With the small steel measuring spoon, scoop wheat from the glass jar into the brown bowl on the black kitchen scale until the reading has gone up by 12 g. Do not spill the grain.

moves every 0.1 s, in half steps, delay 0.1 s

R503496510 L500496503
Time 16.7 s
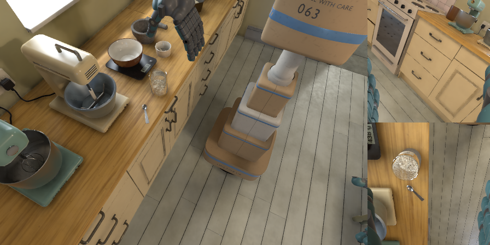C559 R496617414500600501589501455156t500404681i543593684m514593684r486593684l457593684e498545497 L648663275402510484481457588156t500597680i543407683m514407683r486407683l457407683e724632365

R501498508 L502498501
R501498508e492524501 Le487490490
Re492524501 Le481486488
Re487534500 Le475470486
Re486542499 Le469462484
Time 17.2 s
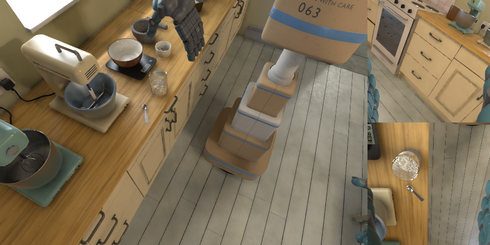C559 R496617414500600501589501455156t500404681i543593684m514593684r486593684l457593684e496548497 L648663275402510484481457589156t500597680i543407683m514407683r486407683l457407683e722629364

Re488544499 Le469464481
Re494540498 Le472466481
R502494507e495534496 Le475470480
Re496528495 L503496502e479476484
Le487484487
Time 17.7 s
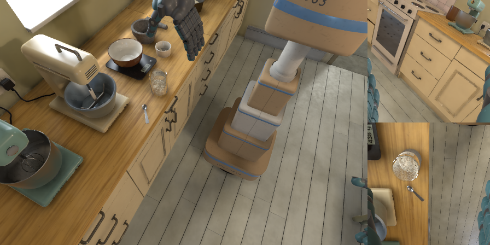C559 R496617414500600501589500455156t500404681i543593684m514593684r486593684l457593684e495552497 L648663275402510484481457588156t500597680i543407683m514407683r486407683l457407683e716621362

hold
hold
hold
R504494508499500494500t500505500i500495500m500495500r500495500l500495500 L493492502494502498500t500494500i500506500m500506500r500506500l500506500
R507490510499502489500t500511500i500489500m500489500r500489500l500489500 L482488504488504496500t500489500i500511500m500511500r500511500l500511500
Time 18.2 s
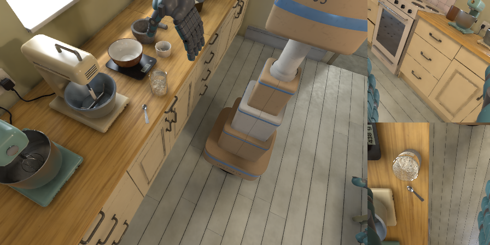C559 R497617415501600501589499455156t500405681i543592684m514592684r486592684l457592684e495552497 L647663275402510484482459589156t500596681i543408684m514408684r486408684l457408684e716621361

R509488515499504479500t500511500i500489500m500489500r500489500l500489500 L465478503479506494500t500488500i500512500m500512500r500512500l500512500
R512484514496506469500t500510499i500489500m500489500r500489500l500489500 L449472504472510491500t500490500i500511500m500511500r500511500l500511500
R513484513494510465500t500509499i500489500m500489500r500489500l500489500 L438468505467510490500t500490499i500511500m500511500r500511500l500511500
R511486509493516467500t500510499i500489499m500489499r500489499l500489499 L433466509465510490500t500490500i500511500m500511500r500511500l500511500
R511490506493520467500t500510499i500490499m500490499r500490499l500490499 L430466512463510492500t500490500i500511500m500511500r500511500l500511500
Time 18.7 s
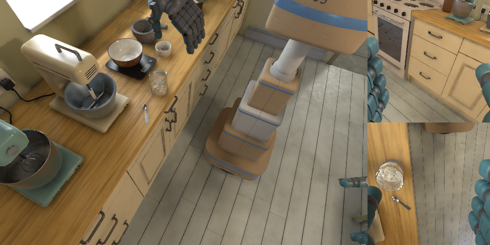C559 R500615416527596496582475449128t500420681i543574684m514574684r486574684l457574684e498535499 L633656276402514489487485598127t500580681i543426684m514426684r486426684l457426684e713622362

R512494504492520468500t500510500i500496500m500496500r500496500l500496500 L423462514463510492500t500490500i500510500m500510500r500510500l500510500
R510498500490522470500t500504500i500495500m500495500r500495500l500495500 L417462519464508495500t500490500i500504500m500504500r500504500l500504500
R507500498488524473500t500504500e505478496 L412458523461506498500i500504500m500504500r500504500l500504500
R505502496488526473500t500500499i500499500m500499500r500499500l500499500e506480499 L408458528463506499500t500496500
R505504496488526476500t500508500i500498500m500498500r500498500l500498500 L408456530466504502500t500500499i500501500m500501500r500501500l500501500
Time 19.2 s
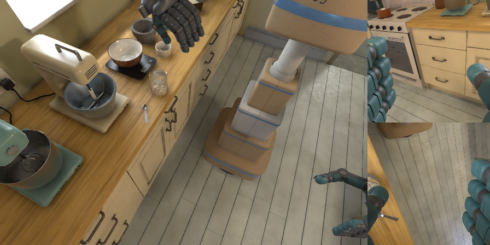C559 R501616413550584478559449437112t500428681i543566683m514566683r486566683l457566683e499529498 L610647282401515491494520598108t500569681i543435684m514435684r486435684l457435684e705627366

R506506495488526476500t500501500i500499500m500499500r500499500l500499500 L408456535466502504500t500499500
R504506495487528477500t500505500i500497500m500497500r500497500l500497500 L408454538468500506500t500487500i500505500m500505500r500505500l500505500
R502506497489530479500t500501500i500499500m500499500r500499500l500499500e501522516 L407452539471500508500t500499500i500501500m500501500r500501500l500501500
R502506497489530479500 L409454539474498508500t500494500i500503500m500503500r500503500l500503500
R504508495489530479500 L413454541475498509500t500503500i500499500m500499500r500499500l500499500
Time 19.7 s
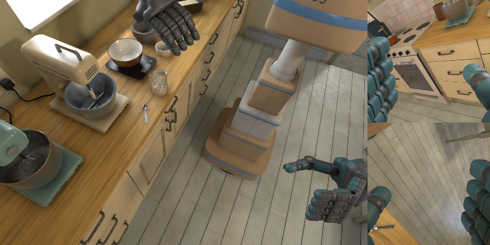C559 R500619409558568455528432433107t500432680i543565683m514565683r486565683l457565683e500534503 L584635292401506489493547588100t500564681i543438684m514438684r486438684l457438684e690633373

R501508496489528479500 L422458539478496509500
R498506496489530479500 L442466529485498506500
R500504497490530480500 L464476520490498503500
R500506497490530480500 L487486510
R500506497490530480500 L500494503499500502500
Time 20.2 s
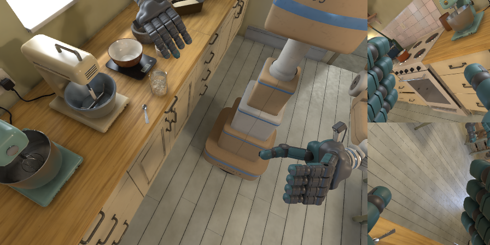C559 R498623407554551433495423437107t500432680i543565683m514565683r486565683l457565683e502544510 L569628299401501486489558581103t500566681i543437684m514437684r486437684l457437684e678636380

R496504499490532480500
R494504501492532481500
R494506501493532482500
R492508501493532482500
R490508503495532481500
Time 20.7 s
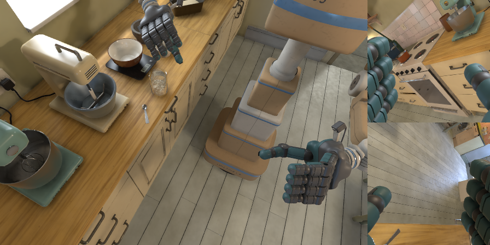C559 R495626405540537416464422449107t500432680i543565683m514565683r486565683l457565683e505551517 L569628299401500486489558581103t500566681i543437684m514437684r486437684l457437684e678636380

R490508503495532481500
R490512503499534482500
R488514503502534484500
R485516503505534486500
R485518503508532486500
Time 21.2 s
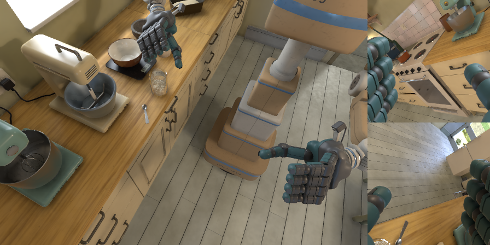C559 R491630405519531407440429464107t500432680i543565683m514565683r486565683l457565683e509556522 L569628299401500486489557581103t500566681i543437684m514437684r486437684l457437684e678636380

R485522503513532487500
R483524502516530489500
R485524503522526491500
R486526505525524494500
R488526506529520495500
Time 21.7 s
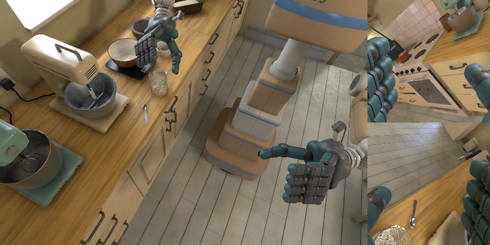C559 R485639405496545411423442474107t500432680i543565683m514565683r486565683l457565683e510555523 L569628299401500486489557581103t500566681i543437684m514437684r486437684l457437684e678636380

R488522506529518495500
R491516508528516496500
R499514512528510496500
R499510514530510498500e480462467
R495508516531512496500
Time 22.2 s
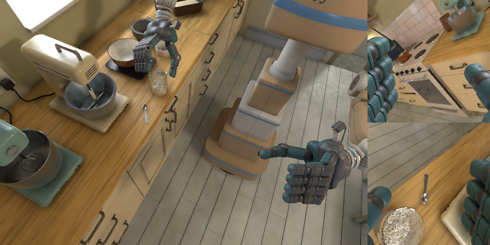C559 R481647407488568427417453470107t500432680i543565683m514565683r486565683l457565683e505548517 L569628299401500486489557581103t500566681i543437684m514437684r486437684l457437684e678636380

R494504521530514493500
R498504526532514492500
R499502527530516488500
R500500530526516482500
R498502532521518479500
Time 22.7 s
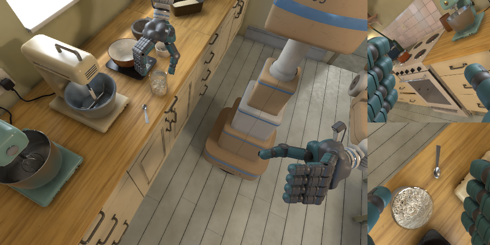C559 R479650413488586450408471473107t500432680i543565683m514565683r486565683l457565683e502542510 L569628299401500486489557581103t500566681i543437684m514437684r486437684l457437684e678636380

R500502530516520477500
R501502528512522474500
R500502526508522473500
R503502520504518475500
R503500512502512484500
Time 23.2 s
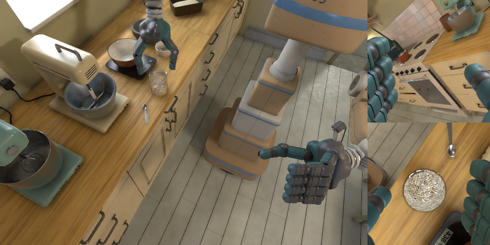C559 R478652419501592460401496489107t500432680i543565683m514565683r486565683l457565683e502546511 L569628299401500486489557581103t500566681i543437684m514437684r486437684l457437684e678636380

R504496508502508491500
R504494505500504497500
hold
hold
hold
hold
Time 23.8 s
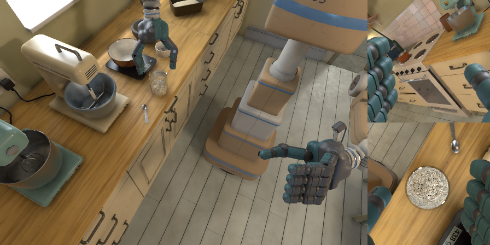C559 R478653420503592460400500492107t500432680i543565683m514565683r486565683l457565683e502548512 L569628299401500486489557581103t500566681i543437684m514437684r486437684l457437684e678636380

hold
R505490506 L505494504
R507488508
hold
L504496501
hold
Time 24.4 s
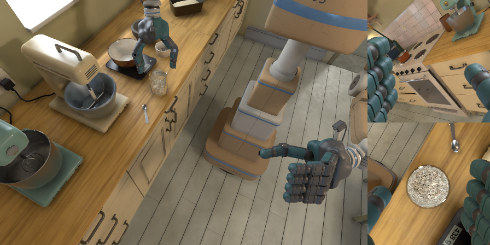C559 R478652420503592460400500492107t500432680i543565683m514565683r486565683l457565683e502544510 L570627299401500486489557581103t500566681i543437684m514437684r486437684l457437684e679636380

hold
R503496502
R504502498t500503500i500497500m500497500r500497500l500497500
R506512492i500499500m500499500r500499500l500499500
R507520490t500512500i500495500m500495500r500495500l500495500
R506526492499498502500t500504500i500497500m500497500r500497500l500497500
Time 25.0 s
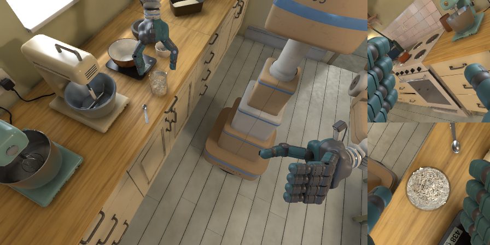C559 R479655419503592460400500492104t500434680i543564683m514564683r486564683l457564683e504558514 L570627299401500486489557581103t500566681i543437684m514437684r486437684l457437684e679636380

R505528494t500510500i500495500m500495500r500495500l500495500
R504530498t500499500i500499500m500499500r500499500l500499500
R504526501t500498500
R503518502
R503510502
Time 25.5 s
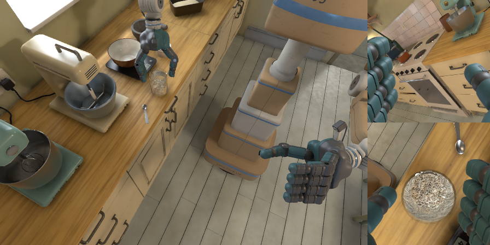C559 R479663417503591460400500491096t500439680i543560683m514560683r486560683l457560683e508574516 L570627299401500486489557581103t500566681i543437684m514437684r486437684l457437684e679636380

hold
R503498502
hold
Rt500503500i500497500m500497500r500497500l500497500
Rt500508500i500491500m500491500r500491500l500491500
Rt500512500i500488500m500488500r500488500l500488500
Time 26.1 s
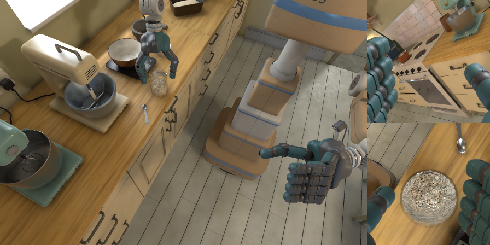C559 R479665417503591460400500491095t500438680i543559683m514559683r486559683l457559683e508576516 L570627299401500486489557581103t500566681i543437684m514437684r486437684l457437684e679636380

Rt500512500i500488500m500488500r500488500l500488500
Rt500512500i500488500m500488500r500488500l500488500
Rt500502500i500499500m500499500r500499500l500499500
Rt500509499i500498500m500498500r500498500l500498500
Rt500520497i500494499m500495499r500495499l500494499
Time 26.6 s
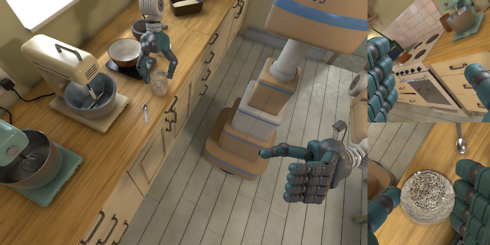C559 R479665417503591460400500491073t500448680i543547684m514547684r486547684l457547684e508576516 L570627299401500486489557581103t500566681i543437684m514437684r486437684l457437684e679636380

Rt500527495i500490499m500490499r500490499l500490499
hold
Rt500527494i500486498m500485498r500485498l500486498
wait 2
Rt500527494m500486498
hold
R503496500
hold
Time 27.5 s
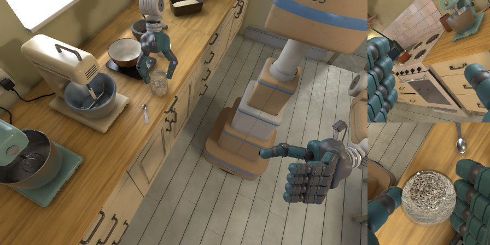C559 R479665417503591460400499491069t500451680i543546684m514546684r486546684l457546684e508576516 L570627299401500486489557581103t500566681i543437684m514437684r486437684l457437684e679636380

hold
hold
R503486502
R504474501498502499500
R506458492498500499500
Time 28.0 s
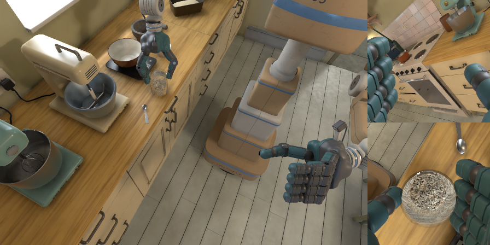C559 R479664417503591460400500492069t500451680i543546684m514546684r486546684l457546684e507573516 L570627299401500486489557581103t500566681i543437684m514437684r486437684l457437684e679636380

R512448484496498499500
R520444465493494500500
R529450449490492500500
R533456434486490502500
R537462430483490502500
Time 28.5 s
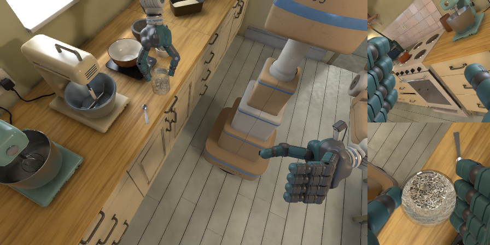C559 R483652408505589455401500488069t500451680i543546684m514546684r486546684l457546684e504568513 L570627299401500486489557581103t500566681i543437684m514437684r486437684l457437684e679636380

R539462427482490501500
R539462427483492499500
R539462427482494501500
R539462427482494501500
R540462425480494500500
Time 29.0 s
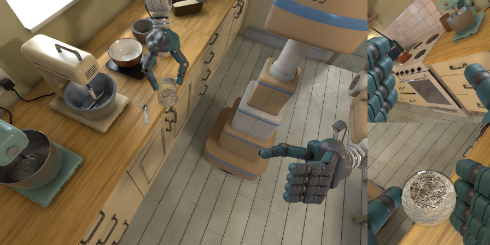C559 R492644387508581442402496480069t500451680i543546684m514546684r486546684l457546684e505585505 L570627299401500486489557581103t500566681i543437684m514437684r486437684l457437684e679636380

R537462425480496500500
R537464425481498498500
R539464427481498498500
R539464427481498495500
R537464425481500495500
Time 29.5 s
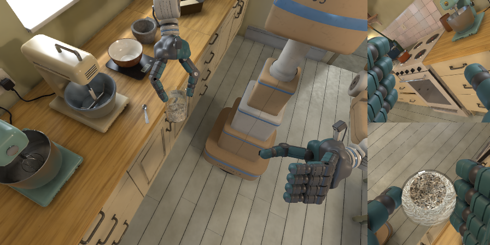C559 R501635366511570430403493478069t500451680i543546684m514546684r486546684l457546684e509603491 L570627299401500486489557581103t500566681i543437684m514437684r486437684l457437684e679636380

R537466425484502495500
R537466425484502495500
R539466424486502495500
R537468422486502495500
R537468422488502493500
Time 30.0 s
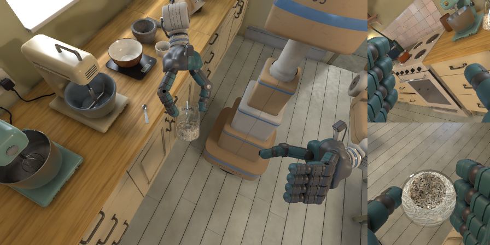C559 R510628344513560421402495480069t500451680i543546684m514546684r486546684l457546684e518619470 L570627299401500486489557581103t500566681i543437684m514437684r486437684l457437684e678636380

R537470422489502494500
R536470424492504494500
R539470424494504495500 L502496501
R539468424494504495500 L493496500
R539470424495504496500 L481496498
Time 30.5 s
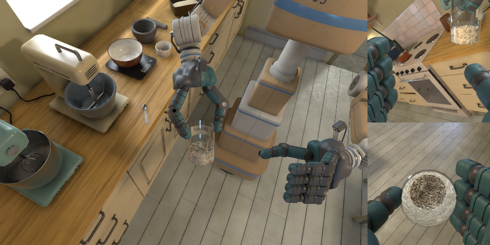C559 R519621322514553416401499483069t500451680i543546684m514546684r486546684l457546684e529625446 L569627299401500486489557581103t500566681i543437684m514437684r486437684l457437684e678636380

R535472426497504498500 L458498495
R533474432498504499500 L441500492
R526478450 L430498489
R518484471497502500500 L429498488
R509490489 L432496490500500500500
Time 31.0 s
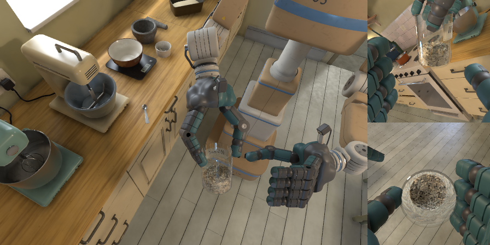C559 R526616304513552415401501486069t500451680i543546684m514546684r486546684l457546684e537624428 L555628296401500487489557581103t500566681i543437684m514437684r486437684l457437684e665632376

L436496494
L449496494
L456496494
L464498495
L466496494
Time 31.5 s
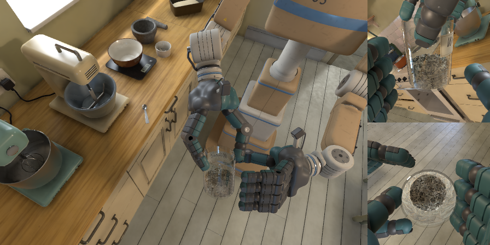C559 R526615303512551415401501486069t500451680i543546684m514546684r486546684l457546684e538624428 L539628294401499487489558581103t500566681i543437684m514437684r486437684l457437684e655626370

L468496496
L470496497
L478496499
L489494501
L499494502
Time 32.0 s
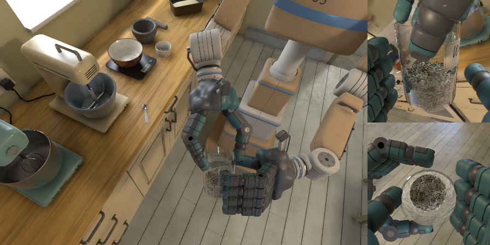C559 R526616303512551415401501486069t500451680i543546684m514546684r486546684l457546684e538624428 L530628293401500487489558581103t500566681i543437684m514437684r486437684l457437684e650622367

L503494502
hold
Lt500499500i500502500m500502500r500502500l500502500
Lt500494500i500508500m500508500r500508500l500508500
Lt500490500i500511500m500511500r500511500l500511500
Lt500490500i500511500m500511500r500511500l500511500
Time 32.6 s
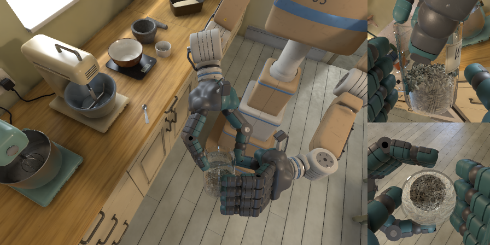C559 R527615303512551415401501486069t500451680i543546684m514546684r486546684l457546684e538624428 L530628293401500487489558581100t500565681i543439684m514439684r486439684l457439684e649622367

Lt500490500i500512500m500512500r500512500l500512500
Lt500490500i500512500m500512500r500512500l500512500
Lt500489500i500505500m500505500r500505500l500505500
Lt500502499i500498499m500500499r500505499l500505499
Lt500495499i500502499m500502499r500502499l500502499
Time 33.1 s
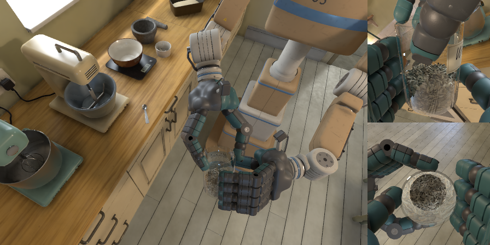C559 R526616303512551415401501486069t500451680i543546684m514546684r486546684l457546684e538624428 L530628293401500487489557581076t500555681i543453684m514453684r486453684l457453684e649622367

Lt500485498i500508499m500508499r500508499l500507499
Lt500473495i500511498m500511498r500512498l500512498
Lt500472495i500513498m500513498r500513498l500513498
Lt500472495i500514498m500514498r500514498l500514498
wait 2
Rt500514498i500493499m500493499r500493499l500493499
Rt500501500i500501500m500501500r500501500l500501500
Rt500499500
Rt500499500i500502500m500502500r500502500l500502500
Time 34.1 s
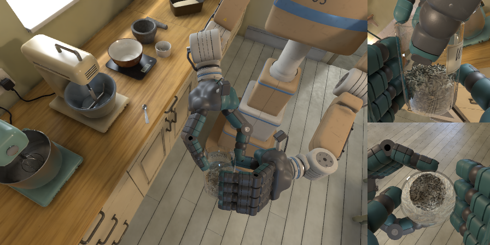C559 R527615303512551415401501486072t500449680i543547684m514547684r486547684l457547684e538624428 L530628293401500487489557581072t500553680i543454683m514454683r486454683l457454683e649622367

R504496501t500499500i500502500m500502500r500502500l500502500
Rt500498500i500503500m500503500r500503500l500503500
Rt500492500i500508500m500508500r500509500l500508500
Rt500488500i500510500m500510500r500510500l500510500
Rt500490500
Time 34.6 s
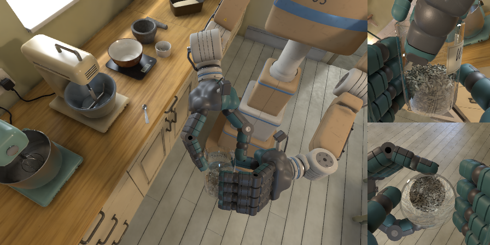C559 R527615303512551415401501486085t500443680i543554684m514554684r486554684l457554684e538624428 L530628293401500487489557581072t500553680i543455683m514455683r486455683l457455683e649622367

Rt500495500i500504500m500504500r500504500l500504500
hold
hold
R504492505
R503486510
R501474518502500501500
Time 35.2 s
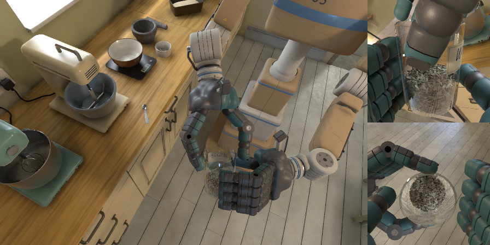C559 R526614304512551415401501486093t500439680i543558684m514558684r486558684l457558684e537624428 L530628293401500487489558581072t500553680i543455683m514455683r486455683l457455683e649622367

R499462527
R493462535504500505500t500506500i500495500m500495500r500495500l500495500
R484478543508498509500t500512500i500489500m500489500r500489500l500489500
R472504549515494514500t500512500i500488500m500488500r500488500l500488500
R461528553521492519500t500512500i500488500m500488500r500488500l500488500
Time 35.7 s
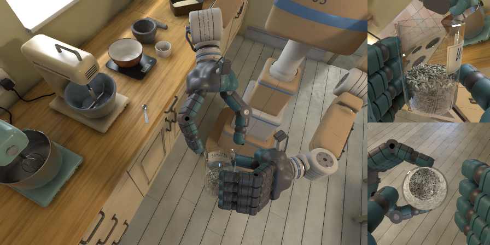C559 R523609314510557418401496485078t500446680i543549684m514549684r486549684l457549684e529621433 L530628293401500487489558581072t500553680i543455683m514455683r486455683l457455683e649622367

R453546557525492520500t500512500i500488500m500488500r500488500l500488500
R449554559529492518500t500512500i500488500m500488500r500488500l500488500
R448558561531492516500t500512500i500487500m500487500r500487500l500487500
R448560561533492513500t500512500i500488500m500488500r500488500l500488500
R449560559533494510500t500512500i500494500m500494500r500494500l500494500
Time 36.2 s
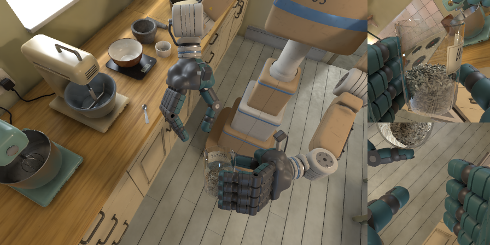C559 R509625330506577437404487475045t500461680i543532684m514532684r486532684l457532684e520617440 L530628293401500487489558581072t500553680i543455683m514455683r486455683l457455683e649622367

R448560558532496507500t500501500i500499500m500499500r500499500l500499500
R446562560532498504500t500507498i500496499m500496499r500496499l500496499
R448562561532500504500t500502500i500497500m500497500r500497500l500497500
R448560561530502503500t500505499i500497499m500497499r500497499l500497499
R449560559527504501500t500513496i500494498m500494498r500494498l500494498
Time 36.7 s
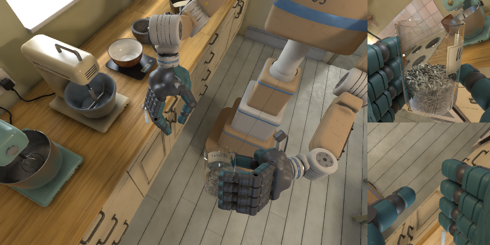C559 R494643346504592462405492469033t500468680i543527683m514527683r486527683l457527683e516614444 L530628293401500487489558581072t500553680i543455683m514455683r486455683l457455683e650622367

R448562561527506501500t500502501i500501500m500501500r500501500l500501500
R450562562527506501500t500505499i500498500m500498500r500498500l500498500
R450560562524506501500t500497502i500503501m500503501r500503501l500503501
R450560562523506500500
R451562563520508500500
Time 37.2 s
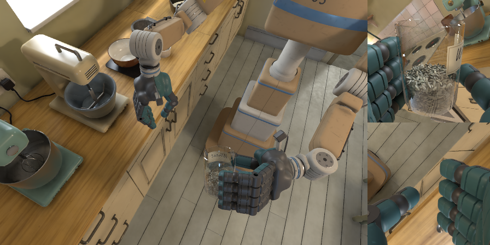C559 R480661363505599484404500473028t500472680i543526683m514526683r486526683l457526683e514613446 L530628293401500487489558581072t500553680i543455683m514455683r486455683l457455683e650622367

R451562563518508503500i500501500m500501500r500501500l500501500
R451560563516506505500
R455556559515506504500
R465544549512506504500
R478530536
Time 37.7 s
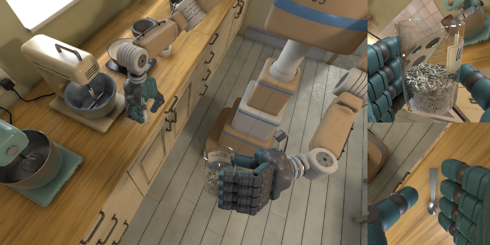C559 R467677379503600499402503479030t500471680i543527683m514527683r486527683l457527683e513613449 L530628293401500487489558581072t500553680i543455683m514455683r486455683l457455683e650622367

R490514520504502505500
R498502509
R503496502
R504494501500500500500
hold
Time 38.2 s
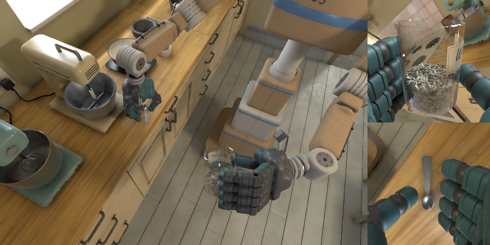C559 R465680382501600500402501480030t500471680i543527683m514527683r486527683l457527683e514613450 L530628293401500487489558581072t500553680i543455683m514455683r486455683l457455683e650622367

hold
R504500501
R506508499500498500500
R506516495
R508518493
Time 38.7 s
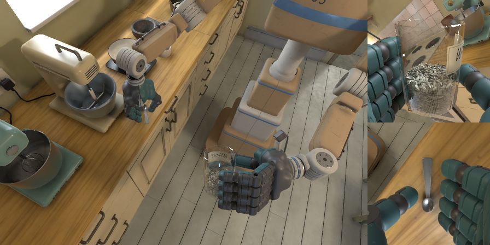C559 R466682381502600501402502479030t500471680i543527683m514527683r486527683l457527683e514614448 L530628293401500487489558581072t500553680i543455683m514455683r486455683l457455683e650622367

R508512496
R504506501
R503500502
R503498502
R503498502
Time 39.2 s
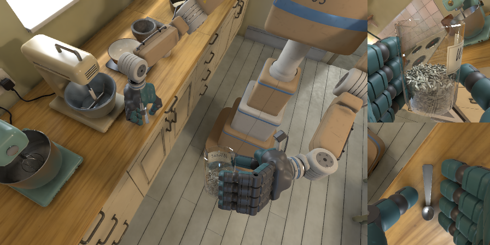C559 R466685381502600501402502479030t500471680i543527683m514527683r486527683l457527683e515614447 L530628293401500487489558581072t500553680i543455683m514455683r486455683l457455683e650622367

R503500502
Rt500505500i500496500m500496500r500496500l500496500
hold
Ri500496500m500496500r500496500l500496500
Rt500505500i500496500m500496500r500496500l500496500
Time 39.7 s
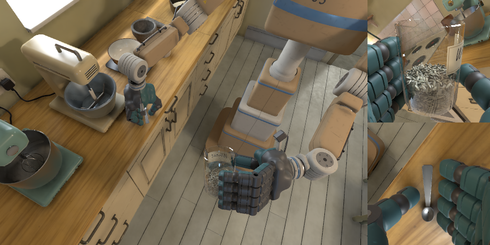C559 R466686380501600501402502479022t500475680i543523683m514523683r486523683l457523683e515615447 L530628293401500487489558581072t500553680i543455683m514455683r486455683l457455683e650622367

Rt500505500i500496500m500496500r500496500l500496500
Ri500496500m500496500r500496500l500496500
Rt500505500i500496500m500496500r500496500l500496500
R503498502t500505500i500496500m500496500r500496500l500496500
Ri500496500m500496500r500496500l500496500
R503500502t500505500i500496500m500496500r500496500l500496500
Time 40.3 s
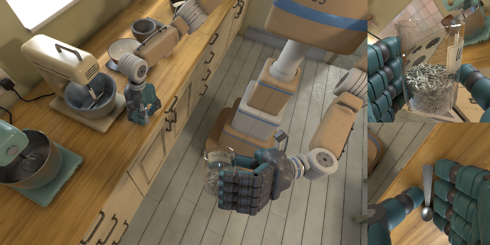C559 R466686381502600501402502479011t500481680i543517683m514517683r486517683l457517683e515614447 L530628293401500487489558581072t500553680i543455683m514455683r486455683l457455683e650622367

Rt500505500i500496500m500496500r500496500l500496500
R503498502i500496500m500496500r500496500l500496500
Rt500505500i500496500m500496500r500496500l500496500
Rt500505500i500496500m500496500r500496500l500496500
Rt500505500i500496500m500496500r500496500l500496500
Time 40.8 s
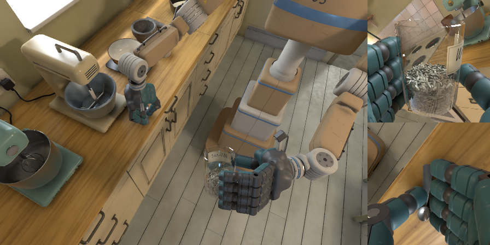C559 R466686381502600501402502479000t500485680i543511683m514511683r486511683l457511683e515614447 L530628293401500487489558581072t500553680i543455683m514455683r486455683l457455683e649622367

Rt500502499i500499500m500499500r500499500l500499500
Rt500506497i500498499m500498499r500498499l500498499
Rt500509496i500497499m500497499r500497499l500497499
Rt500509496
Ri500497499m500497499r500497499l500497499
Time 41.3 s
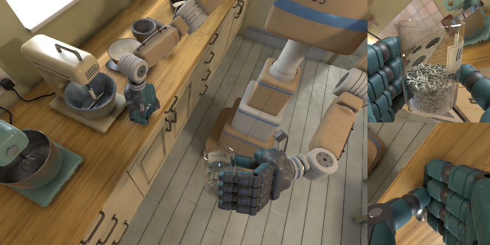C559 R466686381502600501402502479000t500490679i543508683m514508683r486508683l457508683e515615447 L530628293401500487489558581072t500553680i543455683m514455683r486455683l457455683e650622367

hold
hold
R504492501
R504490501498496499500
R504486498498490499500
R506484495500484500500
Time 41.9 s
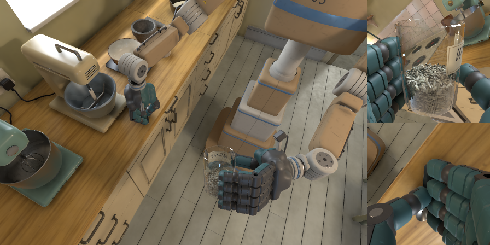C559 R466685380502600500403502477000t500490679i543508683m514508683r486508683l457508683e515614447 L530628293401500487489558581072t500553680i543455683m514455683r486455683l457455683e650622367

R510484487500476500500
R511488483498468499500
R511490483498464499500
R511490483498464499500
R512490484500464497500
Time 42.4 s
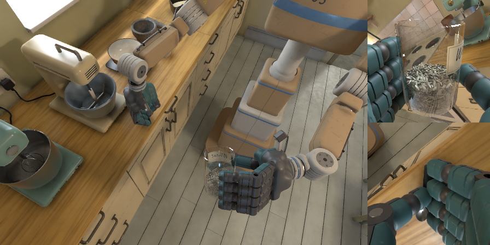C559 R468683376503600500412503452000t500490679i543508683m514508683r486508683l457508683e516614443 L530628293401500487489558581072t500553680i543455683m514455683r486455683l457455683e650622367

R511492486501462498500
R509492485500464500500
R509494485497464500500 Lr500514497
R508494486497464500500
R508494486500464500500
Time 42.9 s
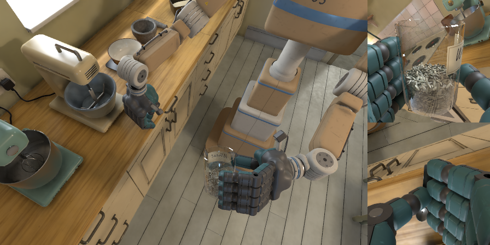C559 R470682372504600501434504425000t500490679i543508683m514508683r486508683l457508683e516613438 L530628293401500487489558581072t500553680i543455683m514455683r486455683l457455683e650622367

R507494485500464500500
R505496486499464502500
R504496488499464502500
R504496488497464500500
R504498488499464502500
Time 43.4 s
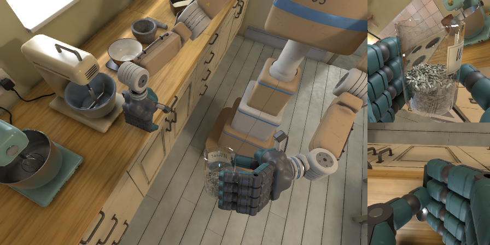C559 R470682367504600502463503407000t500490679i543508683m514508683r486508683l457508683e517611433 L530628293401500487489558581072t500553680i543455683m514455683r486455683l457455683e650622367

R503500490499464502500
R504498488498462503500
R504498488498464503500
R503500490499466502500
R502498491500468503500
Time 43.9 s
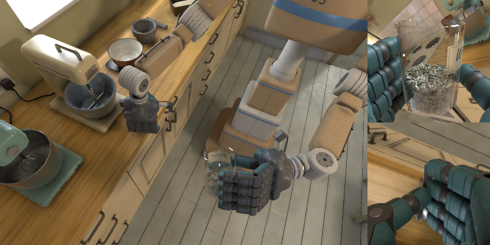C559 R470684364502600502497502400000t500490679i543508683m514508683r486508683l457508683e518610430 L530628293401500487489558581072t500553680i543455683m514455683r486455683l457455683e650622367

R502498494500476503500
R502496497499486502500
hold
hold
R505496504500500500500
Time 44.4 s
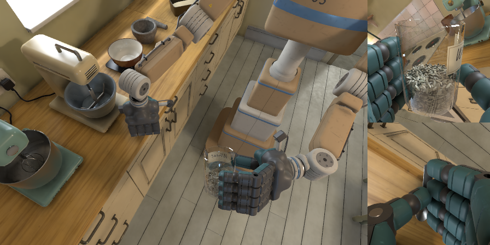C559 R469684362501600502512502401000t500490679i543508683m514508683r486508683l457508683e519610428 L530628293401500487489558581072t500553680i543455683m514455683r486455683l457455683e650622367

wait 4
R505494504
hold
R505494504
hold
hold
R506498502
R509500502499500502500
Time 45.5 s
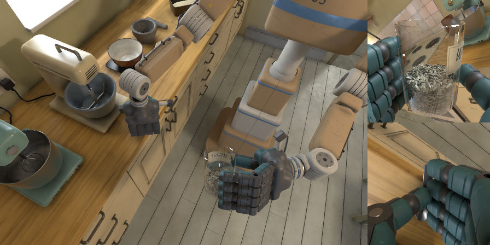C559 R470684362501600502512502401000t500490679i543508683m514508683r486508683l457508683e519610428 L530628293401500487489558581072t500553680i543455683m514455683r486455683l457455683e650622367

R510500500
R508500499
Rt500501499i500502500m500502500r500502500l500502500
Rt500489501i500509500m500509500r500509500l500509500
Rt500481501i500512500m500512500r500512500l500512500
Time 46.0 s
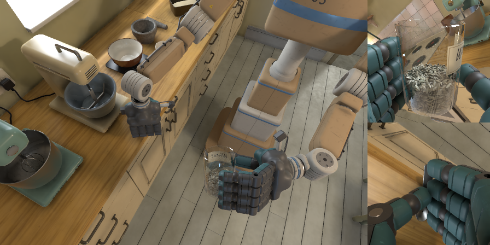C559 R470686362500600502512502401000t500489679i543511683m514511683r486511683l457511683e520611428 L530628293401500487489558581072t500553680i543455683m514455683r486455683l457455683e650622367

Ri500516501m500516501r500516501l500516501
Rt500487501
hold
hold
hold
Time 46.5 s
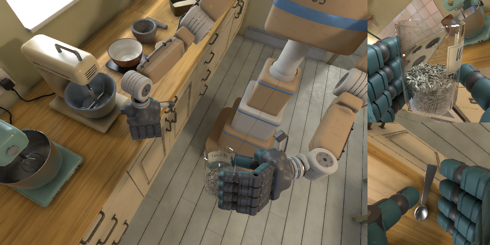C559 R470686362500600502512502401029t500472680i543526684m514526684r486526684l457526684e520611428 L530628293401500487489558581072t500553680i543455683m514455683r486455683l457455683e650622367

hold
R506488502500500503500 L502492507497502500500
R509480502t500502500i500496500m500496500r500496500l500496500 L497488510494504501500
R517472501505494504500t500505500i500494500m500494500r500494500l500494500 L492482514490508500500
R526466500510488507500 L488480519487510500500
R538466497512480514500t500505500i500496500m500496500r500496500l500496500 L487476520484512501500
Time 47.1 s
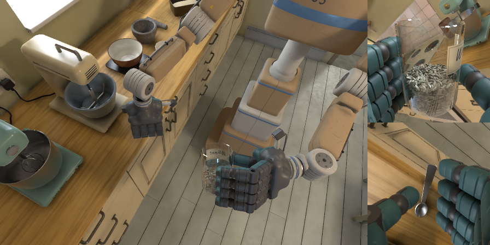C559 R473681361497600505517505402022t500474680i543522684m514522684r486522684l457522684e521612428 L527626295400499492493563577072t500553680i543455683m514455683r486455683l457455683e648620366

R544468496513476520500t500502499i500498499m500498499r500498499l500498499 L484476523483514502500
R545474497513478525500t500505498i500497499m500497499r500497499l500497499 L484474523482514501500
R542478497511480529500t500501500i500499500m500499500r500499500l500499500 L486476525483514499500
R537486501507482530500t500504499i500498500m500498500r500498500l500498500 L484476523483514499500
R533490500502482534500t500507498i500497499m500497499r500497499l500497499 L483476525483514499500
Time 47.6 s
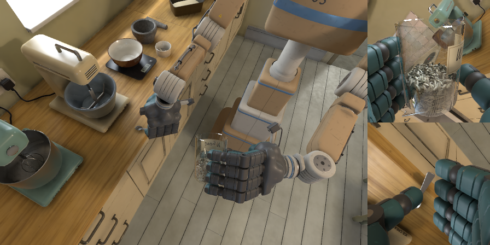C559 R483675360472595511533520408015t500478679i543519683m514519683r486519683l457519683e535623428 L522622301400498505502575567072t500553680i543455683m514455683r486455683l457455683e644615361

R529496502498484536500t500508498i500496499m500496499r500496499l500496499 L483476525484514501500
R526500502495486536500t500498501i500501500m500501500r500501500l500501500 L483476525483514502500
R523506503493484535500 L484476523482512501500
R523508503492482534500t500495502i500503501m500503501r500503501l500503501 L487476523483512499500
R520512503494480534500 L490478520484510501500
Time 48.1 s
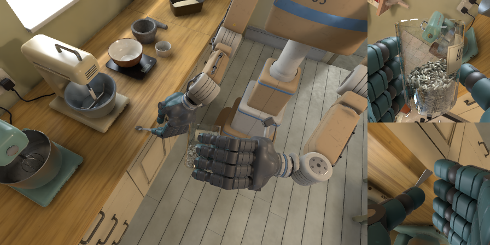C559 R488675360443582501538527412013t500479679i543518683m514518683r486518683l457518683e557635436 L517617306402499517508584553072t500553680i543455683m514455683r486455683l457455683e639608357

R518516503497480533500 L495482516486508502500
R516520502501476531500 L499488512487504500500
R515522504505474529500 L502492507489502501500
R512526504509474527500 L505494506489500501500
R509528505513474525500 L506492505489500501500
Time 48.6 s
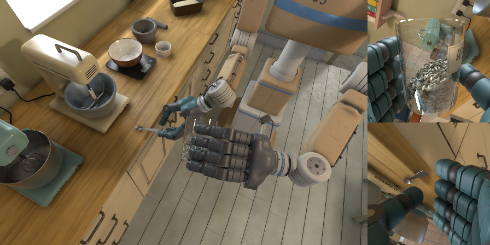C559 R491681360424564488547542423015t500478680i543519683m514519683r486519683l457519683e575640444 L515616308402500521509590542072t500553680i543455683m514455683r486455683l457455683e638604355

R506526505513476525500 L506492505489500501500
R502524504513480525500 L506494505489500501500
R499524504509490527500 L506494505490500503500
R495520504504500531500 L505492504489500504500
R490516503500506536500 L505494504490500503500
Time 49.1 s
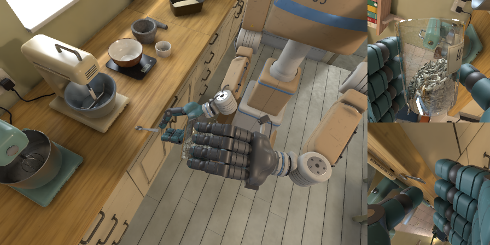C559 R490688361412545484544561434015t500478680i543519683m514519683r486519683l457519683e580640446 L515616308402500521507594533072t500553680i543455683m514455683r486455683l457455683e637604355

R489512501500510536500 L506494505490500503500
R489508501500514533500 L506494505492500501500
R490502500500516530500 L505492506
R494498501499514522500
R496496502499510514500
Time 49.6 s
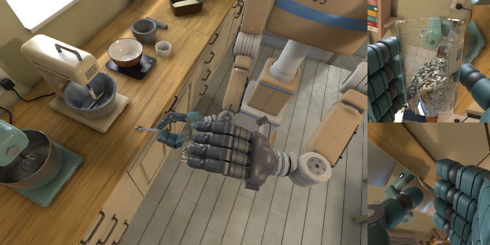C559 R487691360402518495517570431015t500478680i543519683m514519683r486519683l457519683e574636433 L515616308402500521506596527072t500553680i543455683m514455683r486455683l457455683e637604355

hold
hold
R505494504 L507492508499500502500
hold
hold
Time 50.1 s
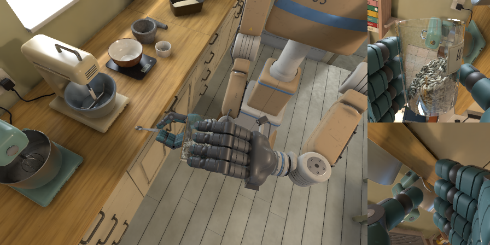C559 R487691361401515497513571431015t500478680i543519683m514519683r486519683l457519683e572635430 L515616308402500521505596527072t500553680i543455683m514455683r486455683l457455683e638605355

hold
hold
L508492506
R502494501
L508492506
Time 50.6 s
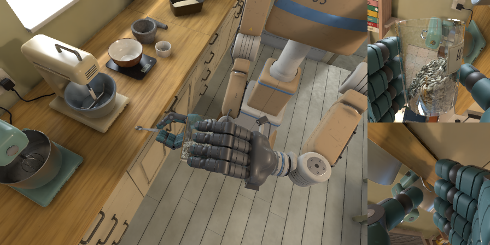C559 R487691360401516497514571431015t500478680i543519683m514519683r486519683l457519683e572635430 L515615308402500521505596527072t500553680i543455683m514455683r486455683l457455683e638605355

hold
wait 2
R500496503
R496496502
R493494502
R492494504
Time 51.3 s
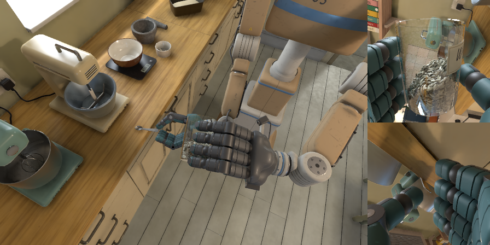C559 R485691360401515497513571431015t500478680i543519683m514519683r486519683l457519683e571635429 L515615308402500521505596527072t500553680i543455683m514455683r486455683l457455683e638605355

R492494504500502500500
R492494504
R493494502500500500500
R498496503
R500494503
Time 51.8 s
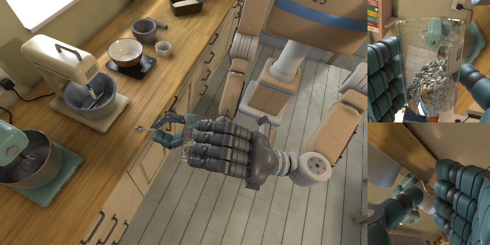C559 R483691361401516497513571431015t500478680i543519683m514519683r486519683l457519683e569634429 L515615308402500521505596527072t500553680i543455683m514455683r486455683l457455683e638605355

Rt500501500i500498500m500498500r500498500l500498500
Rt500504500i500495500m500495500r500495500l500495500
hold
Rt500504500i500495500m500495500r500495500l500495500
Rt500504500i500495500m500495500r500495500l500495500
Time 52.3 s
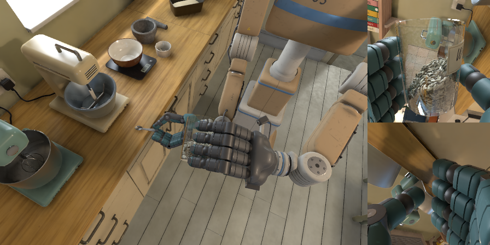C559 R482691361401516497513571431007t500481680i543514683m514514683r486514683l457514683e569634429 L515615308402500521505596527072t500553680i543455683m514455683r486455683l457455683e638605355

Rt500504500i500495500m500495500r500495500l500495500
Rt500504500i500495500m500495500r500495500l500495500
Rt500504500i500496500m500496500r500496500l500496500
Rt500504500
Rt500504500
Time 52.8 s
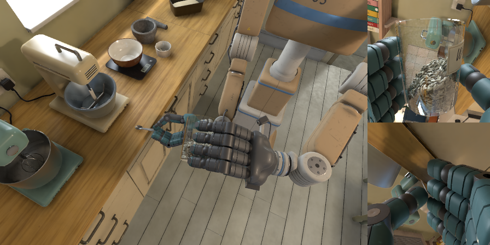C559 R482691361401516497513571431000t500486680i543508684m514508684r486508684l457508684e569634429 L515615308402500521505596527072t500553680i543455683m514455683r486455683l457455683e638605355

Rt500506498i500497499m500497499r500497499l500497499
Rt500514493i500493497m500493497r500493497l500493497
Rt500522487i500490495m500489495r500490495l500490495
hold
Rt500521489i500490496m500490496r500490496l500490496
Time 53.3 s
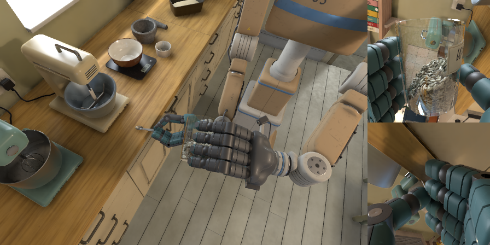C559 R482691361401516497513571431000t500490678i543506682m514506682r486505682l457505682e569634429 L515615308402500521505596527072t500553680i543455683m514455683r486455683l457455683e638605355

hold
R506490502
R506486502 L506492505497500500500
R506474502500498500500
R504458501 L507494508494500501500
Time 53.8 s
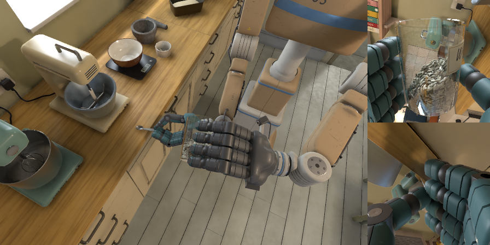C559 R483689361401516497514571431000t500490678i543505683m514505683r486505683l457505683e571635431 L515615308402500521505596526072t500553680i543455683m514455683r486455683l457455683e638605355

R504444501497496498500 L507494508494500501500
R503436500496498495500 L505494506494500501500
R500438497493500487500 L506492505494500501500
R496442489487502477500 L506494505493500502500
R495446486484498472500 L505494504492500501500
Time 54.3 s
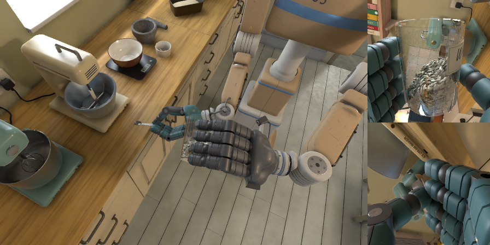C559 R482675359404527495522565427000t500490678i543505683m514505683r486505683l457505683e575638439 L516615308402500521504598520072t500553680i543455683m514455683r486455683l457455683e638605355

R495446484482494471500t500519490m500489495 L505494504493500500500
R497444485482490471500 L506492505494500501500
R501440486482484471500 L505494506494500501500
R505440486483476477500
R510438487485472481500 L505492506497500500500
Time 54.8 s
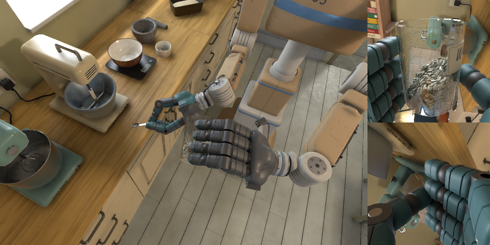C559 R481660355416549477546543422000t500490678i543505683m514505683r486505683l457505683e571640445 L515616308402501522504599515072t500553680i543455683m514455683r486455683l457455683e638605355

R515436491487470485500 L506494505500500500500
R519434492487466490500 L508494503503500500500
R524434496489464494500 L508492503506500499500
R527434498491462498500 L506492505506500499500
R532434502496462502500 L505494506506498499500
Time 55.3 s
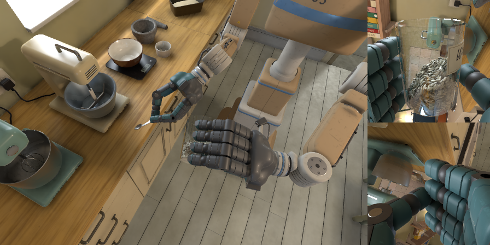C559 R487644352432552448572531437000t500490678i543505683m514505683r486505683l457505683e561640457 L515616308402501522505598518072t500553680i543455683m514455683r486455683l457455683e638604355

R535436504498462506500 L505494506506498499500
R539438505498462509500 L506494505506500499500
R542442507500462510500
R544444509501462511500 L506492505
R545446510502464514500
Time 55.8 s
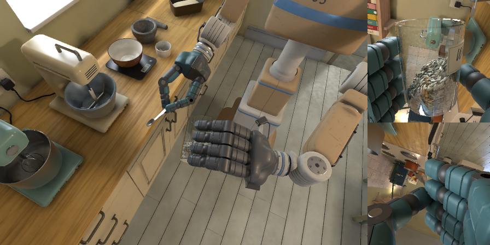C559 R497628352451547427586537465000t500490678i543505683m514505683r486505683l457505683e550638470 L515616308402501521505598522072t500553680i543455683m514455683r486455683l457455683e638605355

R545448510502464517500
R547452511502464517500
R549454512504466518500
R549456512504468518500t500518491m500488494
R551458509505466519500
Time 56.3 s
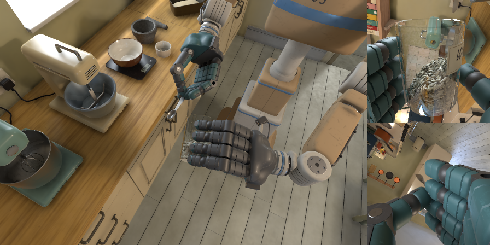C559 R510615355469543415586552495000t500490678i543505683m514505683r486505683l457505683e538632479 L515616308402501521505598521072t500553680i543455683m514455683r486455683l457455683e638605355

R551462509505466519500
R549462508505468519500
R546464503507472518500
R534468486511478511500
R521474466515486504500
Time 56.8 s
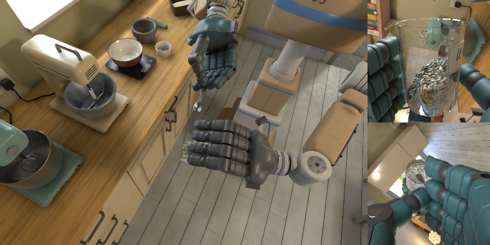C559 R523606355485546412574564520000t500490678i543505683m514505683r486505683l457505683e526625478 L515616308402501521505598521072t500553680i543455683m514455683r486455683l457455683e638605355

R509480456516492499500
R503488454516496499500 L506494502
R500492467513498500500
R502494481508500499500 L507492508
R502496494
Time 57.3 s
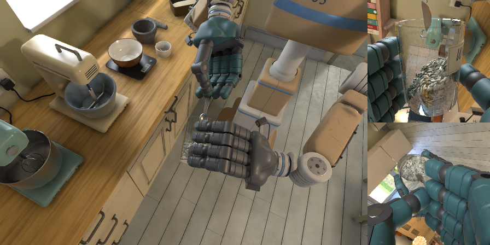C559 R523604344489556418574560531000t500490678i543505683m514505683r486505683l457505683e525624457 L515616308402501521505598521072t500553680i543455683m514455683r486455683l457455683e638605355

hold
hold
hold
hold
hold
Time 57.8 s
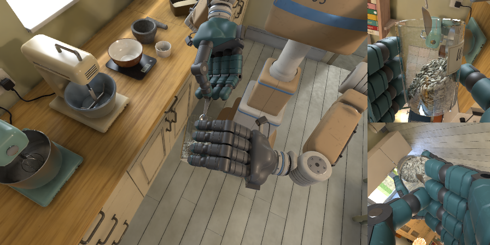C559 R523604344489556418574560531000t500490678i543505683m514505683r486505683l457505683e525625456 L515616308402501521505598521072t500553680i543455683m514455683r486455683l457455683e638605355

hold
R502498501m500487493
hold
hold
hold
R501502498504498498500
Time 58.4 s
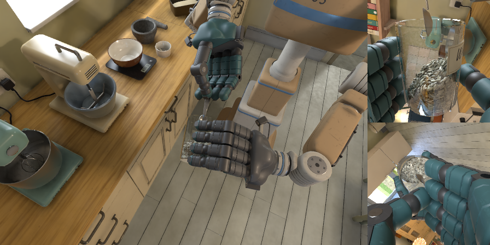C559 R522604344489556418574560531000t500490678i543505683m514505683r486505683l457505683e525625456 L515616308402501521505598521072t500553680i543455683m514455683r486455683l457455683e638605355

R499508494507498498500
R493516490509496495500
R491524483512494494500 L506494505497500500500
R490524477508494496500 L506492505496500502500
R494522475
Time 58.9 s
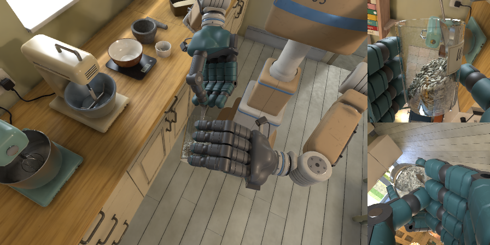C559 R520609341494563422575554538000t500490678i543505683m514505683r486505683l457505683e523623454 L515616308402501521505598520072t500553680i543455683m514455683r486455683l457455683e638605355

R497518475496498499500 L506492505497500500500
R498512476490500503500 L508494506497500500500
R499512482485500503500 L507492508497500500500
R503516487479500504500 L505492506497500500500
R502516491474502505500 L505492506
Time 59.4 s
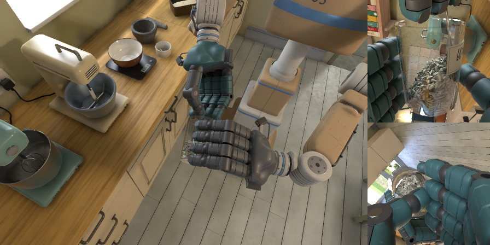C559 R518615334495555417574558534000t500490678i543505683m514505683r486505683l457505683e531628455 L515616308402501521505598517072t500553680i543455683m514455683r486455683l457455683e638605356

R502514497471502505500 L505494506499502502500
R503506500470500507500t500517492m500486492
R503498502470500507500
R504486505476502504500
R505480509485502503500
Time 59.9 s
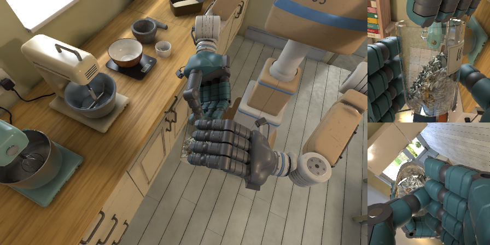C559 R518616333492532406570569517000t500490678i543505683m514505683r486505683l457505683e541635467 L515616308402500522504598517072t500553680i543455683m514455683r486455683l457455683e638604355

R505480506492500501500
R505484504496500502500
R510488503501500508500
R516492502503500510500
R500492503501500496500
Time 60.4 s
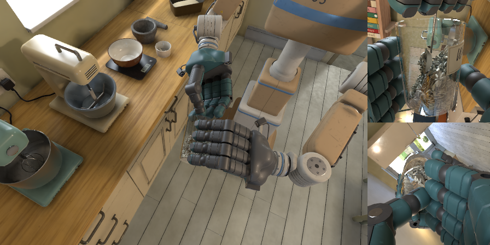C559 R519613334491529405567572515000t500490678i543505683m514505683r486505683l457505683e542635468 L515616308402500522504598517072t500553680i543455683m514455683r486455683l457455683e638604355

R484494505496502482500
R495502504492500497500
R519508502489498517500
R512510501485500506500
R492504504484500488500
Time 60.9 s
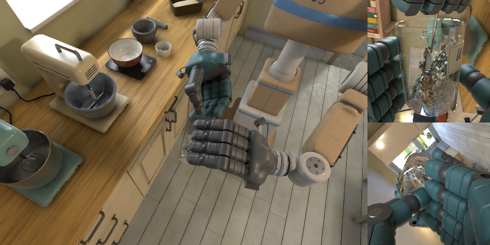C559 R519615334491522403568573510000t500490678i543505683m514505683r486505683l457505683e546636470 L515616308402500522504598517072t500553680i543455683m514455683r486455683l457455683e638604355

R489500504495500491500
R503492502505500504500
R513492500507500508500
R510494500
R507494500502500501500 L509492505
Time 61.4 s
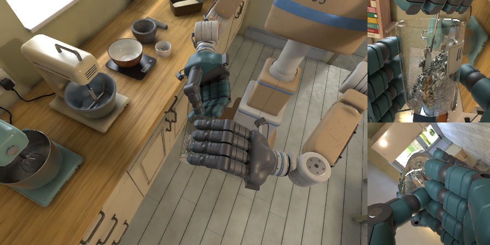C559 R519615334491522403569572510000t500490678i543505683m514505683r486505683l457505683e545636471 L515616308402500522504598517072t500553680i543455683m514455683r486455683l457455683e638604355

hold
R503496502t500516493m500485492
hold
hold
hold
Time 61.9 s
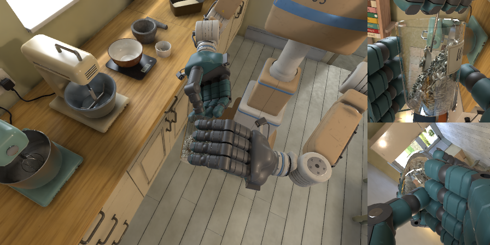C559 R519615335491522403569572510000t500490678i543505683m514505683r486505683l457505683e545636471 L515616308402500522504598517072t500553680i543455683m514455683r486455683l457455683e638604355

hold
hold
hold
hold
hold
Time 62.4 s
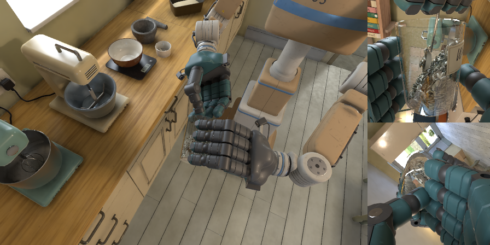C559 R519615334491522403569572510000t500490678i543505683m514505683r486505683l457505683e545636471 L515616308402500522504598517072t500553680i543455683m514455683r486455683l457455683e638604355

hold
hold
hold
hold
hold
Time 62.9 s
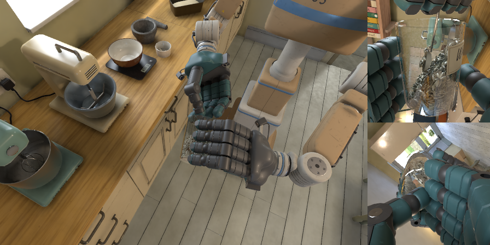C559 R519615334491522403569572510000t500490678i543505683m514505683r486505683l457505683e545636471 L515616308402500522504598517072t500553680i543455683m514455683r486455683l457455683e638604355

Rm500484491
hold
hold
hold
hold
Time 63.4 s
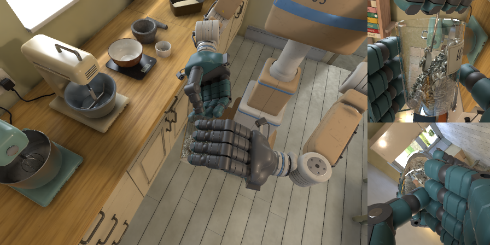C559 R519615334491522403569572510000t500490678i543505683m514505683r486505683l457505683e545636471 L515616308402500522504598517072t500553680i543455683m514455683r486455683l457455683e638604355

hold
hold
hold
hold
hold
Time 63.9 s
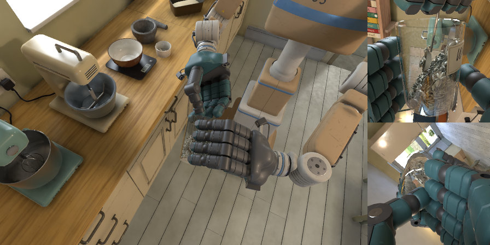C559 R519615334491522403569572510000t500490678i543505683m514505683r486505683l457505683e545636471 L515616308402500522504598517072t500553680i543455683m514455683r486455683l457455683e638604355

hold
hold
hold
hold
hold
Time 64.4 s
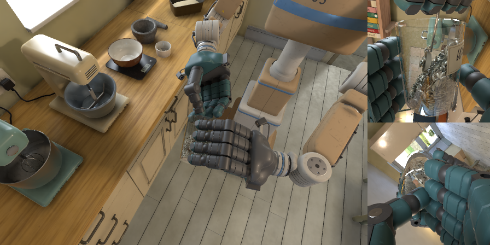C559 R519615334491522403569572510000t500490678i543505683m514505683r486505683l457505683e545636471 L515616308402500522504598517072t500553680i543455683m514455683r486455683l457455683e638604355

hold
hold
hold
hold
hold
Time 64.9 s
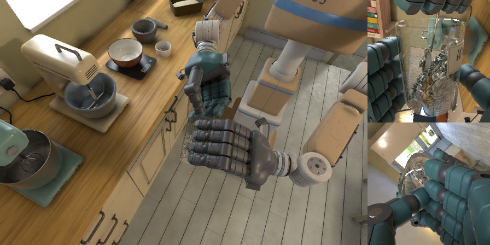C559 R519615334491522403569572510000t500490678i543505683m514505683r486505683l457505683e545636471 L515616308402500522504598517072t500553680i543455683m514455683r486455683l457455683e638604355

hold
hold
hold
hold
hold
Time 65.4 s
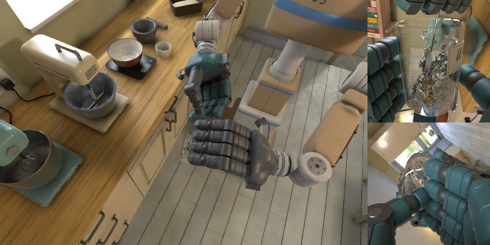C559 R519615334491522403569572510000t500490678i543505683m514505683r486505683l457505683e545636471 L515616308402500522504598517072t500553680i543455683m514455683r486455683l457455683e638604355

hold
Rt500516493m500483490
hold
hold
hold
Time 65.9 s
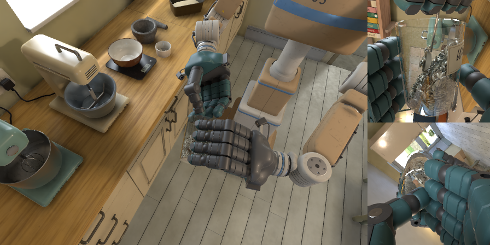C559 R519615334491522403569572510000t500490678i543505683m514505683r486505683l457505683e545636471 L515616308402500522504598517072t500553680i543455683m514455683r486455683l457455683e638604355

hold
hold
hold
hold
hold
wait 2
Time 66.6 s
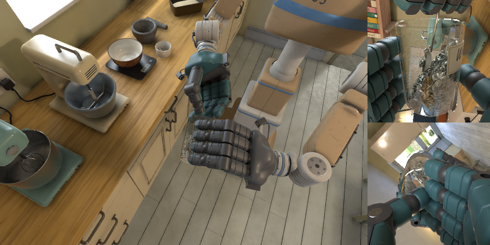C559 R519615334491522403569572510000t500490678i543505683m514505683r486505683l457505683e545636471 L515616308402500522504598517072t500553680i543455683m514455683r486455683l457455683e638604355

hold
hold
hold
hold
hold
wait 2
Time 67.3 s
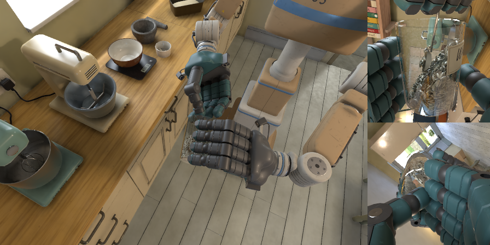C559 R519615334491522403569572510000t500490678i543505683m514505683r486505683l457505683e545636471 L515616308402500522504598517072t500553680i543455683m514455683r486455683l457455683e638604355

hold
hold
hold
hold
hold
hold
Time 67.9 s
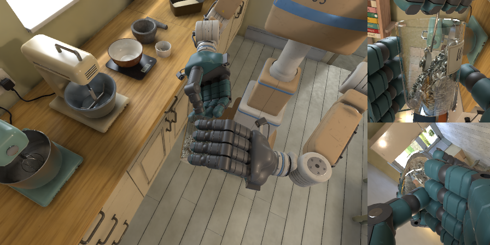C559 R519615334491522403569572510000t500490678i543505683m514505683r486505683l457505683e545636471 L515616308402500522504598517072t500553680i543455683m514455683r486455683l457455683e638604355

hold
Rt500515494m500482489
hold
hold
hold
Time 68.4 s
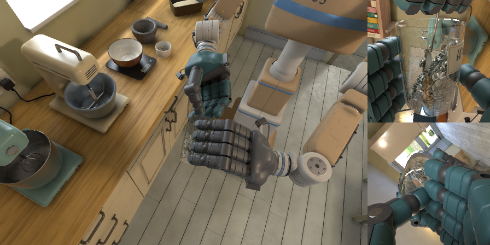C559 R519615334491522403569572510000t500490679i543505683m514505683r486505683l457505683e545636471 L515616308402500522504598517072t500553680i543455683m514455683r486455683l457455683e638604355

hold
hold
hold
R504496505
R505496509
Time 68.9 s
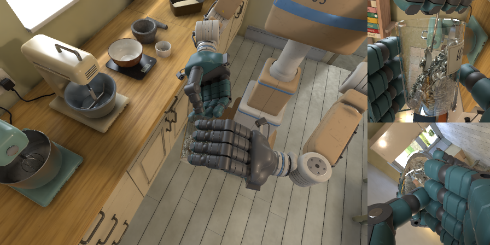C559 R519615335491522403569572510000t500490679i543505683m514505683r486505683l457505683e545636471 L515616308402500522504598517072t500553680i543455683m514455683r486455683l457455683e638604355

R505494516
R506494522
R508494529
R509494535
R509494540
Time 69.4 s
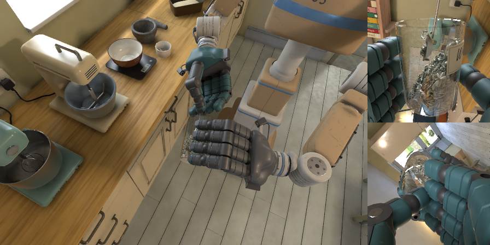C559 R520614341491522403569572510000t500490679i543505683m514505683r486505683l457505683e543634478 L515616308402500522504598517072t500553680i543455683m514455683r486455683l457455683e638604355

R510494543500502500500
R506494545500504500500
R500496546500506500500
R491500544500510500500 L506494505500498500500
R485502542500514500500
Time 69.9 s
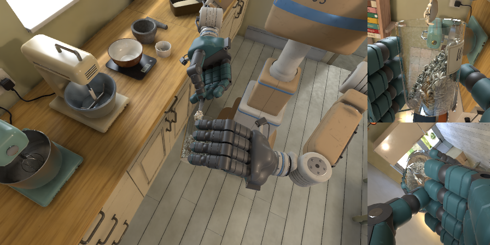C559 R520614352488523403569572508000t500490679i543505683m514505683r486505683l457505683e542632489 L515616308402500522504598517072t500553680i543455683m514455683r486455683l457455683e638604355

R478504541500520500500
R473504542500524500500
R468506541500526500500
R463506542500528500500 L505492504
R460506542499530502500
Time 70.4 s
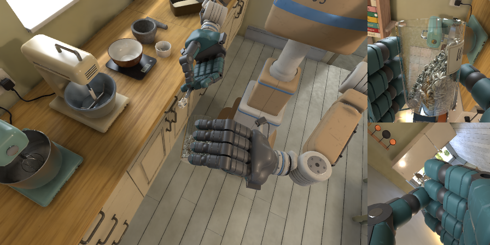C559 R511616364467523408570571493000t500490679i543505683m514505683r486505683l457505683e547629501 L515616308402500521504598517072t500553680i543455683m514455683r486455683l457455683e638605355

R461504541500530503500
R461502541502532501500
R459500539500532500500
R459502539500530500500
R460502542499530502500
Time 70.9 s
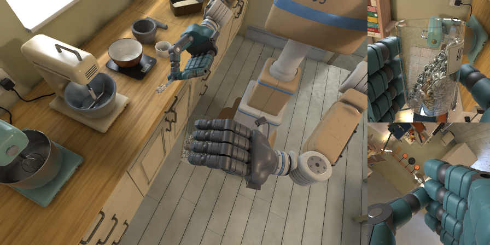C559 R499617375445523420565572476000t500490679i543505683m514505683r486505683l457505683e553630504 L515616308402500521504598517072t500553680i543455683m514455683r486455683l457455683e638605355

R460502542499530502500
R460504542500528500500
R461504541500528500500
R461504541500530500500
R463506542500530500500
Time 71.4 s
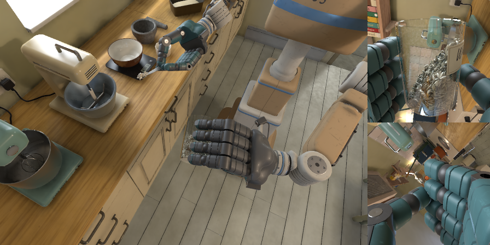C559 R488619386427523436557572460000t500490679i543505683m514505683r486505683l457505683e556631504 L515616308402500521504598517072t500553680i543455683m514455683r486455683l457455683e638604355

R463508542500528500500
R464510543500528500500
R464510543502530501500m500481488
R464512543502530501500
R466514544499530502500
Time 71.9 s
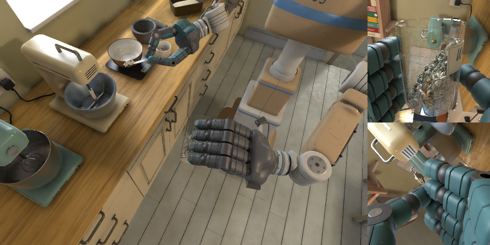C559 R478622398413523456546572447000t500490679i543505683m514505683r486505683l457505683e557632502 L515616308402500521504598517072t500553680i543455683m514455683r486455683l457455683e638605355

R469516544499530502500
R470516545500530500500
R470518545500532500500
R471520544500532500500
R474524543501534498500
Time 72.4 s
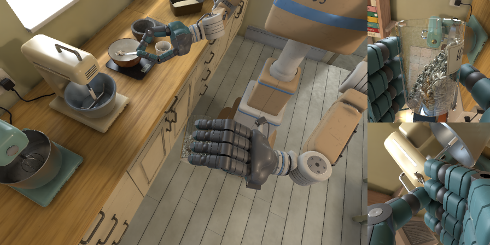C559 R469627410404523481530571437000t500490679i543505683m514505683r486505683l457505683e558634498 L515616308402500521504598517072t500553680i543455683m514455683r486455683l457455683e638605355

R476524544501534498500
R480524545500534500500
R483526545500536500500
R484530543500538500500 L506494505
R485532542500536500500
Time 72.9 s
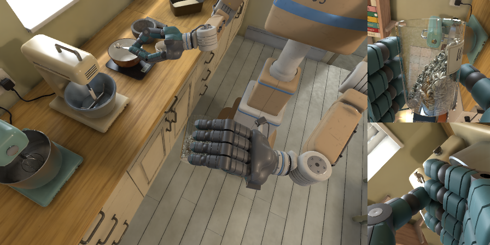C559 R462635423403523512508571431000t500490679i543505683m514505683r486505683l457505683e557636490 L515616308402500521504598517072t500553680i543455683m514455683r486455683l457455683e638605355

R489532544500536500500
R491532544500536500500
R491534544501534498500
R490536543501532498500
R488534541500528497500
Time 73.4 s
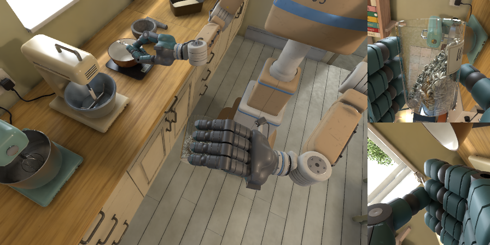C559 R459645435412523541487572432000t500490679i543505683m514505683r486505683l457505683e552637483 L515616308402500521504598517072t500553680i543455683m514455683r486455683l457455683e638605355

R487532540496524495500
R486528535496518489500
R486522532495512486500
R488514526495506481500
R487508520494502475500
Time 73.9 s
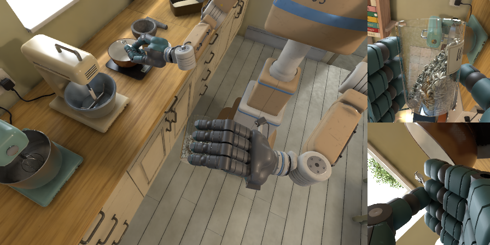C559 R455653444421533553484571432000t500490679i543505683m514505683r486505683l457505683e542633485 L515616308402501521504598517072t500553680i543455683m514455683r486455683l457455683e638605355

R490502513493498470500
R493498510496496466500
R494492508495492464500
R495490506497492462500
R497490508497490462500
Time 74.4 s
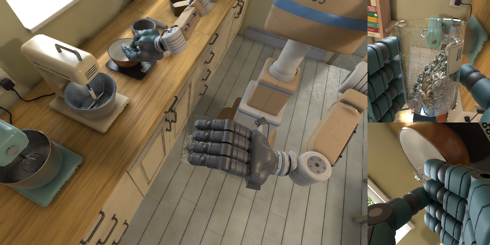C559 R452654446433558547509569428000t500490679i543505683m514505683r486505683l457505683e525620493 L515616308402500521504598517072t500553680i543455683m514455683r486455683l457455683e638605355

R495492506495490464500
R494492508495488464500
R493492510495486464500
R493492512495486464500
R493494512494486465500
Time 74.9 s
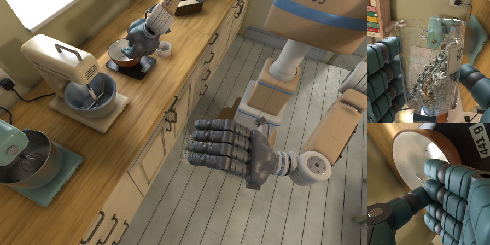C559 R450654448451578538538559429000t500490679i543505683m514505683r486505683l457505683e510598502 L515616308402500521504598517072t500553680i543455683m514455683r486455683l457455683e638605355

R493494510494486468500
R494494508495488471500
R497494508497490475500
R498494506497492480500
R499496504497494488500
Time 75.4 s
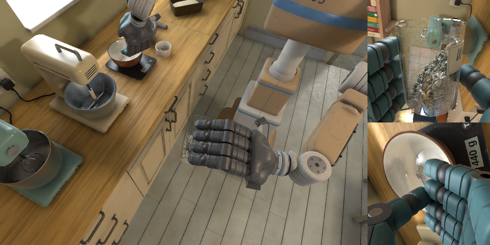C559 R448654450469590531559544432000t500490679i543505683m514505683r486505683l457505683e504582505 L515616308402500521504598517072t500553680i543455683m514455683r486455683l457455683e638605355

R500494503498496493500
hold
hold
Rt500514494m500480487
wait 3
R504494505
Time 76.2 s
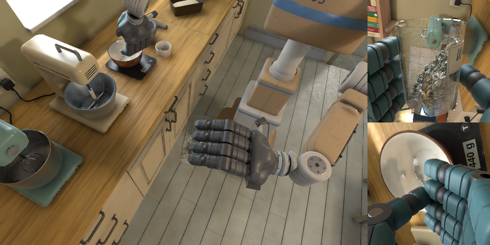C559 R448654450471591530561541433000t500490679i543505683m514505683r486505683l457505683e503581505 L515616308402500521504598517072t500553680i543455683m514455683r486455683l457455683e638605355

hold
R504494505
hold
hold
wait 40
R509490495498494499500
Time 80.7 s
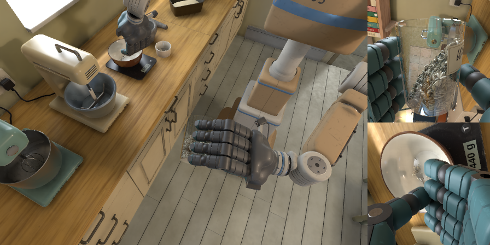C559 R448654450471591530561541433000t500490679i543505683m514505683r486505683l457505683e503580505 L515616308402500521504598517072t500553680i543455683m514455683r486455683l457455683e638605355

R515482484498488499500
R524472468501478498500
R534464456501470498500
R539460447498466499500
R543458445498464499500
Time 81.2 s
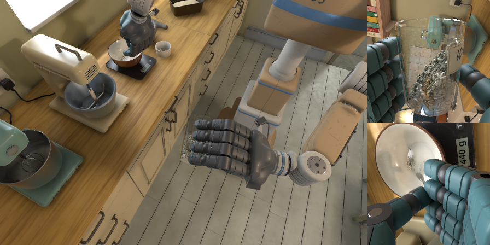C559 R453648442468592524573540445000t500490679i543505683m514505683r486505683l457505683e502578504 L515616308402500521504598517072t500553680i543455683m514455683r486455683l457455683e638605355

R543458445497462500500
R541458443496462502500
R544458443494464501500
R545460441493464502500
R545462441492464504500
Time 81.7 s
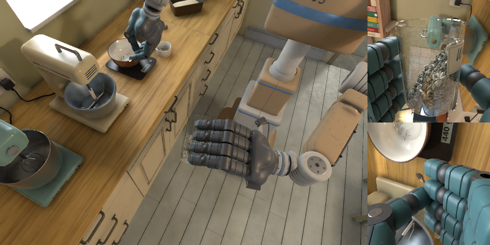C559 R463638425461592509587540472000t500490679i543505683m514505683r486505683l457505683e500576502 L515616308402500521504598517072t500553680i543455683m514455683r486455683l457455683e638605355

R548462441490464503500
R551464441490464503500
R551464441489464504500
R551464441486464505500
R554464440484466505500
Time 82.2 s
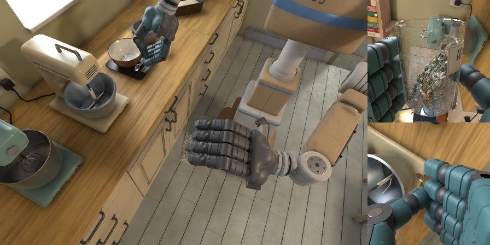C559 R475630408458590487591542499000t500490679i543505683m514505683r486505683l457505683e499578498 L515616308402500521504598517072t500553680i543455683m514455683r486455683l457455683e638605355

R556466440484466505500
R558466438482466504500
R558466438481466505500
R559468440479468504500
R562468439478468503500
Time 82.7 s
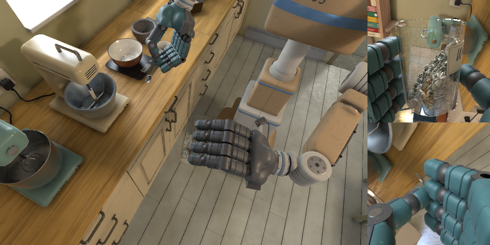C559 R489621390462584461585548520000t500490679i543505683m514505683r486505683l457505683e500584494 L515616308402500521504598517072t500553680i543455683m514455683r486455683l457455683e638605355

R565466439476470502500
R566466440476470499500
R566466440474472498500
R568466439471472498500
R569466437472474496500
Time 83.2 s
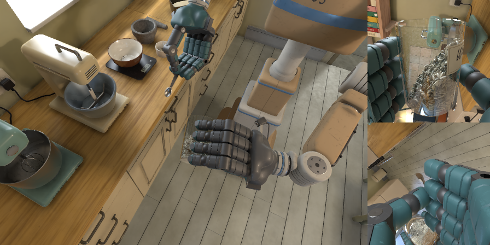C559 R506613372476572435578554531000t500490679i543505683m514505683r486505683l457505683e504596489 L515616308402500521504598517072t500553680i543455683m514455683r486455683l457455683e638605355

R568468439474474495500
R562470436476476494500
R546482434485484493500
R528492431495490494500
R511504433505494494500
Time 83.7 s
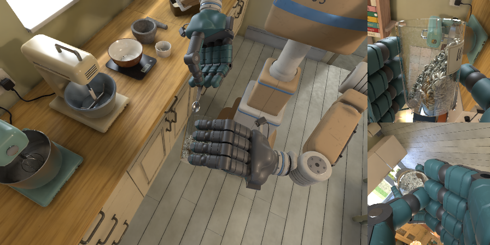C559 R520607354493559419574557535000t500490679i543505683m514505683r486505683l457505683e515616470 L515616308402501521504598517072t500553680i543455683m514455683r486455683l457455683e638605355

R501512440511498496500
R497516452510500497500
R498514460
R497512468497500500500
R498514473493500502500
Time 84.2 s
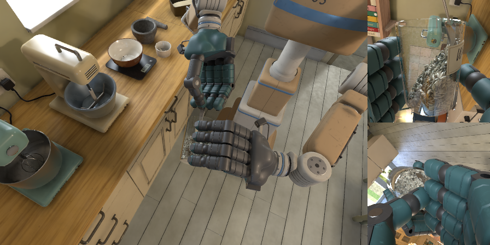C559 R519611339496564423575552540000t500490679i543505683m514505683r486505683l457505683e524623452 L515616308402501521504598517072t500553680i543455683m514455683r486455683l457455683e638605356

R499514479486500505500
R499516482481502505500
R501518488475502503500
R503516492471500505500
R503510500467500507500
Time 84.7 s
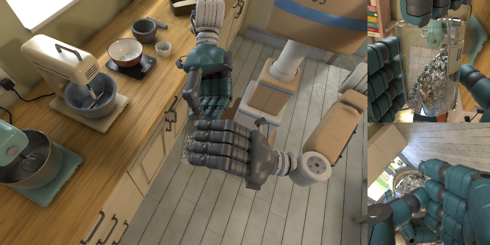C559 R518616333494550414573561531000t500490679i543505683m514505683r486505683l457505683e534631459 L515616308402500521504598517072t500553680i543455683m514455683r486455683l457455683e638605356

R503502502468500506500
R502490507474502505500
R504480508482502504500
R505478506490500503500
R506482505495500504500
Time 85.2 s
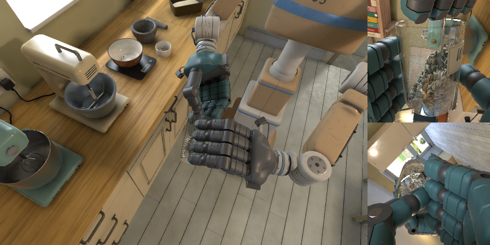C559 R518615334492530405570570516000t500490679i543505683m514505683r486505683l457504683e541634468 L515616308402500521504598517072t500553680i543455683m514455683r486455683l457455683e638605355

R512488504500500507500
R516492502503500510500
R500492503501500496500
R484494505496502482500
R495502504492500497500
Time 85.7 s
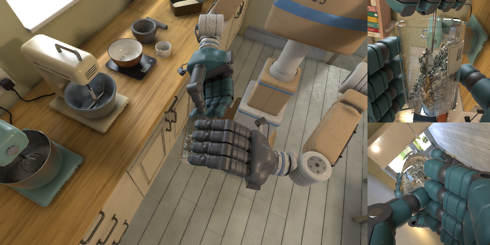C559 R519613334492529405570570515000t500490679i543505683m514505683r486505683l457504683e539633469 L516616308402500521504598517072t500553680i543455683m514455683r486455683l457455683e638605355

R517508501489498517500
R512510501485500506500
R492504504484500488500
R491500505495500491500
R503492502505500504500
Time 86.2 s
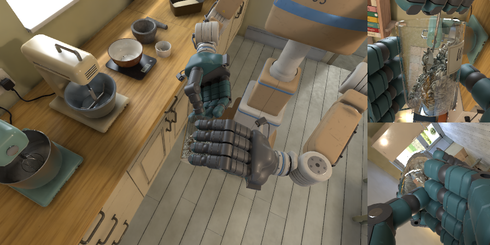C559 R518615335492519402571570508000t500490679i543505683m514505683r486505683l457504683e544635473 L516616308402500521504598517072t500553680i543455683m514455683r486455683l457455683e638605355

R511490499508500506500
R510494500505500504500
hold
hold
hold
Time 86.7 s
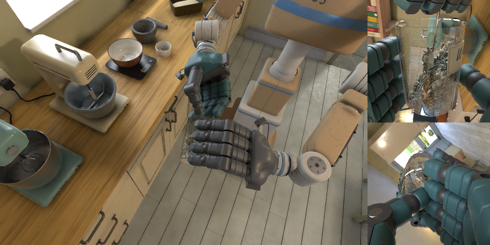C559 R519615335492523403569572511000t500490679i543505683m514505683r486505683l457504683e544635471 L515616308402500521504598517072t500553680i543455683m514455683r486455683l457455683e638605355

R502496501
hold
hold
R510496500
R513496500
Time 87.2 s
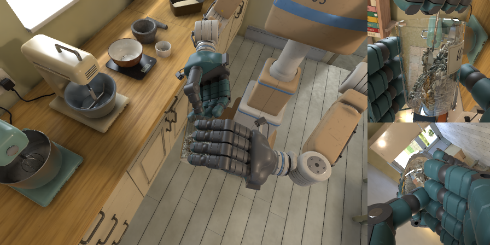C559 R518615335492523403569572511000t500490679i543505683m514505683r486505683l457504683e544636471 L515616308402500521504598517072t500553680i543455683m514455683r486455683l457455683e638605355

R502496504
R488496506
R492496504
R506496502
R513496503
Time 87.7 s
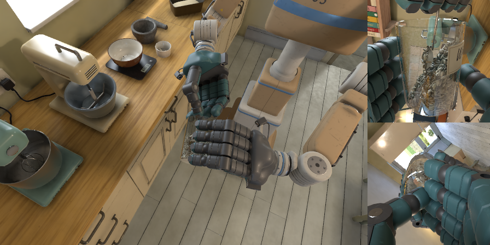C559 R517615335492522403569572511000t500490679i543505683m514505683r486505683l457504683e543635471 L515616308402501521504598517072t500553680i543455683m514455683r486455683l457455683e638605355

R510496507
R508494516
R506494522
R506494528497500500500
R509494535
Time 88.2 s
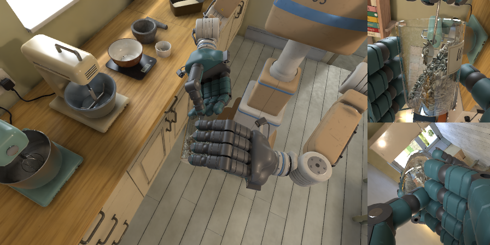C559 R519614338492522403569572511000t500490679i543505683m514505683r486505683l457504683e543635476 L515616308402500521504598517072t500553680i543455683m514455683r486455683l457455683e638605355

R509494540
R509492545
R506496545497500500500
R500498546497504500500
R491500544499510502500
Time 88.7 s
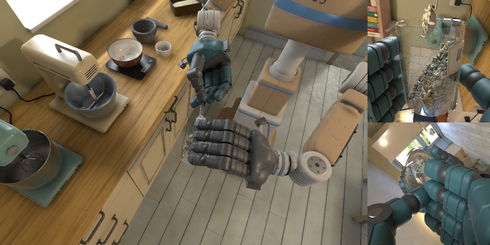C559 R520614349491521403569572509000t500490679i543505683m514505683r486505683l457504683e542631490 L515616308402500521504598517072t500553680i543455683m514455683r486455683l457455683e638605355

R485502542499514502500
R478506541500520500500
R473508542500524500500
R468506541499528502500
R464506540499530502500
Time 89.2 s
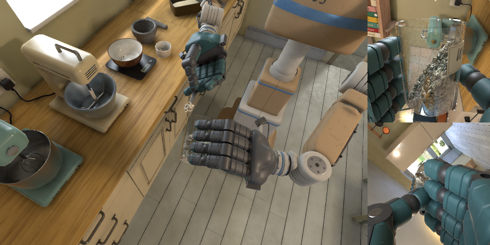C559 R514616361476520405569572498000t500490679i543505683m514505683r486505683l457504683e547629501 L515616308402500521504598517072t500553680i543455683m514455683r486455683l457455683e638605355

R463504542498530499500
R460504542500530500500
R458502541500532500500
R459500539499532502500
R461500541499530502500
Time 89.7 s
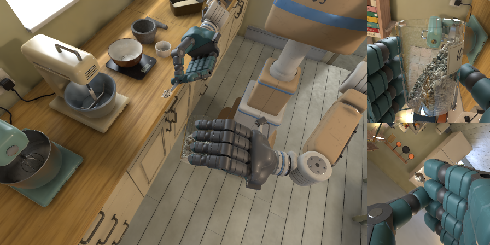C559 R503617372452520415566572480000t500490679i543505683m514505683r486505683l457504683e554630505 L515616308402500521504598517072t500553680i543455683m514455683r486455683l457455683e638604355

R461500541500530500500
R458500541500530500500
R458502541500530500500
R460502542500530500500
R461504541500530500500
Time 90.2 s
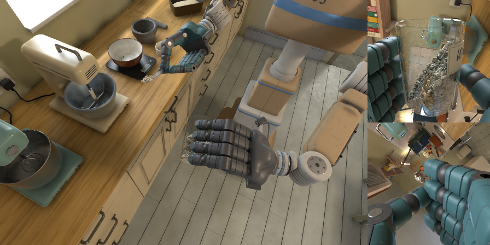C559 R491618383432520430559572464000t500490679i543505683m514505683r486505683l457504683e557630506 L515616308402500521504598517072t500553680i543455683m514455683r486455683l457455683e638604355

R463504542499530502500
R463506542499530502500
R463508545500530500500
R464510543500528500500
R464512543500528500500
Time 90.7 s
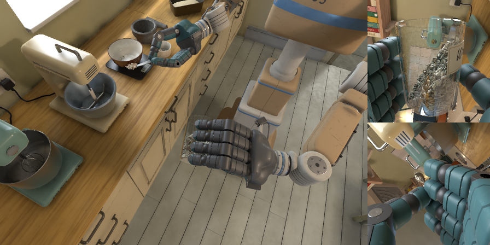C559 R481620394416520449548572450000t500490679i543505683m514505683r486505683l457504683e558632504 L515616308402500521504598517072t500553680i543455683m514455683r486455683l457455683e638604355

R466514544502530501500
R469514544502530501500
R470516542500530500500
R471518544500532500500
R473520545500532500500
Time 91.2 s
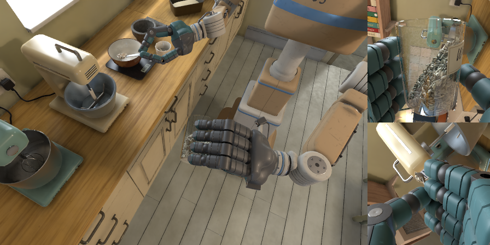C559 R471625406406520472533572440000t500490679i543505683m514505683r486505683l457504683e559634500 L515616308402500521504598517072t500553680i543455683m514455683r486455683l457455683e638605355

R476522544500534500500
R477524546500534500500
R480526545500536500500
R480528545500536500500
R484530543500536500500
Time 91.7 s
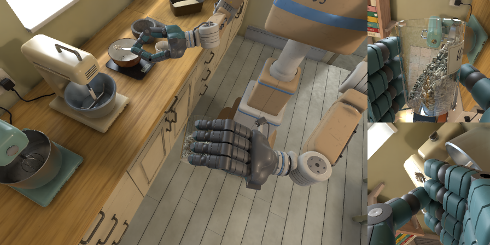C559 R464632419402520501514572432000t500490679i543505683m514505683r486505683l457504683e559636493 L515616308402500521504598517072t500553680i543455683m514455683r486455683l457455683e638605355

R486532545501536498500
R489534544501536498500
R490534545500536500500
R491534544500534500500
R493534542500532497500
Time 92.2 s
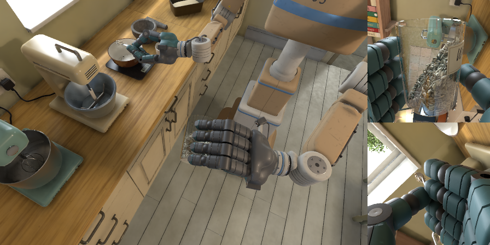C559 R460642431407519532492572432000t500490679i543505683m514505683r486505683l457504683e555637485 L515616308402501521504598517072t500553680i543455683m514455683r486455683l457455683e638605355

R489534540498528496500
R488532539498522496500
R486528537497516490500
R486524532495512486500
R486514525495506481500
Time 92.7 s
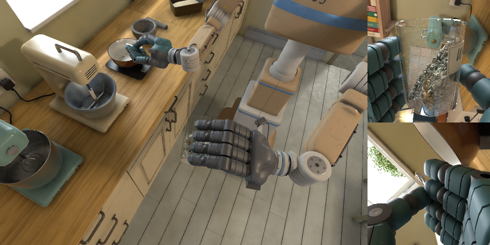C559 R457651441416523549481572433000t500490679i543505683m514505683r486505683l457504683e548635484 L515616308402501521504598517072t500553680i543455683m514455683r486455683l457455683e638605355

R488508519494502475500
R492502514493498470500
R493496510494496465500
R494492508495494464500
R495490506497492462500
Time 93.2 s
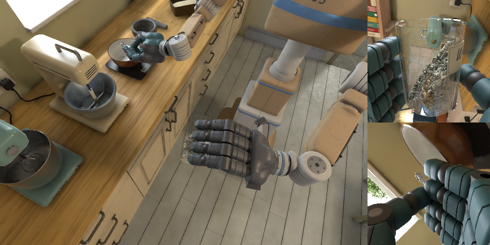C559 R453654446426548548500571429000t500490679i543505683m514505683r486505683l457504683e531624492 L515616308402500521504598517072t500553680i543455683m514455683r486455683l457455683e638605355

R497492508497490462500
R495492509495490464500
R494492511497488465500
R493492510495486464500
R493494510495486464500
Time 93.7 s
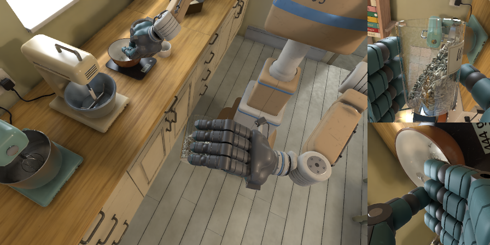C559 R451654448442571539530564429000t500490679i543505683m514505683r486505683l457504683e514603502 L515616308402500521504598517072t500553680i543455683m514455683r486455683l457455683e638605355

R491494511495486464500
R493494510494486468500
R495492509495488471500
R498494509497490475500
R498494506496492482500
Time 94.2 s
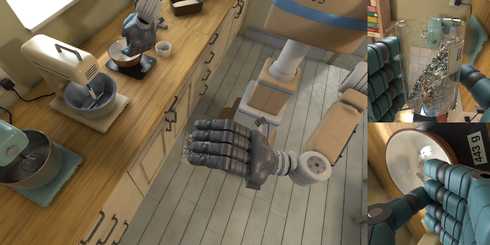C559 R449653450462587530555548432000t500490679i543505683m514505683r486505683l457504683e504582506 L515616308402500521504598517072t500553680i543455683m514455683r486455683l457455683e638605355

R499494504497494488500
R499494504498496493500
R502494504498498496500
hold
hold
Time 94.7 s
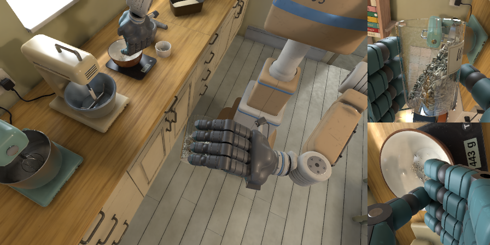C559 R448653450468591527562541433000t500490679i543505683m514505683r486505683l457504683e503577507 L515616308402500521504598517072t500553680i543455683m514455683r486455683l457455683e638605355

hold
hold
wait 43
R509490495500494500500
R515484484500488500500
R524472468500480500500
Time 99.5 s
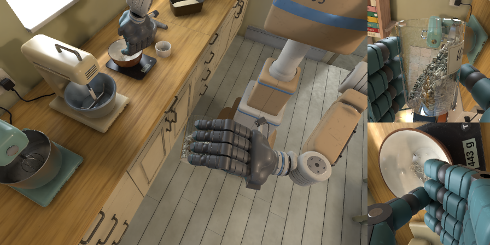C559 R449652448468591526565541436000t500490679i543505683m514505683r486505683l457504683e503577507 L515616308402500521504598517072t500553680i543455683m514455683r486455683l457455683e638605355

R533464457501472498500
R538460448501464498500
R541460443498462499500
R543460445497462500500
R544458443496462502500
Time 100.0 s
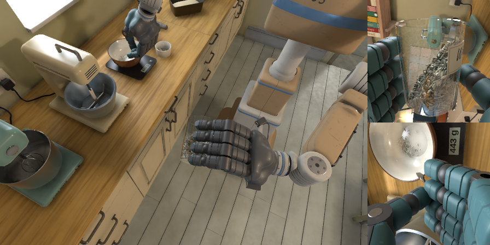C559 R457644435462591516580541457000t500490679i543505683m514505683r486505683l457504683e502575505 L515616308402500521504598517072t500553680i543455683m514455683r486455683l457455683e638605355

R544458443496464502500
R545460441494464501500
R547464443493462502500
R548464441492462504500
R548464441489464504500
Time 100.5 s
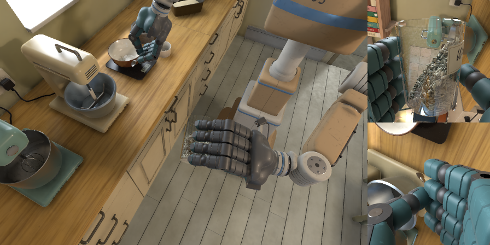C559 R469634416457590496590542488000t500490679i543505683m514505683r486505683l457504683e500574502 L515616308402500521504598517072t500553680i543455683m514455683r486455683l457455683e638605355

R551464441488466503500
R552464442486466505500
R555466439485464506500
R555466439484466505500
R555466439482466504500
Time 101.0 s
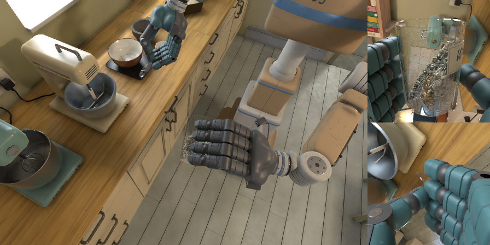C559 R482626398459586471588546511000t500490679i543505683m514505683r486505683l457504683e499578499 L515616308402500521504598517072t500553680i543455683m514455683r486455683l457455683e638605355

R558466438480466503500
R561468441480468503500
R562468439478470503500
R563466438476470502500
R566466440474470500500
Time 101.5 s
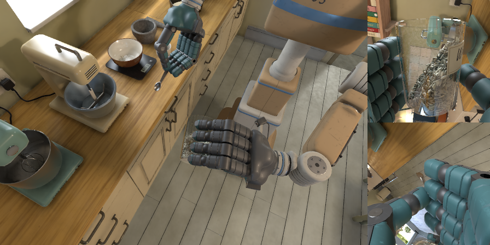C559 R498618380468577445581552527000t500490679i543505683m514505683r486505683l457504683e501586495 L515616308402500521504598517072t500553680i543455683m514455683r486455683l457455683e638605355

R566466440473472499500
R568466441471472498500
R568466441472474496500
R566468440474476495500
R562470436475478493500
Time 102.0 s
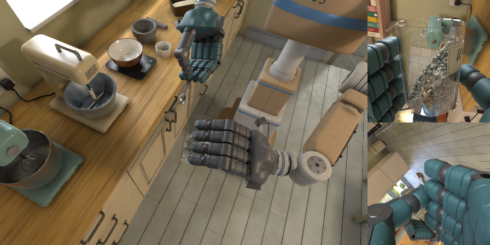C559 R515609363486561422574558533000t500490679i543505683m514505683r486505683l457504683e508603487 L515616308402500521504598517072t500553680i543455683m514455683r486455683l457455683e638605355

R544480436483482492500
R529490434495488494500
R510504435505494494500
R501512440511498496500
R495514451510500497500
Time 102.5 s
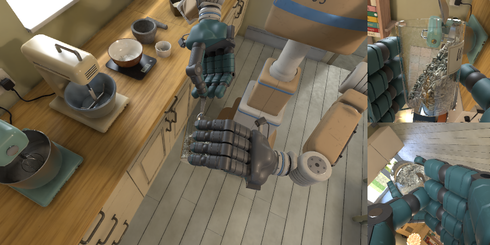C559 R520609345497559420574555538000t500490679i543505683m514505683r486505683l457504683e519620463 L515616308402501521504598517072t500553680i543455683m514455683r486455683l457455683e638605355

R498514460
R497514468499500502500
R499514472493502502500
R498514476485502503500
R501516483479500504500
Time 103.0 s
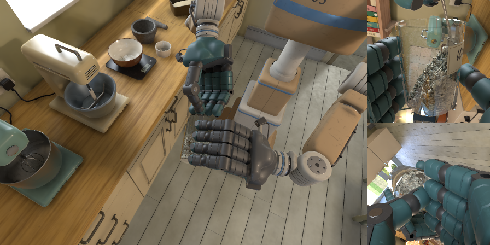C559 R519614335496557418574557536000t500490679i543505683m514505683r486505683l457504683e527626455 L515616308402500521504598517072t500553680i543455683m514455683r486455683l457455683e638605356

R501518488475500506500
R502516494471500505500
R503510500468500506500
R505500504468502506500
R505488506474502505500
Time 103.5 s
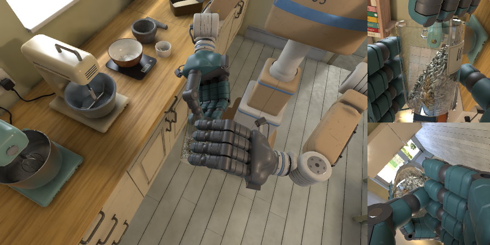C559 R518617333494534406570568520000t500490679i543505683m514505683r486505683l457504683e540634467 L515616308402500521504598517072t500553680i543455683m514455683r486455683l457455683e638605355

R504480508482500504500
R504478508490500503500
R504484505496500502500
R512488501500500507500
R516490499501500511500
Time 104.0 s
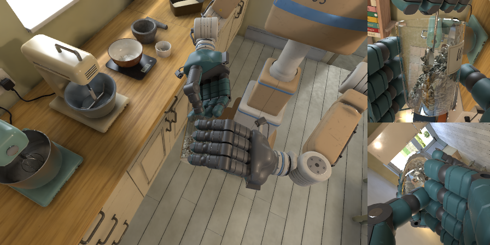C559 R519614334493526404568572514000t500490679i543505683m514505683r486505683l457504683e542635470 L515616308402500521504598517072t500553680i543455683m514455683r486455683l457455683e638605355

R502492504501500496500
R485496506496502482500
R495502504492500497500
R517508501489498517500
R512508501485500506500
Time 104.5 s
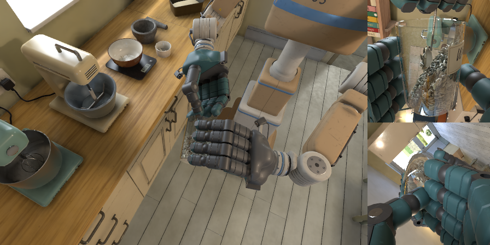C559 R519614335493521403567574511000t500490679i543505683m514505683r486505683l457504683e544635471 L515616308402501521504598517072t500553680i543455683m514455683r486455683l457455683e638605355

R491506505484500488500
R489498504495500491500
R503494502506500505500
R513490500
hold
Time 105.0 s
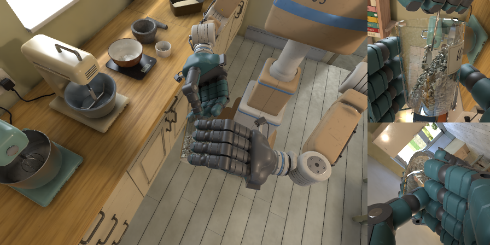C559 R518615335493518402568573509000t500490679i543505683m514505683r486505683l457504683e544635473 L515616308402501521504598517072t500553680i543455683m514455683r486455683l457455683e638605355

hold
hold
hold
R502498501
hold
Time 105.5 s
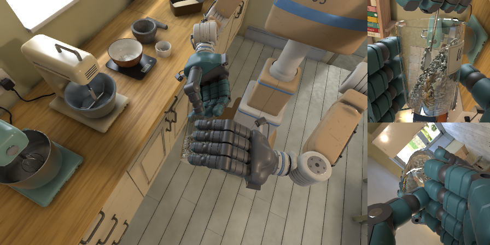C559 R518615335493518402568573509000t500490679i543505683m514505683r486505683l457504683e544635473 L515616308402500521504598517072t500553680i543455683m514455683r486455683l457455683e638605355

hold
R505496504
R505494509502500501500
R506494515
R507494520
R508496529500500500500
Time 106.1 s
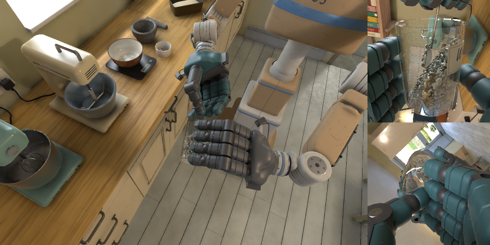C559 R519615337493519402568573509000t500490679i543505683m514505683r486505683l457504683e544635475 L515616308402500521504598517072t500553680i543455683m514455683r486455683l457455683e638605355

R509494535
R508494539
R508494542502500501500
R507494543503502500500
R501496544501506498500
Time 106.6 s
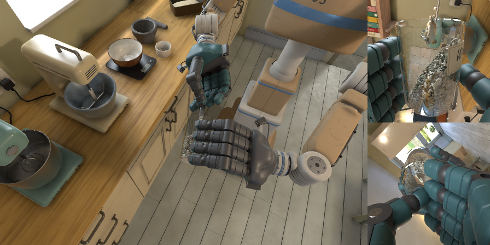C559 R520614346493520402568573510000t500490679i543505683m514505683r486505683l457504683e541632487 L515616308402500521504598517072t500553680i543455683m514455683r486455683l457455683e638605355

R494500544500510500500
R487502543499514502500
R480504543500520500500
R473508542500524500500
R468508541500526500500
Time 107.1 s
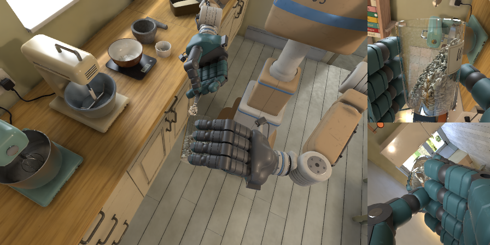C559 R517615357483521404569572503000t500490679i543505683m514505683r486505683l457504683e543629497 L515616308402500521504598517072t500553680i543455683m514455683r486455683l457455683e638605355

R464506540500528500500
R461504541500530500500
R461504541499532502500
R461502541499532502500
R461502541500532500500
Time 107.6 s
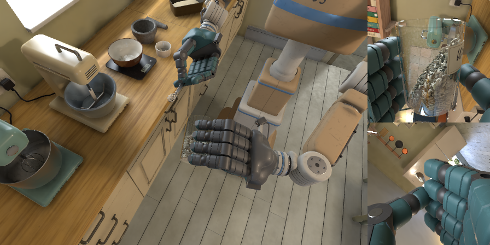C559 R505617369457521412567572484000t500490679i543505683m514505683r486505683l457504683e552630504 L515616308402500521504598517072t500553680i543455683m514455683r486455683l457455683e638605355

R459500539500530500500
R458500541500530500500
R458500541500530500500
R460502542499530502500
R461502541499530502500
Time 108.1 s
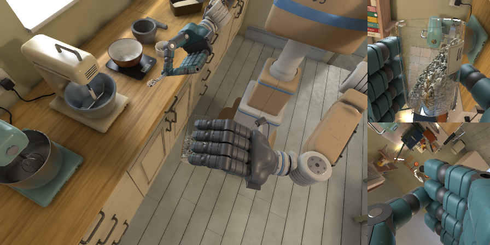C559 R494618380436521426561572468000t500490679i543505683m514505683r486505683l457504683e556630506 L515616308402500521504598517072t500553680i543455683m514455683r486455683l457455683e638604355

R461502541500530500500
R461504541500530500500
R461508543502530501500
R463510545502528501500
R464508543500528500500
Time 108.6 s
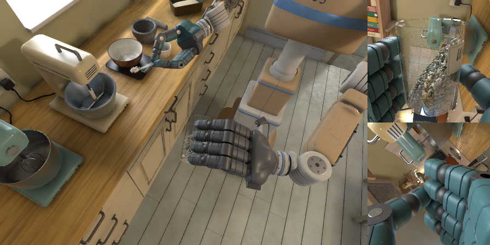C559 R484620391421521443552572455000t500490679i543505683m514505683r486505683l457504683e558631505 L515616308402500521504598517072t500553680i543455683m514455683r486455683l457455683e638604355

R465510542500530500500
R467512543500530500500
R469516544500530500500
R469518544500530500500
R470520545500532500500
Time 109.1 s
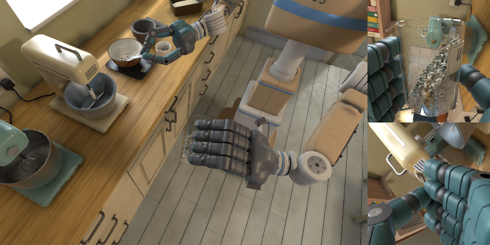C559 R473624404408521466538572442000t500490679i543505683m514505683r486505683l457504683e558633501 L515616308402500521504598517072t500553680i543455683m514455683r486455683l457455683e638605355

R473520545500532500500
R474522543502532501500
R476524544502534501500
R479526544500536500500
R480528545500536500500
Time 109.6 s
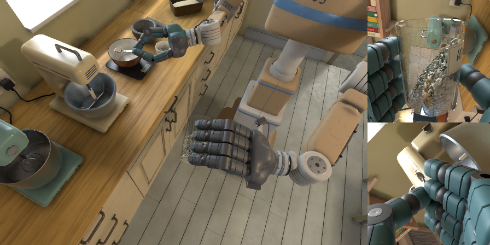C559 R465631416402520494519572434000t500490679i543505683m514505683r486505683l457504683e559636495 L515616308402500521504598517072t500553680i543455683m514455683r486455683l457455683e638605355

R483530545500536500500
R487530546500536500500
R490532543500536497500
R490534543500536497500
R490534543500534500500
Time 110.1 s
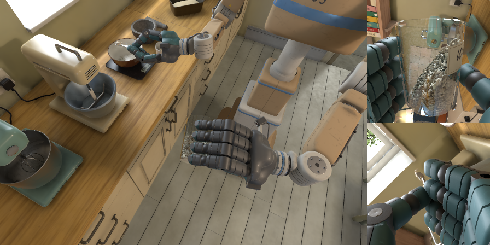C559 R461640428405521525498572431000t500490679i543505683m514505683r486505683l457504683e555637487 L515616308402500521504598517072t500553680i543455683m514455683r486455683l457455683e638605355

R491536544500532500500
R490536543500528497500
R488532539498524496500
R488528536497518490500
R487524533495512486500
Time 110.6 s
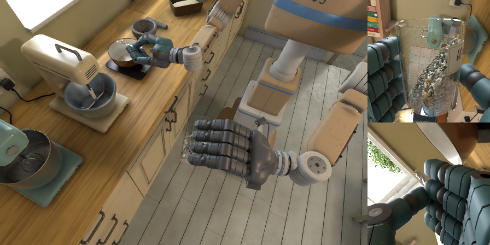C559 R457650440415522548481572433000t500490679i543505683m514505683r486505683l457504683e548635483 L515616308402501521504598517072t500553680i543455683m514455683r486455683l457455683e638605355

R486516527495506481500
R487510520494502475500
R490502513495498471500
R493496510494496468500
R494492508495494464500
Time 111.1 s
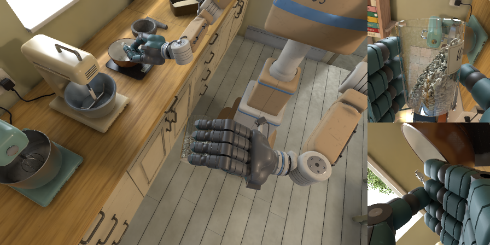C559 R453655445424542549494572430000t500490679i543505683m514505683r486505683l457504683e535628490 L515616308402500521504598517072t500553680i543455683m514455683r486455683l457455683e638605355

R495492506495494464500
R497490508495492464500
R495490509497490462500
R494492511497488462500
R493494510495486464500
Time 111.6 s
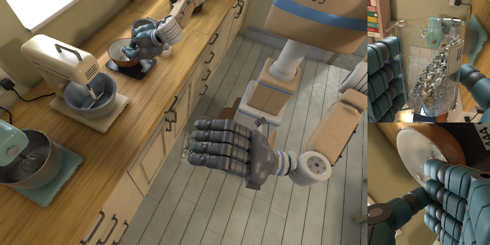C559 R451654447439567542523566428000t500490679i543505683m514505683r486505683l457504683e517609499 L515616308402500521504598517072t500553680i543455683m514455683r486455683l457455683e638605355

R493494510495486464500
R491492511494486465500
R491494511494486468500
R495494509496486469500
R497494508497488475500
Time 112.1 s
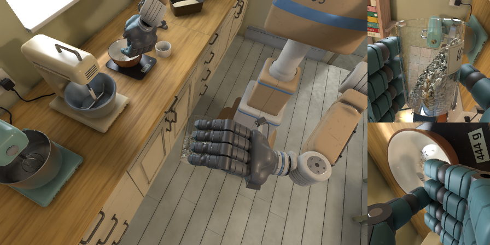C559 R449654449458585532551551431000t500490679i543505683m514505683r486505683l457504683e506586506 L515616308402500521504598517072t500553680i543455683m514455683r486455683l457455683e638605355

R497494508496492479500
R498494506497494485500
R500494503497496490500
hold
R503494502
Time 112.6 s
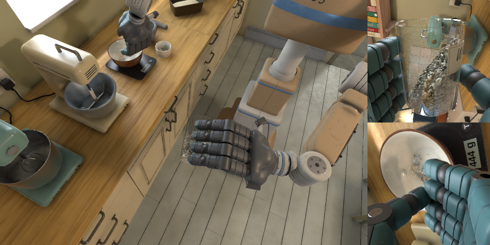C559 R448654450469591527562541433000t500490679i543505683m514505683r486505683l457504683e503578506 L515616308402500521504598517072t500553680i543455683m514455683r486455683l457455683e638605355

hold
hold
hold
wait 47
R508490496500494500500
R515484484500488500500
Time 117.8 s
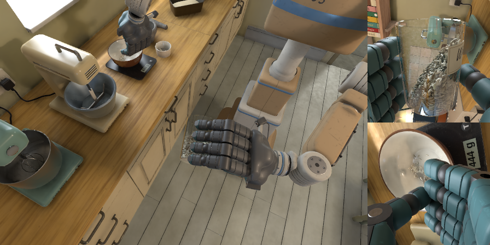C559 R448654450469591527562541433000t500490679i543505683m514505683r486505683l457504683e503578507 L515616308402500521504598517072t500553680i543455683m514455683r486455683l457455683e638605355

R526472470500478500500
R533464457500470500500
R538460448498466499500
R540460445498464499500
R543458445498462499500
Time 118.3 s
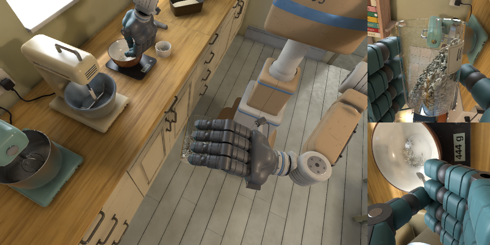C559 R455647438464592518577540451000t500490679i543505683m514505683r486505683l457504683e502575505 L515616308402500521504598517072t500553680i543455683m514455683r486455683l457455683e638605355

R543458445497462500500
R544460443496464502500
R545462441493464502500
R545462441492464504500
R547460443492462504500
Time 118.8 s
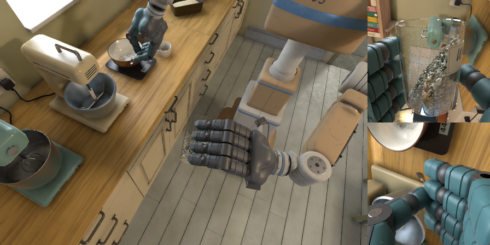C559 R465637421459591502589540479000t500490679i543505683m514505683r486505683l457504683e500574503 L515616308402500521504598517072t500553680i543455683m514455683r486455683l457455683e638605355

R551464441489462504500
R552464439486464505500
R552466439486466505500
R554464440486466505500
R555464439484466505500
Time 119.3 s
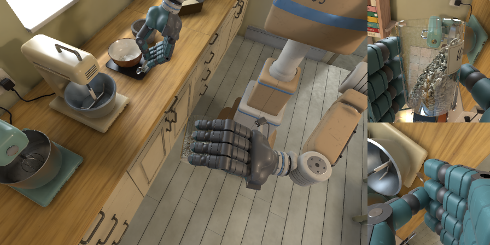C559 R478628404458588479590544505000t500490679i543505683m514505683r486505683l457504683e499576499 L515616308402500521504598517072t500553680i543455683m514455683r486455683l457455683e638605355

R556466440482466504500
R559468440480466503500
R560468438479466504500
R562466439478468503500
R565466439476470502500
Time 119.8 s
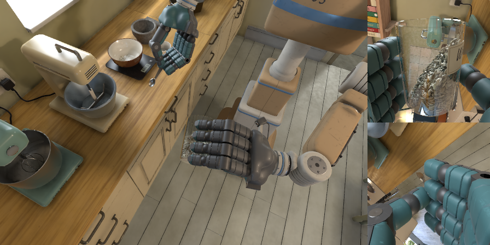C559 R493620386465581453583550524000t500490679i543505683m514505683r486505683l457504683e500583496 L515616308402500521504598517072t500553680i543455683m514455683r486455683l457455683e638605355

R565466439474470500500
R566466440473472499500
R566464440471474498500
R568466441471474495500
R566468440472474494500
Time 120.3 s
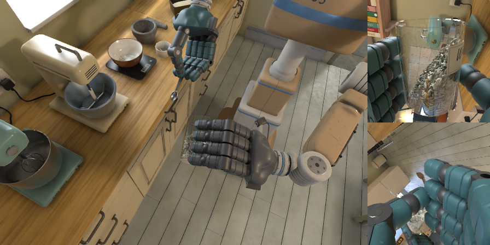C559 R509612368480566428576557532000t500490679i543505683m514505683r486505683l457504683e505598490 L515616308402500521504598517072t500553680i543455683m514455683r486455683l457455683e638605355

R562470439475478493500
R546478434485484493500
R529490434495490494500
R512504436504494495500
R500512442511498496500
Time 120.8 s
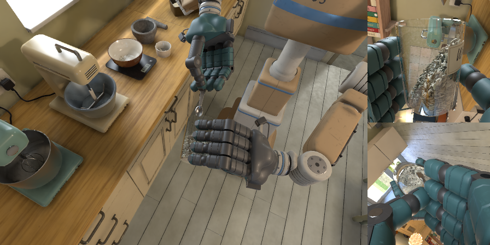C559 R521607350496556417574557535000t500490679i543505683m514505683r486505683l457504683e517618469 L515616308402501521504598517072t500553680i543455683m514455683r486455683l457455683e638605355

R495514451510500497500
R497514458
R498514466499500502500
R499514472493500502500
R500514477486500502500
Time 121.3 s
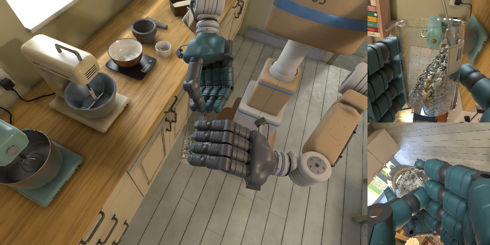C559 R519612337497560420574555539000t500490679i543504683m514505683r486505683l457504683e525624455 L515616308402501521504598517072t500553680i543455683m514455683r486455683l457455683e638605356

R501516483480500503500
R500518490475502506500
R502518494470502507500
R504510498468500506500
R503500502468500506500
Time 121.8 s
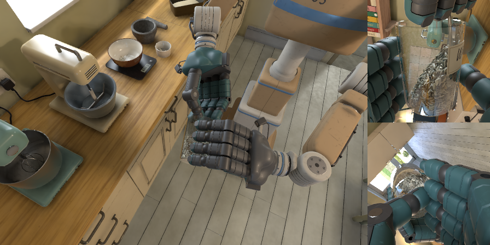C559 R518617333495542409572565526000t500490679i543504683m514505683r486505683l457504683e537632464 L515616308402500521504598517072t500553680i543455683m514455683r486455683l457455683e638605356

R502488507474500505500
R503480510482502504500
R505478506489500501500
R506484505496500502500
R513488503501500508500
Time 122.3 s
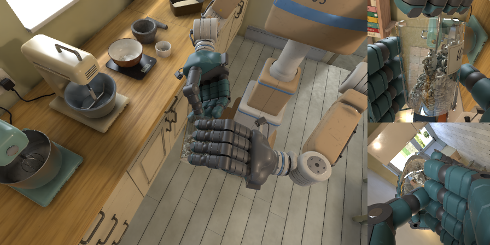C559 R518614334494525403569571514000t500490679i543504683m514505683r486505683l457504683e541634470 L515616308402500521504598517072t500553680i543455683m514455683r486455683l457455683e638605355

R516490502503500510500
R500492503501500496500
R484494505496502482500
R495502504492500497500
R517510501489498517500
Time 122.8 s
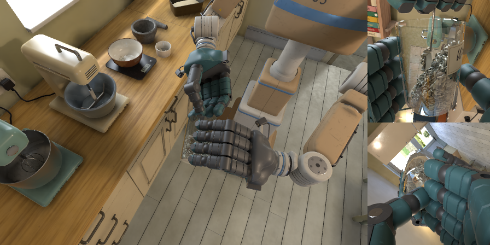C559 R517613335494525403571569513000t500490679i543504683m514505683r486505683l457504683e540634472 L515616308402500521504598517072t500553680i543455683m514455683r486455683l457455683e638605355

R512508501484500508500
R492504504484500488500
R491498505495500491500
R503494502506500502500
R511492499508500506500
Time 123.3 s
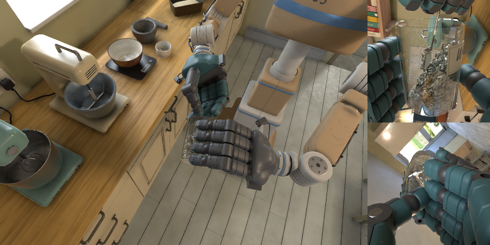C559 R518615335494516402570571507000t500490679i543504683m514505683r486505683l457504683e544635474 L515616308402500521504598517072t500553680i543455683m514455683r486455683l457455683e638605355

hold
hold
R505496504
hold
hold
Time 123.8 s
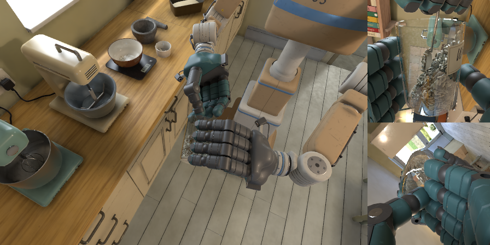C559 R519615335494519402568572509000t500490679i543504683m514505683r486505683l457504683e544635473 L515616308402500521504598517072t500553680i543455683m514455683r486455683l457455683e638605355

hold
hold
R505496504
R505494509
R505494516
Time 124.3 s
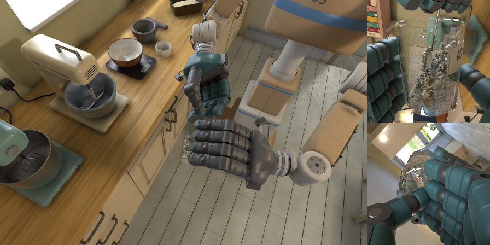C559 R519615335494519402569572509000t500490679i543504683m514505683r486505683l457504683e544635474 L515616308402500521504598517072t500553680i543455683m514455683r486455683l457455683e638605355

R506494522
R508494529
R509494535502500501500
R509494540
R510492543502502501500
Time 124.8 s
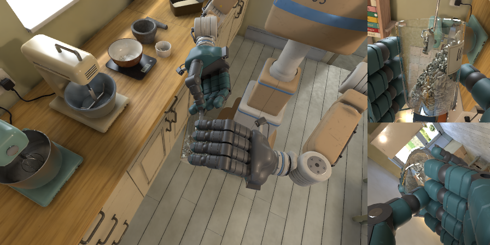C559 R520614343493520402568572510000t500490679i543504683m514505683r486505683l457504683e542633482 L515616308402500521504598517072t500553680i543455683m514455683r486455683l457455683e638605355

R506494545500504500500
R501496544499506502500
R493500545499510502500
R487502543500514500500
R480506543500520500500
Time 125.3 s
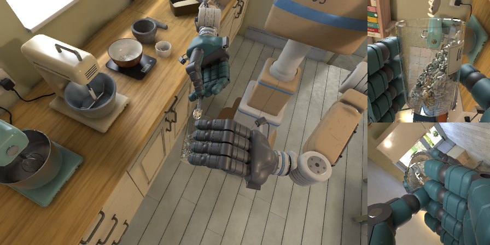C559 R518614355486520403569573505000t500490679i543504683m514505683r486505683l457504683e542629496 L515616308402500521504598517072t500553680i543455683m514455683r486455683l457455683e638605355

R473508542500524500500
R467506543500528500500
R464506540499530502500
R461504541499532502500
R461504541500532500500
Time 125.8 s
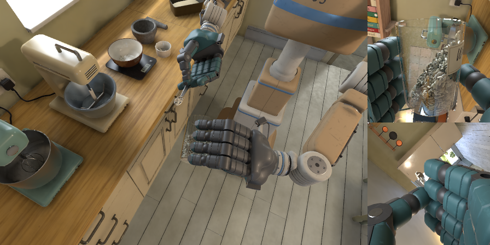C559 R509617366463520409568573489000t500490679i543504683m514505683r486504683l457504683e550629503 L515616308402500521504598517072t500553680i543455683m514455683r486455683l457455683e638605355

R461502541500530500500
R459500539500530500500
R458500541500530500500
R458500541499532502500
R461500541499530502500
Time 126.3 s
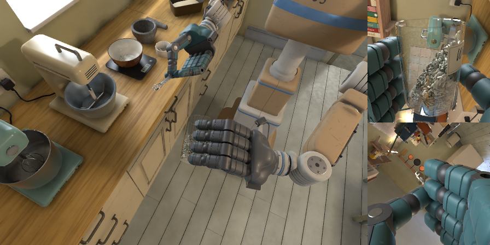C559 R497618377441520422563573471000t500490679i543504683m514505683r486505683l457504683e556630505 L515616308402500521504598517072t500553680i543455683m514455683r486455683l457455683e638604355

R461502541500530500500
R460502542500530500500
R460504542500530500500
R461506541500530500500
R463506542500528500500
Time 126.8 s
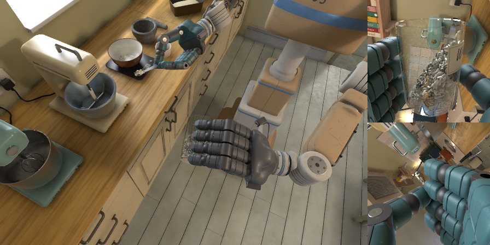C559 R486619389423520439554572457000t500490679i543504683m514505683r486505683l457504683e558631505 L515616308402500521504598517072t500553680i543455683m514455683r486455683l457455683e638604355

R463508542500528500500
R464510543502530501500
R464512543500530503500
R467512543499530502500
R469514544500530500500
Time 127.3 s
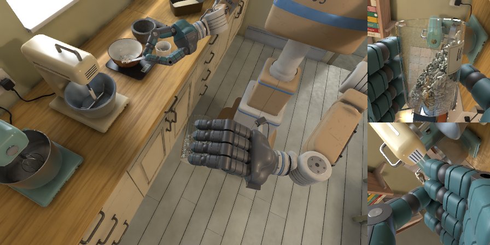C559 R476623400410520460541573445000t500490679i543504683m514505683r486505683l457504683e559633503 L515616308402500521504598517072t500553680i543455683m514455683r486455683l457455683e638605355

R470516545500530500500
R470520545500530500500
R473522545500532500500
R474522543500534500500
R477524543500534500500
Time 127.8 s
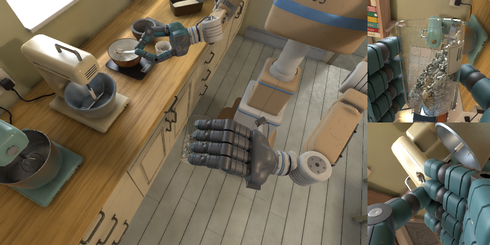C559 R467628413403520486524573435000t500490679i543504683m514505683r486505683l457504683e559635498 L515616308402500521504598517072t500553680i543455683m514455683r486455683l457455683e638605355

R480526545500534500500
R482528547501536498500
R483530545501536498500
R487530543500536500500
R490534543500536500500
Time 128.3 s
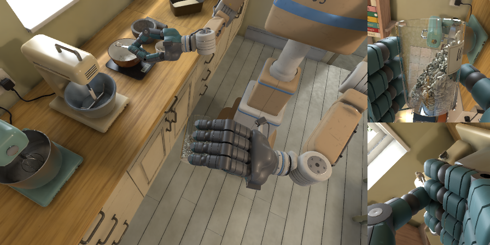C559 R461637425403520517503573431000t500490679i543504683m514505683r486504683l457504683e557637490 L515616308402501521504598517072t500553680i543455683m514455683r486455683l457455683e638605355

R491534544501536498500
R490534543501534498500
R490534543498532499500
R490536543498528499500
R489534540498522496500
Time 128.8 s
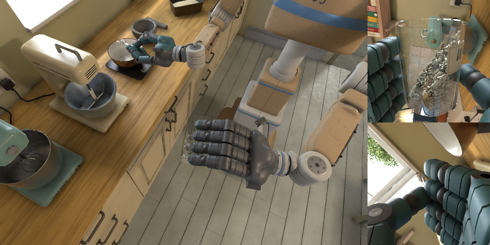C559 R458647437413520544483572433000t500490679i543504683m514505683r486505683l457504683e552637483 L515616308402501521504598517072t500553680i543455683m514455683r486455683l457455683e638605355

R488528536497516490500
R487522530497512485500
R486514525496508479500
R487508520494502475500
R489502514493498470500
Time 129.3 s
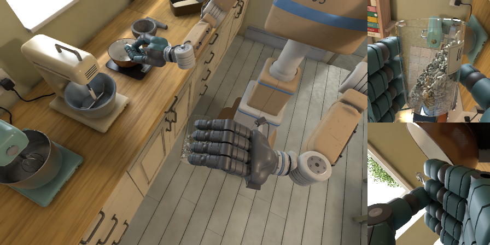C559 R454654445421534551487572432000t500490679i543504683m514505683r486505683l457504683e541632487 L515616308402500521504598517072t500553680i543455683m514455683r486455683l457455683e638605355

R493498510494496465500
R495492506494494465500
R497490508495492464500
R495490509497490462500
R494492508497490462500
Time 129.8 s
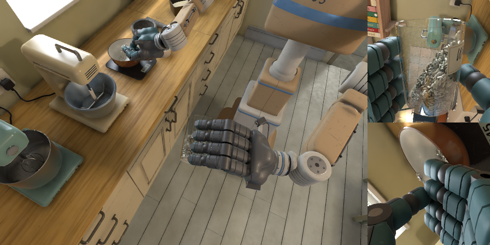C559 R452654447433560544515569429000t500490679i543504683m514505683r486505683l457504683e524617496 L515616308402500521504598517072t500553680i543455683m514455683r486455683l457455683e638605355

R494492511495488464500
R494492511495486464500
R493492510495486464500
R493494510494486465500
R493494510494486468500
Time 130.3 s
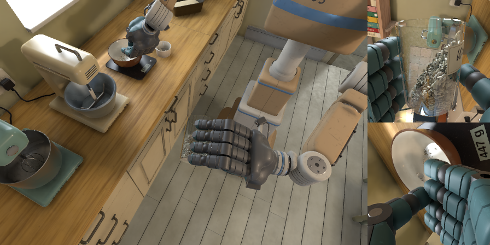C559 R450654449452581535544556430000t500490679i543504683m514505683r486505683l457504683e509593505 L515616308402500521504598517072t500553680i543455683m514455683r486455683l457455683e638605355

R495494509495488471500
R495494509497490475500
R497494508497492480500
R499494504497494488500
R500494503496496492500
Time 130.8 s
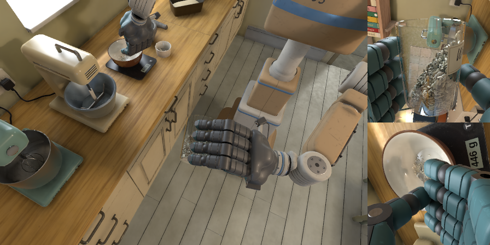C559 R448654450467590528561543433000t500490679i543504683m514505683r486505683l457504683e503579507 L515616308402500521504598517072t500553680i543455683m514455683r486455683l457455683e638605355

R502494504
hold
hold
hold
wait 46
R509488495500494500500
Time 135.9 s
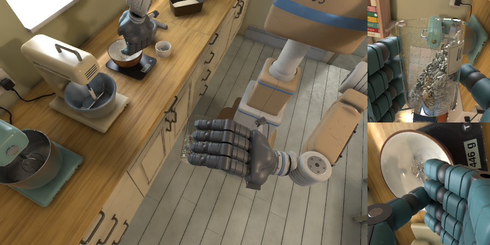C559 R448654450468591527562542433000t500490679i543504683m514505683r486504683l457504683e503577507 L515616308402500521504598517072t500553680i543455683m514455683r486455683l457455683e638605355

R516480482501486498500
R527468465501478498500 L506492505503500500500
R536460450501470498500
R541452441498464499500 L506494505503500500500
R545452439498462499500 L506494505503500500500
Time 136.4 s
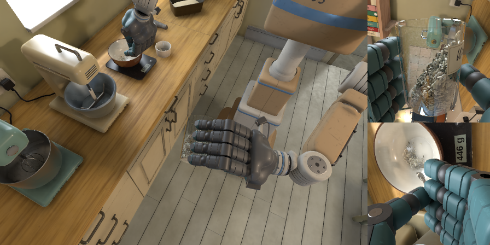C559 R455646439464591520576541449000t500490679i543504683m514505683r486504683l457504683e502575505 L515616308402501521505598519072t500553680i543455683m514455683r486455683l457455683e638605355

R546452437498460499500 L506492505503500500500
R546452437497462500500 L505492504503500500500
R548452438494462501500 L505494504503500500500
R548456438492462501500 L506494505503500500500
R552456436490462503500 L506492505503500500500
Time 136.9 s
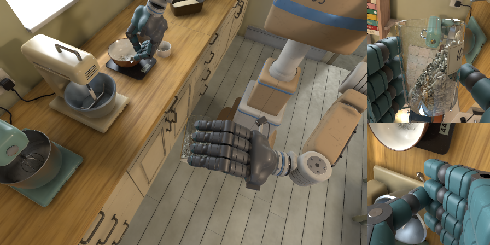C559 R466635421460591503589540478000t500490679i543504683m514505683r486504683l457504683e499573502 L515616308402501521505598522072t500553680i543455683m514455683r486455683l457455683e638605355

R552456436489462504500 L505492506503500500500
R553458438489462504500 L505492506503500500500
R554460436488464503500
R556462434485464503500
R557462436482464504500
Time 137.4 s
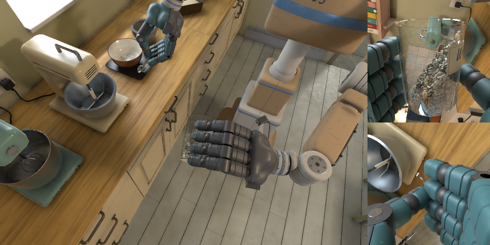C559 R479624402459589479590543505000t500490679i543504683m514505683r486504683l457504683e498576497 L515616308402501521506597523072t500553680i543455683m514455683r486455683l457455683e638605355

R560462435482466504500
R562464436480466503500
R563464435479466501500
R563464435478466503500
R566464434476468502500
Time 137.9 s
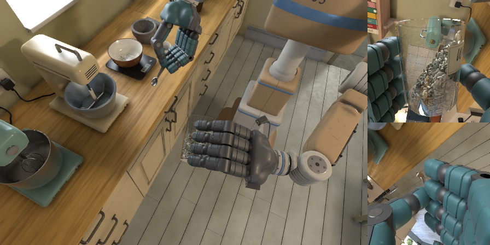C559 R495615383467581452584549525000t500490679i543504683m514505683r486504683l457504683e498583492 L515616308402501521506597523072t500553680i543455683m514455683r486455683l457455683e638605356

R567464436476470499500
R569462437474470498500
R569464437472470496500
R572464437472472494500
R570466435473474492500
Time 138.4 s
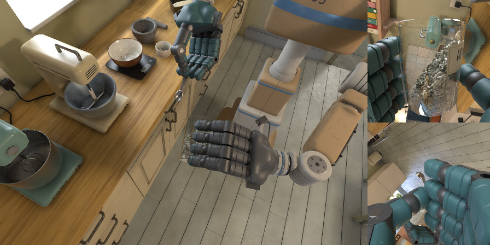C559 R513606364485568428576554535000t500490679i543504683m514505683r486504683l457504683e503597483 L515616308402501521506597523072t500553680i543455683m514455683r486455683l457455683e638605356

R554476433480478493500
R537490430490484493500
R518504431502492494500
R503514437510498497500
R498518448511500499500 L506494505502502501500
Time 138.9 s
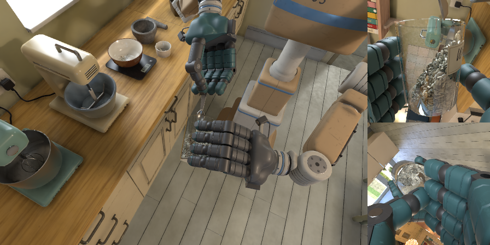C559 R520606345497564423575552541000t500490679i543504683m514505683r486504683l457504683e515616458 L515616308402501521506597523072t500553680i543455683m514455683r486455683l457455683e638605356

R497518458
R497518468500500500500
R498516470493500502500
R500516477486502505500
R501518483482502504500
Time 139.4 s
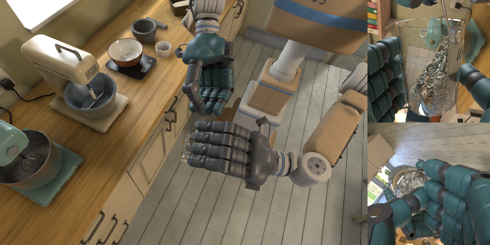C559 R518611336498564423575552542000t500490679i543504683m514505683r486504683l457504683e522621449 L515616308402500521506597524072t500553680i543455683m514455683r486455683l457455683e638605355

R501520488474500505500
R502518494468500506500
R504514501465500506500
R504506505464500508500
R504496508467502507500 L506492505
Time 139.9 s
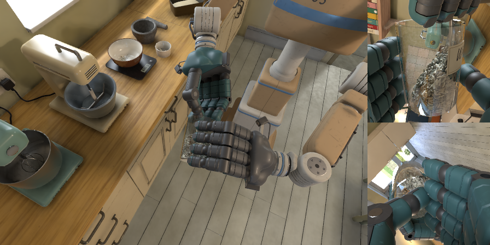C559 R518616333495539408571566524000t500490679i543504683m514505683r486504683l457504683e536632464 L515616308402500522506597524072t500553680i543455683m514455683r486455683l457455683e638605355

R504486508474502505500
R505482506482500504500
R506484505490500503500
R512490501497500508500
R514492501501500511500
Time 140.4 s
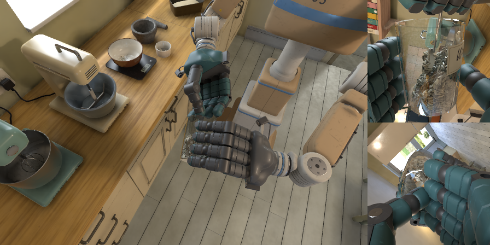C559 R519613334493526404567572514000t500490679i543504683m514505683r486504683l457504683e542634469 L515616308402500522506597524072t500553680i543455683m514455683r486455683l457455683e638604355

R499492504501500496500
R485494506495500481500
R495502504492500497500
R517508501491500518500
R513506500485500506500
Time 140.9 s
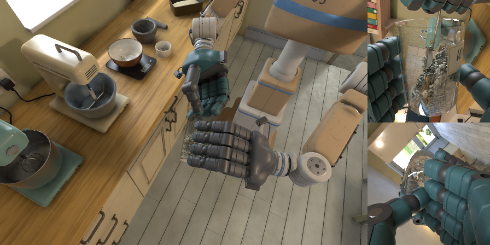C559 R519614335493522403566574511000t500490679i543504683m514505683r486504683l457504683e544635471 L515616308402500522506597524072t500553680i543455683m514455683r486455683l457455683e638604355

R492506504483500487500
R489500504495500491500
R503494502506500505500
R510490500
R510494500503500502500
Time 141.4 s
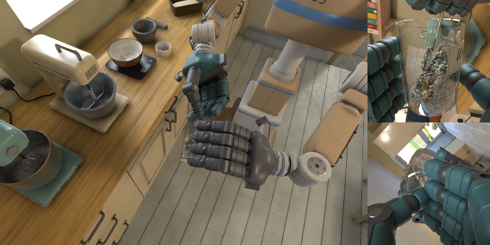C559 R518614335493518402568573509000t500490679i543504683m514505683r486504683l457504683e544635473 L515616308402500522506597524072t500553680i543455683m514455683r486455683l457455683e638604355

hold
hold
hold
hold
hold
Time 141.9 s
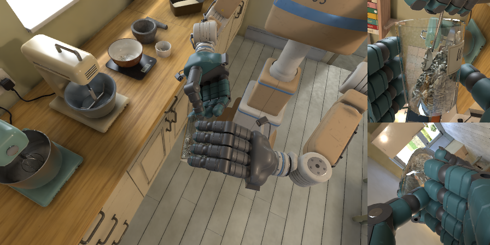C559 R518614335493519402568573509000t500490679i543504683m514505683r486504683l457504683e544635473 L515616308402500522506597524072t500553680i543455683m514455683r486455683l457455683e638604355

R503496500
hold
hold
hold
R505496506
R504496511
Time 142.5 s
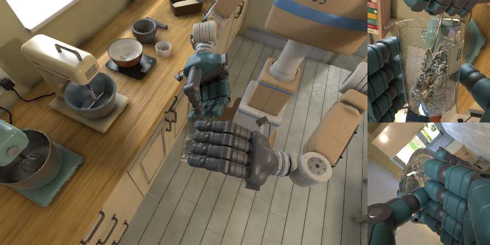C559 R518614335493519402568573509000t500490679i543504683m514505683r486504683l457504683e544635473 L515616308402500522506597524072t500553680i543455683m514455683r486455683l457455683e638604355

R505494516
R509492522
R511492529
R509492535
R509490540
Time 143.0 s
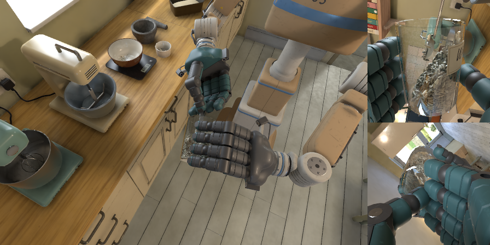C559 R520613341493519402568573509000t500490679i543504683m514505683r486504683l457504683e543634480 L515616308402500522506597524072t500553680i543455683m514455683r486455683l457455683e638604355

R510490543502502501500
R506492545502504501500
R501494544500506500500
R493498542499510502500
R487502543499514502500
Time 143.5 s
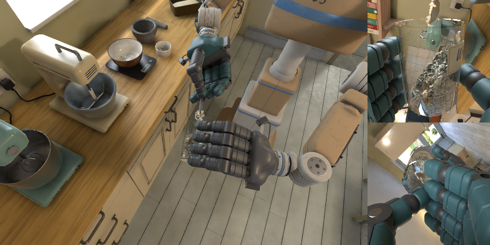C559 R519612352488519403568573506000t500490679i543504683m514505683r486504683l457504683e541630493 L515616308402500522506597524072t500553680i543455683m514455683r486455683l457455683e638604355

R477504543500520500500
R471506544500524500500
R467506543500528500500
R464506540499530502500
R461506541499530502500
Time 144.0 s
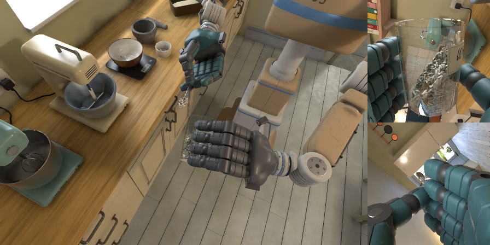C559 R511615364468519407568573492000t500490679i543504683m514505683r486504683l457504683e547629502 L515616308402500522506597524072t500553680i543455683m514455683r486455683l457455683e638604355

R461504541500532500500
R461502541498532499500
R459502539500532500500
R458500541499530502500
R458500541499530502500
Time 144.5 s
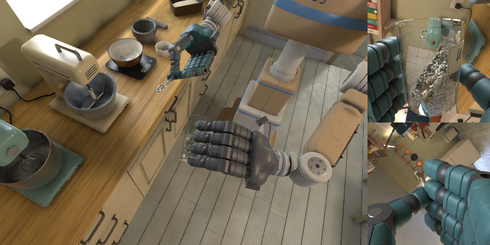C559 R499616375445519419563573474000t500490679i543504683m514505683r486504683l457504683e554630505 L515616308402500522506597524072t500553680i543455683m514455683r486455683l457455683e638604355

R460502542500530500500
R460502542500530500500
R461502541500530500500
R461504541500530500500
R461506541499528502500
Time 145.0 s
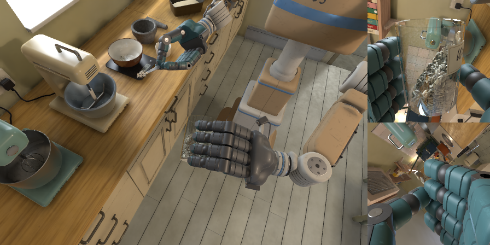C559 R488617386426520436555573459000t500490679i543504683m514505683r486504683l457504683e557631505 L515616308402500522506597524072t500553680i543455683m514455683r486455683l457455683e638604355

R463508542499528502500
R461510543500530500500
R464510543500530500500
R465512542500528500500
R467514543500528500500
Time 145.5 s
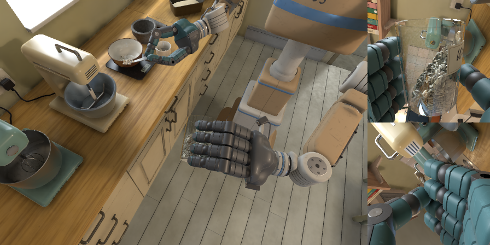C559 R477621398413519455543573447000t500490679i543504683m514505683r486504683l457504683e558632503 L515616308402500522506597524072t500553680i543455683m514455683r486455683l457455683e638604355

R467516546502530501500
R470518545502532501500
R471520544500532500500
R471520544500532500500
R476522544500532500500
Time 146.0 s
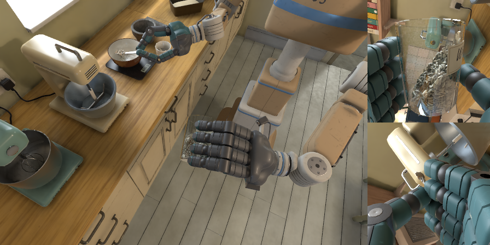C559 R468626410404519480527573437000t500490679i543504683m514505683r486504683l457504683e559634499 L515616308402500522506597524072t500553680i543455683m514455683r486455683l457455683e638604355

R477526546500534500500
R480528545500536500500
R481528544500536500500
R484530543501536498500
R487532543501536498500
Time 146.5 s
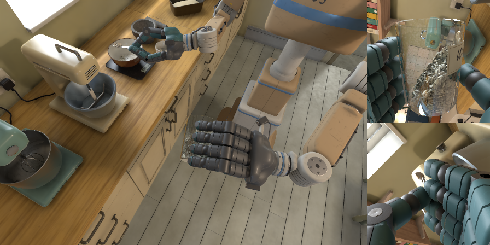C559 R462634423402519511506573432000t500490679i543504683m514505683r486504683l457504683e558637491 L515616308402500522506597524072t500553680i543455683m514455683r486455683l457455683e638604355

R489534544500536500500
R491536544500534500500
R491536544500534500500
R493536542500532497500
R491536541498526496500
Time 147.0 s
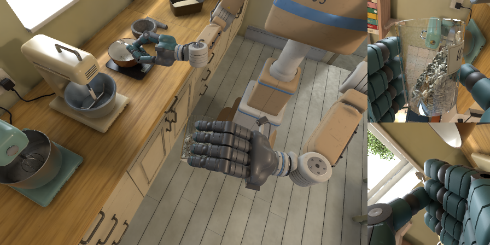C559 R459645435410519540485573433000t500490679i543504683m514505683r486504683l457504683e553637483 L515616308402500521506597524072t500553680i543455683m514455683r486455683l457455683e638604355

R488534539498522496500
R486528537497518490500
R486524532495512486500
R486516525495506481500
R490510520494502475500
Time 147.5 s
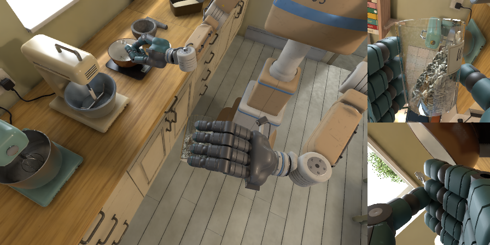C559 R455653443418527551482573434000t500490679i543504683m514505683r486504683l457504683e547635484 L515616308402500522506597524072t500553680i543455683m514455683r486455683l457455683e638604355

R492502514493498470500
R493496510496496466500
R494492508495494464500
R495490506495492464500
R495490506495490464500
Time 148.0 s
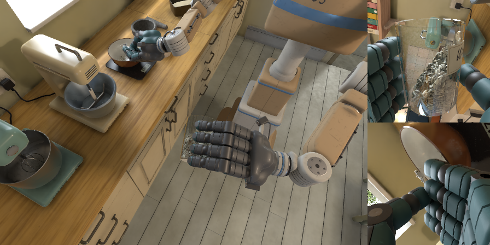C559 R452654446430554546508571430000t500490679i543504683m514505683r486504683l457504683e528622493 L515616308402500522506597524072t500553680i543455683m514455683r486455683l457455683e638604355

R494492508497490462500
R494492511497488462500
R494492511495486464500
R493492512494486465500
R491494511494486465500
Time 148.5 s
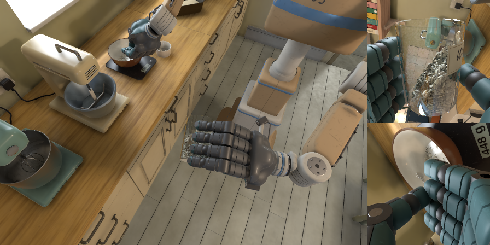C559 R450654448447577537539560430000t500490679i543504683m514505683r486504683l457504683e511599503 L515616308402500522506597524072t500553680i543455683m514455683r486455683l457455683e638604355

R493494510496486466500
R494494508496488469500
R497494508496490476500
R498494506495492481500
R501494506497494488500
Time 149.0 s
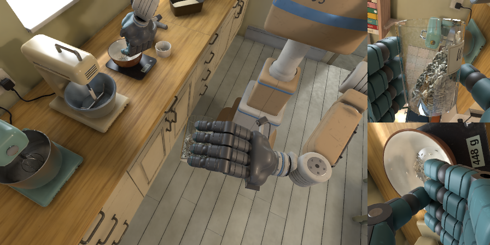C559 R448654450464589529559545433000t500490679i543504683m514505683r486504683l457504683e504581507 L515616308402500522506597524072t500553680i543455683m514455683r486455683l457455683e638604355

R501494506499496492500
hold
hold
hold
hold
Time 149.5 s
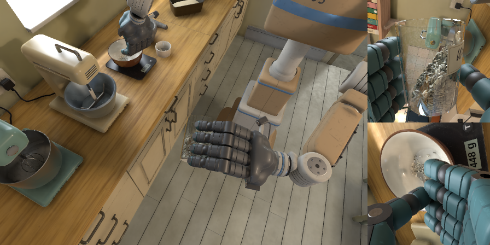C559 R448654450467590528562543434000t500490679i543504683m514505683r486504683l457504683e503579507 L515616308402500522506597524072t500553680i543455683m514455683r486455683l457455683e638604355

hold
hold
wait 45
R509488495500494500500
R515482484500488500500 L506494505497500500500
R524470468500478497500
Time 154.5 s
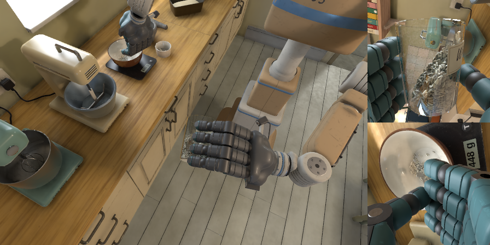C559 R449653448467590526565542437000t500490679i543504683m514505683r486504683l457504683e503578507 L515616308402500522506597523072t500553680i543455683m514455683r486455683l457455683e638604355

R533462454500470497500 L506492505497500500500
R540456445500464500500 L506492505496500502500
R542456442498464499500
R542456442498464499500 L505494504497500500500
R544456440497462500500 L504492505
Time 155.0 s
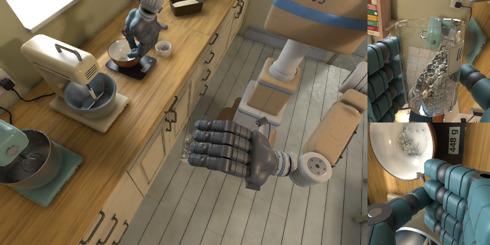C559 R458643433461591515582541460000t500490679i543504683m514505683r486504683l457504683e501575504 L515616308402500522505598521072t500553680i543455683m514455683r486455683l457455683e638604355

R546458440494462501500
R547458443493462502500
R548458441492462504500
R549460439492464504500
R550460438489464504500
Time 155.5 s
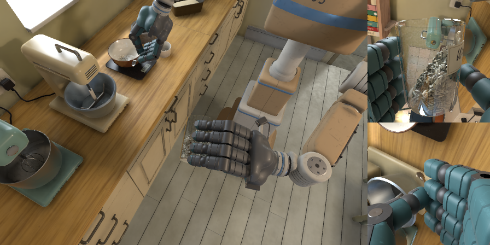C559 R470633415457590495590542488000t500490679i543504683m514505683r486504683l457504683e499574501 L515616308402501522505598520072t500553680i543455683m514455683r486455683l457455683e638604355

R550462438488464503500
R552462439485464503500
R555464439485466503500
R558464438484466505500
R558464438482466504500
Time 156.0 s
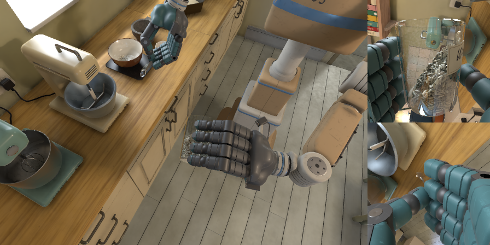C559 R483624397459586470588546512000t500490679i543504683m514505683r486504683l457504683e499577498 L515616308402501522505598520072t500553680i543455683m514455683r486455683l457455683e638604355

R560464438480468503500
R562464436479468501500
R563466438478468503500
R565466439476470502500
R568466439476470499500
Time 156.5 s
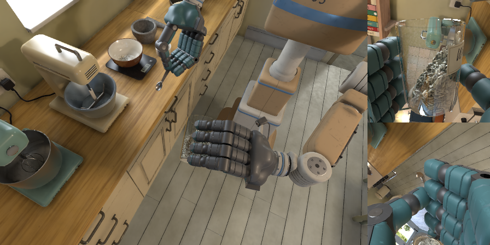C559 R499615379469577444581552528000t500490679i543504683m514505683r486504683l457504683e500587492 L515616308402501522505598520072t500553680i543455683m514455683r486455683l457455683e638604355

R568464439474470498500
R568466441472472496500
R566466440472474494500
R563468438475476493500
R557474436479478494500
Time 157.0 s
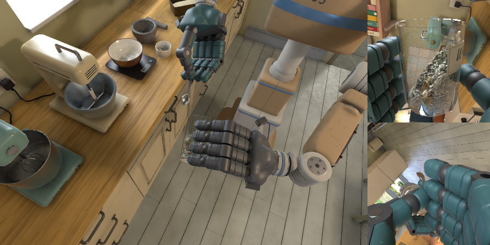C559 R516607361488562422575557534000t500490679i543504683m514505683r486504683l457504683e506603483 L515616308402501522505598520072t500553680i543455683m514455683r486455683l457455683e638604355

R540486432489484494500
R519498433499492494500
R505510438506496495500
R499516446511500496500
R497516455508500499500
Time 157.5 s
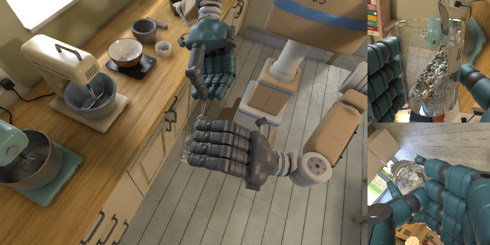C559 R520608343498562422575553540000t500490679i543504683m514505683r486504683l457504683e518619459 L515616308402501521505598520072t500553680i543455683m514455683r486455683l457455683e638604355

R498516463
R498516470496500502500
R497514475489502501500
R499516482483502502500
R501518486478500503500
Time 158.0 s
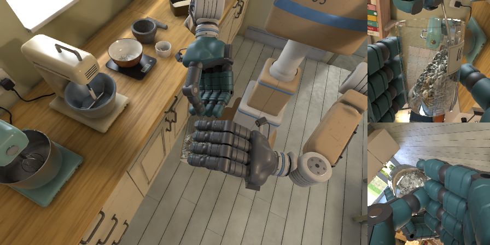C559 R518612335497560420574555538000t500490679i543504683m514505683r486504683l457504683e524623452 L515616308402501521505598520072t500553680i543455683m514455683r486455683l457455683e638605355

R502518491472500506500
R502516497467500507500
R503508502467502507500
R504500505468502506500
R505490506474500505500
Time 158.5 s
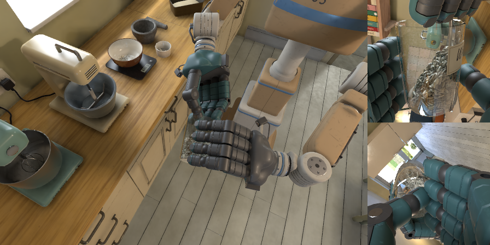C559 R518616333494534406571568520000t500490679i543504683m514505683r486504683l457504683e539633466 L515616308402500522505598520072t500553680i543455683m514455683r486455683l457455683e638604355

R504484508479500504500
R505482506488500503500
R506484505
R510486503501500508500
R512490501503500510500
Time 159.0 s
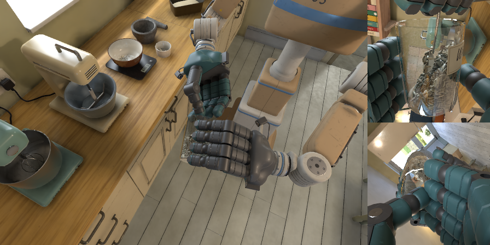C559 R519613334493525403567573514000t500490679i543504683m514505683r486504683l457504683e542634470 L515616308402501522505598520072t500553680i543455683m514455683r486455683l457455683e638604355

R500492503499500494500
R489496504496502482500
R498502503494500498500
R514508501491498518500
R509508502485500506500
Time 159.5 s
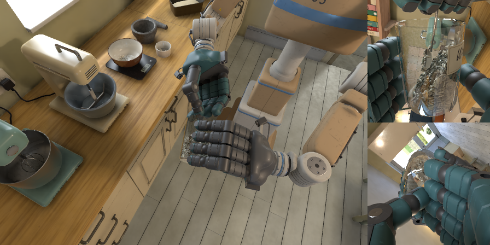C559 R519614334493521402566574511000t500490679i543504683m514505683r486504683l457504683e544635471 L515616308402501522505598520072t500553680i543455683m514455683r486455683l457455683e638604355

R495506504483500487500
R494498505495500491500
R503492502506500505500
R510490500
hold
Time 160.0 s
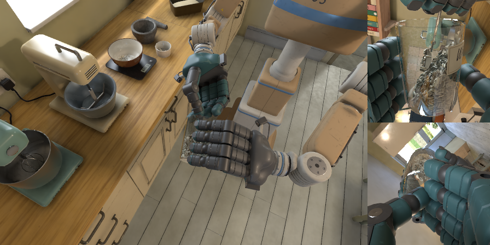C559 R518614335494517402568573508000t500490679i543504683m514505683r486504683l457504683e544635473 L515616308402501522505598520072t500553680i543455683m514455683r486455683l457455683e638604355

R506496502502500501500
hold
hold
hold
hold
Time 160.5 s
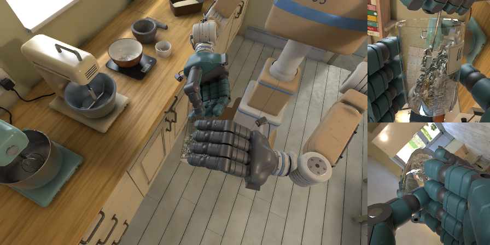C559 R518614335494518402568573509000t500490679i543504683m514505683r486504683l457504683e544635473 L515616308402501522505598520072t500553680i543455683m514455683r486455683l457455683e638604355

hold
R505496504
R505494509
R505494516
R506494522
R508494529500502500500
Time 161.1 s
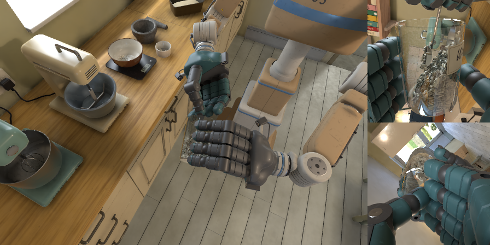C559 R519614337493518402568573509000t500490679i543504683m514505683r486504683l457504683e543635476 L515616308402501522505598520072t500553680i543455683m514455683r486455683l457455683e638604355

R509492535
R509492540
R510492543
R506494545500504500500
R500496546500508500500
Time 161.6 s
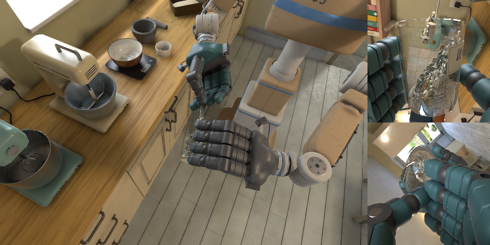C559 R520613347492518402568573508000t500490679i543504683m514505683r486504683l457504683e543632488 L515616308402501522505598520072t500553680i543455683m514455683r486455683l457455683e638604355

R491498544500510500500
R485502542500514500500
R478506541502520501500
R473506542500524500500
R467506543499528502500
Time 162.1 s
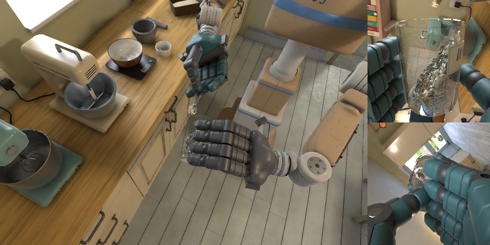C559 R516614358480520404569573500000t500490679i543504683m514505683r486504683l457504683e545629499 L515616308402501522505598520072t500553680i543455683m514455683r486455683l457455683e638604355

R463506542499530502500
R461504541500532500500
R461504541500532500500
R461502541500532500500
R459500539499530502500
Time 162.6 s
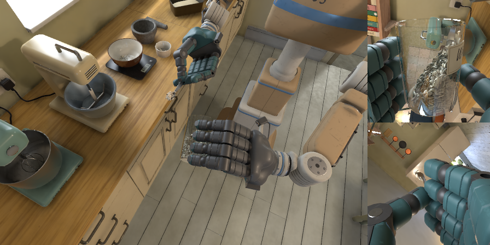C559 R505616370455520413566573482000t500490679i543504683m514505683r486504683l457504683e553630504 L515616308402501522505598520072t500553680i543455683m514455683r486455683l457455683e638604355

R459500539499530502500
R458502541500530500500
R460500542500530500500
R460500542500530500500
R461502541499530502500
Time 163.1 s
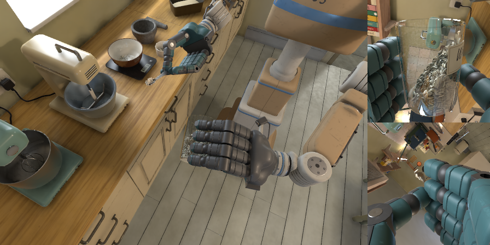C559 R493617381435519427560573466000t500490679i543504683m514505683r486504683l457504683e557631505 L515616308402501522505598520072t500553680i543455683m514455683r486455683l457455683e638604355

R461504541499530502500
R461506541500530500500
R461508543500528500500
R463510542500528500500
R464510543500530500500
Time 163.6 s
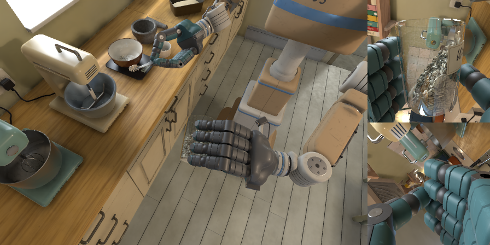C559 R482619392419519445549573452000t500490679i543504683m514505683r486504683l457504683e559632504 L515616308402501522505598520072t500553680i543455683m514455683r486455683l457455683e638604355

R464510543500530500500
R467514543502530501500
R469516544502530501500
R470518545500530500500
R471518544500530500500
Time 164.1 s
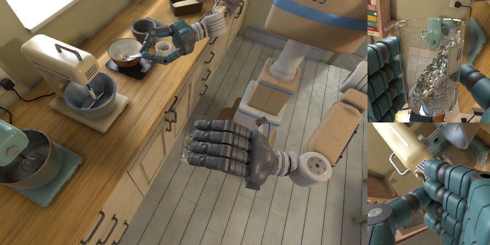C559 R472624404407519468535573441000t500490679i543504683m514505683r486504683l457504683e559633501 L515616308402501522505598520072t500553680i543455683m514455683r486455683l457455683e638604355

R473522545500532500500
R476522544500534500500
R479524544500534500500
R480526543500534500500
R480530545500536500500
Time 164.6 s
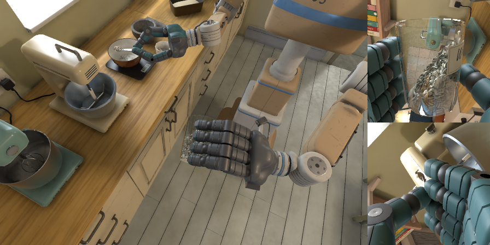C559 R465630416402519495517573434000t500490679i543504683m514505683r486504683l457504683e559636494 L515616308402501522505598520072t500553680i543455683m514455683r486455683l457455683e638604355

R483530545500536500500
R489532544501536498500
R490534543501536498500
R490536543500536500500
R491536544500534500500
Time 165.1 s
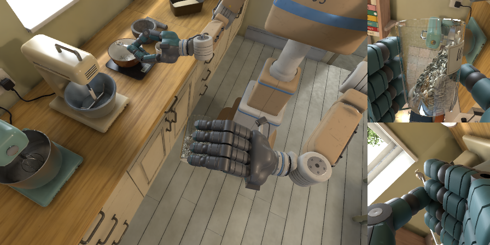C559 R461639427405519524497573432000t500490679i543504683m514505683r486504683l457504683e557637487 L515616308402501522505598520072t500553680i543455683m514455683r486455683l457455683e638604355

R491536544500532497500
R490536543498528496500
R488532539496522495500
R486528535497516490500
R487522530495512486500
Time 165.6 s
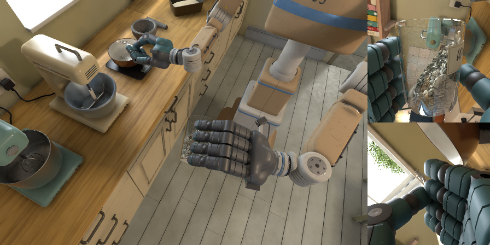C559 R457650440415521549480572434000t500490679i543504683m514505683r486504683l457504683e548636483 L515616308402501522505598520072t500553680i543455683m514455683r486455683l457455683e638604355

R488516526495506481500
R487510520494502475500
R489502514495498471500
R493496510496496466500
R497492508495494464500
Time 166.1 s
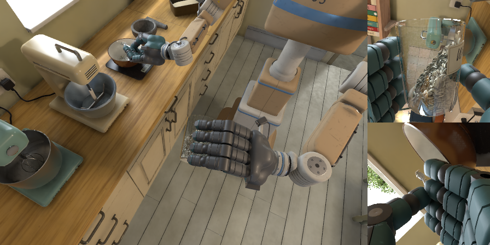C559 R453654446424541550493572431000t500490679i543504683m514505683r486504683l457504683e535628489 L515616308402501522505598520072t500553680i543455683m514455683r486455683l457455683e638604355

R495490506495492464500
R495490506497490462500
R494492508497490462500
R494492511495488464500
R494492511495486464500
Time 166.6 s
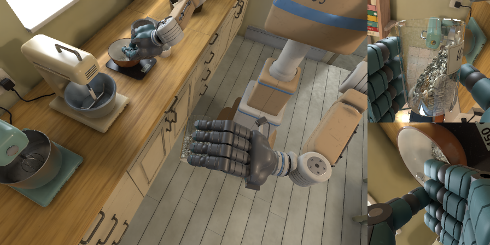C559 R451654447438566542523567429000t500490679i543504683m514505683r486504683l457504683e517609499 L515616308402501522505598520072t500553680i543455683m514455683r486455683l457455683e638604355

R494492511495486464500
R491492511494486465500
R493494510494486468500
R494494508495488471500
R497494508497490475500
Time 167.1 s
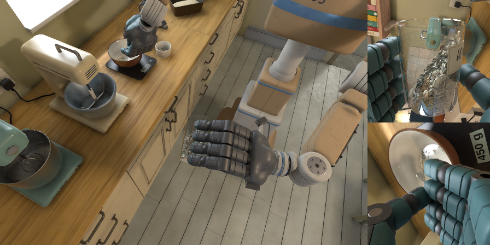C559 R449654449457584532551552432000t500490679i543504683m514505683r486504683l457504683e506586506 L515616308402501522505598520072t500553680i543455683m514455683r486455683l457455683e638604355

R497494508497492480500
R498494506497494488500
R501494506498496493500
R503496502498498496500
R503496502
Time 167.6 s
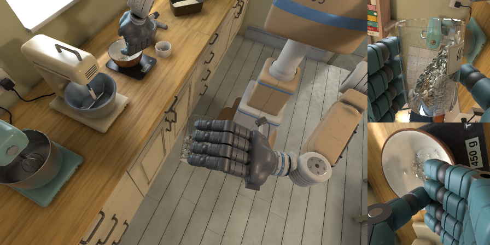C559 R448654450467590528561543434000t500490679i543504683m514505683r486504683l457504683e503579507 L515616308402501522505598520072t500553680i543455683m514455683r486455683l457455683e638604355

hold
hold
hold
hold
hold
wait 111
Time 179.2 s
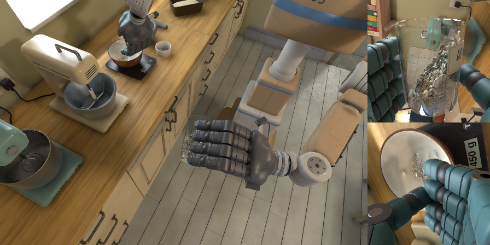C559 R448654450467590528562543434000t500490679i543504683m514505683r486504683l457504683e503579507 L515616308402501522505598520072t500553680i543455683m514455683r486455683l457455683e638604355

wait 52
R505486496502494501500 L508494503502498501500
R507474490505488504500 L512496501504496501500
R511462479506480505500 L514500498510496500500
R516456469508472506500 L516502495514494501500
R521460460510466507500 L518504493517492501500
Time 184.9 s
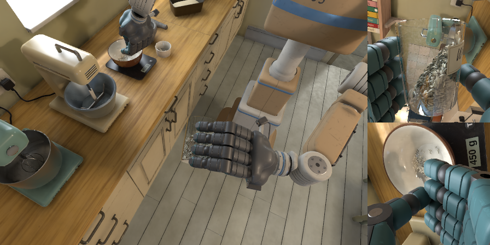C559 R449649446462589527568546443000t500490679i543504683m514505683r486504683l457504683e503578506 L516617307402500519504597525072t500553680i543455683m514455683r486455683l457455683e639607356

R523468457508464509500 L518504493517492501500
R525478451505464509500 L518502493517492501500
R526486450503462510500 L518502493517492501500
R529496446501462508500 L516504492517492501500
R531504443498464509500 L515504494517492501500
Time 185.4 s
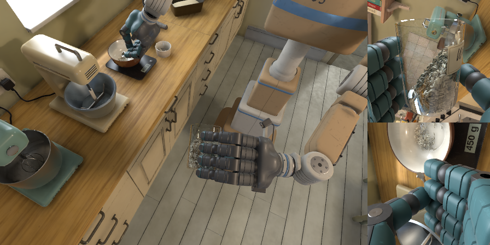C559 R454643433448584517579555471000t500490679i543504683m514505683r486504683l457504683e505588503 L520619304401497511502591541072t500553680i543455683m514455683r486455683l457455683e642612359

R537516435495464509500 L516504492517492501500
R543524432494462511500 L518504493518492499500
R545534429494464508500 L518502493517494501500
R547542425494466508500 L518504493517492501500
R548550421495468506500 L516504492516492499500
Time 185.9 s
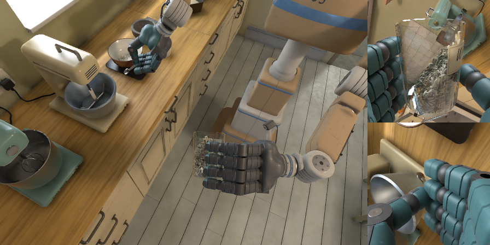C559 R462649416440580497580560494000t500490679i543504683m514505683r486504683l457504683e515607499 L523622301400497504500584554072t500553680i543455683m514455683r486455683l457455683e645615361

R548556421498472506500 L516504492516492499500
R549558424499474504500 L515502491517492501500
R545558431502476504500 L516504492517492501500
R533552447503482502500 L516504492517492501500
R520546465503488502500 L515502494517494501500
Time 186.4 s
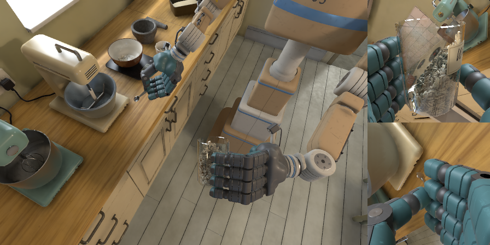C559 R475666393440577481576563515000t500490679i543504683m514505683r486504683l457504683e542634481 L526625297400498495495573568072t500553680i543455683m514455683r486455683l457455683e647619365

R505538484502494501500 L515502494517494501500
R498530496 L515504494517492501500
R497520500 L515504494517492501500
R499512502t500511496i500494497m500486492r500494497l500494497 L513502493516492499500
Rt500504499i500498499m500495497r500498499l500498499 L512500494510494500500
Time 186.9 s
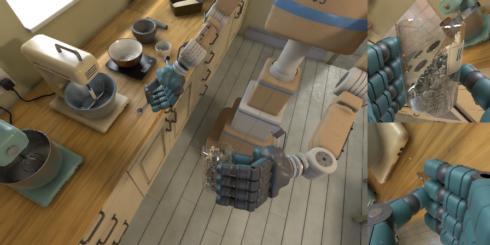C559 R475675389440577480575563519000t500490679i543504683m514505683r486504683l457504683e547636478 L529627294401499488490561578072t500553680i543455683m514455683r486455683l457455683e649622367

R503498502t500499500i500501500m500501500r500501500l500501500 L510498497507496500500
R503500502500500497500t500499500i500501500m500501500r500501500l500501500
R506504502502500494500t500498500i500501500m500501500r500501500l500501500
R509508505504500488500t500497500i500502500m500502500r500502500l500502500
R514514505507500485500i500501499m500501499r500501499l500501499
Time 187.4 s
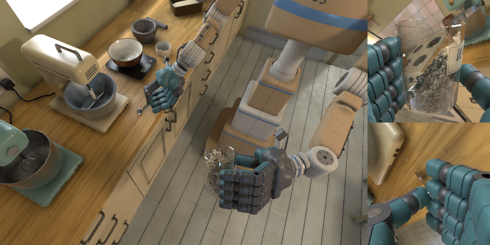C559 R475677389442579480577561520000t500488679i543507683m514507683r486507683l457507683e545635478 L530628293401500486488558581072t500553680i543455683m514455683r486455683l457455683e650622368

R518516506505500484500t500491500i500509499m500509499r500509499l500509499
R521514509505500484500t500482501i500515500m500515499r500515500l500515500
R523506510504500488500t500481501i500514501m500517500r500514501l500514501
R527498511t500490501i500509501m500510501r500509501l500509501
R530496510501500498500t500497501
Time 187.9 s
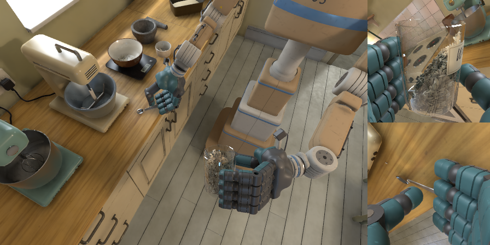C559 R480681391453587484584549522023t500473680i543522683m514522683r486522683l457522683e543634478 L530628293401500486488558581072t500553680i543455683m514455683r486455683l457455683e650622368

R527494511t500501500
R522494507i500501500m500501500r500501500l500501500
R515494504t500501500
R508496503
hold
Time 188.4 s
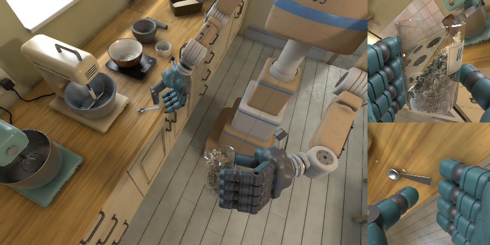C559 R485680393453587484584549522027t500472680i543524683m514524683r486524683l457524683e547636479 L530628293401500486488558581072t500553680i543455683m514455683r486455683l457455683e650622368

hold
hold
R504486501t500494500i500506500m500506500r500506500l500506500
R504476501498502499500t500489500i500512500m500512500r500512500l500512500
R505464496494506498500t500484500i500516500m500516500r500516500l500516500
R507458490488512496500t500481500i500518500m500518500r500518500l500518500
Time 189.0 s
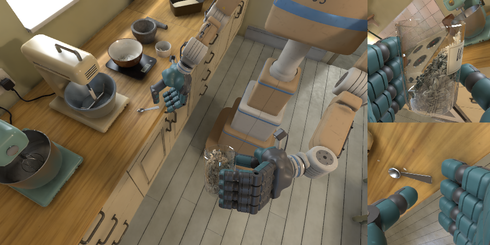C559 R486678393454587484585549521040t500467680i543532684m514532684r486532684l457532684e545635479 L530628293401500486488558581072t500553680i543455683m514455683r486455683l457455683e650622368

R512456484482520494500t500480500i500518500m500518500r500518500l500518500
R513460483478526493500t500479500i500519500m500519500r500519500l500519500
R515460481475526490500t500479500i500518500m500518500r500518500l500518500
R516460479475526490500
R516460479476526489500
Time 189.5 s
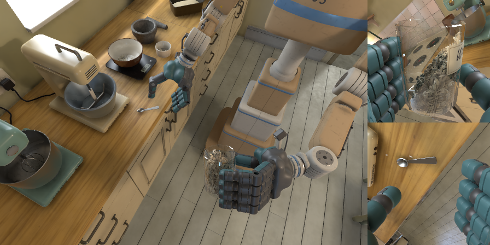C559 R488667388455586476589545494093t500441681i543559684m514559684r486559684l457559684e542634479 L530628293401500486488558581072t500553680i543455683m514455683r486455683l457455683e650622368

R517460481476526489500
R517460481474526488500
R516462479475526486500
R517460478475524486500
R517460478475524486500
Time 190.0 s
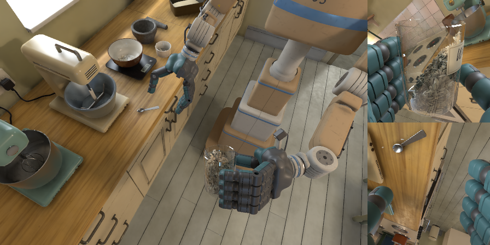C559 R492658382458585467588529462103t500434681i543563684m514563684r486563684l457563684e538632478 L530628293401500486488558581072t500553680i543455683m514455683r486455683l457455683e650622368

R517460478475524486500
R517460478477524484500
R520460477476524482500
R519460479476524482500
R518462476476522482500
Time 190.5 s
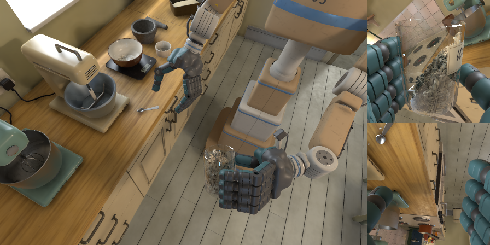C559 R496648375461582457579505439103t500434681i543563684m514563684r486563684l457563684e534630476 L530628293401500486488558581072t500553680i543455683m514455683r486455683l457455683e650622368

R518462476476522482500
R518462476477522480500
R518462476479522479500
R518462476479522479500
R520464477479522479500
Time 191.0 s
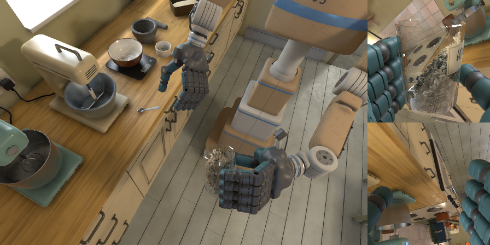C559 R500638368466578448562477425103t500434681i543563684m514563684r486563684l457563684e531628473 L530628293401500486488558581072t500553680i543455683m514455683r486455683l457455683e650622368

R520464475478520476500
R520466475480520474500
R518466476481520475500
R520466475481520475500
R520468475482520474500
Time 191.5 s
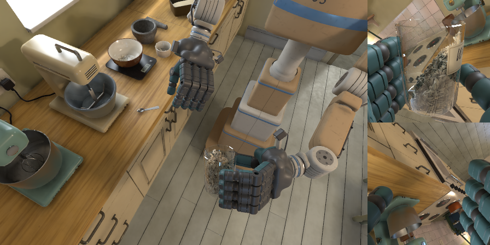C559 R504630361471574439538451422103t500434681i543563684m514563684r486563684l457563684e527626468 L530628293401500486488558581072t500553680i543455683m514455683r486455683l457455683e650622368

R520468475482520474500
R517468475484518472500
R518470476484518472500
R517470475485518471500
R520472475485518471500
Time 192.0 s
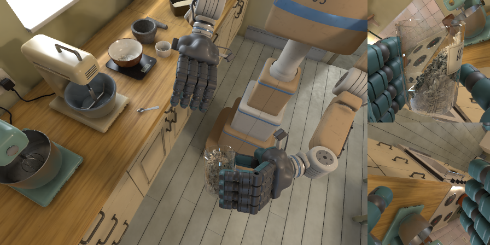C559 R508622353478570433508432427103t500434681i543563684m514563684r486563684l457563684e524624464 L530628293401500486488558581072t500553680i543455683m514455683r486455683l457455683e650622368

R518472473486518469500
R518472476486518469500
R518472476488518470500
R517474475489518469500
R517474475490516467500
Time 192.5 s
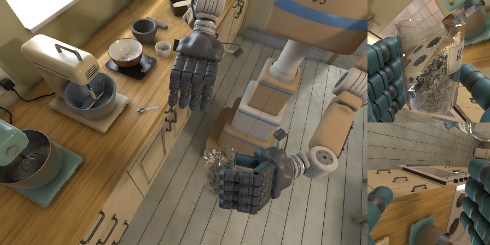C559 R512616346485567427476426437103t500434681i543563684m514563684r486563684l457563684e523623458 L530628293401500486488558581072t500553680i543455683m514455683r486455683l457455683e650622368

R517474475489516469500
R518476476489516469500
R518476476490516467500
R517476475493516467500
R516476477493516467500
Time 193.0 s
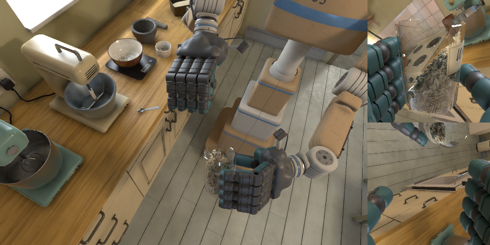C559 R516610338493563422444433451103t500434681i543563684m514563684r486563684l457563684e521621452 L530628293401500486488558581072t500553680i543455683m514455683r486455683l457455683e650622368

R516476477493516467500
R516478477493516467500
R517478475494516465500
R517478478496516466500
R514480478496514466500
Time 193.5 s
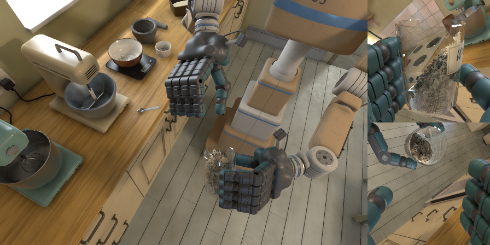C559 R519605331501559419419453465103t500434681i543563684m514563684r486563684l457563684e521620446 L530628293401500486488558581072t500553680i543455683m514455683r486455683l457455683e650622368

R516478477496514466500
R516480477496514466500
R516480477497514465500
R516480477498514466500
R516482477497514468500
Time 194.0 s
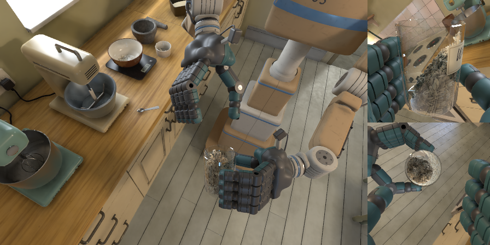C559 R522601324508555417404481478103t500434681i543563684m514563684r486563684l457563684e522618441 L530628293401500486488558581072t500553680i543455683m514455683r486455683l457455683e650622368

R516492472498512473500
R514504465499508479500
R513518457499504489500
R513528454500502497500t500502500i500498500m500498500r500498500l500498500
R512532459t500503500i500499500m500499500r500499500l500499500
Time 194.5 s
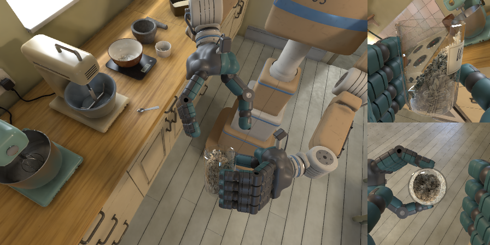C559 R525603314512552415401500486103t500434681i543563684m514563684r486563684l457563684e529621432 L530628293401500486488558581072t500553680i543455683m514455683r486455683l457455683e650622368

R510532467t500512500i500495500m500495500r500495500l500495500
R507528475t500501500i500499500m500499500r500499500l500499500 L505494504500502500500
R507526480t500510500i500495500m500495500r500495500l500495500 L504494505
R506524482t500497500i500501500m500501500r500501500l500501500
R507522485i500501500m500501500r500501500l500501500
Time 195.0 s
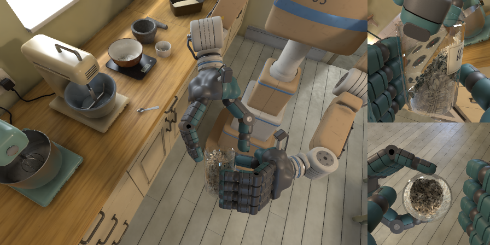C559 R526612306512552415401500486093t500441681i543559684m514559684r486559684l457559684e536623428 L530628293401500486489558581072t500553680i543455683m514455683r486455683l457455683e650622368

R506516489
R505510494
hold
hold
Rt500502500i500498500m500498500r500498500l500498500
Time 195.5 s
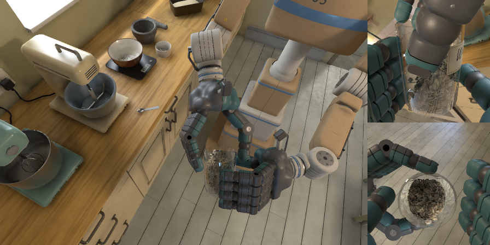C559 R527616303511552415401499486097t500437681i543560684m514560684r486560684l457560684e538624428 L530628293401500486489558581072t500553680i543455683m514455683r486455683l457455683e650622368

Rt500508500i500492500m500492500r500492500l500492500
Rt500511500i500488500m500488500r500488500l500488500
R504496501t500511500i500488500m500488500r500488500l500488500
Rt500511500i500488500m500488500r500488500l500488500
Rt500501500i500500499m500500499r500500499l500500499
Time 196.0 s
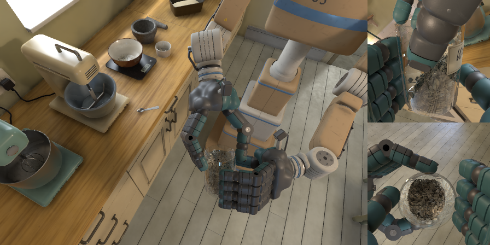C559 R527616303511552415401499486074t500447681i543547684m514547684r486547684l457547684e538624427 L530628293401500486489558581072t500553680i543455683m514455683r486455683l457455683e650622368

Rt500506499i500499499m500499499r500499499l500499499
Rt500516497i500495499m500495499r500496499l500495499
Rt500526495i500490499m500490499r500490499l500490499
Rt500526495i500490499m500490499r500490499l500490499
Rt500528494i500487498m500487498r500486498l500487498
hold
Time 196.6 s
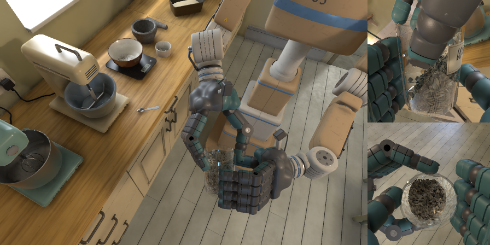C559 R527616303511552415401499486068t500451680i543545683m514545683r486546683l457545683e538624427 L530628293401501486489558581073t500554680i543455683m514455683r486455683l457455683e649622368

hold
Ri500487499l500487499 Lt500485498i500507499m500507499r500506499l500506499
Lt500501500i500501500m500501500r500501500l500501500
Li500499500m500499500r500499500l500499500
Lt500501500i500498500m500498500r500498500l500498500
Lt500501500i500497500m500497500r500497500l500497500
Lt500501500i500497500m500497500r500497500l500497500
Lt500507500i500488500m500489500r500489500l500489500
Lt500510500i500488500m500488500r500488500l500488500
R503494502498500499500 Lt500510500
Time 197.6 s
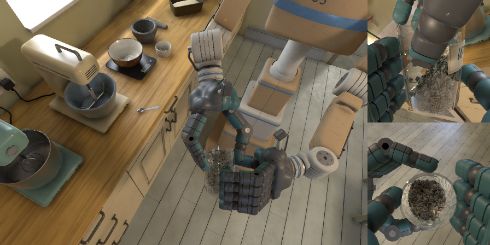C559 R527616303511552415401499486068t500451680i543545683m514545683r486546683l457545683e538624427 L530628293401500486489558581087t500560680i543448683m514448683r486448683l457448683e650622368

Lt500504500
Lt500499500
Lt500497500
L509496505t500501500i500496500m500496500r500496500l500496500
L516496505
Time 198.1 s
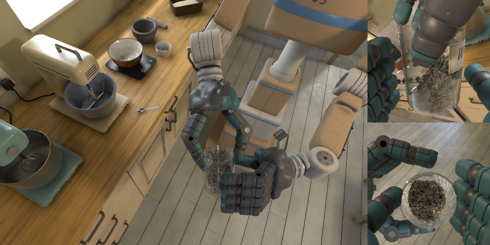C559 R526616303512552415401500486068t500451680i543545683m514545683r486546683l457545683e538624428 L530628293401500486489558581098t500564680i543441683m514441683r486441683l457441683e650622368

L529496508
L546494513i500498500m500498500r500498500l500498500
R501496508 L562494515
R498498519 L576494516
R489504537499498502500 L588496517
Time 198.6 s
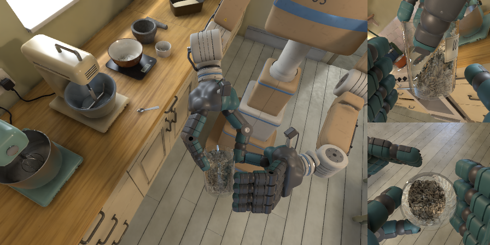C559 R526616304512552415401500486068t500451680i543545683m514545683r486546683l457545683e537624429 L541628295401500486489558581103t500566680i543437683m514437683r486437683l457437683e659629373

R479510557499496502500 L594496519
R470516575 L595496520
R468518581500496503500 L589494518
R468518581502496504500 L575494515
R467518578505496504500 L551496509
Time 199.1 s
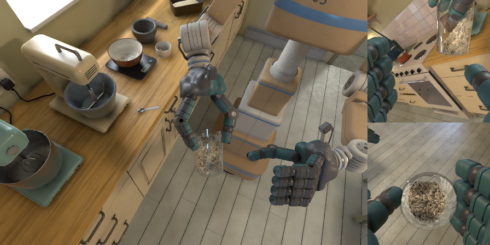C559 R519620321513552416401498483068t500451680i543545683m514545683r486546683l457545683e527625450 L565627298401501486489558581103t500566680i543437683m514437683r486437683l457437683e676636380

R467518578505496504500 L529496505
R469520580506496505500
R469520580508496506500 L504496501
R469518580510496507500
R469520580511498506500
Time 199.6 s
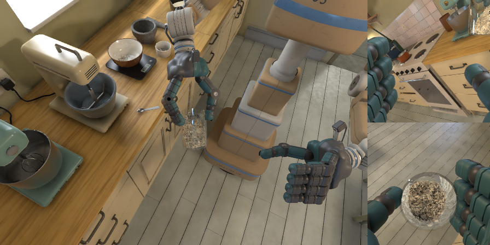C559 R511627342514558420402495480068t500451680i543545683m514545683r486546683l457545683e516617474 L570628299401500486489558581103t500566680i543437683m514437683r486437683l457437683e679636380

R469522580512498507500
R469522580514498505500
R469522580516500505500
R469522577516500505500
R469524577518500503500
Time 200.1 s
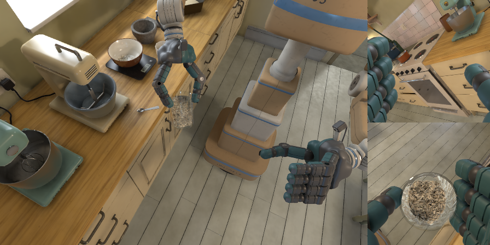C559 R502634364511568428403493478068t500451680i543545683m514545683r486546683l457545683e508601494 L570627299401500486489558581103t500566680i543437683m514437683r486437683l457437683e679636380

R469524577516502502500
R467524578519504502500
R469524577519504502500
R466524577517504501500
R467526578517506501500
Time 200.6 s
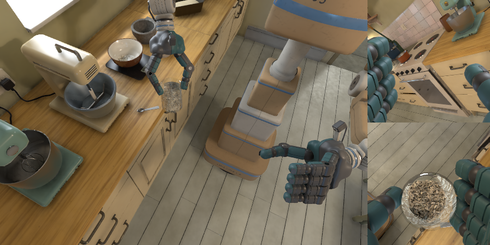C559 R493642385509579440402495479068t500451680i543545683m514545683r486546683l457545683e504582507 L570627299401500486489558581103t500566680i543437683m514437683r486437683l457437683e679636380

R467526578518508499500
R469524577518508499500
R469522577517510501500
R469524577516510499500
R471524574516510499500
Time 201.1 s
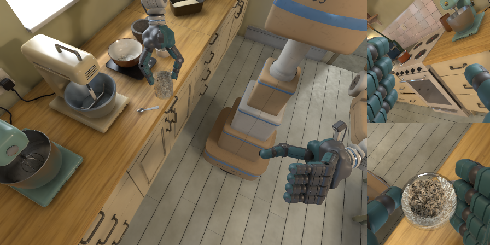C559 R484650405506588452401499486068t500451680i543545683m514545683r486546683l457545683e504564513 L570627299401500486489558581103t500566680i543437683m514437683r486437683l457437683e679636380

R475528562513510500500
R483530545508508499500
R491532528506504499500
R499528512
R503520502
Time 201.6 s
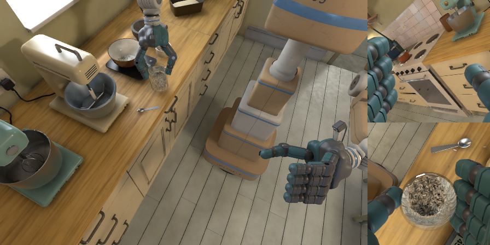C559 R478660418504591459400501492068t500451680i543545683m514545683r486546683l457545683e506569516 L570627299401500486489558581103t500566680i543437683m514437683r486437683l457437683e679636380

R504510501
R504502501
hold
hold
hold
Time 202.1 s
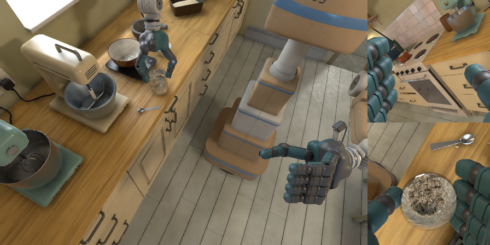C559 R478663417504591459400501492068t500451680i543545683m514545683r486546683l457545683e507574516 L570627299401500486489558581103t500566680i543437683m514437683r486437683l457437683e679636380

hold
hold
L503498500
hold
L503498500
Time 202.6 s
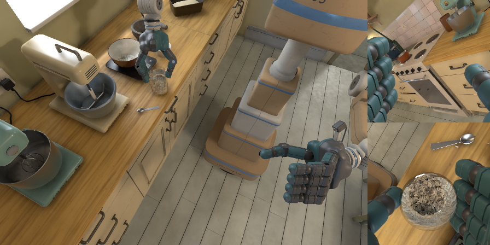C559 R478663417504591459400501492068t500451680i543545683m514545683r486546683l457545683e507574516 L570628299401500486489558581103t500566680i543437683m514437683r486437683l457437683e679636380

hold
hold
hold
R503498502
R503502502
R503504502
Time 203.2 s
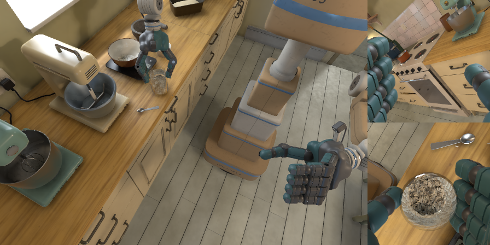C559 R478664418504591459400501492068t500451680i543545683m514545683r486546683l457545683e507574516 L570628298401500486489558581103t500566680i543437683m514437683r486437683l457437683e679636380

R503504502
R503506502
R503496502
hold
hold
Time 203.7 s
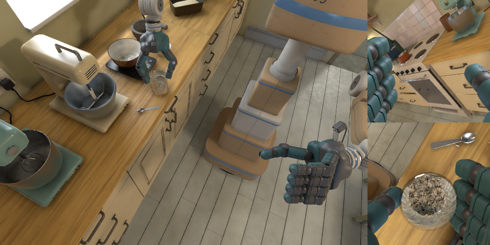C559 R479665417503591459400500492068t500451680i543545683m514545683r486546683l457545683e508576516 L570628298401500486489558581103t500566680i543437683m514437683r486437683l457437683e678636380

hold
hold
hold
Rt500526495i500488498l500488498
R500496503t500512498i500494499m500494499r500494499l500494499
Rt500499500i500501500m500501500r500501500l500501500
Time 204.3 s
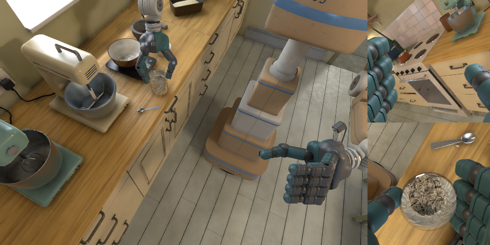C559 R478665418504591459400501492069t500451680i543545683m514545683r486546683l457545683e508576516 L570628299401500486489558581103t500566680i543437683m514437683r486437683l457437683e678636380

hold
Rt500499500i500502500m500502500r500502500l500502500
Rt500499500i500502500m500502500r500502500l500502500
Rt500498500i500503500m500503500r500504500l500503500
Rt500491500i500509500m500509500r500510500l500509500
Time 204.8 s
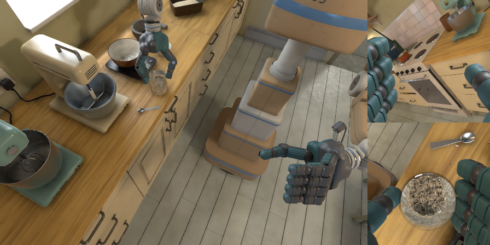C559 R478665418504591459400501492075t500448680i543548683m514548683r486548683l457548683e508576516 L570628298401500486489558581103t500566680i543437683m514437683r486437683l457437683e678636380

Rt500489500i500511500m500511500r500514500l500511500
Rt500491500r500510500
Rr500505500
Rr500501500
hold
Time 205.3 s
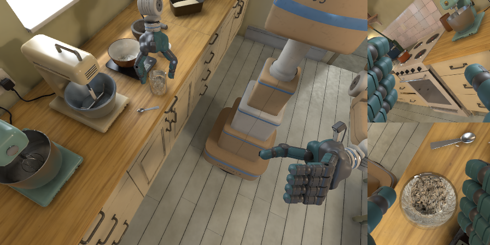C559 R478665418504591459400501492095t500439680i543559683m514559683r486559683l457559683e508576516 L570628298401500486489558581103t500566680i543437683m514437683r486437683l457437683e678636380

R503492502
R503486502
R503476502
R503466502
R503460502497500500500
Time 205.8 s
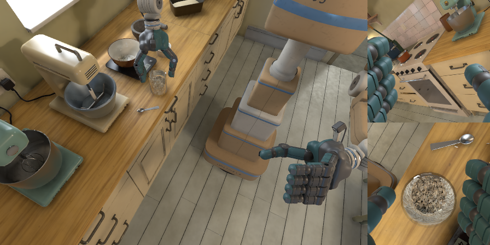C559 R478661418504591459400501492095t500438680i543559683m514559683r486559683l457559683e506570516 L570628299401500486489558581103t500566680i543437683m514437683r486437683l457437683e678636380

R503458502493500500500
R505464504486500499500
R505470506477500497500
R505476506472500496500
R502480507471500498500
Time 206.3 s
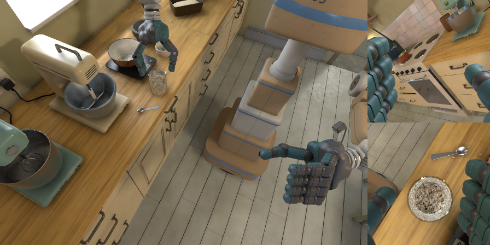C559 R479653418505584446400501492095t500438680i543559683m514559683r486559683l457559683e504548514 L570628298401500486489558581103t500566680i543437683m514437683r486437683l457437683e679636380

R501484506476500499500
R501486506483500499500
hold
R505490504497500500500
hold
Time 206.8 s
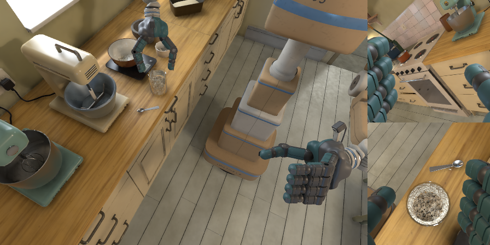C559 R478652418505577436400500492095t500438680i543559683m514559683r486559683l457559683e504546515 L570628299401500486489558581103t500566680i543437683m514437683r486437683l457437683e678636380

hold
hold
R505492504
R511486496501498498500
R517478485502496497500
R527466468506492499500
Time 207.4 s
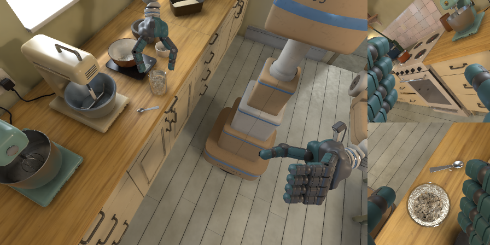C559 R479651416506577436400501491095t500438680i543559683m514559683r486559683l457559683e504546514 L570628299401500486489558581103t500566680i543437683m514437683r486437683l457437683e679636380

R540458455508490499500
R546452447508490499500
R548452448509492502500
R548458451508498503500
R548462454505502504500
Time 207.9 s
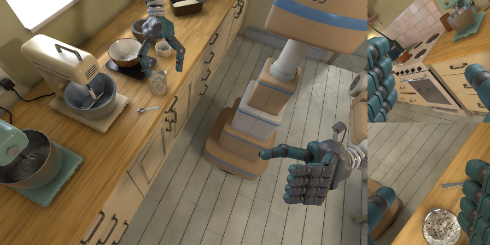C559 R489642403511582443401502483095t500438680i543559683m514559683r486559683l457559683e501546509 L570628298401500486489558581103t500566680i543437683m514437683r486437683l457437683e679636380

R543468457500508503500
R539472462499512502500
R529480472499510502500
R521486483497508500500
R512492494497504500500
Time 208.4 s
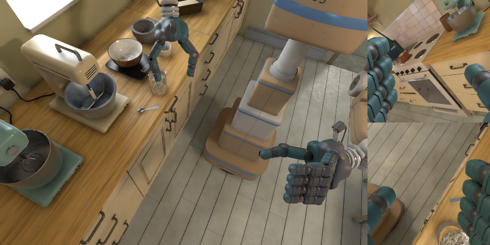C559 R498636392506583444400500490095t500438680i543559683m514559683r486559683l457559683e501558509 L570628299401500486489558581103t500566680i543437683m514437683r486437683l457437683e678636380

hold
hold
hold
hold
R502494504
hold
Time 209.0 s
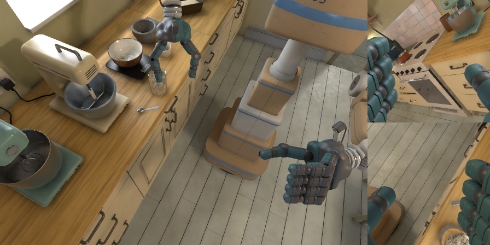C559 R499635391505582443400500492095t500438680i543559683m514559683r486559683l457559683e501559509 L570628298401500486489558581103t500566680i543437683m514437683r486437683l457437683e678636380

R504494505
hold
hold
hold
hold
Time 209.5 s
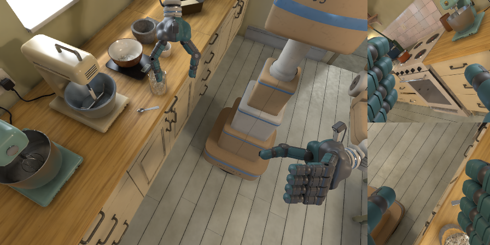C559 R499635391505582443400500492095t500438680i543559683m514559683r486559683l457559683e501558509 L570628298401500486489558581103t500566680i543437683m514437683r486437683l457437683e678636380

hold
hold
hold
hold
hold
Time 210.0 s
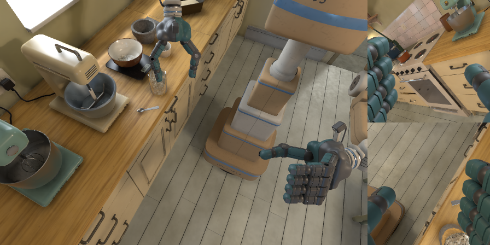C559 R499635391505582443400500492095t500438680i543559683m514559683r486559683l457559683e501558509 L570628298401500486489558581103t500566680i543437683m514437683r486437683l457437683e678636380

hold
hold
hold
hold
hold
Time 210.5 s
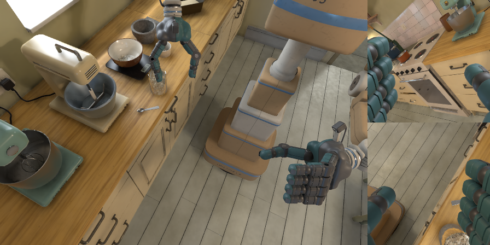C559 R499635391505582443400500492095t500438680i543559683m514559683r486559683l457559683e501558509 L570628298401500486489558581103t500566680i543437683m514437683r486437683l457437683e678636380

done
